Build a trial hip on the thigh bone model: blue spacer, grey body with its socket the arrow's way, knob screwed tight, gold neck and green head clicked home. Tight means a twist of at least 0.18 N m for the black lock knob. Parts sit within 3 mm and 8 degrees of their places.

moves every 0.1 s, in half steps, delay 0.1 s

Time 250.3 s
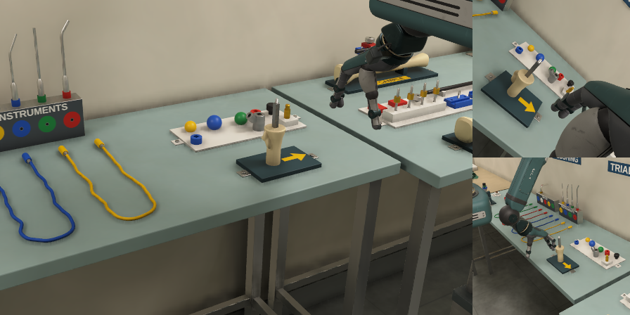C525 R563606532499600500451500587096t515488623i521606624m504606625e560475545

hold
Rm500498500
Ri498500500m500481499
Ri496500500m500456485
Ri495500500m501444462
Rm502457456
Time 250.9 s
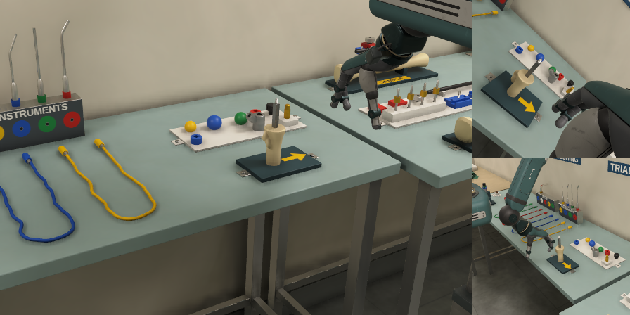C525 R563606532500600500451500587077t515488623i517605624m505554601e560475545

Ri498500500m502481467
Rm501495486
Rm501498493
Rt500501500i499499500m500500495
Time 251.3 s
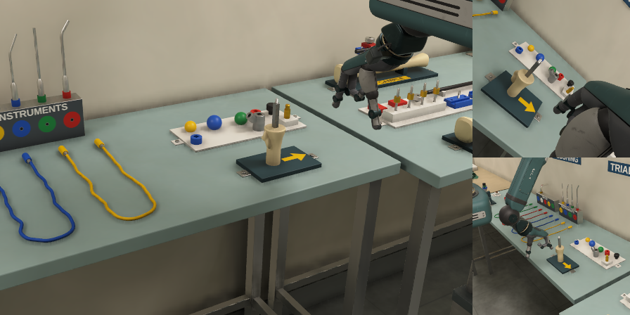C525 R563606532500600500451500587072t515488623i516605624m506543578e560475545

R491494507500498500500t500511501i499489501
R475482516500496500500t500514501
R450466530500492500500t500515501i500485501
R427452544500488500500t500513500i500487500
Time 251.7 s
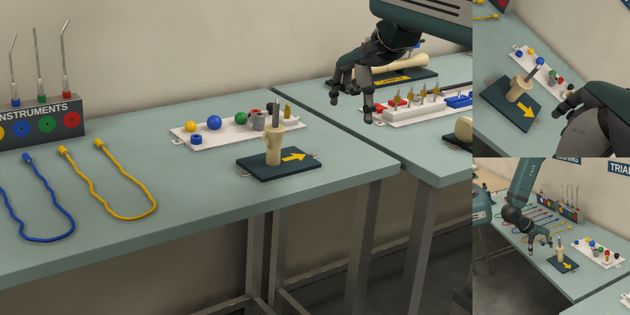C525 R558602535499600500448500585053t515501624i515593625m506544574e559468541

R410446555498486502500t500513500i500487500
R399448562498488502500t500507500i500494500
R393468567498488502500t500517499i501486499m500500499
R389492569498490502500t500503500i500496500m500500501
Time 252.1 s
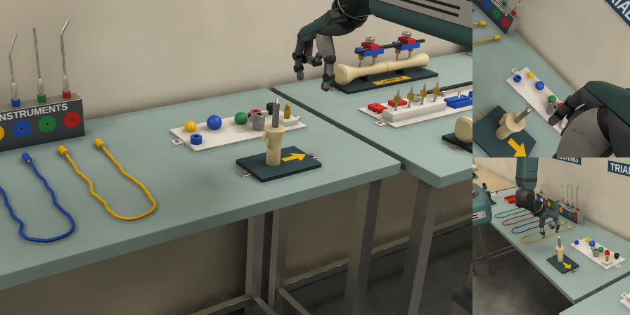C525 R538593548499600499440500580033t515514624i515580625m506544574e557452530

R389522567498492502500t500502500
R395548563500494502500m500500501
R402568558500494502500
R410580555500496502500
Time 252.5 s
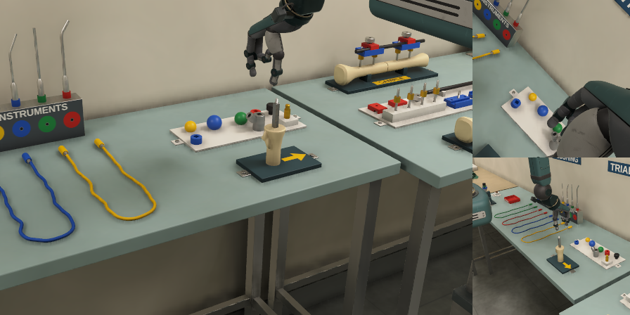C525 R516601561498600497436501577030t515516624i515577625m506544575e549462531

R414586553500496502500
R416590551500496502500
R422592548500496502500
R429590544
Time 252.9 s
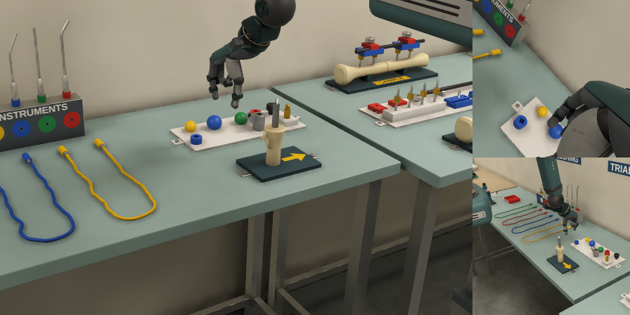C525 R496621573498600496434501575030t515516624i515577625m506544575e542483534

R445576536502498502500
R460556525502498502500
R479534514
hold
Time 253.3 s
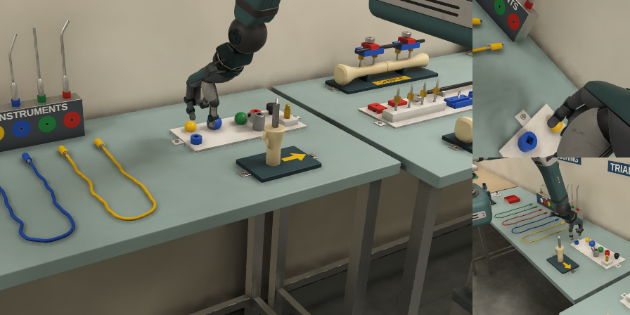C525 R489631578497600496433501574030t515516624i515578625m506544575e540499534

R500504500
hold
Rt500502500i500499500
R498506502t500506500i500495500
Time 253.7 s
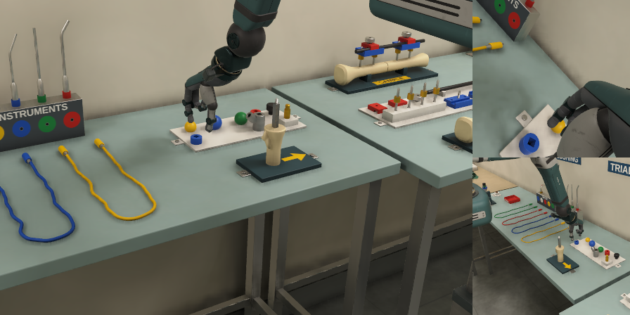C525 R488632578497600497433500574030t515516624i515577625m506544575e540500534

R490516505498502502500
R490526503t500505500i500495500
R494530502t500506499i500494499m500500499
R498530502t501518496i502482496m500500497
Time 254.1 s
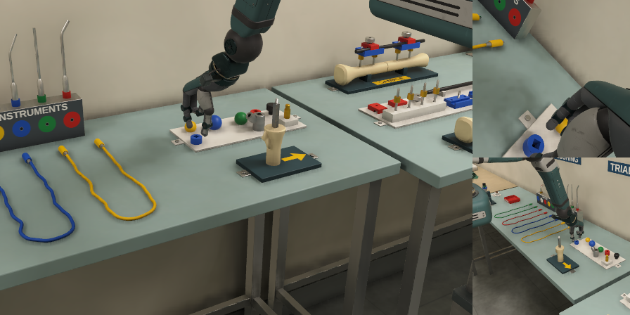C525 R487637579496600496434500575018t515524624i515570625m506544574e540506533

R500530500t500507499i501492499m500500499
R500522500t500496501i500504501m500500501
Rt500491502i499510502
Rt500492501i499508501
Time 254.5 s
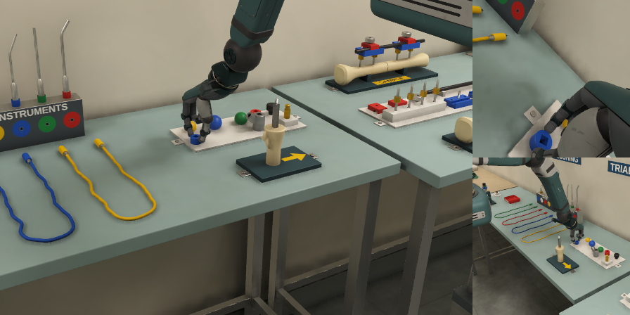C525 R487641579496600496434500575019t515523624i516571625m506544574e540510533

Rt500497500i499503500
hold
Rt500501500i500499500
Rt500506500i500496500
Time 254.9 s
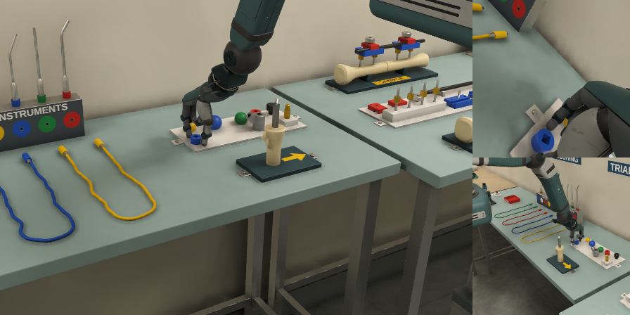C525 R487641579496600496434500575022t515522624i515572625m506544574e540510533

Rt500505500
R502498500t500505500i500496500
Rt500504500i500496500
Rt500504500i500496500
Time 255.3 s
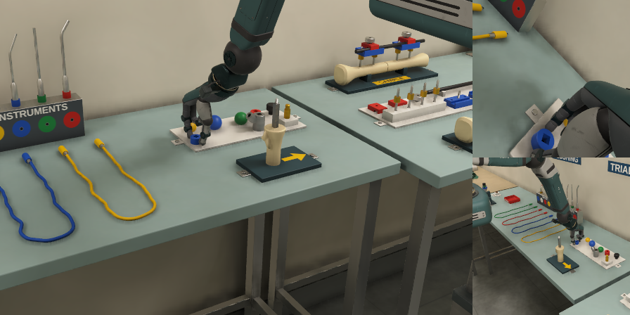C525 R487640579496600496434500575014t516527624i515568625m506544574e540510533

Rt500504500i500495500
Rt500501500i500499500
Rt500501499i500498499m500500498
Rm500500497
Rt500504499i500496499
Rm500500498
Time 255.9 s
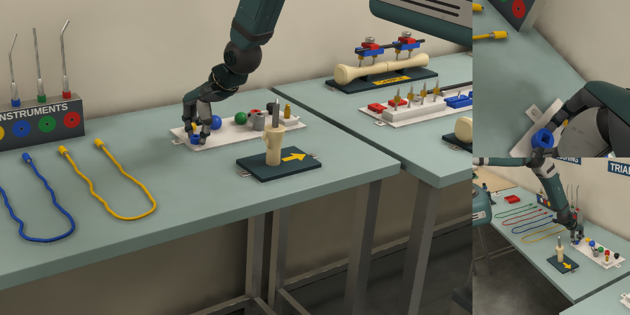C525 R487640579496600496434500575012t516528624i515566625m506544572e540510533

R500500500
R500502500498504502500
R502502500495514508500
R504500502489524513500
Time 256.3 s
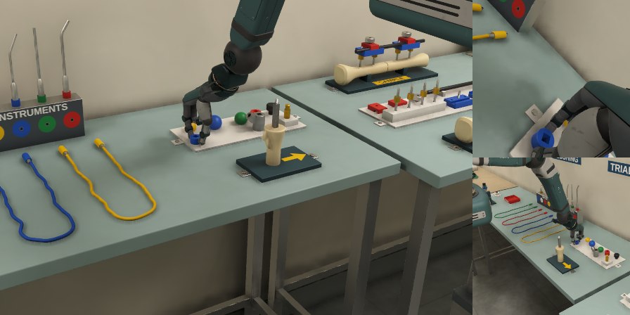C525 R487641579495600495435500576011t515529624i515566625m506544571e540510533

R504500502487528517500
R504502502489526517500
R504502500493516511500
hold
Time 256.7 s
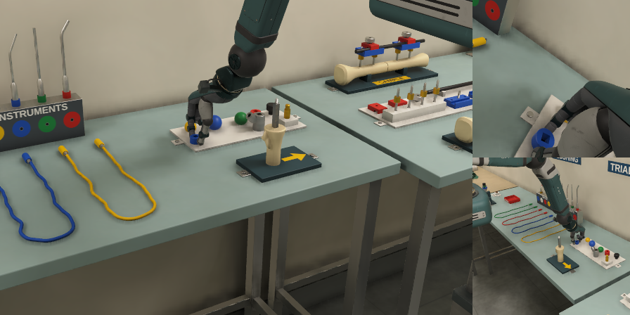C525 R487641579482598490450500587011t515529624i515566625m506544571e541511534

hold
R500498500
R500482500t500507499i501493499m500500498
R502462500t500509498i501492498m500500497
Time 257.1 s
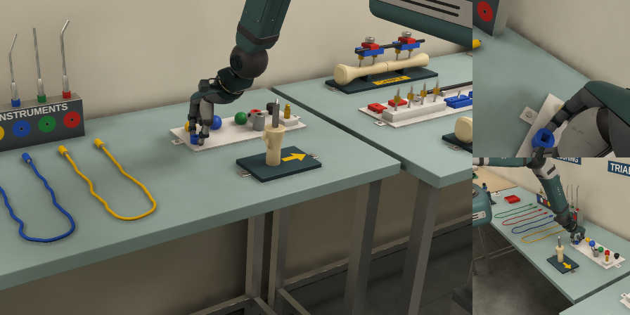C525 R487639578482598489451500587011t515529624i515566625m506544571e541509534

R511436493500502502500m500500497
R525414486i501492498m500500497
R544404474500502500500m500500497
R561404465500504498500m500500497
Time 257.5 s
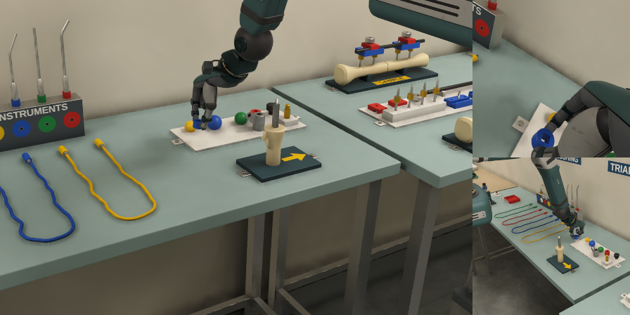C525 R491626577480598490452499588011t515529624i515566625m506544567e541491535

R571408458
R577414456498506498500m500501497
R586428449498506500500
R594444446500508500500
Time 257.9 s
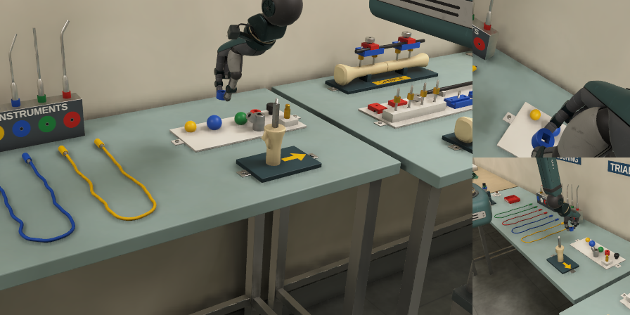C525 R506607568480598491456500590011t515530624i515566625m506545564e547469533

R596466444500508498500
R588482449498508498500
R569494460498506498500
R546498474500504500500
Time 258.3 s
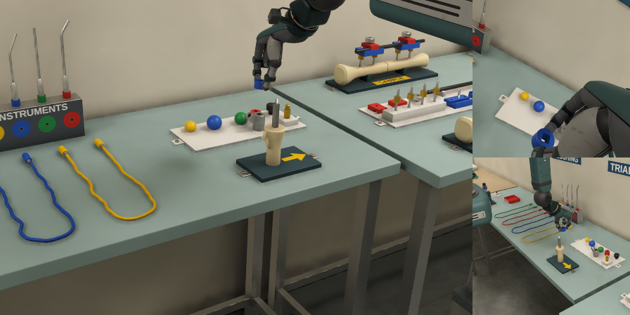C525 R525600557480598492461500592011t515530624i515566625m506545563e553462534

R523500488500502500500
R508500495
hold
R500500500
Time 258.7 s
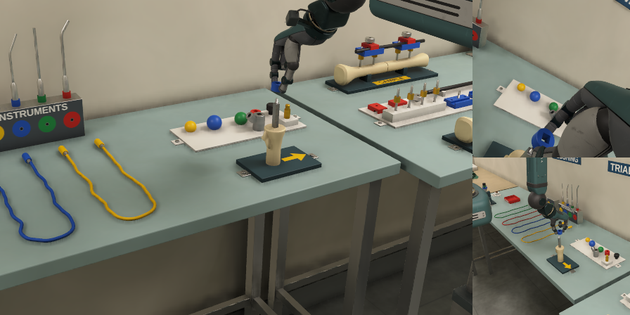C525 R529600555480598492462500592011t515530624i515566625m506545563e553462534

R500502500
R500512498498498498500
R498524496496498496500
R498530498
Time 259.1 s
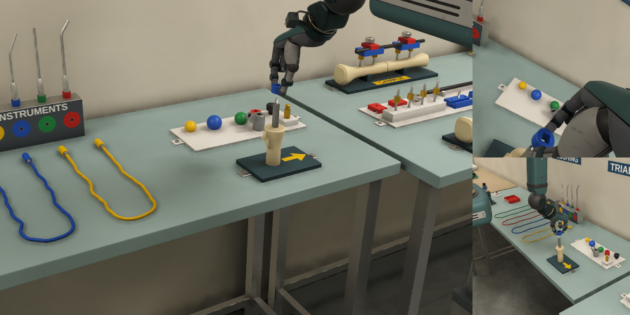C525 R529603554481598491461502592011t515530624i515566625m506545563e553464535

R500532500
R500536500
R502542500
R500548500
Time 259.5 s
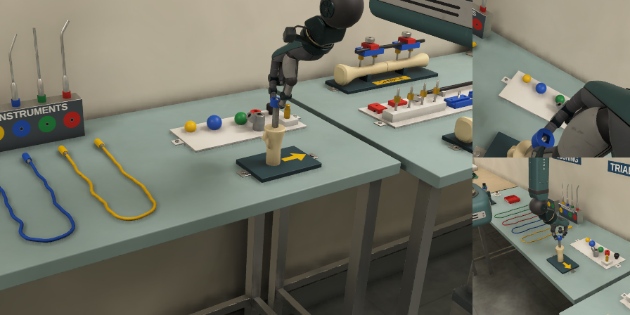C525 R529610554482598490461502592011t515529624i515566625m506545563e551471537

R500552500
R502544500
R502530500
R502516500
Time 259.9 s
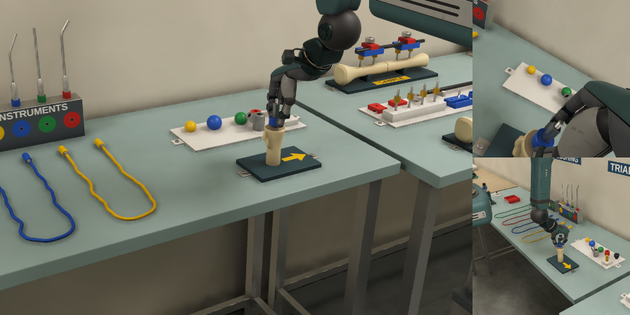C525 R529619554482598490461502592011t515529624i515566625m506545563e549480539

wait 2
R500502500t500506499i501494499
Rt500502500i500498500
Rt500499500i500501500
Rt500497500i500504500
Rt500495500i500505500
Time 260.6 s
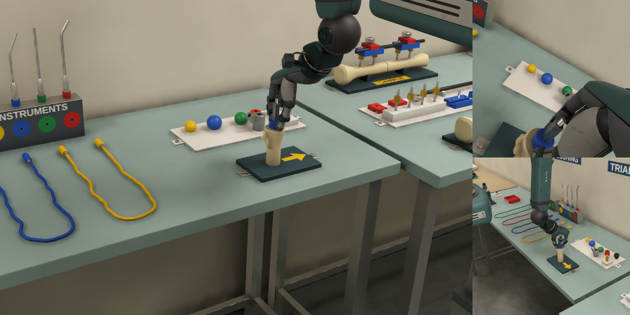C525 R529620554482598490461502592014t515527625i515567625m506545563e549481539

Rt500489500i500510500m500499505
Rt500491500i500508500m500499506
Rt500494500i500504500m500500506
Rm500500506
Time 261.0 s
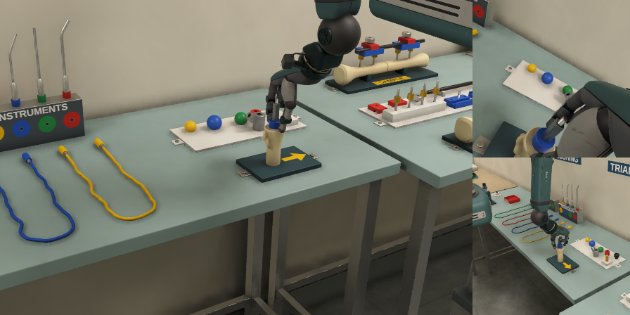C525 R529620554482598490461502592027t515519625i515576625m506544568e549481539

Rm500500505
R500496500m500499504
R500480500
R500458502
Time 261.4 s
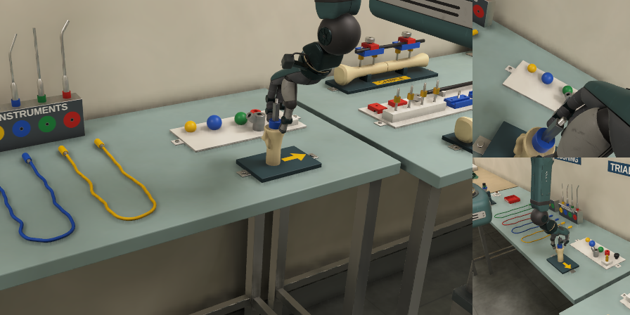C525 R529619554482598490461502592027t515517625i515576625m506543573e549479539

R499426512502498498500m500500501
R496404528504496496500
R493410561505494492500
R487434593507490487500
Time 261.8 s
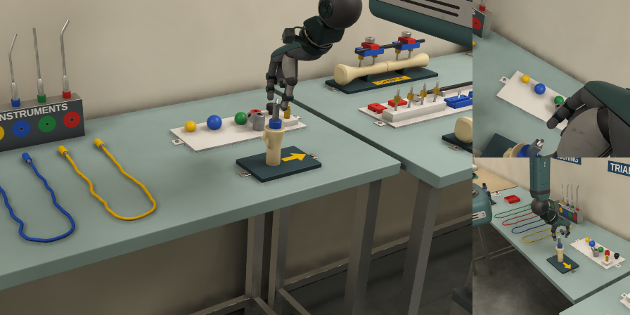C525 R528602560485599492459501591027t515517625i515575625m506543574e555462535

R485474614511486483500
R485516618511484483500
R488560601509486485500
R491588585507488489500
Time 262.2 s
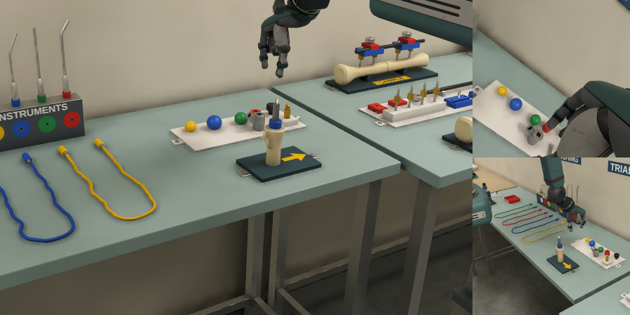C525 R525603583497600498450501587027t515517625i515575625m506543574e558466540

R494600573507490491500
R495596565507492491500
R496576548506492494500
R496550530
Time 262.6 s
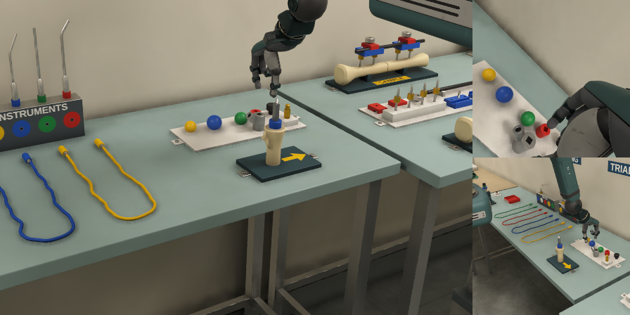C525 R524620596503600501445501583027t515517625i515576625m506543574e558487547

R499526514504498500500
hold
hold
R502500500500500500500
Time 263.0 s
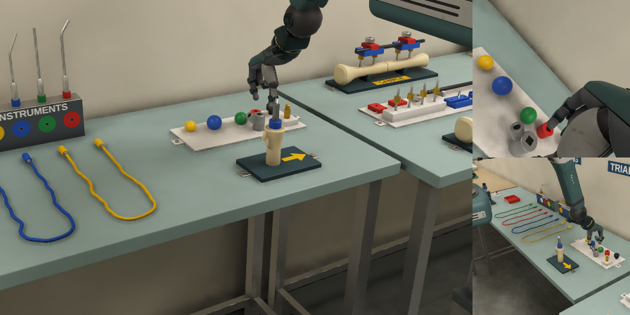C525 R524625599504600503444500583027t515517625i515575625m506543574e558491547

hold
R498502500t500501500
R492512503t500505499i500495499m500500499
R489526507t500503500i500497500m499500500
R490536505t500504500i500496500m500500499
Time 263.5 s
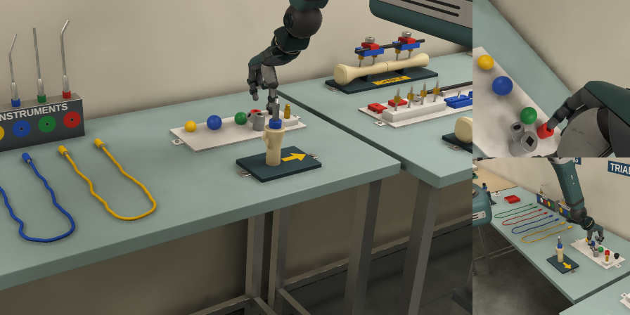C525 R523627599504600503443500582024t515520624i515573625m506543574e557494547

R494538502500500500500t500499500i500501500m500500501
R498538500t499500500i500501500
R500534500t500499500i500501500m500500501
R500520498
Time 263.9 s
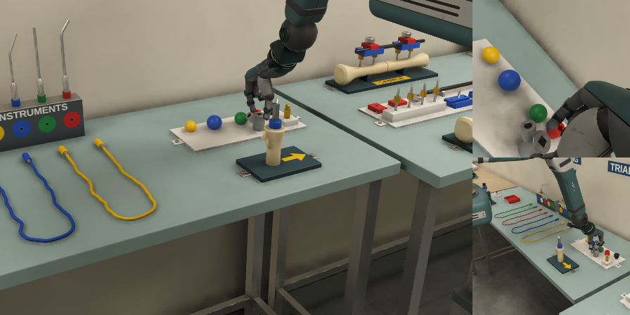C525 R522635600504600503443500582023t515520624i515573625m506543575e557502547

R500506500
Rt500501500
hold
Rt500505500i500496500
Rt500505500
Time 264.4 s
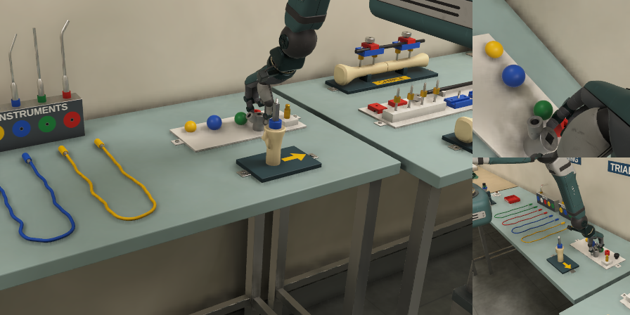C525 R522636600504600503443500582022t515521624i515573625m506543575e557503547

Rt500505500i500495500
Rt500505500i500495500
Rt500504500
Rt500505500i500495500
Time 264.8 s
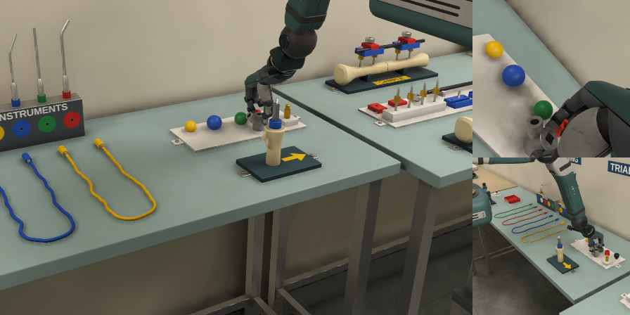C525 R522636600504600503443500582014t515527625i515568625m506543575e557503547

Rt500502499i500498499m500500499
Rt500502499i500498499m500500498
Rm500500497
hold
Rm500500498
hold
R500500500500502502500
R502502500495514508500
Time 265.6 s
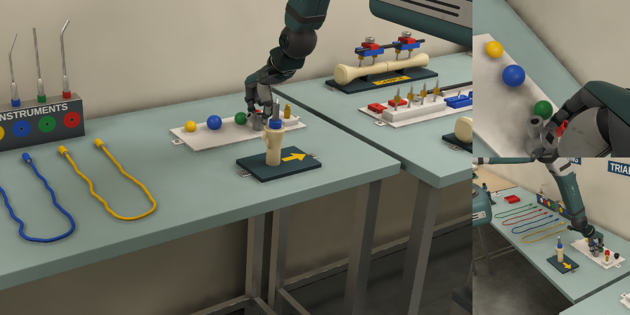C525 R522636600504600503443500582014t515527624i515567625m506543571e557503547

R504500502491526515500
R504500502489530519500
R504500502491530519500
R504500502493520513500
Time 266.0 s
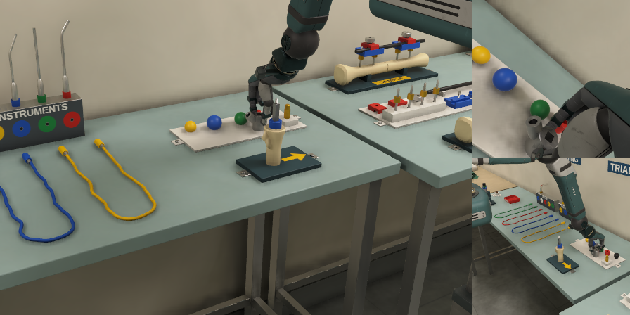C525 R522636600493600497459500591013t515527624i515567625m506543571e558503548

R502500500
hold
hold
R500482500t501507499i501493499m500500499
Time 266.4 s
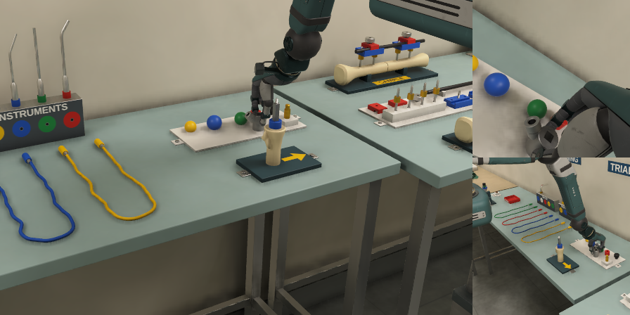C525 R522636600489599495464500593013t515527624i515567625m506543571e558503548

R500462500t501514497i502487497m500500498
R500444502t502521494i503480494m500500497
R500436500500496498500m500500497
R495434490499482486500t502520493i503480493m500500497
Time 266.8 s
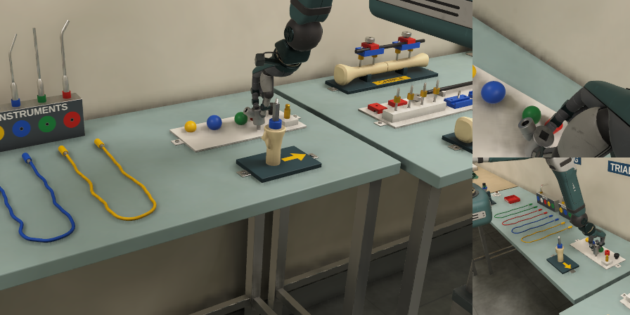C525 R522628600489599496464500593011t515529624i516565625m507543569e558493548

R490440481498464472500m500500497
R488452473495450464500m500500497
R486464469495442460500
R487470467495440462500m500501498
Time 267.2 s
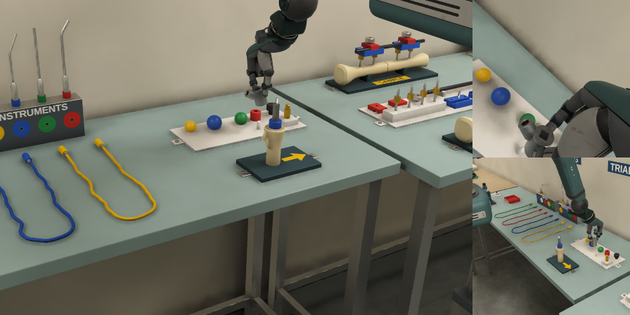C525 R521617596511599494441511580010t515529624i516566625m507543565e556482544

R489470465493438464500
R491470463491438467500
R491470463491438469500
R493472462490436471500
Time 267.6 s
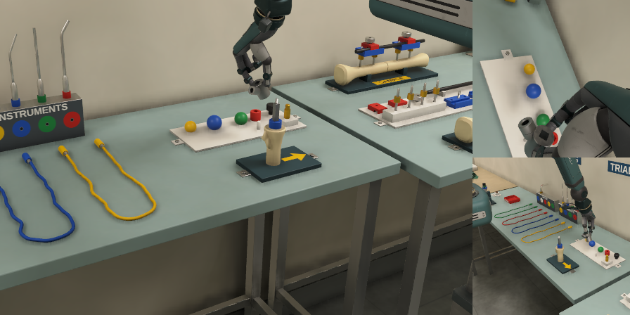C525 R520611589537593501418532546011t515530624i516566625m507544563e553476540

R495472462490434473500
R499474460488434475500
R501476460486436475500
R503478460486436477500
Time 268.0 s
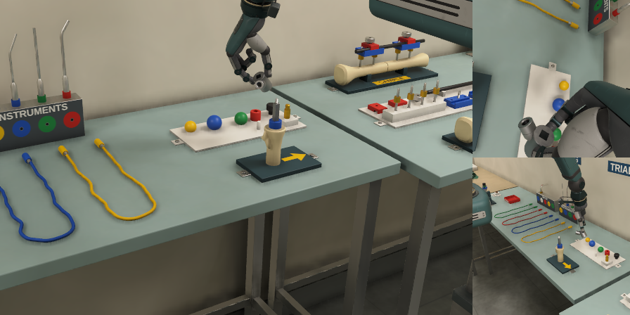C525 R520605581551585516414551502011t515530624i516566625m507544563e549472536

R503480464484434479500
R505482463482434481500
R509484463481434483500
R511486463479434484500
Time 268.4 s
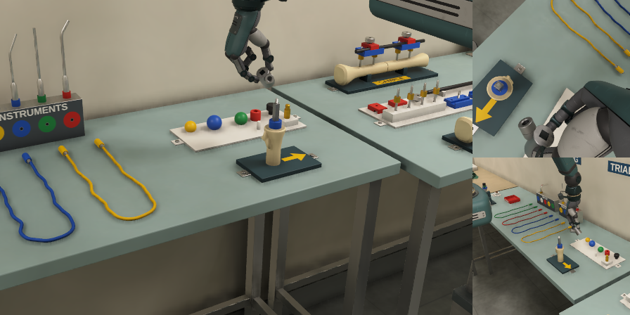C525 R521601574551580531432560458011t515530624i516566625m507544563e547470533

R511488463477434486500
R511488467475434488500
R512490469473436490500
R512492469471436492500
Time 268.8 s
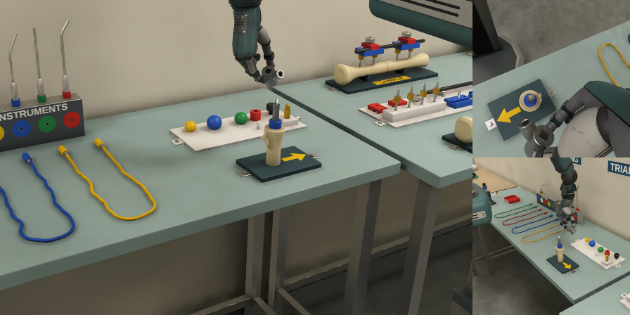C525 R523598567541581541467555423011t515530624i516566625m507544563e545470531

R514494471469436494500
R514494473467438495500
R512494475464440497500
R510496477462440499500
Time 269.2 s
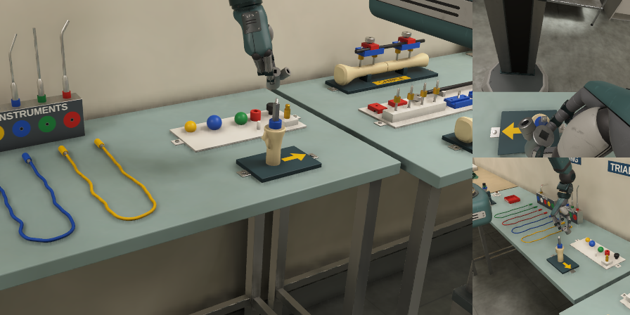C525 R525597561526589537509536407011t515530624i516566625m507544563e544471530

R510496477460442501500
R510496479460446503500
R509496483462452505500
R507498487468464505500
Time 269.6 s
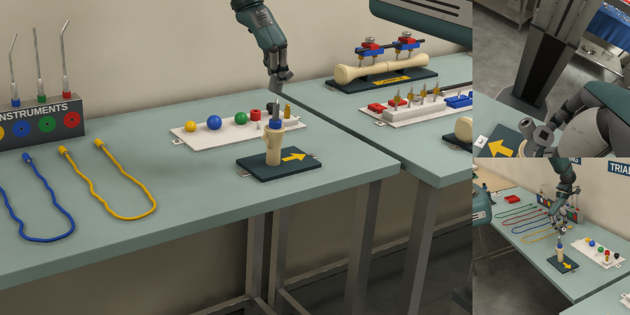C525 R527597556513597519547510412011t515530624i516566625m507544563e543474531

R503498492478476502500
R502500496490488501500
hold
R500500500500500500500
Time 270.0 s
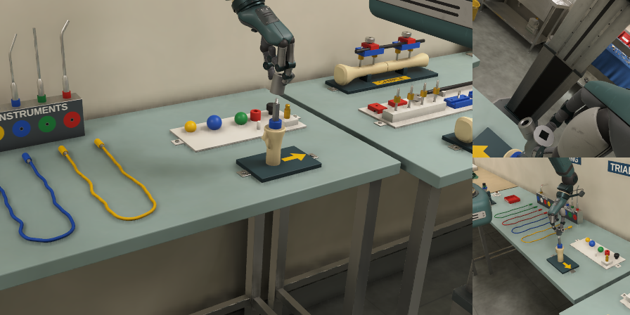C525 R528597554509599507559500420011t515530624i516566625m507544563e543476532

hold
R500500500500502498500
R498502498501508492500
R494506498503512486500
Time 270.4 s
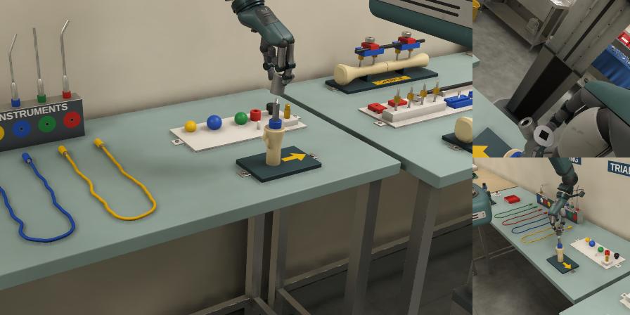C525 R528597554512599507557499418011t515530624i516566625m507544563e542477532

R492512499503512484500
R496520498501510488500
R498528500
R500532500500500500500
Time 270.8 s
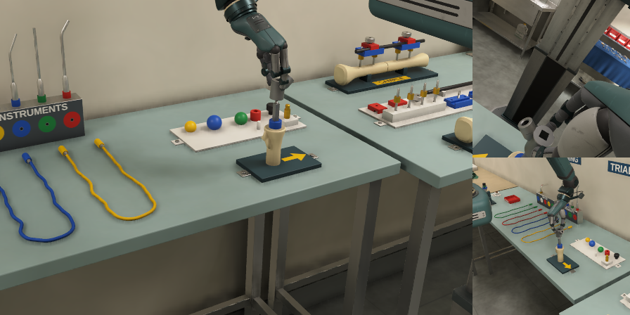C525 R527601553521597507552495414011t515529624i516566625m507544563e540485532

R502538500496494506500
R500540498495488510500
R500536498495488508500
R500530498496492506500
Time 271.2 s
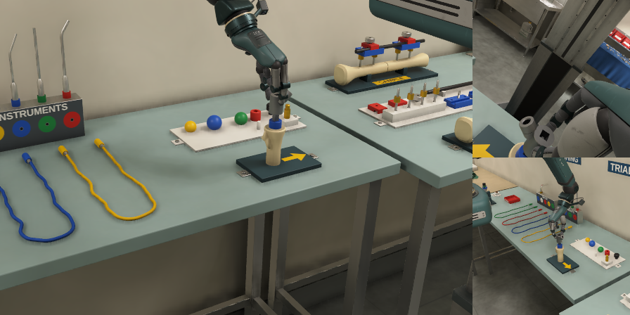C525 R527610553515599505558495418011t516529624i516565625m507544563e540490533

R502516500
R502506500
hold
hold
Rt500510497i501490497
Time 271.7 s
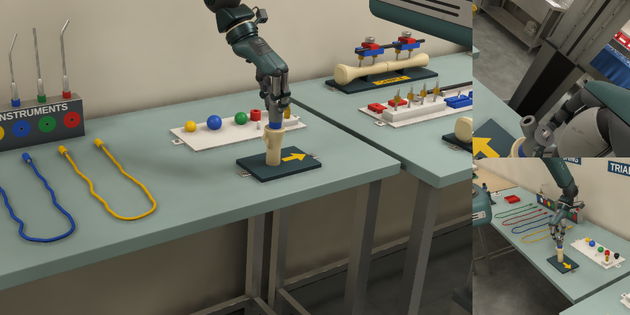C525 R527611553514599505558496419011t516529624i516565625m507544563e540492533

Rt501500500i500499500
Rt500498500i500502500
Rt500496500i500504500
Rt499491500i500508500m500499503
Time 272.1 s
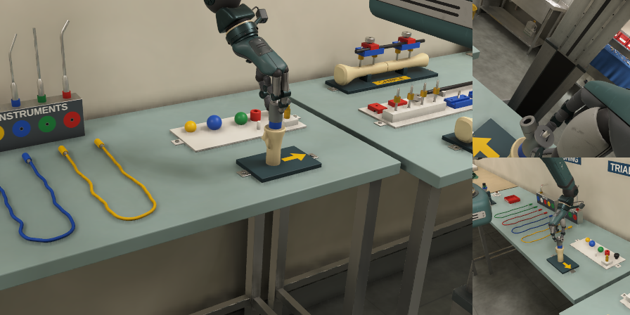C525 R527611553514599505558496419015t516527624i515568625m507544563e540492533

Rt499491500i500508500m500500506
Rt500494500i500505500m500500506
Rt500498500m500500506
R500490500m500500505
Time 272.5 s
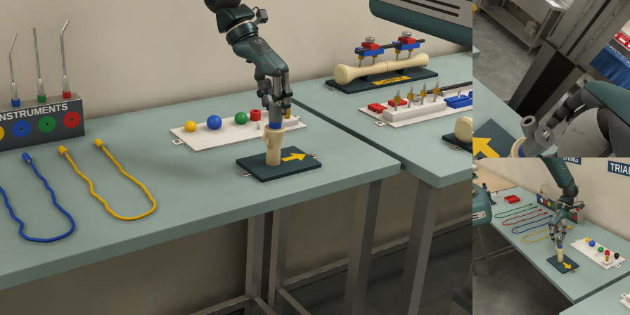C525 R527611553514599505558495419026t515519624i515575625m507544571e540492533

R500472500
R501454508506508500500m500500502
R502444522518520501500
R503454536530534502500m500500501
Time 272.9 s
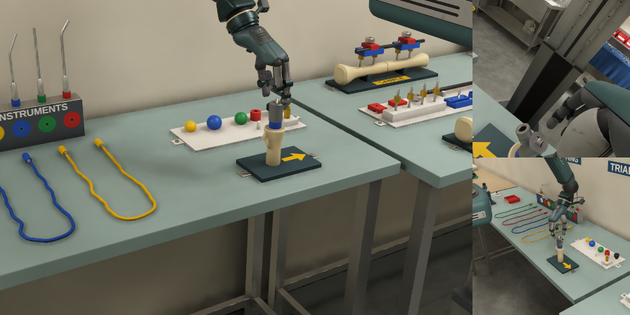C525 R527603555515598510553500415026t515519624i515575625m507544574e541483533

R503478544538544503500
R504496548543550505500
R504502552543554507500
R502502554539554509500
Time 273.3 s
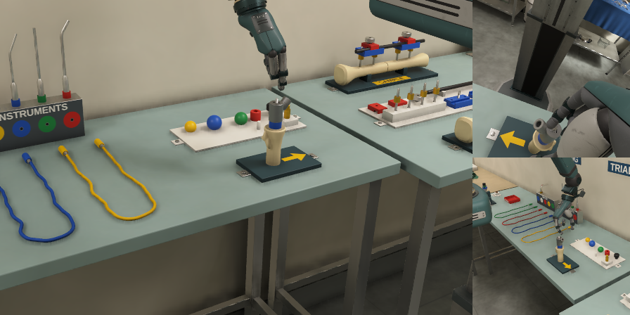C525 R528600566519593532521528406026t515519624i515575625m507544574e546475535

R502502554537554509500
R502504552535556511500
R502508552533556513500
R502510554533556515500
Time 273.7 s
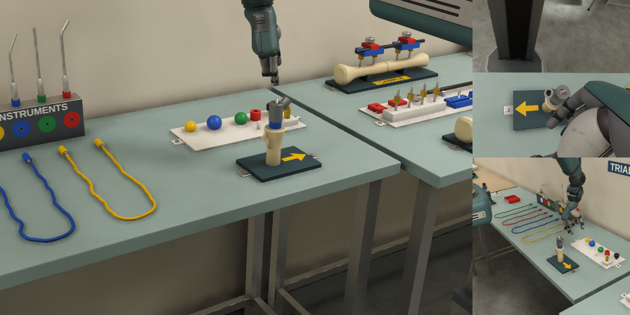C525 R528601578529584545481552416026t515519624i515575625m507544574e550473537

R502514556531558518500
R502518556530558520500
R502522556528558522500
R502524556526558522500
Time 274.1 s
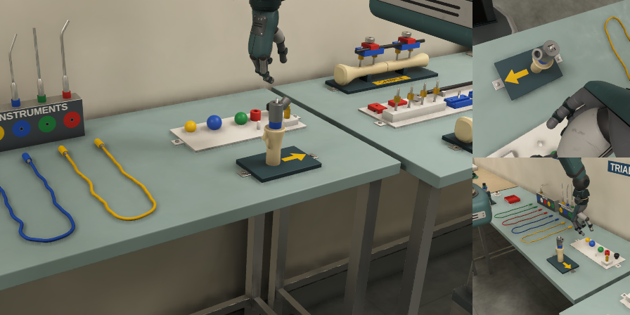C525 R529604590538579549443561445026t515519624i515575625m507544574e554474540

R504528556524558524500
R503532558524556528500
R505538558522556530500
R504540556521554532500
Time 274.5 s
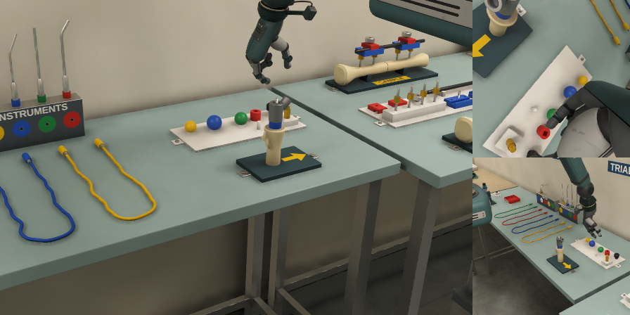C525 R530611602542579544416553485026t515519624i515575625m507544574e557480545

R504542556521554534500
R505544558521552536500
R507546558519552539500
R506544554517548541500
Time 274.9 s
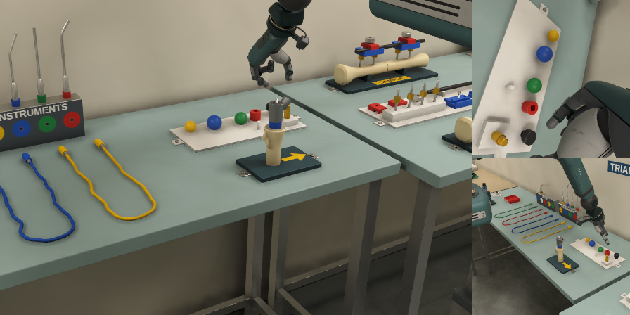C525 R531620614537584540408529526026t515519624i515575625m507544574e561490549

R506542552517544539500
R505534544515536535500
R504526530510526525500
R503516518507514515500
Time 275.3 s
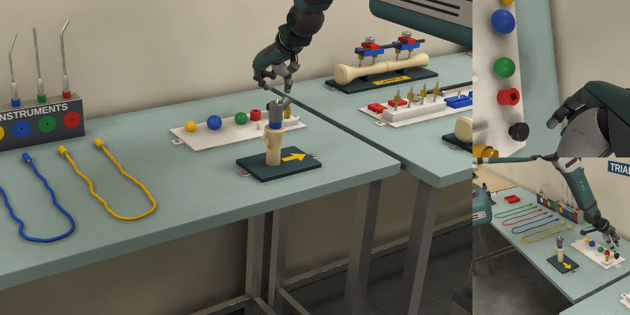C525 R532627623527588539415503552026t515519624i515575625m507544574e564502551

hold
hold
R500500498500500500500
R500500500
hold
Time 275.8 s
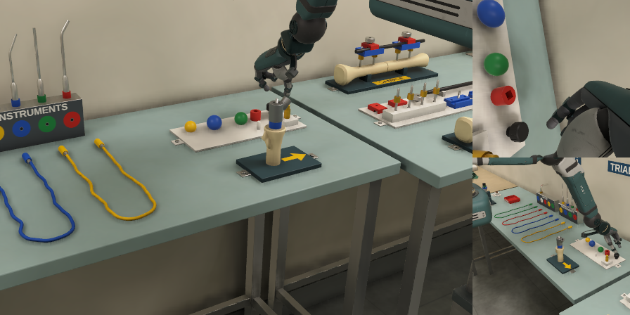C525 R532628624525588540416500554026t515519624i515575625m507544574e564503551

R496506498t500502500i500499500
R486518497500498500500t500509499i500492499m500500498
R484528497t500503500i500498500m499500500
R490536499500498500500t501510499i501490499m500500498
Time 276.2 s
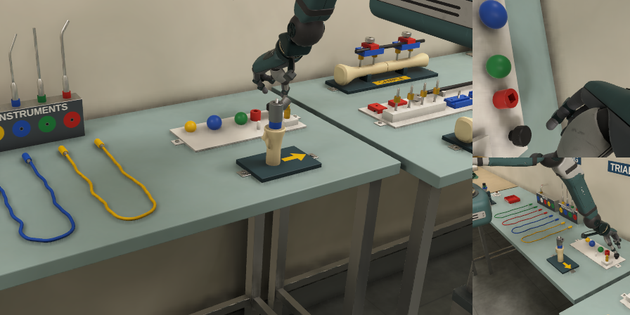C525 R530631624525588540415500553018t515524624i515570625m506544573e563507550

R496536500t500502500i500498500m500500501
R500534500t500497501i500502501
R500524498i499505501
R500512498
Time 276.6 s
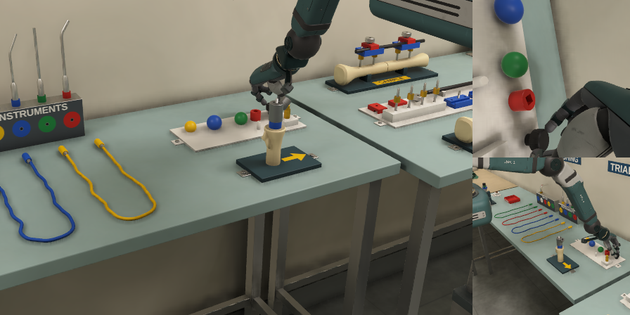C525 R530638624525588540415500553019t515523624i516571626m506544574e564515549

hold
hold
Rt500507500i500494500
hold
Rt500507500i500494500
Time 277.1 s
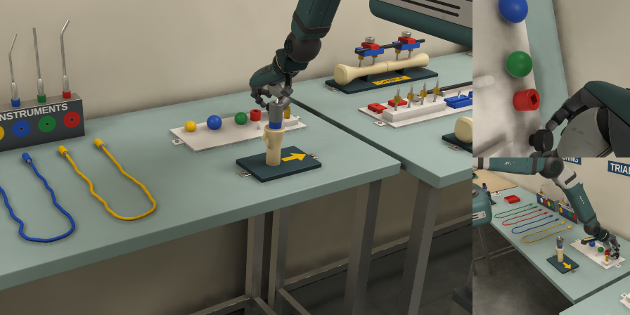C525 R530638624525588540415500553015t515526625i515568626m506544574e564515549

Rt500506500i500494500
Rt500502499i500497499
Rt500505498i501493498m500500499
Rt500509497i501490497m500500497
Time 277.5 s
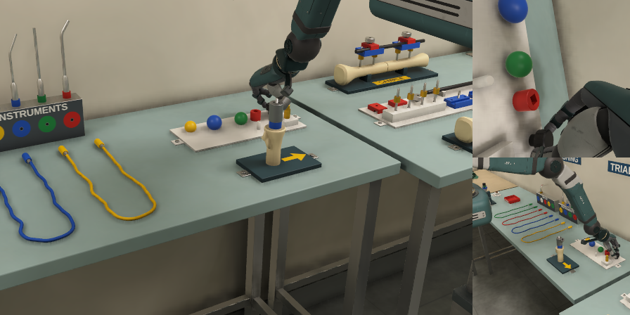C525 R530638624525588540415500553012t515528625i515565626m506544574e564515549

Rt501511497i502490497
Ri502490497m500500497
Rm500500497
R500498500m500500497
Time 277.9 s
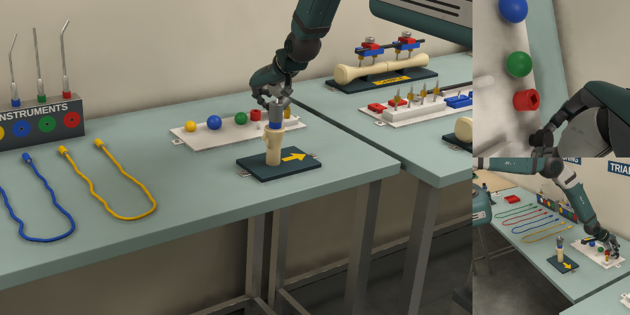C525 R530638624525588540415500553011t516529624i516565625m507544570e564515549

R500482500m500500497
R500460498
R501432482500498500500m500500497
R499416460500496500500
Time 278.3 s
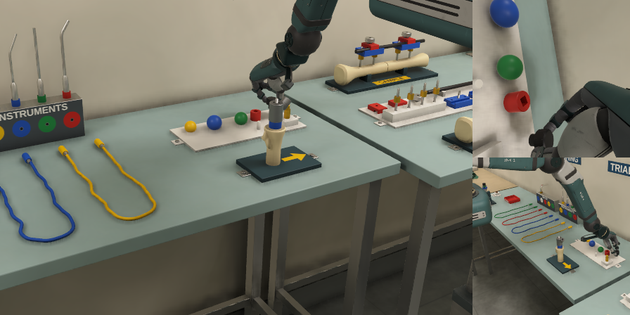C525 R530631622524588540415500552011t516529624i516565625m507544567e563506550

R499410432500494500500
R499414408500492500500m500500497
R498418394498490498500
R499424392498488498500
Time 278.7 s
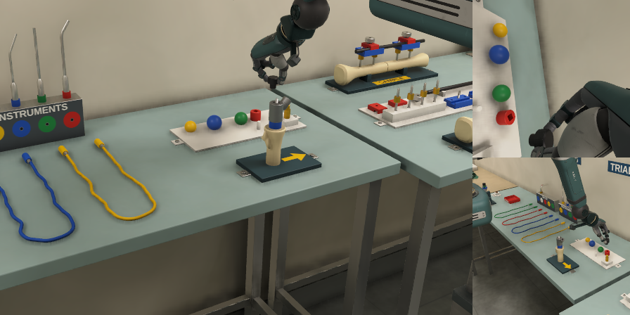C525 R529613605522588542412499547011t516529624i516565625m507544564e559482546

R499432386498488500500
R499444380500486500500
R498460372500484500500
R496472370498482500500
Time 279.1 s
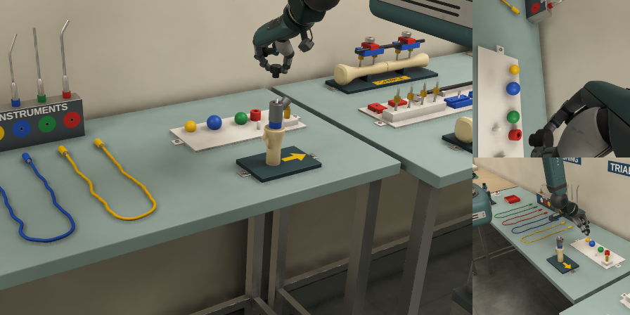C525 R529600580518588544408499538011t516529624i516565625m507544563e555465538

R496486372498482498500
R497494380498480500500
R499500408500484500500
R497502440500490500500
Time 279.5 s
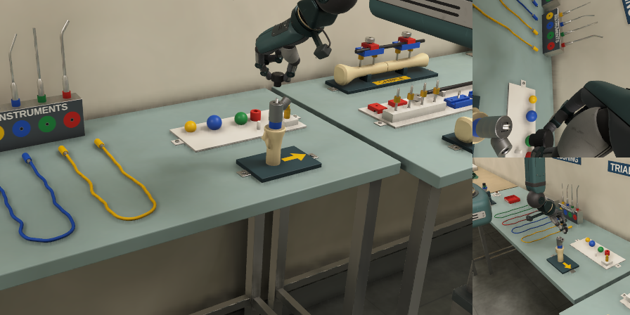C525 R528598557512588546404500526011t516529624i516565625m507544563e549462530

R497502468498494500500
hold
hold
hold
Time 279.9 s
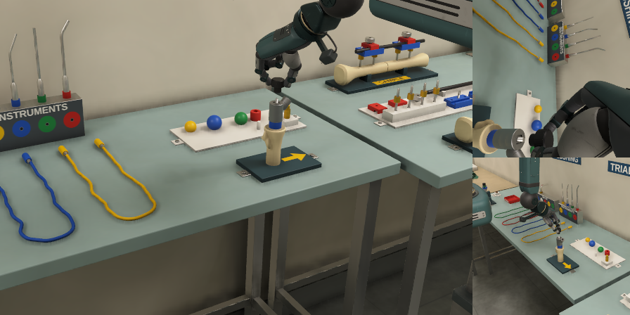C525 R528598553511588546403500524011t516529624i516565625m507544563e547462529

R500512502
R500522502
R500526502
R500520502
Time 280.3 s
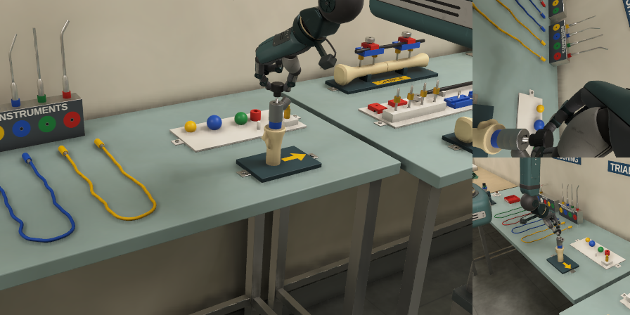C525 R528602553511588546403500524011t516529624i516565625m507544563e546466530

R500512502494506502500
R500502502488512503500
R500500504482518505500
R500500504481522508500t503511498i501490498m500501500
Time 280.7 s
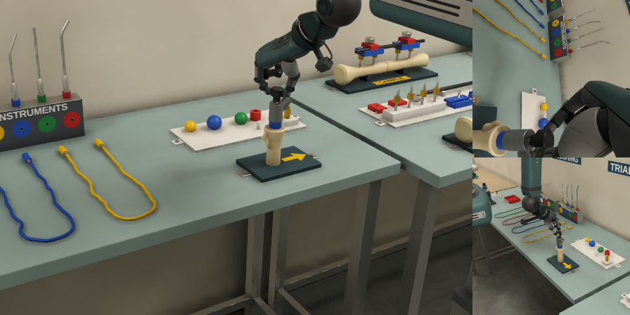C525 R528603553512592538405500531011t515529624i516565625m507544563e547466531

R500500504477528510500
R500500506475534512500
R500500506473540514500
R503500508471544518500
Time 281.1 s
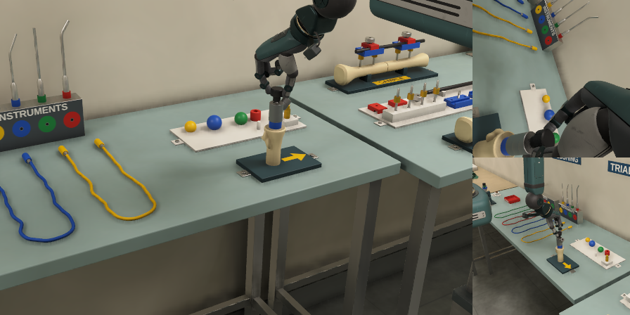C525 R528603553511598519415499553011t515529625i516565626m507545563e549463531

R503500508472550522500
R504502506472554524500
R506502506474554528500
R506502504478554530500
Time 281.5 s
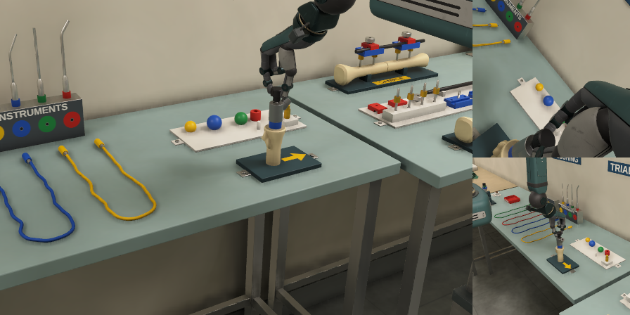C525 R528603554493600496444500583011t516529625i516564626m507545563e551463533

R506502502482550531500
R508502501484546531500
R506502502488542531500
R506502502492536529500
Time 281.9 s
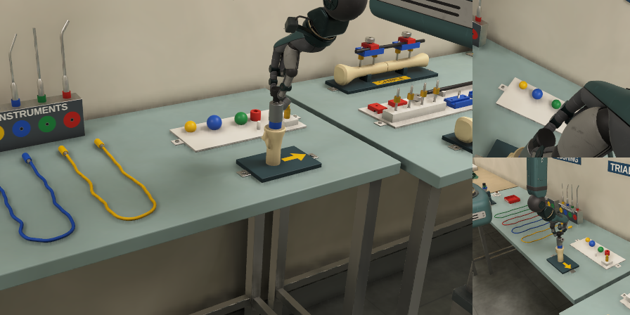C525 R528603554469595492474500596011t515529625i516565626m507545563e552466536

R506502500494528525500
R504502500496524522500
R504502500498520520500
R504502500497516516500
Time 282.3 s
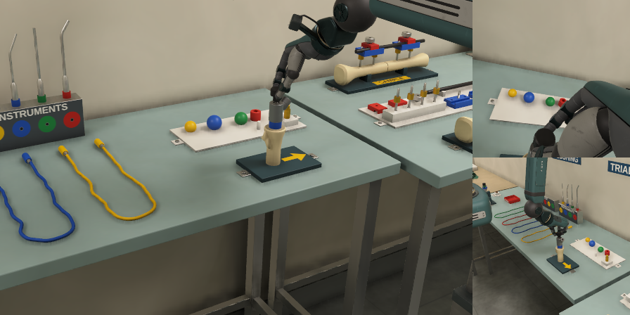C525 R529604554455589495488500599011t516529625i516565626m507545563e552471538

R502502500499508510500
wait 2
R500500500500500500500t502508498i501493498
Rt501503499i500498499
Rt500499500i500501500
Rt500497500i500503500
Rt500495500i500505500
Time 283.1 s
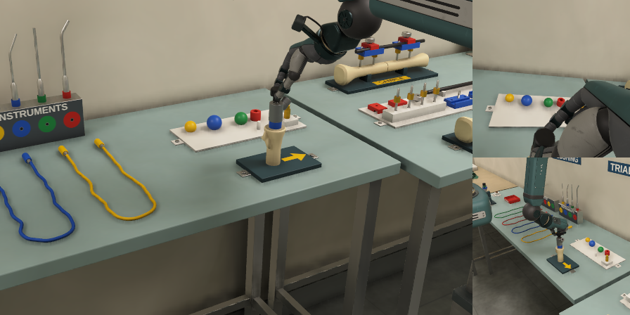C525 R529604554451587496492500600013t516527625i516566626m507545563e552472538

Rt500483499i500517499m500499505
Rt500486500i500513500m500500506
Rt500491500m500500506
Rm500500506
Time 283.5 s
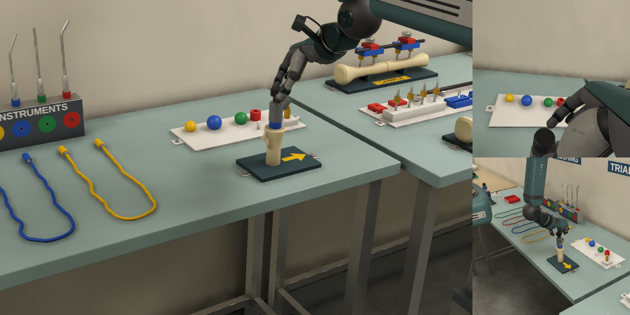C525 R529604554451587496492500600034t516514625i516580625m507544568e552472538

hold
R500500500500498498500m500499504
R498500498506490494500
R498500496511482487500
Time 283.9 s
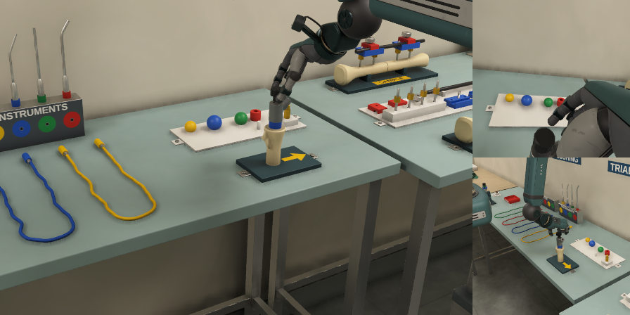C525 R529604554452588496491500600035t516513625i516581625m507544573e551472538

R496502494515476483500
R496500494517472481500
R496500494519472480500
R496500494517472481500
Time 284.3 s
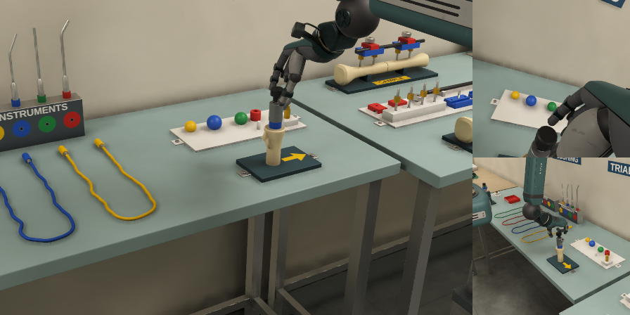C525 R528604553466594499470490595034t516513625i516581625m507543574e550471537

R496500494516472479500
R496500496519472480500
R496500496519472480500
R496500494517472481500
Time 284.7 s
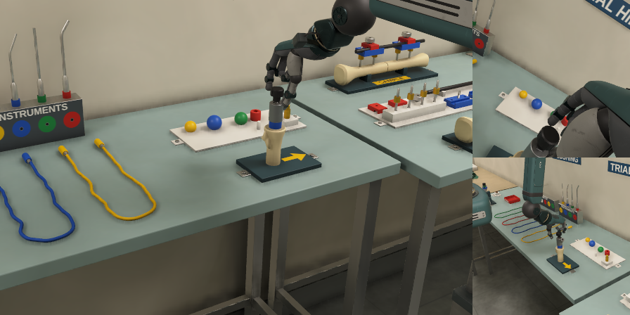C525 R528604552479598506450484585034t516513625i516581625m507543574e549471536

R496500494515474483500
R496500496513478485500
R498500498509486491500
hold
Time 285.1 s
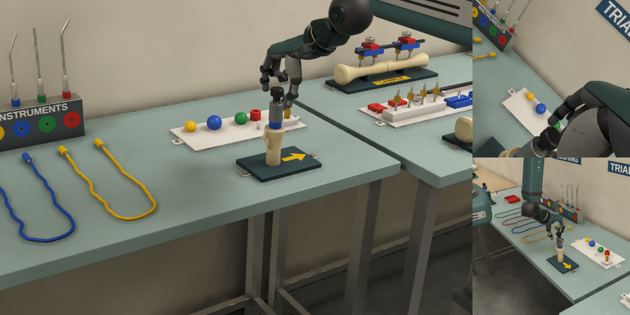C525 R528604552488598513436483575034t516513625i516581625m507543574e548470534

R500500500
hold
R502498500
R514498495500502500500
R527500492500504500500
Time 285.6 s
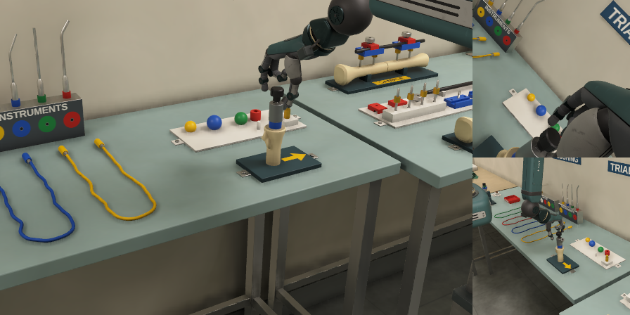C525 R528604552488598513435482574034t516513625i516581625m507543574e548470535

R533500489500506500500
R531500490i499499500
R525500492500504498500
R522500494i499492500
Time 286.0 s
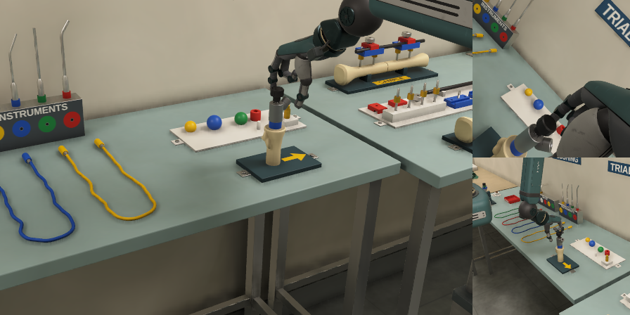C525 R534604550489598514438482576038t516513625i514588625m507543574e550471536

R516500495500504500500i501490500
R511500493i501489500
R505502490500500500500i502491500
R499502488
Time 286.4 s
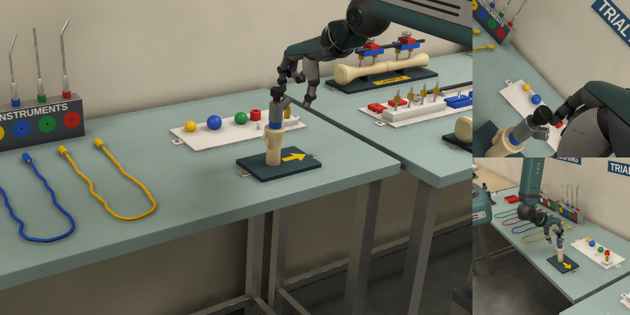C525 R537604549489598514439482577033t516513625i514579625m507543574e551471537

R495500486500496500500
R491500483500494500500
R485500483500494498500
R481502483500494498500i503501500
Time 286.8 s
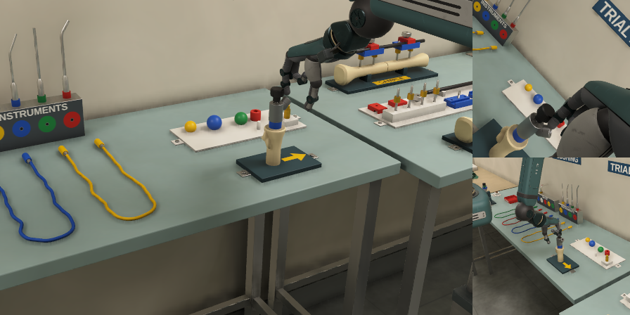C525 R537604547489598514438482576031t516513625i514574625m507543574e550472536

R477502486500492500500i503505500
R477502490i502508500
R480502496500494500500i501510501
R482500499i500511501
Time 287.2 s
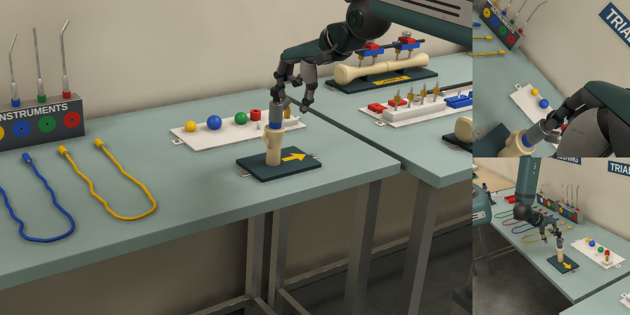C525 R534604544488598513435482574030t516513625i517572624m507543574e547472534

R484500503i499512501
R487500507i499511500
R493500511i498510500
R497500514500502500500
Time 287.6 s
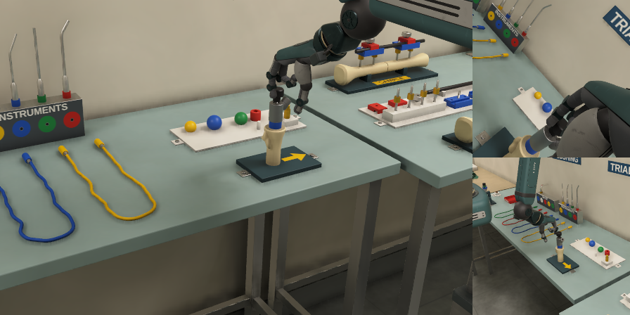C525 R531604544488598513434482573035t516513625i517582625m507543574e546471533

R503500516500504500500i498504500
R507500517
R513500517500506500500i497500500
R519498517500506500500i497497500
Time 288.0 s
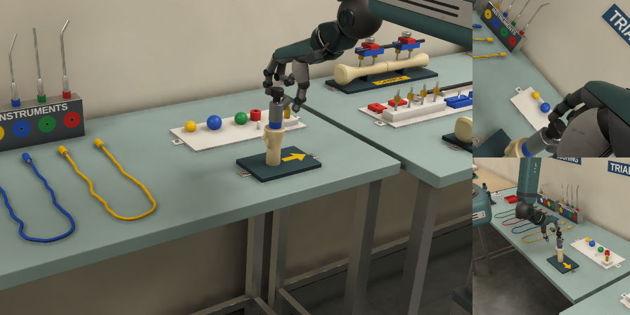C525 R531605547489598513435483574039t516513625i517590625m507543574e548471535

R521498514500508500500i497493500
R521500510i496489500
R520500504500506500500i497487500
R518500501i499486500
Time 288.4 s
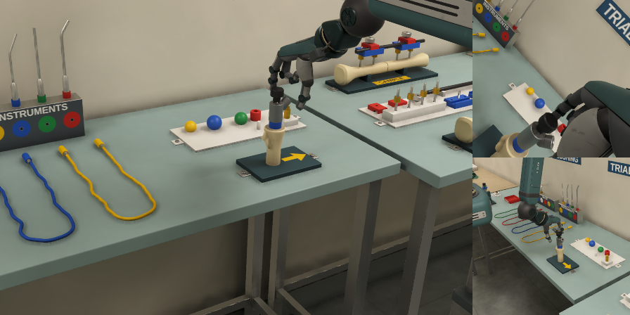C525 R534604550489598514438482576039t516513625i513589625m507543574e550471537

R514500497i501487500
R509500493i502489499
R505500490i502491499
R501500488
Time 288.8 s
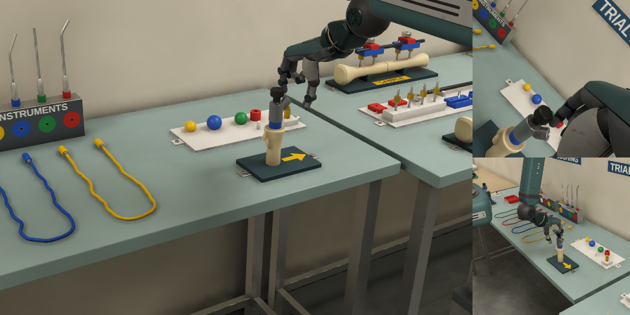C525 R537604549489598514439482577032t516513625i514576625m507543574e551471537

R495502484500496500500i502498500
R491502485i502500501
R485500485500494500500i502503501
R481502485500494500500i502505501
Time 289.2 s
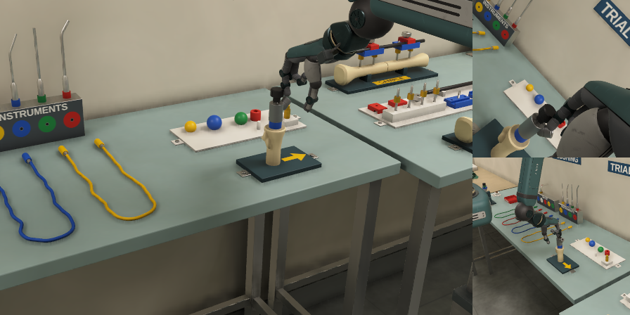C525 R537604546489598514438482576030t516513625i515572624m507543574e549472536

R479502490500494500500i501508501
R479502494500494500500i501510501
R480502498500494498500i500512501
R482502499i500513501
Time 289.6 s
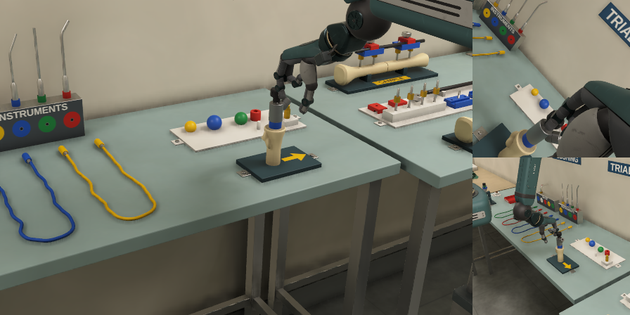C525 R533605544488598513434483573030t516513625i517573625m507543574e547472534

R484500505500498500500i499514501
R489500509i499513500
R493500513i498511500
R499498516500502500500i498509499
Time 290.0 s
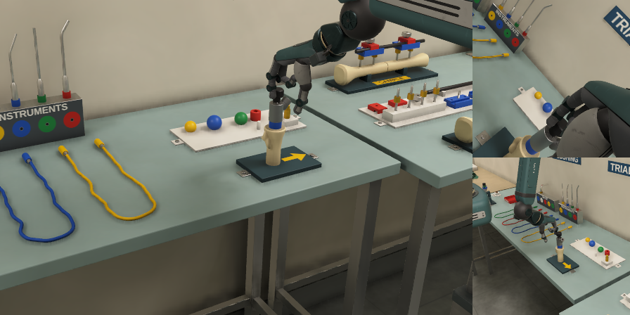C525 R531605544488598513433483572034t516513625i517581626m507543574e546472534

R505498518500504500500
R509498517500506502500i497503499
R513498517500506502500i497499499
R517500517500506500500i497495500
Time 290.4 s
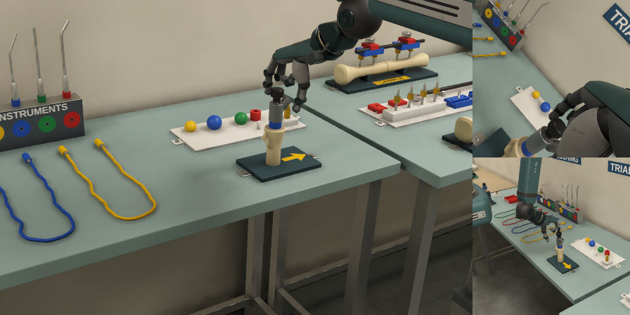C525 R531605547489598513435483574039t516513625i517590625m507543574e548471535

R521500514500506500500i496492500
R521498508500506500500i497489500
R520500504500506500500i498487500
R516500501i501487500
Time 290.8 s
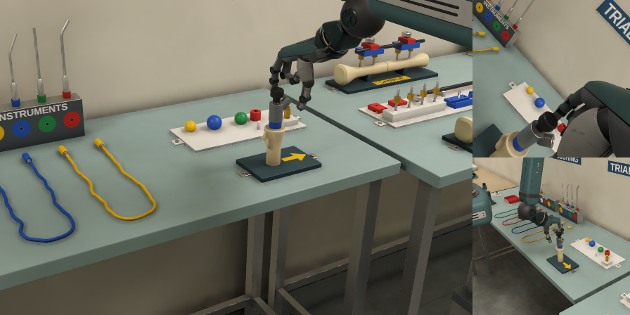C525 R534605550489598514438483576038t516513625i512589625m507543574e550471537

R512500495i502488500
R507500491i502490500
R503500490
R499500486500498500500i502494500
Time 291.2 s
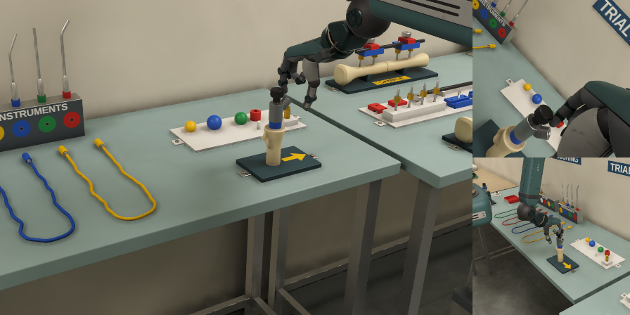C525 R537605549489598514439482577033t516513625i513578625m507543574e551472537

R495500484500496500500i502496500
R489500483500496500500i502498500
R483502483500494500500i502501501
R479502486500494500500i502504501
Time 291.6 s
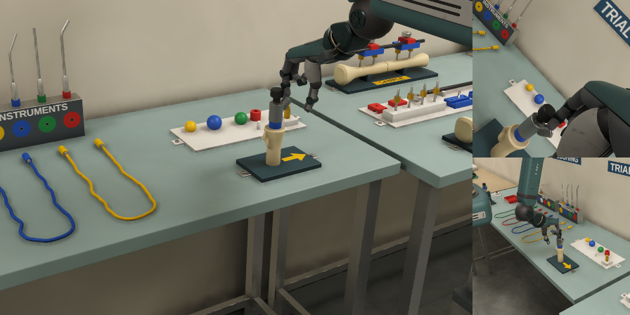C525 R537604546489598513438482576030t516513625i514572624m507543574e549472536

R479502490500494500500i502507501
R479502494500494500500i502510501
R480502498500494500500i501511501
R482502501i500513501
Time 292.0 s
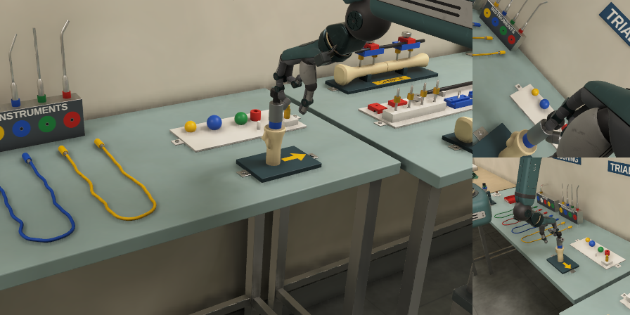C525 R533605544488598513435482574030t516513625i517572625m507543574e547472534

R486500505i499513500
R491500509i499511500
R497498512i498509500
R501498516500502500500i498507500
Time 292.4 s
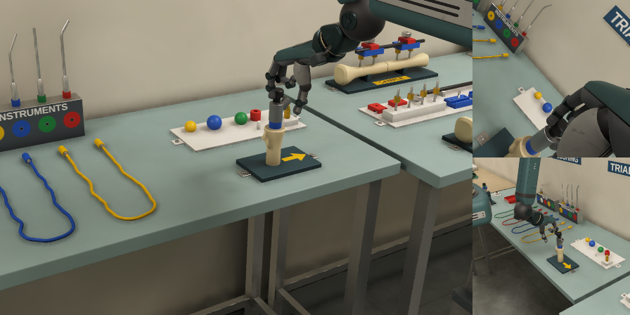C525 R531605544488598513434482573035t516513625i517582626m507543574e546472534

R505500518500504500500
R510500519500506500500i498502499
R515498517500506500500i497499499
R519498515500506500500i497495499
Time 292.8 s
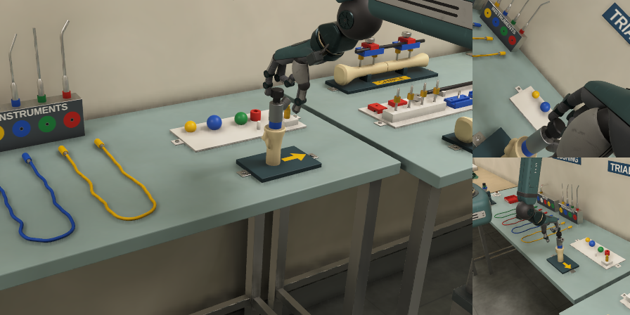C525 R532605548489598513435483574039t516513625i518591625m507543574e548471535

R515498509i497492500
Ri496488500
Ri498486500
Ri499485500
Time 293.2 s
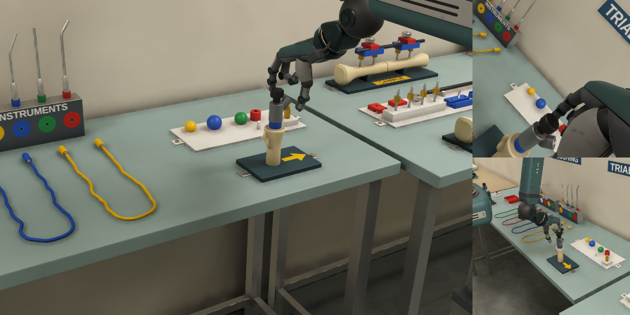C525 R533605549489598513437483575039t516513625i514590625m507543574e549471536

R506500498i501484500
Ri502483500
R508500495500502500500i502483499
R510500497i503482499
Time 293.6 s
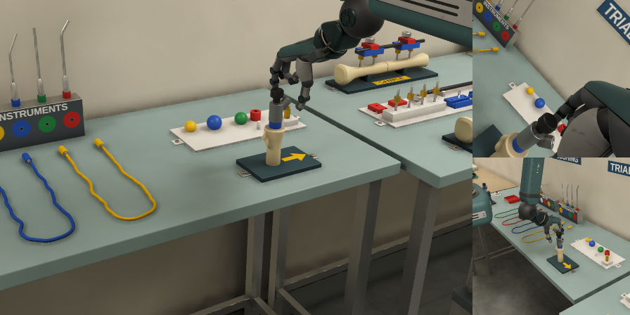C525 R533605550489598514437482576037t516513625i512586625m507543574e550471536

R514500497500504500500i503482499
R516500495i504482499
R513500491500502500500
R509500489
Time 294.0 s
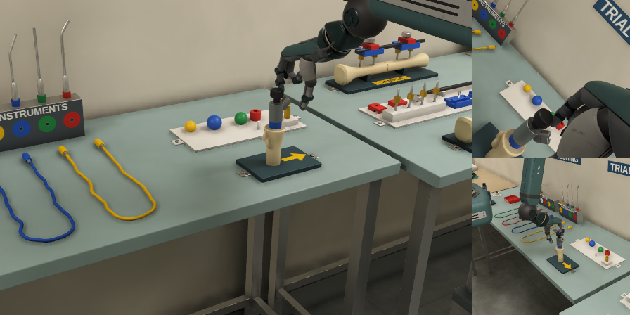C525 R536605550489598514439482577030t516513625i515573625m507543574e551472537

R503500490i502495499
R499500488i501501500
R497500488500496500500i500507501
R493500487i500510502
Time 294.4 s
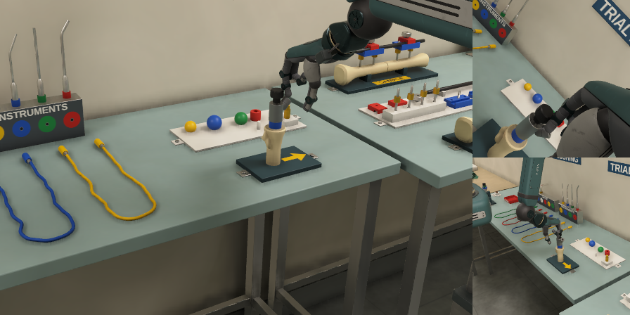C525 R537605548489598514439482577028t516513625i516568624m507543574e550472537

R489500487500496500500i499511502
R483502487500494500500i500512501
R479502490500494498500i500513501
R477502494500494500500i500514501
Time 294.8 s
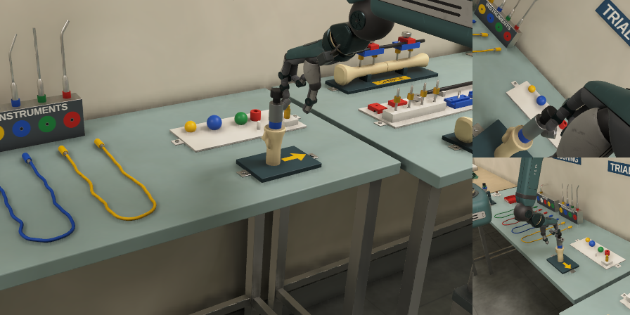C525 R535605544489598513436483575030t516513625i515572625m507543574e548472535

R480502498500494500500i500515501
R480502502i500516500
R482502505i500517500
R485500509i499517499
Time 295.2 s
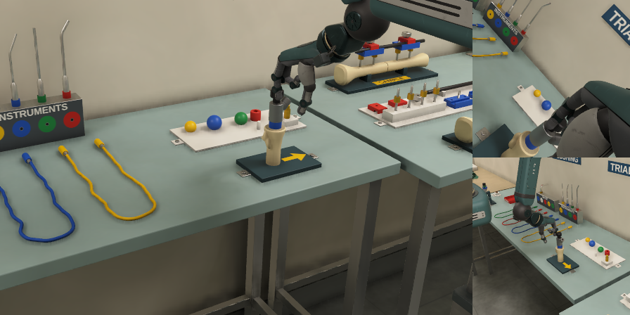C525 R532605543488598513434483573034t516513625i517580626m507543574e546472534

R493500513
R499500512i498506499
R505500512500502500500i498500500
R507498513500504500500i498497500
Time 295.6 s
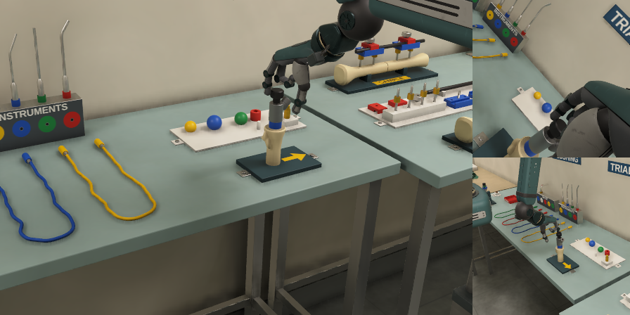C525 R531605546488598513434483573040t516513625i516592625m507543574e547472534

R509500515500506500500i498494500
R513500515500506500500i498491500
R519500513500506500500i499490500
R521500510500506500500i499488500
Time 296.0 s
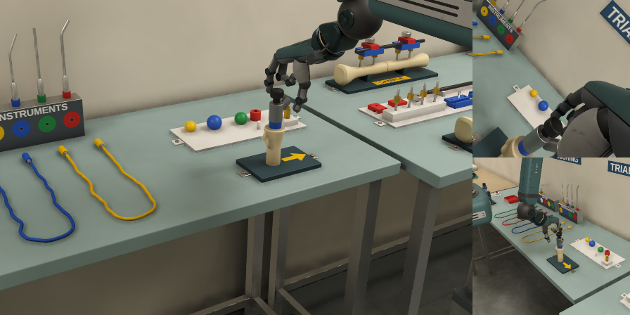C525 R532605548489598513436482575040t516513625i515591625m507543574e549472536

R520500504500506500500i500486500
R518500501i500485500
R516500497i501485500
R511500493500502500500i502487500
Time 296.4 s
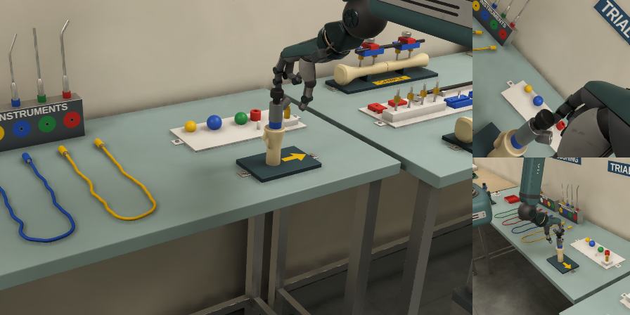C525 R536605550489598514439482577035t516513625i513581625m507543574e551472537

R507500489i503490500
R501500486500498500500
R497500484500496498500i502498500
R493502485500494498500i502500500
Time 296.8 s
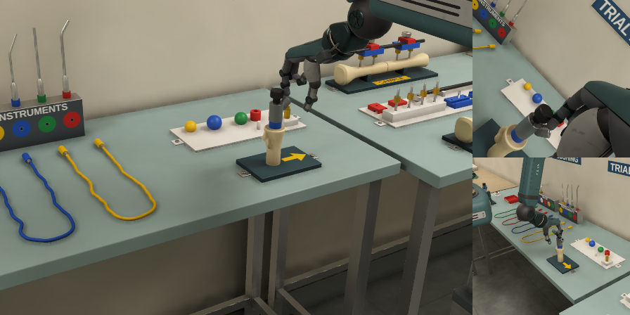C525 R537605548489598514439482577030t516513625i515573625m507543574e550472537

R487502485500494500500i502503501
R483502485500494500500i501506501
R479502488500494500500i501509501
R479502492500494500500i501511501
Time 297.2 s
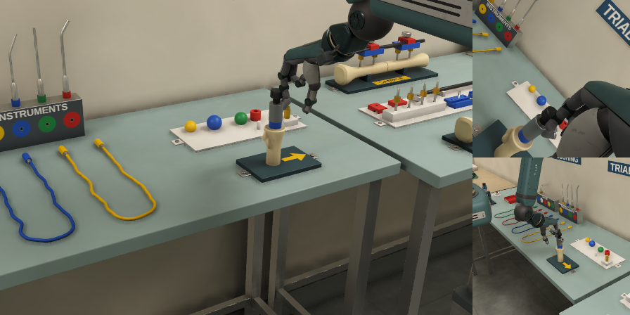C525 R535605545489598513436482575029t516513625i516570625m507543574e548472535

R480502496500494500500i500513501
R482502499i500514501
R484500503i499514500
R489500507i499513500
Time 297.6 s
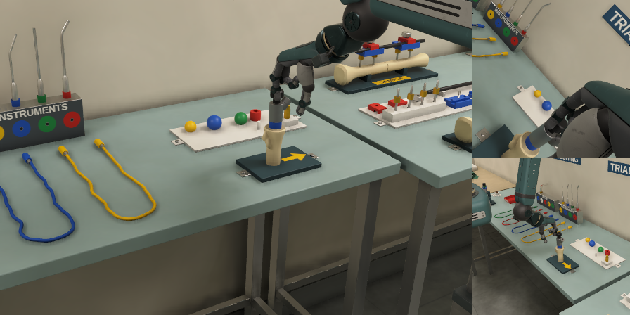C525 R532605544488598513434483573032t516513625i517576626m507543574e546472534

R495500508500500500500i498511500
R498500504i498506500
Ri498503500
Ri498500499
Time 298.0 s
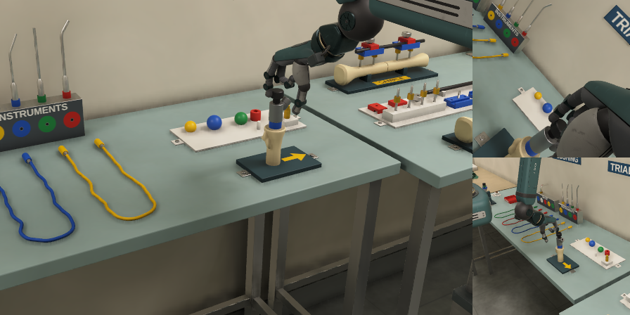C525 R531605545488598513433483573038t516513625i516587626m507543574e546472534

Ri498498499
R498500502500500500500t499504500i499491500
R490498503500498500500t500509499i500488500
R484498505504492496500i500487500
R483496509511482489500t500503500i500495500
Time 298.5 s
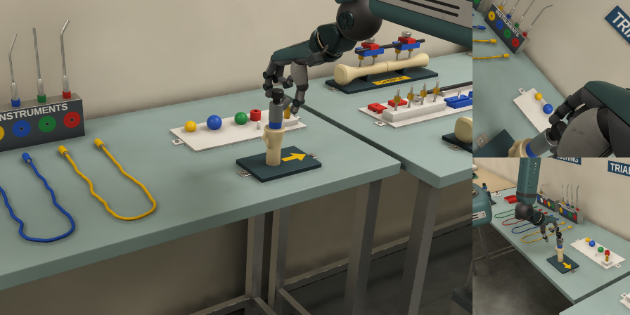C525 R529605545489598513431483571025t516520624i515576625m507543574e546471533

R487496513521470480500t499502500i500495500
R491496517532456469500t500501500i501496500
R495498518539448463500t501517497i502481496m500500498
R498500520541446461500t501506499i501493499m499500500
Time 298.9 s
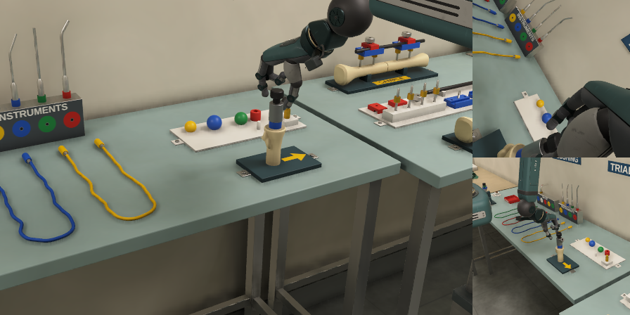C525 R527604549502594533411487545017t515524624i516568625m507543574e545470531

R501502516537452465500t500498501i499503501
R503502512528464472500i498511502
R503502508517478483500t499493501i499508501m500500501
R502500504508490493500t500498500i500503500
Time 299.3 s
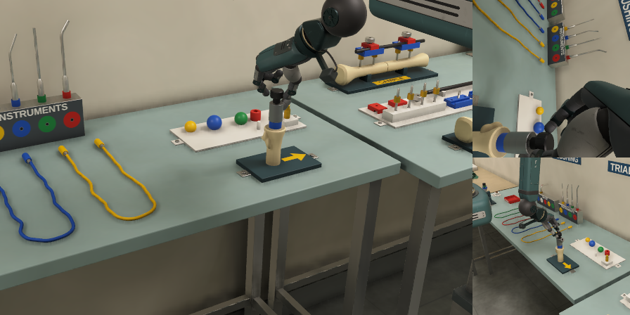C525 R528604553509585552402499518019t515523625i515571625m506543574e544470531

hold
R500500500500500500500i500499500
hold
Rt500512500i500488500
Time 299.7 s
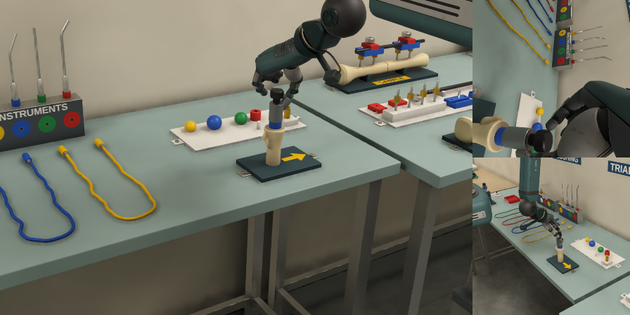C525 R528604553509584554401500516021t515522624i515572625m506543574e544470531

Ri500488500
Rt500509500i500491500
Rt501512496i502489496m500500499
Rt503529488i505472487m500500497
Rt505542477i508459476
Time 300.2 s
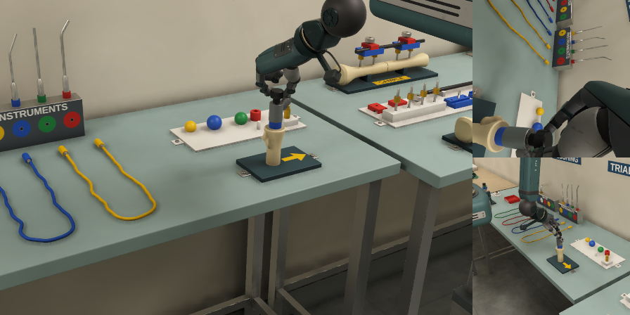C525 R528604553509584554401500516011t515529625i516564626m506543574e544470531

Rt506543477i508460476m500500497
Rt506545476i507458475m500500497
R500500500496502500500i508458475m500500497
R500498502492508501500m500500497
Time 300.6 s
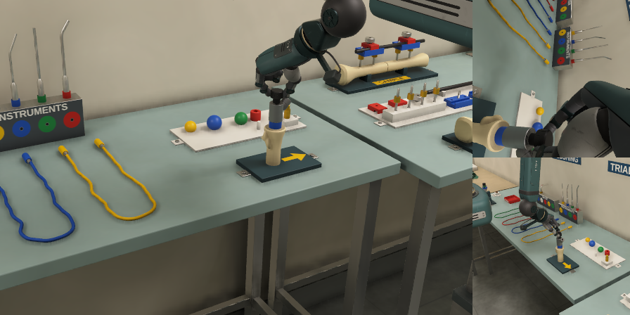C525 R528604553509584554401500516009t515530624i516563625m506544570e544470531

R500498502486512503500
R498498502484516503500m500500497
R498498504482518505500
R500498504480520506500
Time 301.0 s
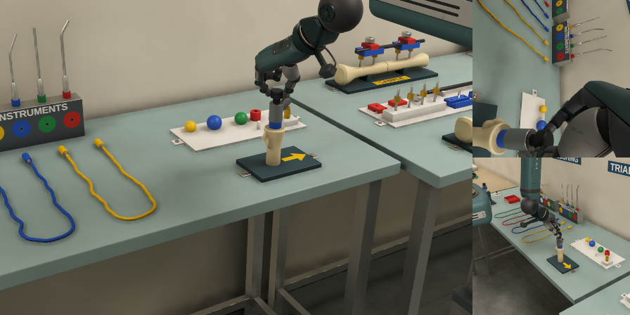C525 R528604553512590543404500527009t514530624i516563625m506544566e546467531

R500498504479524508500t508545475m500500497
R500498506477528510500
R500498506475534512500
R500498506473536512500m500501499
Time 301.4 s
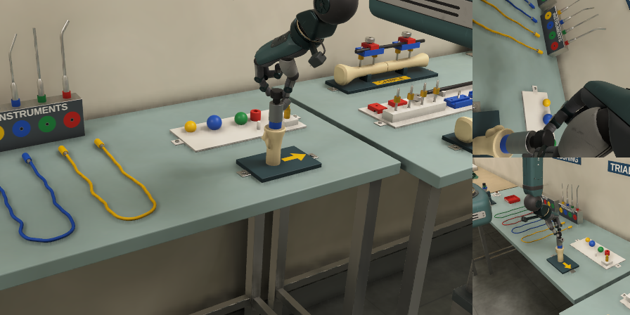C525 R528604553512595528410499543009t513530624i516563625m506544564e548465531

R500498506473540516500
R503498508475544518500
R504498506475546520500
R504498506478546522500
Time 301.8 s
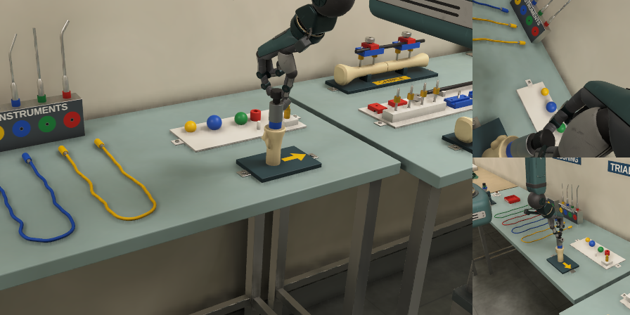C525 R528604554505600506426500568009t513530624i516563625m506545563e550463532

R504500506480546526500
R506500504482546527500t511544475
R506500504484544527500
R506500504486540527500
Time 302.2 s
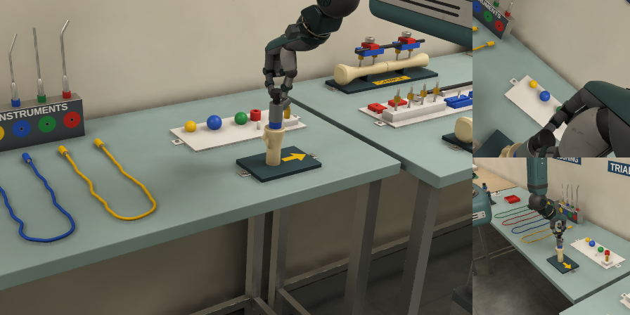C525 R528604554484598493456500590009t512531624i516563625m506545563e552465535

R506502502490538527500
R506502502492534529500
R506502500494530527500
R504502500494526525500
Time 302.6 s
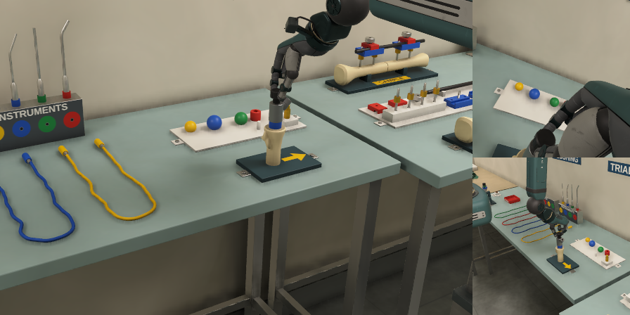C525 R528604554466594492477500597009t513531624i516563625m506545563e552469537

R504502500496522522500t512544475
R504502500498518520500
R504502500499516518500
R504502500499514516500
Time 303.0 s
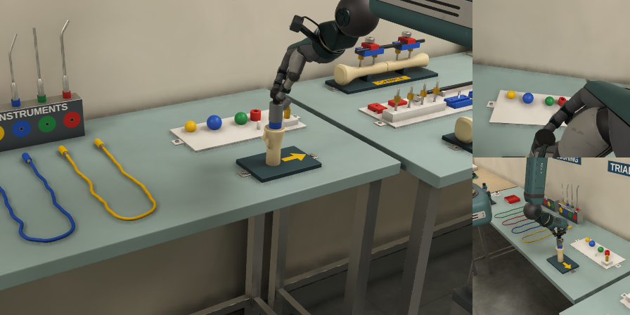C525 R529604554452587496492500600009t513531624i516564625m506545563e551473538

R502502500501510514500
hold
R500500502500502502500
hold
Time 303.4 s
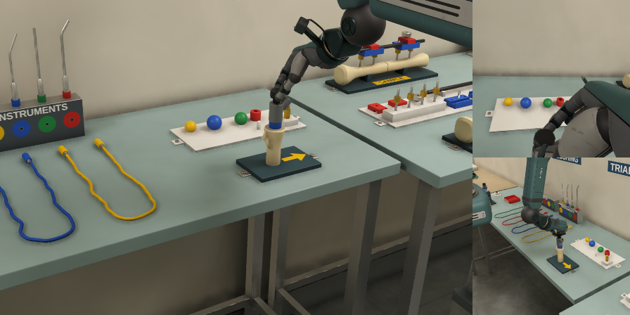C525 R529604554445584499497500600009t513531624i516564625m506545563e551475539

hold
Rt506524491i503476491
Rt501500500i500499500
Rt500498500i500502500
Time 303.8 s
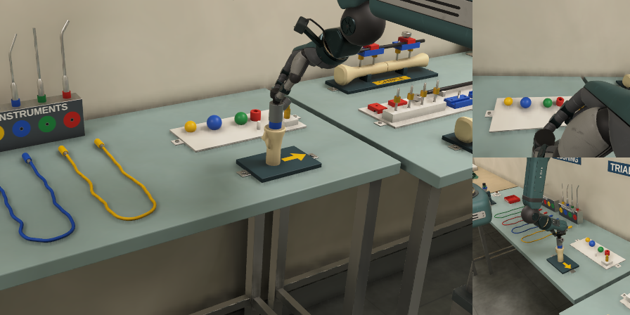C525 R529604554446584499497500600010t513529624i515564625m506545563e551475539

Rt500497500i501504500
Rt501491500i501509500m500500502
Rt502492500i500509500m500500506
Rt502494500i499504500
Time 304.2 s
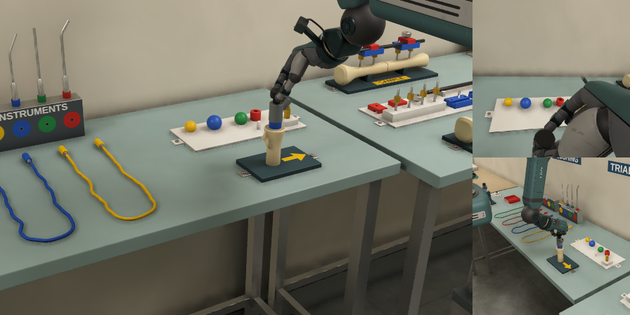C525 R529604554445584499498500600019t513524624i516570625m506545564e551475539

Rt501499500i499499500m500500506
R500500500500494494500t501501500m500500505
R498498500501484482500i500499500m500499505
R494496502504472470500m500500502
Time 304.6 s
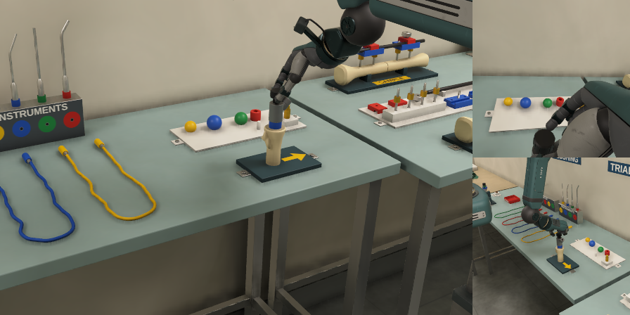C525 R529604554450587497493500600022t515521624i515572625m506544572e551473539

R492496503509458457500m500500502
R490496501514442451500m500500501
R488496499520432448500
R490496497522430454500
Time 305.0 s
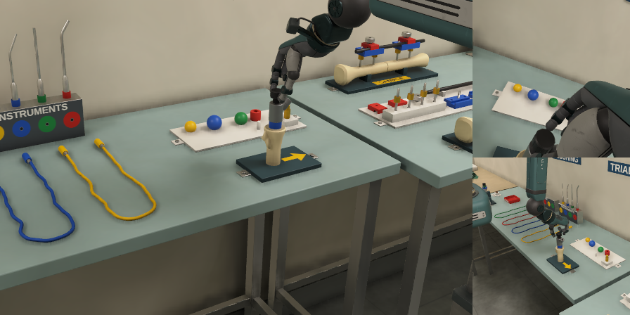C525 R528604554479597493462499592022t515521624i515572625m506544574e552465535

R492498495523436462500
R494500494522448470500
R496500496519460480500
R498500496513476489500
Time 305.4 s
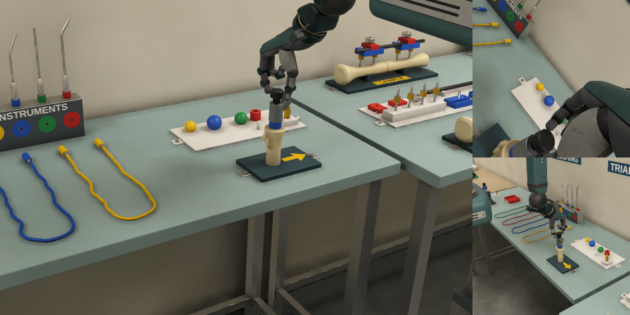C525 R528604554506600506427500568022t515521624i515572625m506544574e550463532

R500500498506490496500
hold
R500500500
hold
Rt500511500i500488500
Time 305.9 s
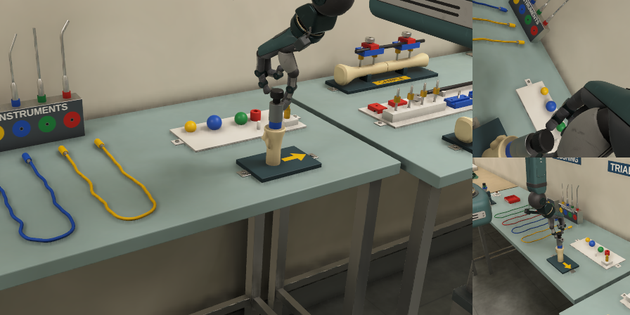C525 R528604554508599510422500562022t515521624i515572625m506544574e550463532

hold
Rt500511500i501489500
Rt500499500i500497499
Rt501516495i503481493m500500499
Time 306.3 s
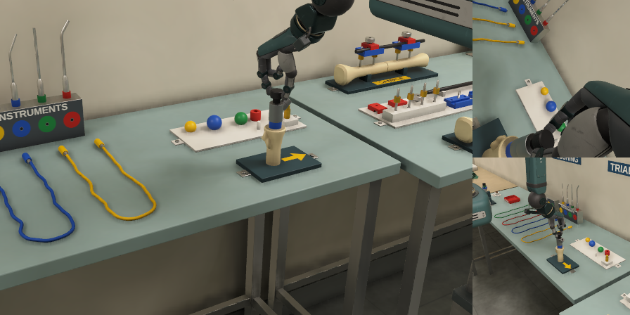C525 R528604554508599510422500562012t515528625i515565626m506544574e550463532

Rt504533485i507465482m500500497
Rt506544476i510456473
Rm500500497
Rt506544476m500500497
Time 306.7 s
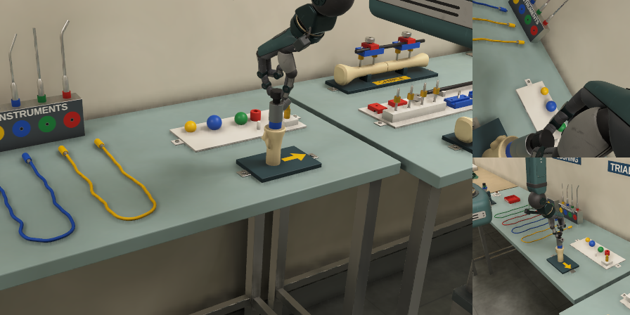C525 R528604554508599510422500562009t515530624i515563625m506544571e550463532

Rt506543477i510456473m500500497
R500500500498502500500m500500497
R500500500496506502500
R500498502492512505500t506542478i510457474m500500497
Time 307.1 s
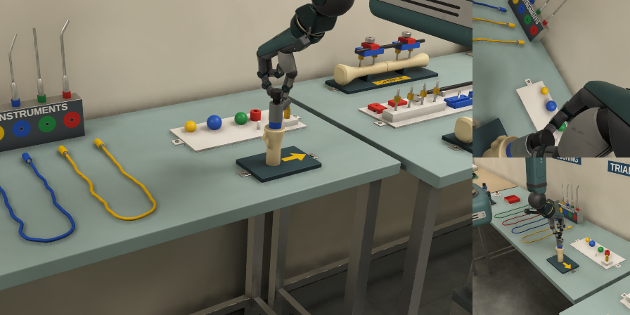C525 R528604554507599509424500565009t514530624i515563625m507544568e550463532

R502500502491518507500t506541479i509458476m500500497
R502500502489522511500
R504498502489526513500t507540480i509459477m500500497
R504500504487530515500t508539481i508460478m500501498
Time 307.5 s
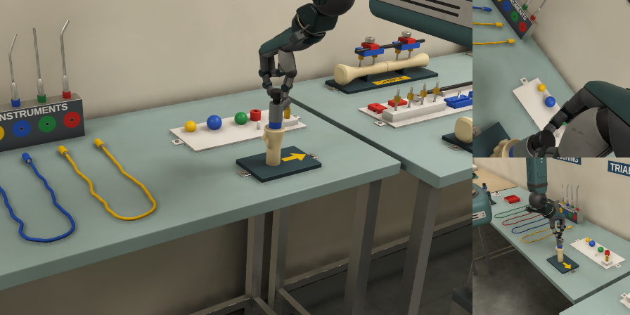C525 R528604554501600501433500575009t512530624i516563625m507544565e550463533

R506500504485536519500t509538481m500501498
R506500504484540523500t510538482i507461479
R508500503484542525500t512537482
R510500503486542527500
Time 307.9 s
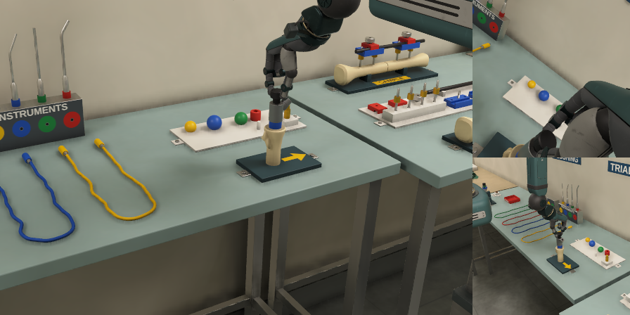C525 R528604554481598492459500591008t508531623i517563626m507545563e551465534

R510502501488540529500
R510502501490538531500t514536483i506462480
R510502499492534531500
R508502499494528529500t516534484i506463481
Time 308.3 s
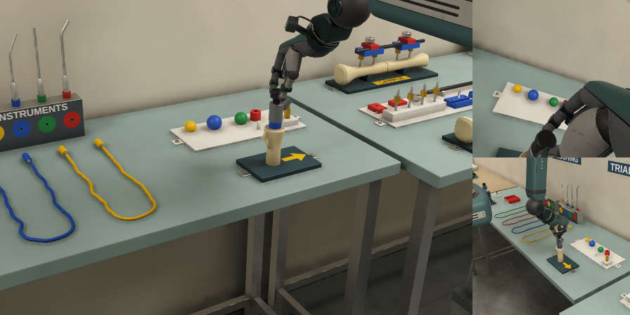C525 R528604554462592493482500598008t508531623i517563626m507545563e552469537

R506504500498524524500t516533485i506464481
R506504500498518520500i506465482
R504502500499516518500t516532486i506465483
R504502500499510512500
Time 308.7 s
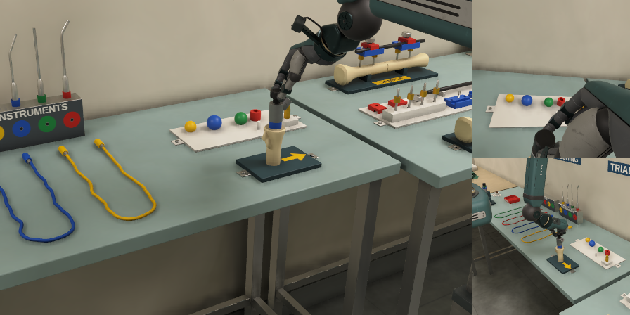C525 R529604554448585497495500600008t509531623i516564626m507545563e551474539

R502502500500506506500t516533485i506464482
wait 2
Rt513526490i504471487
Rt505509498i501490497
Rt500499500i500501500
Rt500497500i500503500
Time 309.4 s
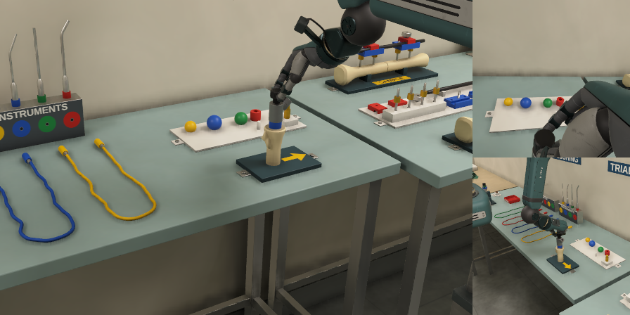C525 R529604554445584498498500600009t509531623i517565626m507545563e551475539

Rt501495500i500504500
Rt504491501i500508499m500499505
R500500502500500500500t505491501i499506499m500499506
Rt504495501i499503499m500500506
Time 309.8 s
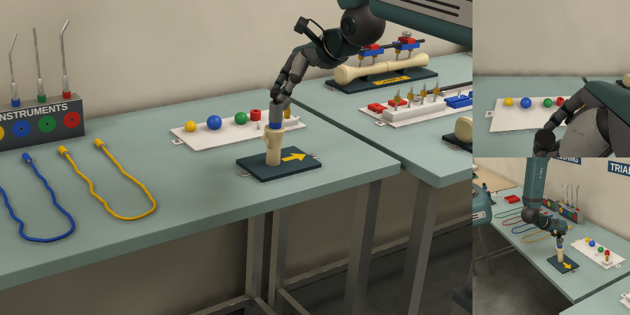C525 R529604554445584499498500600021t512522624i516572626m507544566e551476539

R500500500500498498500t503499501m500500506
R498498500501488486500i499499500m500500505
R496496502504476474500t501501500m499499504
R492496503509458459500
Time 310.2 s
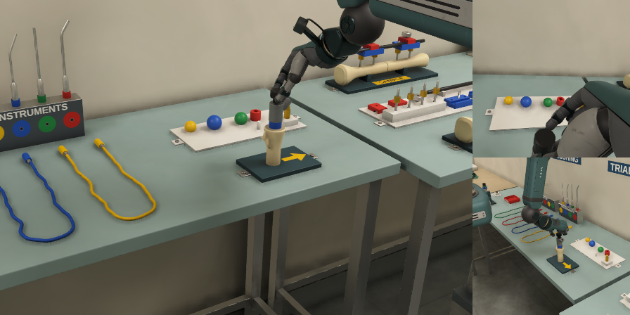C525 R529604554454588496489500599022t515521625i515572625m507544573e551472538

R490496501512444449500m500500502
R488496499516438449500m500500501
R490496499518438454500
R494498498517448467500
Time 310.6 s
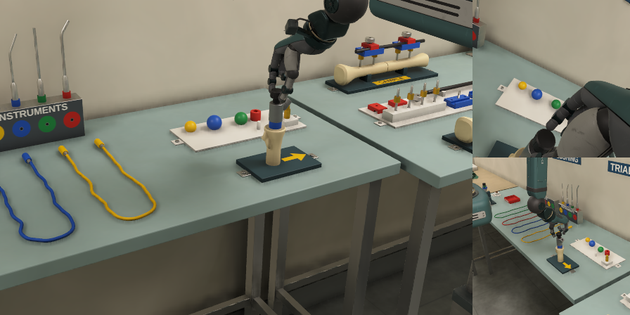C525 R528604554486599493454499589021t515522624i515572625m506543574e551464534

R496498496514464479500
R498500496507480489500
hold
R500500500500500500500
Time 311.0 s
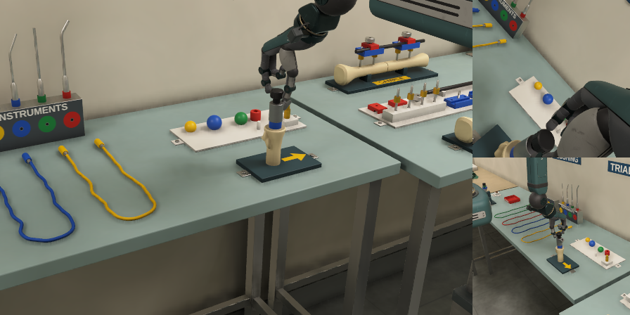C525 R528604554500600500435500576021t515522624i515572625m506543574e551463533

hold
Rt500505500i500494500
Rt500512500i501488500
Ri501488500
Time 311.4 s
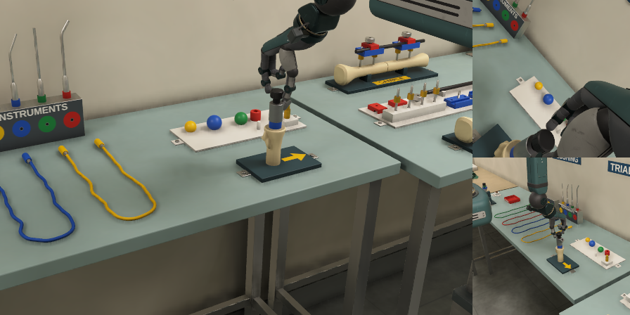C525 R528604554500600500435500576015t515526624i515568626m506543574e551463533

Rt500503499i500496499
Rt502519493i503480492m500500498
R500502500t504536483i506465482m500500497
Rt506543477i509458475
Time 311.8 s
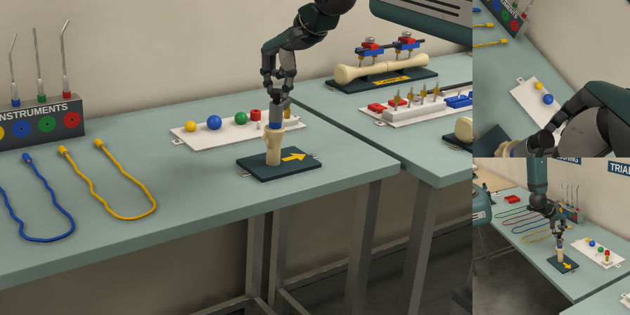C525 R528604554500600500435500576010t515529624i516564625m506543573e551463533

Rm500500497
Rt506543477i508458475m500500497
R500498502498506502500m500500497
R500500504494512506500m500500497
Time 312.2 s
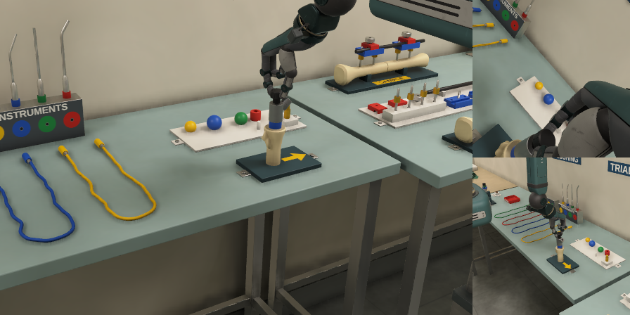C525 R528604554499600499436500577009t514530624i516564625m506544569e551463533

R502500504493518509500
R502500504491522513500t508543477m500500497
R504500504489528517500
R506500504488534523500m500500497
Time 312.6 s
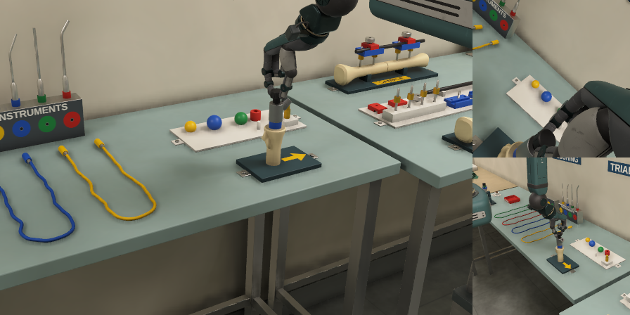C525 R528604554490599494449500586008t513530624i516564625m506544566e551464534

R506500504488540527500
R508500503488542531500
R508502503491540533500t512542477m500501498
R510502501493538533500
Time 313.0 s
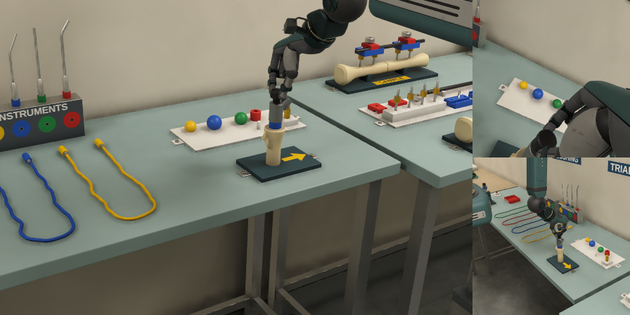C525 R528604553471595491472500596007t509532623i517564625m506544564e552468536

R510502501494532531500
R508504501496526526500t517540478m500501500
R508504501498520522500
R508504503499516518500
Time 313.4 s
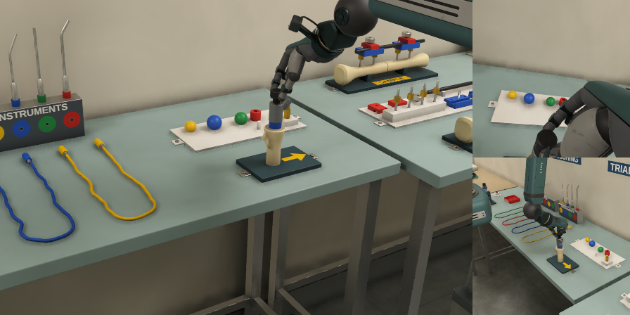C525 R528604553451587496492500600006t506533622i517564625m506545563e551473538

R506502504501510512500
Rt519539479i507457475
R504502504
Rt520539478
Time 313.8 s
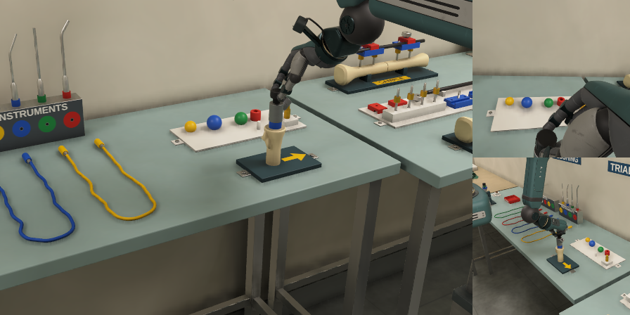C525 R528604553446584498497500600007t507533622i517565625m506545563e551475539

Rt516531486i504466483
Rt505511497i500487496
Rt499499500i500501500
Rt499497500i500503500
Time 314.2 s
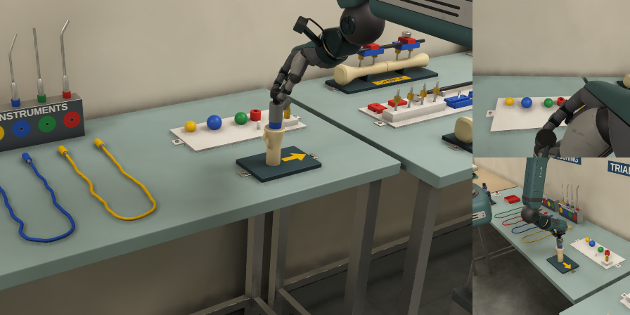C525 R528604553446584498497500600008t508532622i517565626m506545563e551475539

Rt500496500i501505500
Rt504489501i499509500m500499505
Rt507489502i498507500m500498507
Rt507493502i498502500m500498507
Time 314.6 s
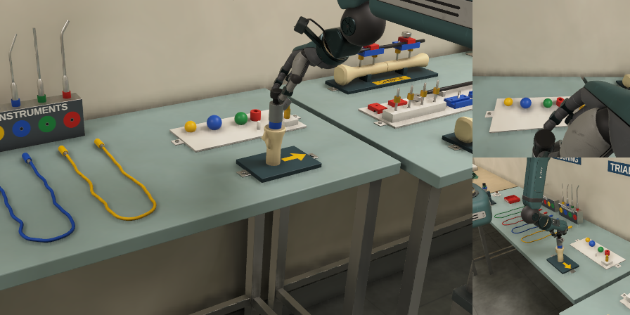C525 R529604554445584499498500600019t509524623i517572626m506545565e551475539

R500498500t504498501m500500506
R500482500t502501500m500500505
R500466500
R500460500
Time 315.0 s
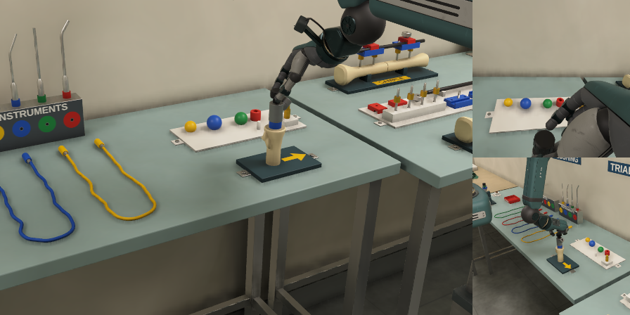C525 R529601554445584499498500600023t515520624i516573626m506543573e552472538

R500464500
R502478500
hold
R500498500
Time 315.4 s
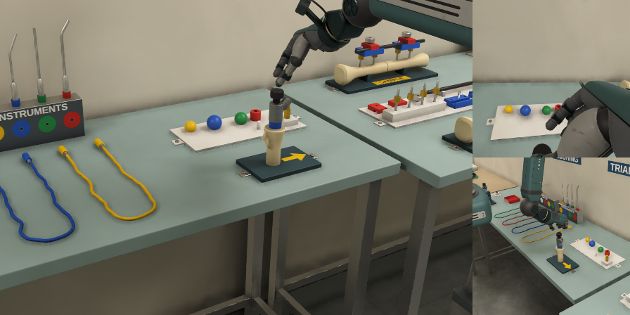C525 R529596554445584499498500600022t515521624i516573626m506543574e553467537

hold
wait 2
Rt500499500i500502500m500500501
Rt500492501i500510501m499501510
Rt500481502i501521501m498515535
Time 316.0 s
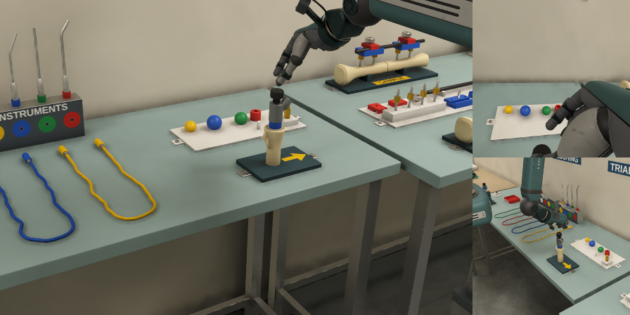C525 R529596554445584499498500600025t515519624i516575626m506543576e553466537

Rt500472500i502527499m497537547
Rt501475498i502523497m499558539
Ri505513497m500545518
Rm501527503
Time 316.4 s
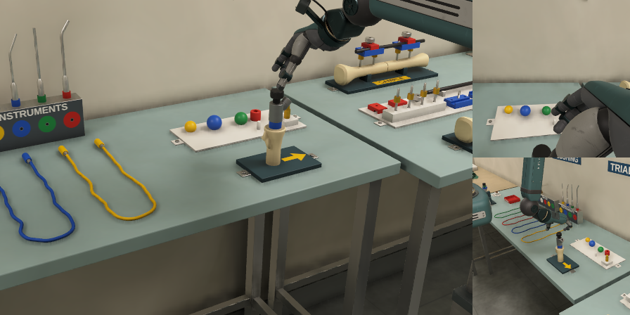C525 R529596554445584499498500600094t515491624i518604624m504594626e553466537

Rt500497499m500513499
Ri501501500
hold
hold
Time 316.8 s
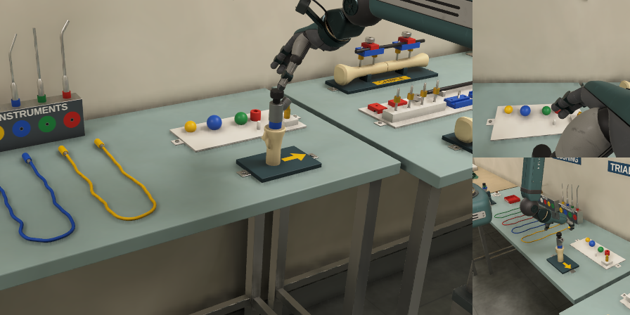C525 R529596554445584499498500600096t515488623i521606624m504606625e553466537

hold
hold
R504500520504498494500t500514501i500487501m500490500
R508500546507496487500t500517501i500485501m500487500
R512506577514490479500t500515501i500486500m500487500
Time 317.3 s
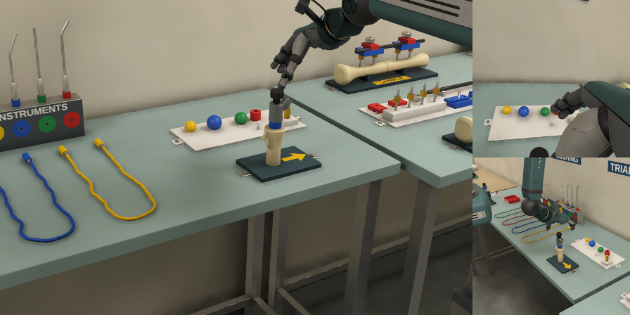C525 R530596558449586500496498600083t515498624i521595626m504598625e555465538

R518514601518486473500t500512500i500489500m500488500
R521528615519484466500t500512500i500487500m500488500
R523540619519482466500t500506500i500494500m500488500
R523556615517480467500t500505500i500495500m500495500
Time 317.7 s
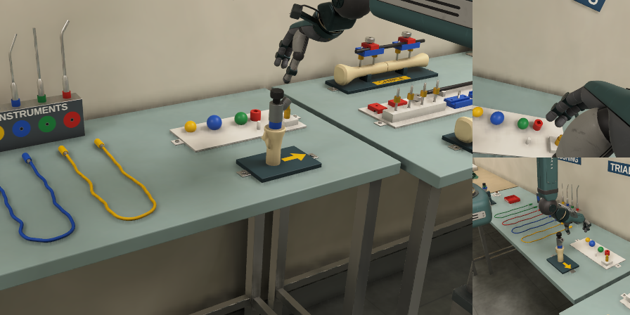C525 R534602581468595507483487598056t515512624i521581625m504584625e562469544

R523568609515480467500t500503500i500498500m500495500
R522576597514482471500t500510499i500492499
R519576585512484475500t500502500i500498500
R515560563509486481500t501514498i500491499m500495499
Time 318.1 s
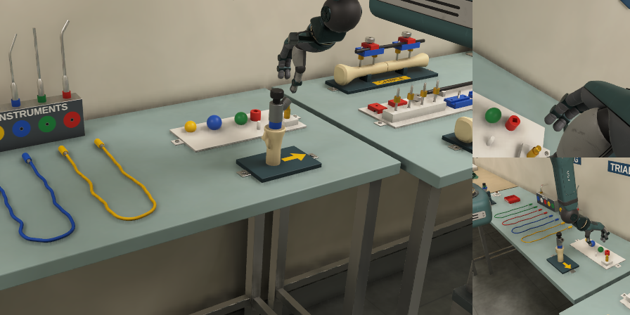C525 R538617601488598514466483593045t515518624i521576625m504579625e566485551

R511540541507492487500t500497500i500503500m500499500
R506520520504496494500i500503500m500501500
Rt499492501
hold
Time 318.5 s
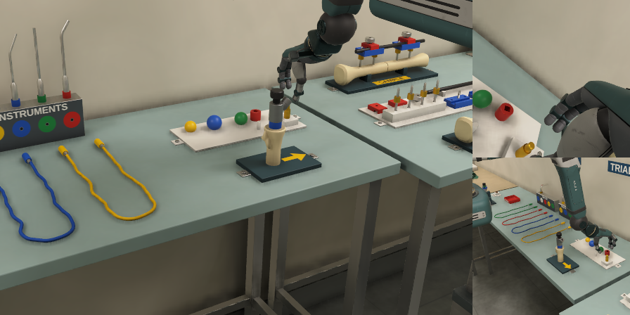C525 R540622607493599516461483591047t515516624i521578625m504579625e567491552

hold
R497510508t500507500i500494500m500495500
R493522517t500512500i500489500m500489500
R495530514t500502500i500498501m500498501
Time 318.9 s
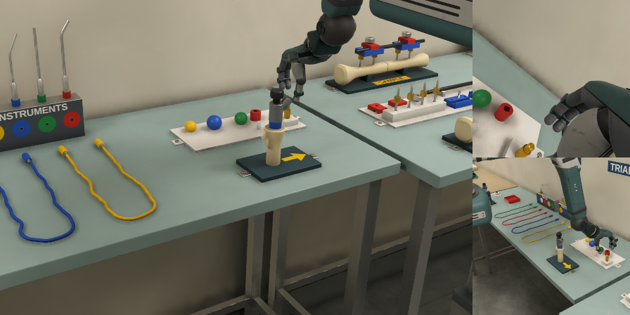C525 R539625609493599516461483591039t515520624i521573625m504574625e567493552

R497532508t501513497i500493499m500497499
R500536502t500503500i500496500m500496500
R500536500t501515497i500489498m500493499
R500532500t503528490i499481494m500488497
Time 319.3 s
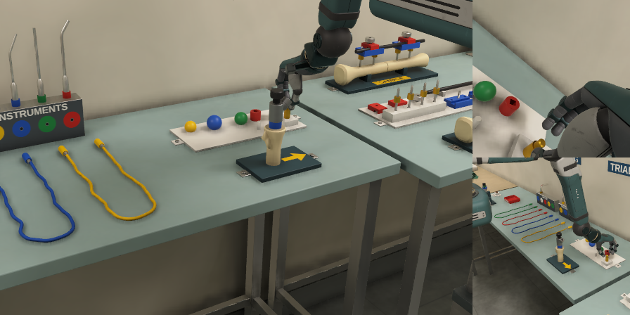C525 R539633610493599516461483591019t516532623i521564624m504568625e567501553

R500528500t500503500i500497500m500498500
R500518498t499489503i500507502
Rt499483505i500509503m500504502
Rt499489502
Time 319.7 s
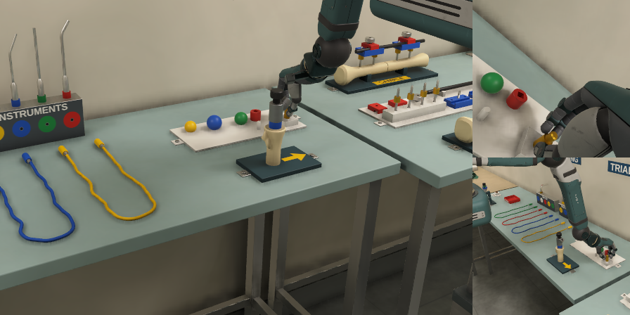C525 R539636610493599516461483591023t515529624i521566625m504566625e567505552

Rt500497500i500501500
hold
Rt500502500
Rt500505500i500495500m500495500
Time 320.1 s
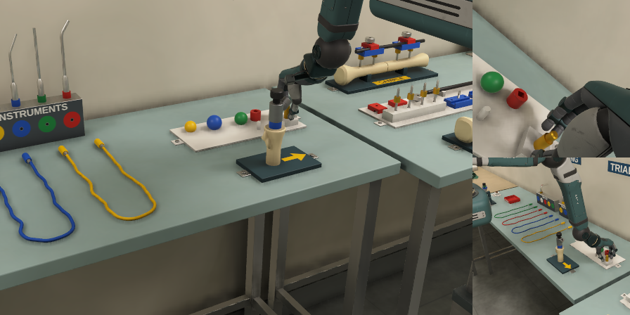C525 R539636610493598516461483591027t515526624i521567625m504567625e567505552

hold
Rt500505500m500495500
Rt500504500i500495500m500495500
Rt500504500i500495500m500495500
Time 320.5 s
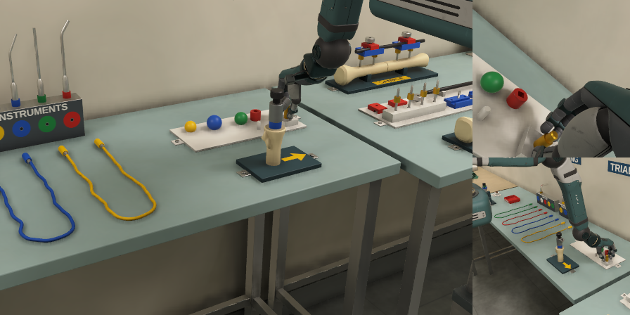C525 R539636610493599516461483591016t515531624i521562625m504561625e567505552

Rt500504500i500495500m500495500
Rt500504500i500495500m500495500
Rt500499500i500499500m500495500
Rt500504499i500497499m500499499
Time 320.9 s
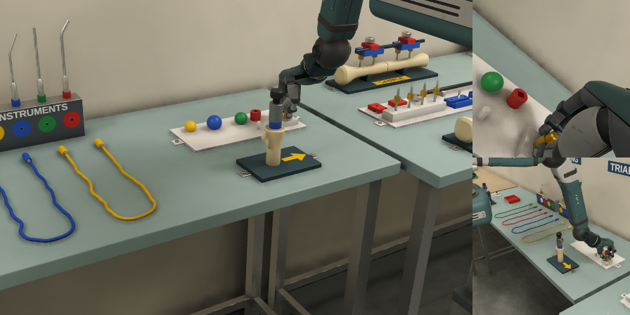C525 R539636610493598516461483591009t515533625i521558626m504556626e567505552

Rt501511496i500493497m500498498
Rt501517494i499490496m500497497
hold
Rt501512496i499492497
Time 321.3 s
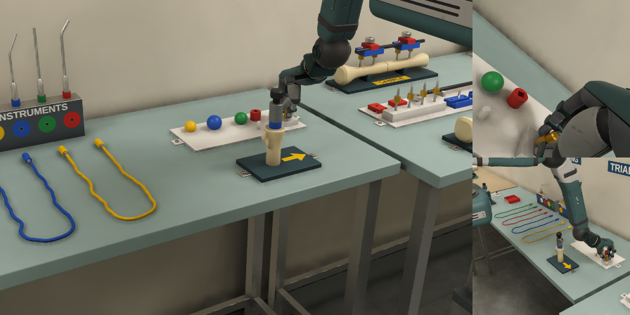C525 R539636610493599516461483591006t515535624i521557625m504556625e567505552

hold
R502490500
R502472500m501496499
R502450496496504502500
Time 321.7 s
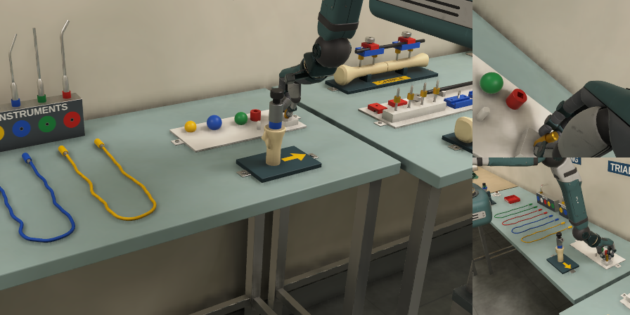C525 R539632610493599516462483591007t516535624i521557625m504556625e567502552

R503430486489512509500
R505428467477524516500
R510438447466536521500t501513496i500491497
R513448435458544525500t501514495i500490496m500495497
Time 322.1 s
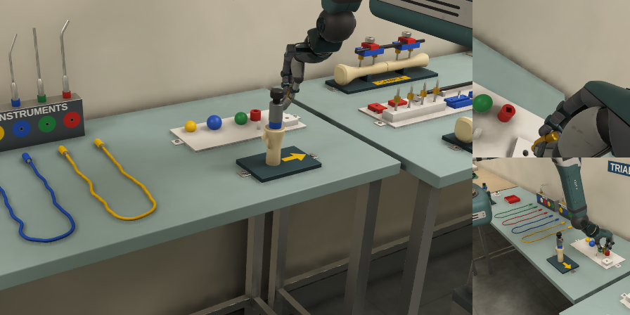C525 R540620603484599503478494597007t516535624i521557625m504556625e568486551

R512452429456550524500t501516495i499489496m500494497
R512454427456552522500t501517494
R512454425457554519500
R512454421459556515500i499489496
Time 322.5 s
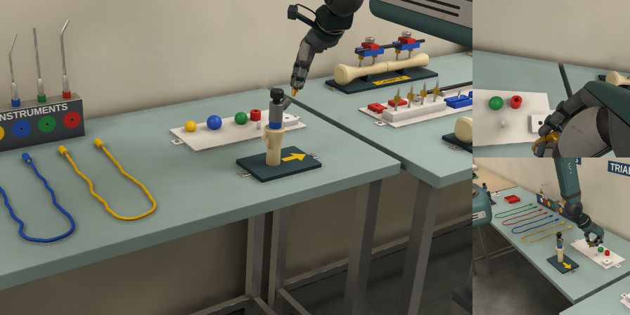C525 R542608585463591482518526595006t515535624i521557625m504556625e568470547

R511454417459556513500
R507456413461556509500
R503460413462552505500
R494478426470538502500
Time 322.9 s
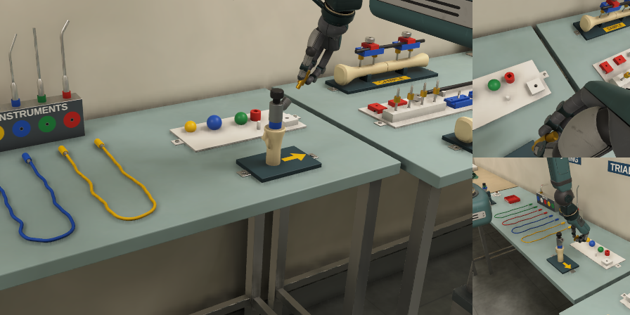C525 R543600569450583476545549575006t515535624i521557625m504556625e568457540

R482504451484518499500
R480518474
R487512489
R496502498498498500500
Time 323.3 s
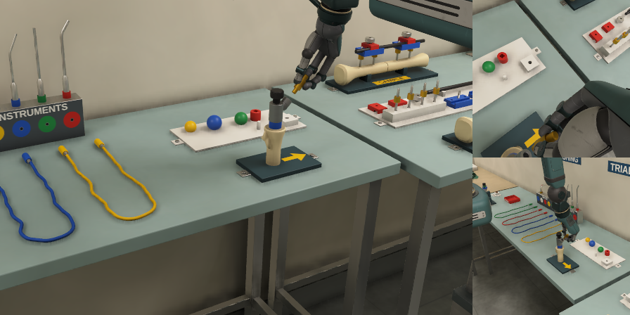C525 R540601562448581474550554567006t515535624i521557625m504556625e564458539

hold
R500500500
R498504498498504500500
R496508494494512500500
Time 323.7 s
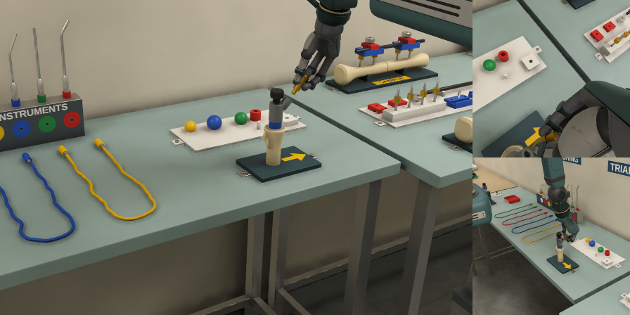C525 R540602562448581473551554567006t515535624i521557625m504556625e564458539

R493512491492514499500
R491514491494510498500
R489514491496504500500
R487514493498500500500
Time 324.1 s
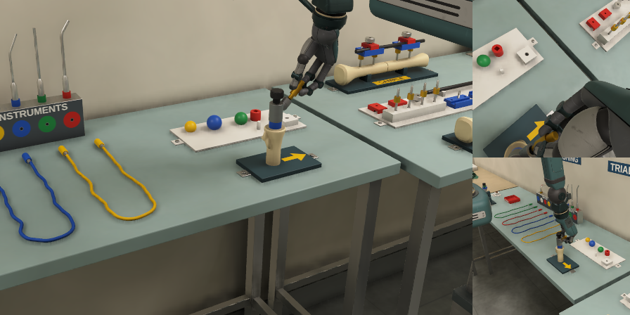C525 R538604560447580473556557560006t515535624i521557625m504556625e562460539

R490510495500498500500
hold
hold
hold
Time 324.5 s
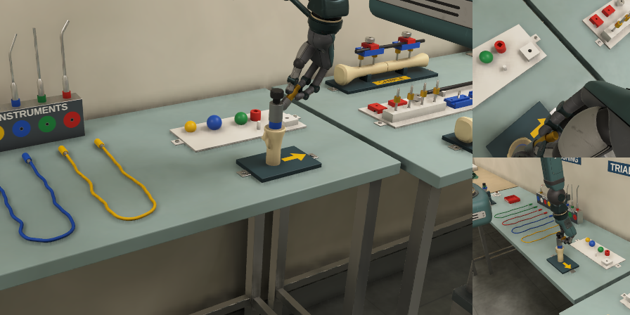C525 R537606559447580473555557561006t515536624i521557625m504556625e560461539

R496504498500498500500t502520492i499486494m501494497
R492508497t503525489i499483492m501492496
R492510495500498500500t503525489i499482492m501491496
R490512495500498500500t503525489
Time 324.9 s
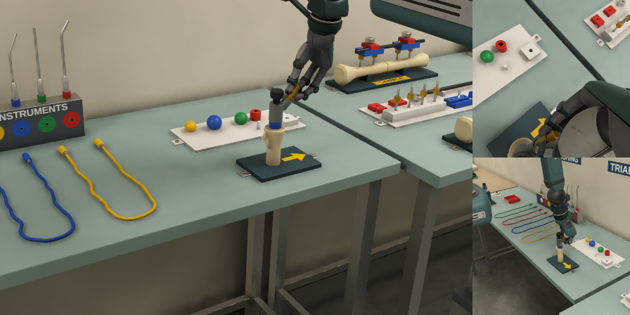C525 R536606559447580473555557561005t516536623i521556625m504556625e560462539

R490512495
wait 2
R496506498t501513496i499491497m500495498
R500504500500502500500t500499500i500499500m500499500
Rt500498500i500502500m500502500
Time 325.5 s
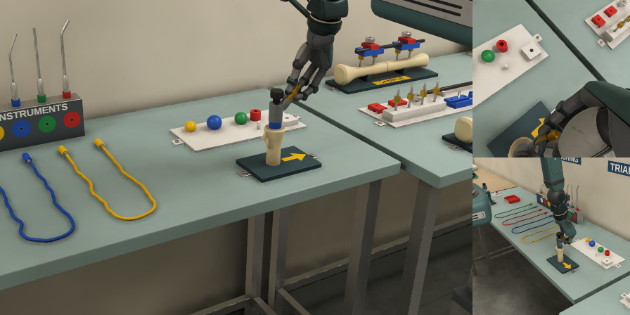C525 R536606559447580472554557561005t516536623i522557625m504556625e560462539

R500502500t500497500i500504500m500504500
R506490504500502500500
R517480509500506500500t500499500
R523474512500506500500
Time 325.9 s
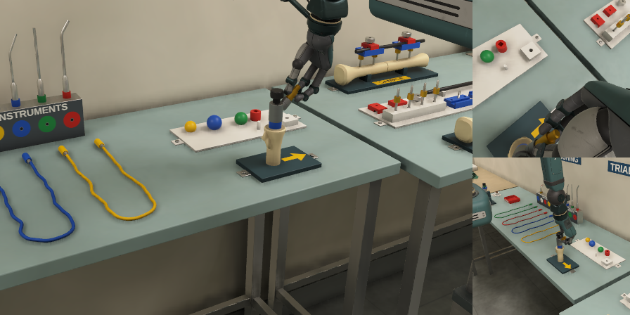C525 R537605560447580473555557561012t515533624i522560625m504560625e561460539

R523476512500506500500
R515486507t500499500i500501500m500502500
Ri499502500
Rt500498501
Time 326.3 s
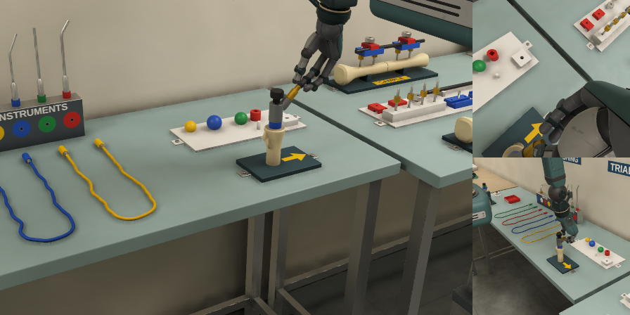C525 R541601562446580475558557558014t516532624i522561625m504561625e564457538

hold
R500498500498500500500t500503500i500495500m500496500
R500498500496502498500t500505500i500495500
R498500502494504496500i500495500m500496500
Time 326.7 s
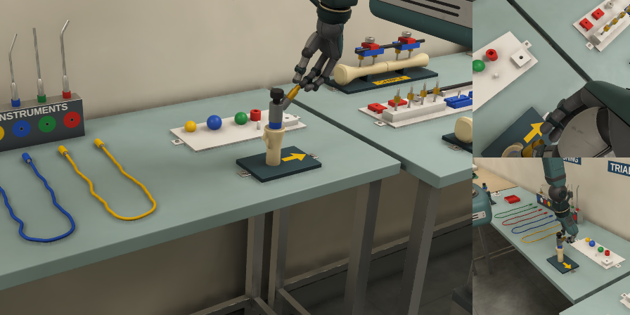C525 R541601562446580474559558557009t515534624i521558625m504559625e564457538

R498502502490508495500t500504500i500495500m500496500
R498500502488510495500t500504500i500495500m500496500
R498500502485510493500i500494500m500496500
R498500500485510491500t500504500i500495500m500495500
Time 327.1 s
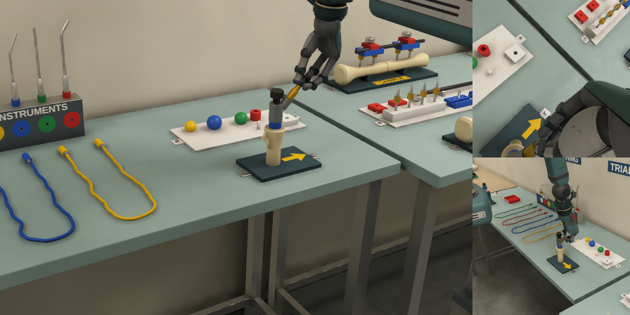C525 R540601562447580471564560548001t516538624i521554626m504555625e564457539

R496504498490506495500t499504500m500495500
R492508497496500498500t499504500
R492512495t500502499i499496498m500500499
R489514493500496500500t500505498i499494498m500499499
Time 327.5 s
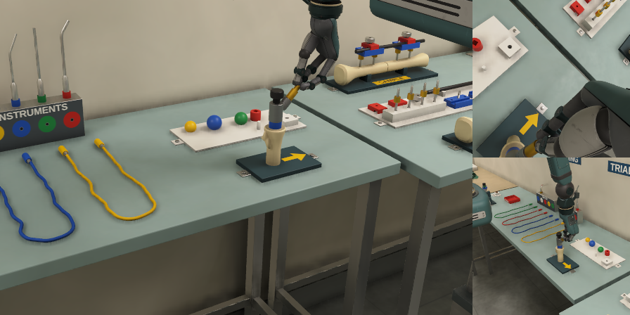C525 R540602562449580469566560544000t515540625i521551626m504552626e563459539

R485518491
R483520489500496500500
R481522487
R479526486500496498500
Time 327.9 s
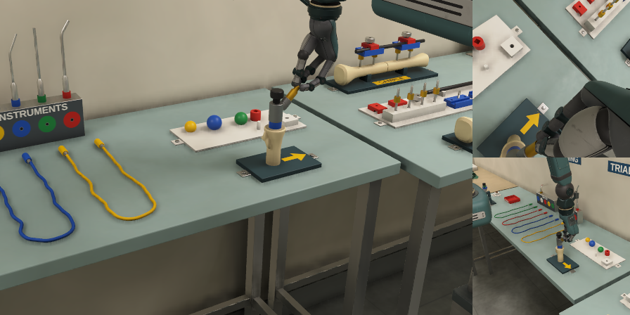C525 R539602562449580468565560546000t515539624i521550625m504552625e562459539

hold
Rt500508497i499495498
Rt500510497i499495498m501497500
R489514489500500500500t500511497i499494498
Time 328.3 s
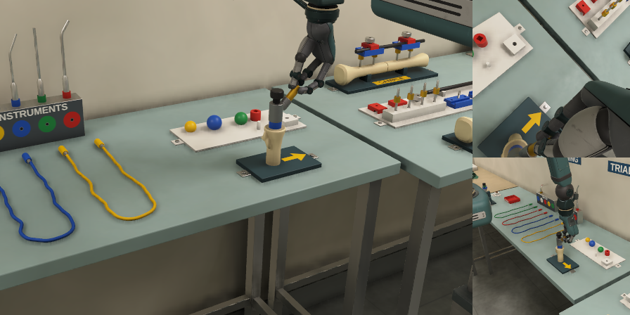C525 R538603561450580467565560546000t516538625i521549625m504554624e561460539

R495506492500502500500t500512496i499493497m501496499
R502496498500504500500
R510490501500506500500t500513495i499492496m501495498
R514486505
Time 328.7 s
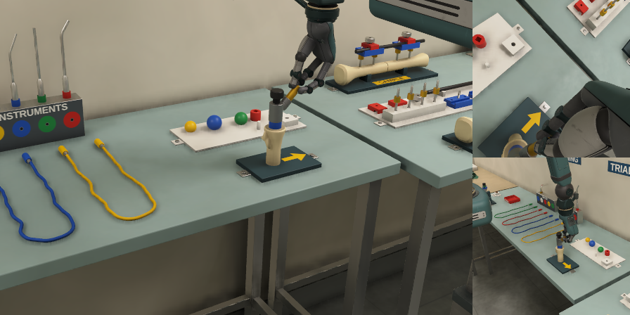C525 R539603561449580468566560545000t516539624i521550625m504555626e562459539

R514486503500502500500
R512490503500502500500i499492497m500491496
Rt500509497i499494498m500495498
hold
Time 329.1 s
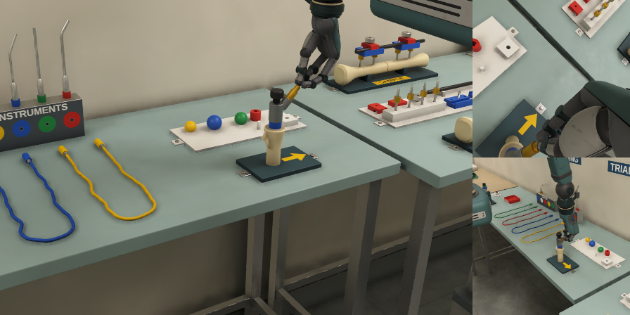C525 R541601562448580469567560544000t514542623i521550625m504550624e564458539

Rt502510497i499492497m500499500
hold
R504496502t502508497i500493497m500500499
R512486505500504500500t502501499i500501499m500505500
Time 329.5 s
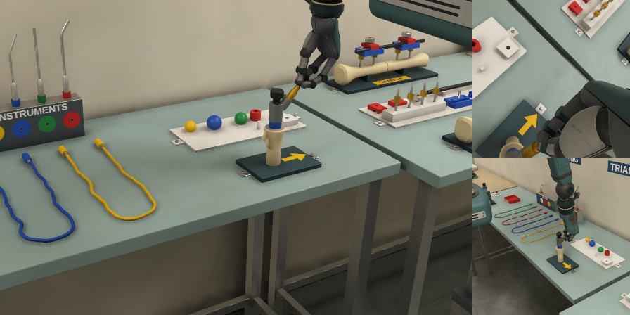C525 R541601562448580469567560544000t514542623i521550625m504550624e564458539

R513484507t501492500i501510500m500511501
R508490505t501489501i500512500m500511502
Rm500508501
hold
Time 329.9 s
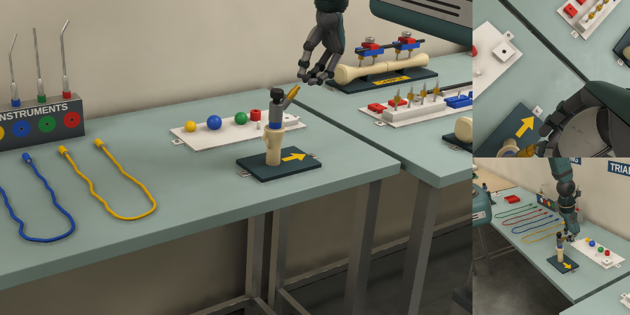C525 R543599563448580470568560542013t515533624i521560625m504561625e566456538

Ri500502500
R502496506502498500500t500489500i500511500m500511500
R507490517504496502500t500483500i500518500m500517500
R500498530510484505500
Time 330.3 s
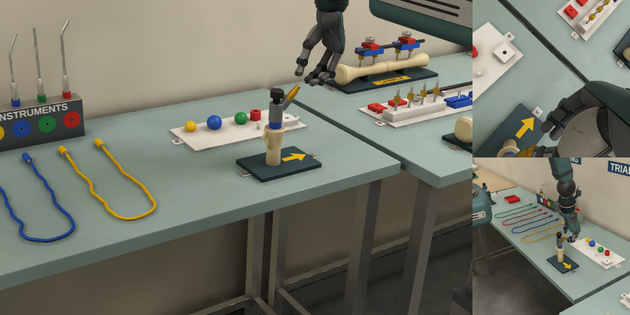C525 R543598565448580470567560544033t515523624i521571625m504571625e567455539

R481516540519466507500i500509500
R464532547525450506500
R456538552531442506500
R456540554532442503500
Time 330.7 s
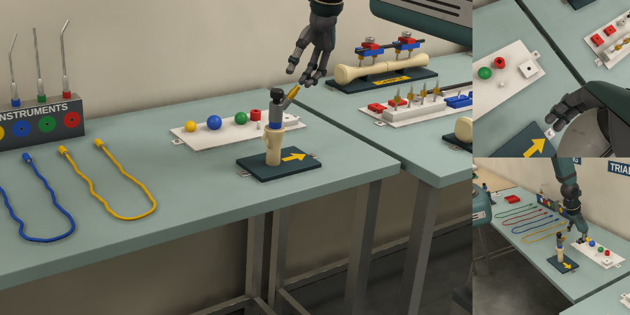C525 R537603574454583468545553572050t515514624i521580625m504579625e565462542

R458540551534442501500
R456540552536442499500
R456538552538444497500
R456538550538446495500
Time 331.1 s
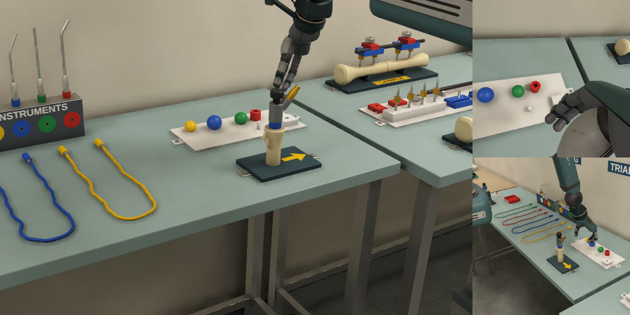C525 R529612585468591473510532594051t515514624i521580625m504579625e561473545

R456540548540446493500
R456540548541446491500
R456540548543448489500
R457540545543452489500
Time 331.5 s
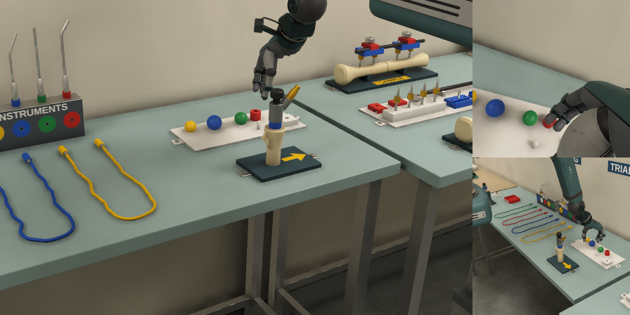C525 R520620596482598490474505596051t515514624i521580625m504580625e557486546

R461538541543456489500
R466532533535464489500
R476522524525476492500
R487512515516486495500
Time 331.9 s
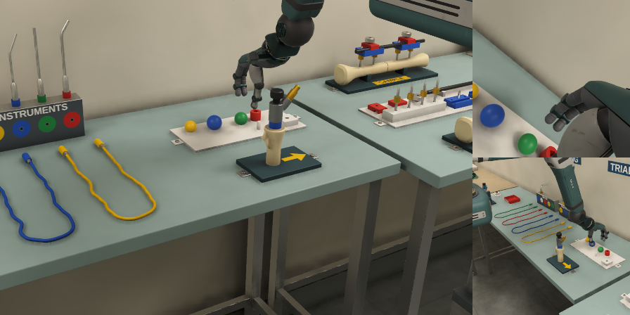C525 R513627604490599511450485585051t515514624i521580625m504580625e555498546

R494506506
hold
hold
hold
R496508506t500503500i500499500
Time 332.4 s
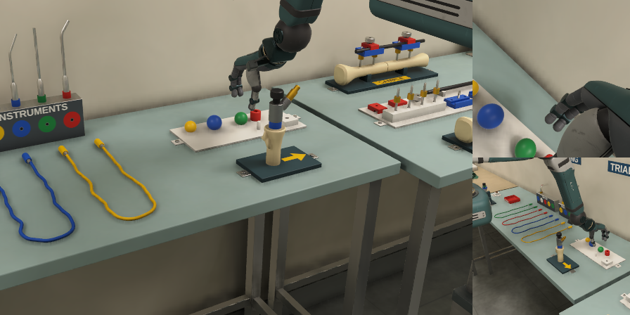C525 R513627605491599514447483583051t515514624i521580625m504580625e555500546

R493518513t500507500i500496500m500498500
R493528513t500502500i500499500m500499500
R495530508t500506500i500496500m500498500
R498532504t500501500m500496500
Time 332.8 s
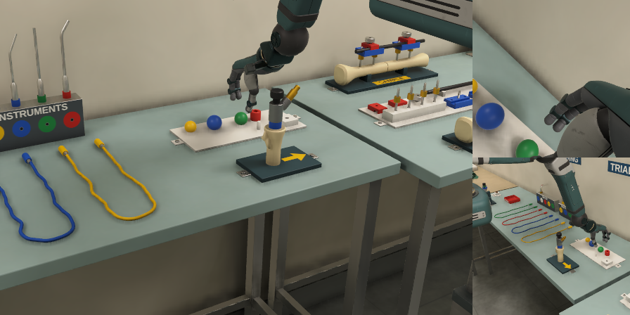C525 R511632607491599514447483583045t515518624i521577625m504578625e555506546

R500532500t500503500m500499500
R500530500t500499500m500498500
R500526500m500499500
R500516500
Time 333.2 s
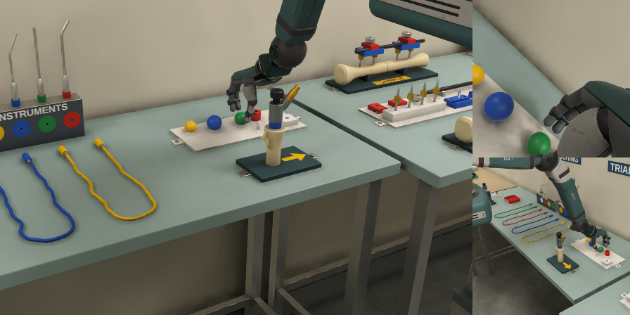C525 R511638607491599514447483583040t515520624i521575625m504576625e555513545

hold
hold
Rt500504500i500495500m500495500
hold
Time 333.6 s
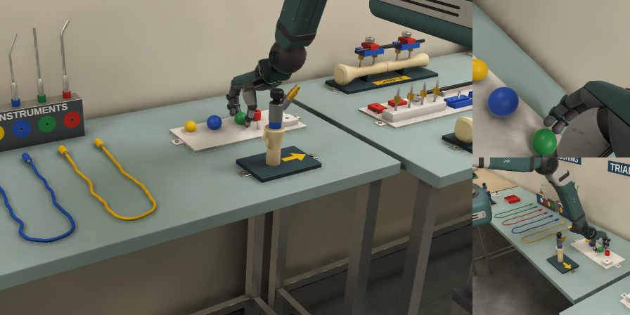C525 R511639607491599514447483583037t515521624i521572625m504573625e556513545

Rt500504500i500495500
Rt500504500i500495500m500495500
Rt500504500i500495500
Rt500504500i500495500m500495500
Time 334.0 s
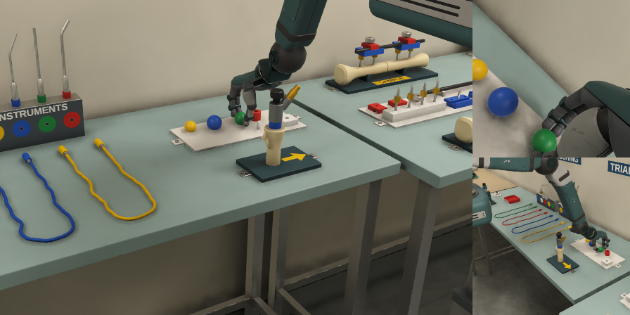C525 R511639607491599514447483583029t515524624i521568626m504568625e556513545

Rt500499500i500499500m500495500
Rm500495500
Rt500507499i500495499m500499500
Rt501517496i500490497m500498498
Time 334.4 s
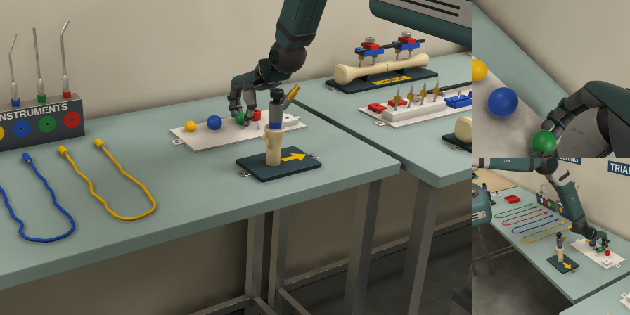C525 R511639607491599514447483583027t515523625i521566626m504564626e556513545

Rt501518496
Rt501517495i499489497m500496498
R500498500t502518495m500495498
R500482500i499488496
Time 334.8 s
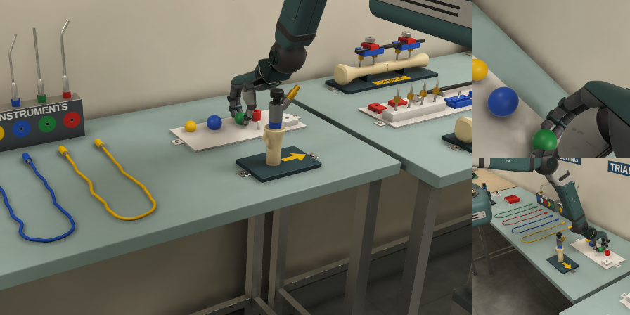C525 R511639607491599514447483583024t515527624i521566626m504566625e556513545

R502464498i499487496
R511442489492508505500t502518495m501494498
R524430478483518509500i500487496
R539430463471532514500t502520494i500486496
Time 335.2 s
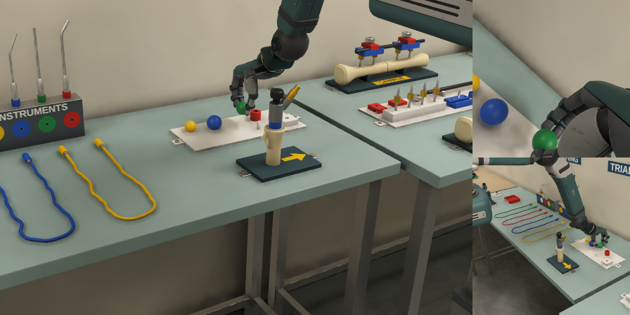C525 R513629605488599510453486587024t515526624i521565625m504565625e555500546

R550440452463542517500t502523493i499484495m500493498
R556446445459548517500t503524492
R558448443459550517500
R558448441461552515500i499484494m501493497
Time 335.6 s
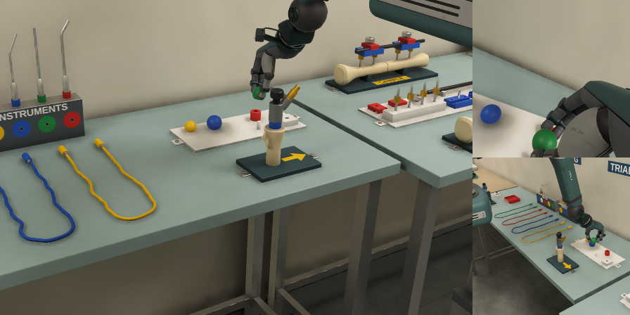C525 R524617593475596489484507598024t515527624i521565625m504565625e559482546

R558448441463554513500
R557450439463554513500
R557450437465556511500
R557450437465556509500
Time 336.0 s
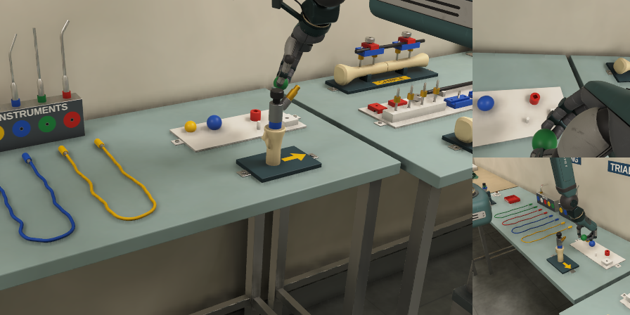C525 R536604579458588478524534591024t515527624i521565625m504565625e564466543

R557450435466556507500
R551456434470554504500
R539468439474546504500
R514492455482528501500
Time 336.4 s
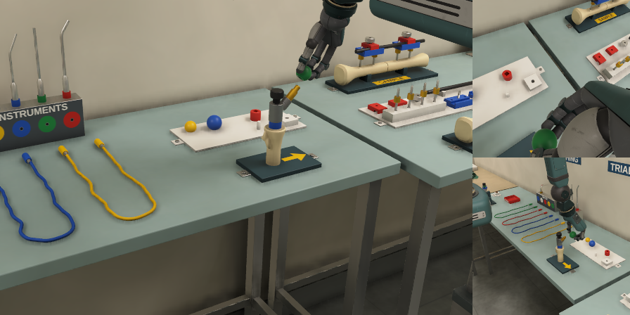C525 R545596567447582478549550571024t515527624i521565625m504565625e569454539

R492512473
R487514487496500498500
hold
hold
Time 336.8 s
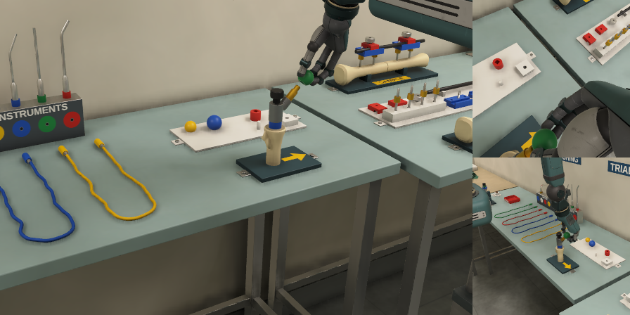C525 R543598563446581477552553567024t515527624i521565625m504565625e567455538

hold
R494508496498498498500
R486516495496496498500
R483518493498494498500
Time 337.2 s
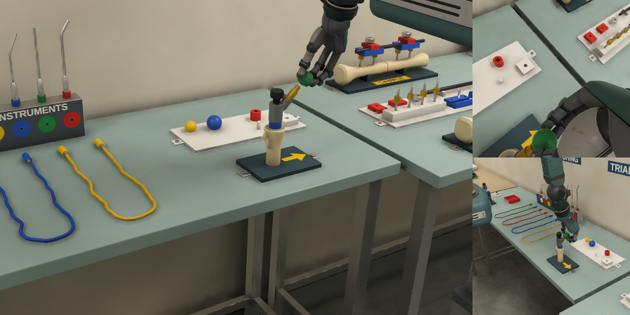C525 R541600562448581474551554567024t515527624i521565625m504565625e566456538

R485516493
R491510493500498500500
hold
Rt501523493i500483495
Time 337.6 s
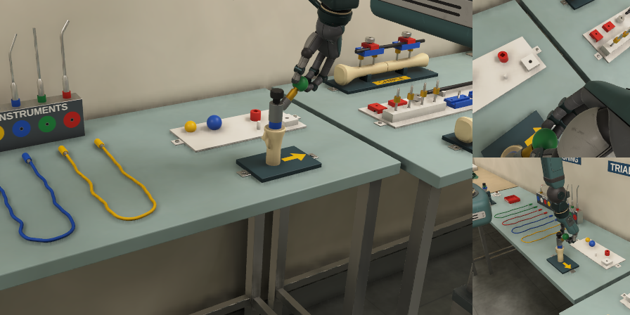C525 R540601562448581474550554568023t516527624i521566625m504565624e564457539

hold
Rt501517495i500487496m500495498
R498504498t500506499i499496499m500498500
R500502498t500499500i499501500m500501500
Rt500497500i499503500m500503500
R500500500t500496500i499505500m500505500
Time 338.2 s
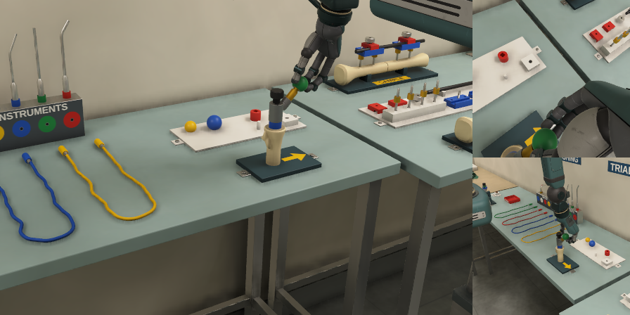C525 R540601562448581474550554568026t516525624i521567625m504566625e564457539

R508492503498504498500
R517482509494510498500
R517480511483518493500t500498500i500501500
R513484511475524490500t500499500m500501500
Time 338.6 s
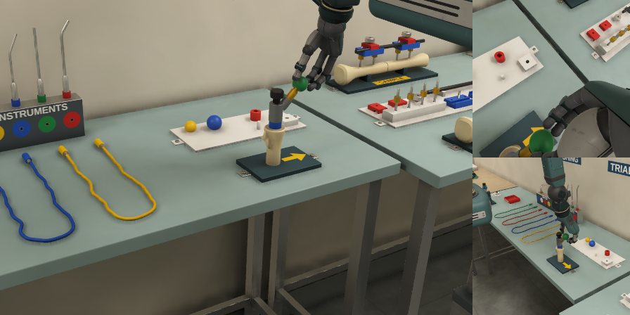C525 R543599563448581473556556561034t515522624i521571625m504571625e566455538

R507488509475524490500
R504492506481518491500
R504496502490508495500
hold
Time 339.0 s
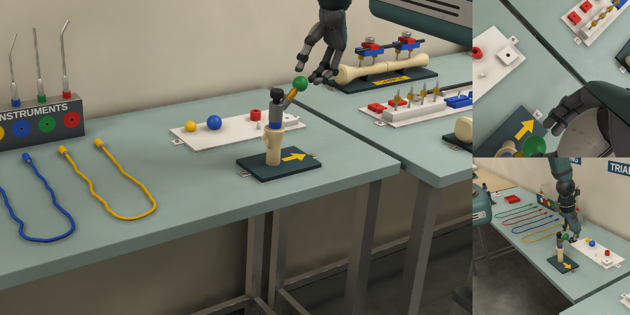C525 R544597564449580469566560545035t515522624i521571625m504572625e567454538

R500500500500500500500
hold
Rt500505500i501495500m500496500
hold
Ri500495500m500496500
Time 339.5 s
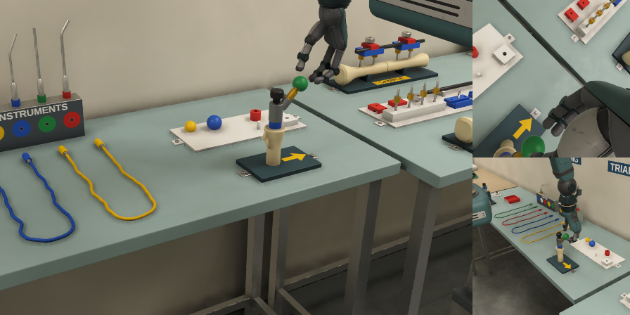C525 R544597564449580468566560545028t515525624i521567625m504568625e567454538

Rt500504500i500495500m500496500
R500502500t500503500i500495500m500496500
R500502500500502500500t500503500i500495500m500496500
Rt500504500i500495500m500496500
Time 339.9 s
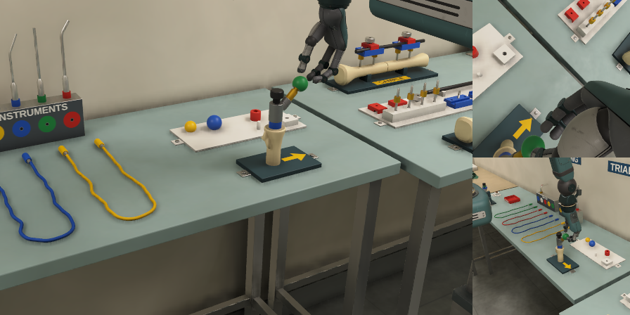C525 R544597564449580469567560544019t516529624i521562625m504564625e567455538

R498500500i500495500m500496500
Rt500504500i500495500m500496500
Rt499504500i500494500m500496500
R500502500500502500500t499504500i500494500m500496500
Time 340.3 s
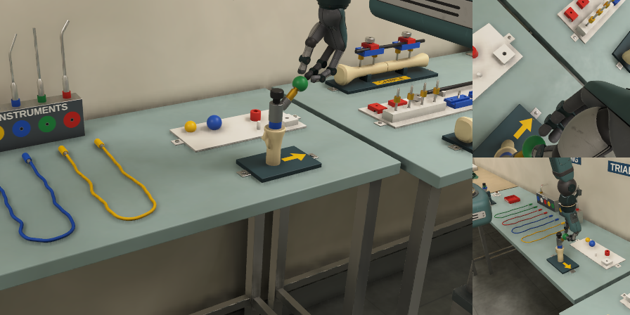C525 R544597564449580469567560544010t516533624i521556626m504560625e567455538

R500502498t500504500i500494500m500496500
R498502498t500504500m500496500
R496504498t500504500m500496500
R494508496500498500500t500504500m500495500
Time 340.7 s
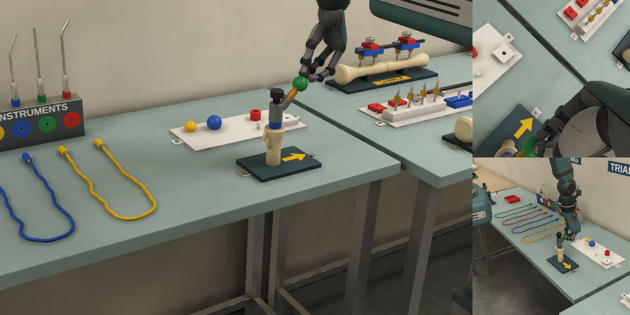C525 R543598564448580469567560544001t515537624i521551626m504555625e567455538

R492510495t500504500
R487514493500498500500t500504498i499495498m500499499
R485516493500498500500t501507498i499494498
R483518491t501507497
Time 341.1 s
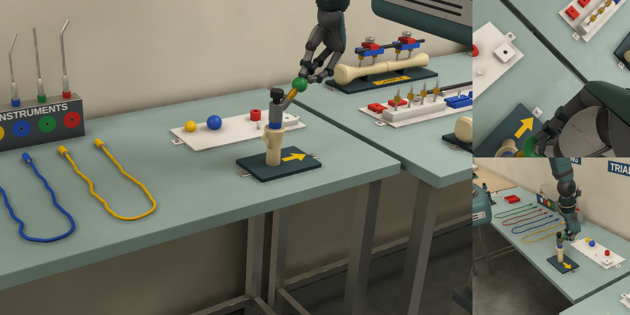C525 R543599563449580469566560545000t514537624i521550626m504554624e566456539

R485516491500496500500
R483520489
hold
R483518489
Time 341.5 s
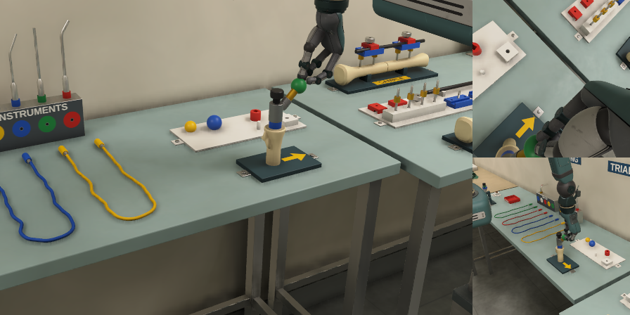C525 R543599563449580468566560546000t515537624i521549625m504554624e565456539

R487512493498500498500
R494506495498502498500
R498500498500504500500
R504496502500504500500
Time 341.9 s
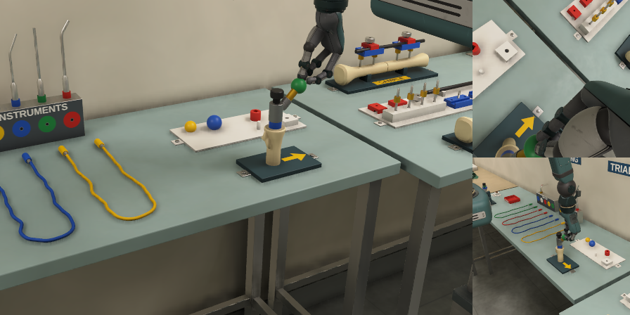C525 R542599563449580469566560544000t515538624i521550625m504554624e566456538

R504496502
hold
Rt501506498i500496498m500499500
R502500500t501507498i500495498
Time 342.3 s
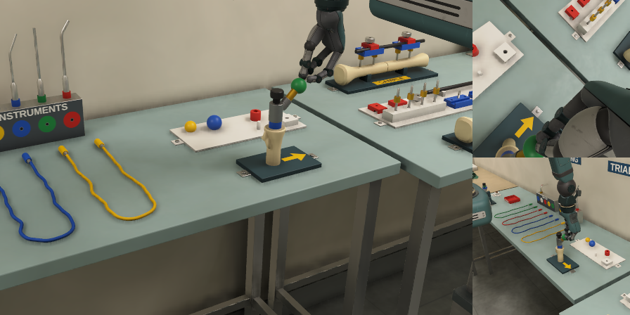C525 R543598563449580469567560544000t515539623i521549625m504553624e566456538

R502498502
R510490505500504500500t501500500i500503500m500505501
R519478511500506500500t501486501i500518502m500516501
R529464516500510500500t500477501i500525501m500520501
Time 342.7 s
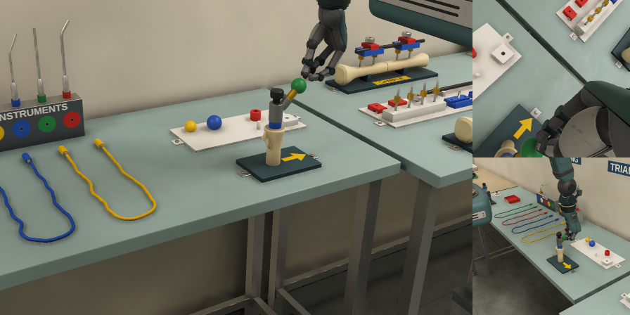C525 R545596565448580470568560542003t515538624i521553626m504558625e568454538

R536458521500512500500t500478501i500524500m500519500
R534462519500510500500
R523474514500506500500
R511488507
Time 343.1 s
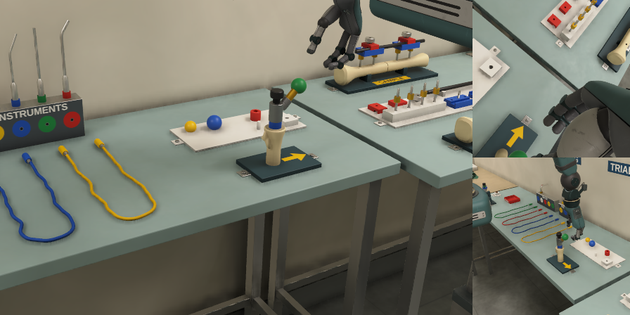C525 R551588569446580474571560537045t515517624i521577626m504577625e574448537

R504496502
hold
hold
R500500500
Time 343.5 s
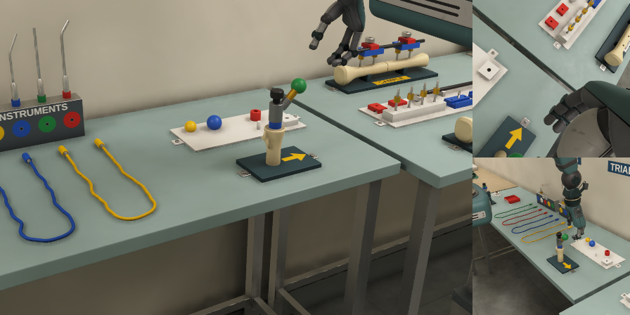C525 R552588569446580474571560537046t515516624i521577626m504577625e575447536

hold
hold
hold
hold
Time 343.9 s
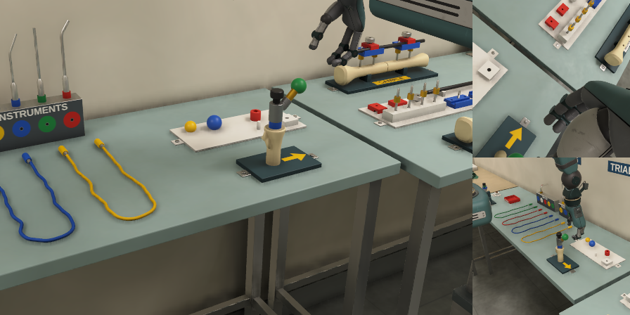C525 R552588569446580474571560537046t515516624i521577626m504577625e575447536

hold
hold
hold
hold
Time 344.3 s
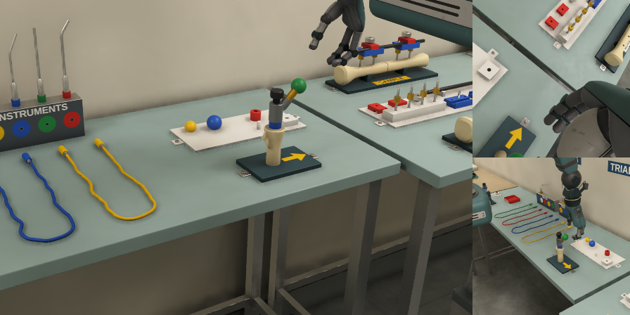C525 R552588569446580474571560537046t515516624i521577626m504577625e575447536

done
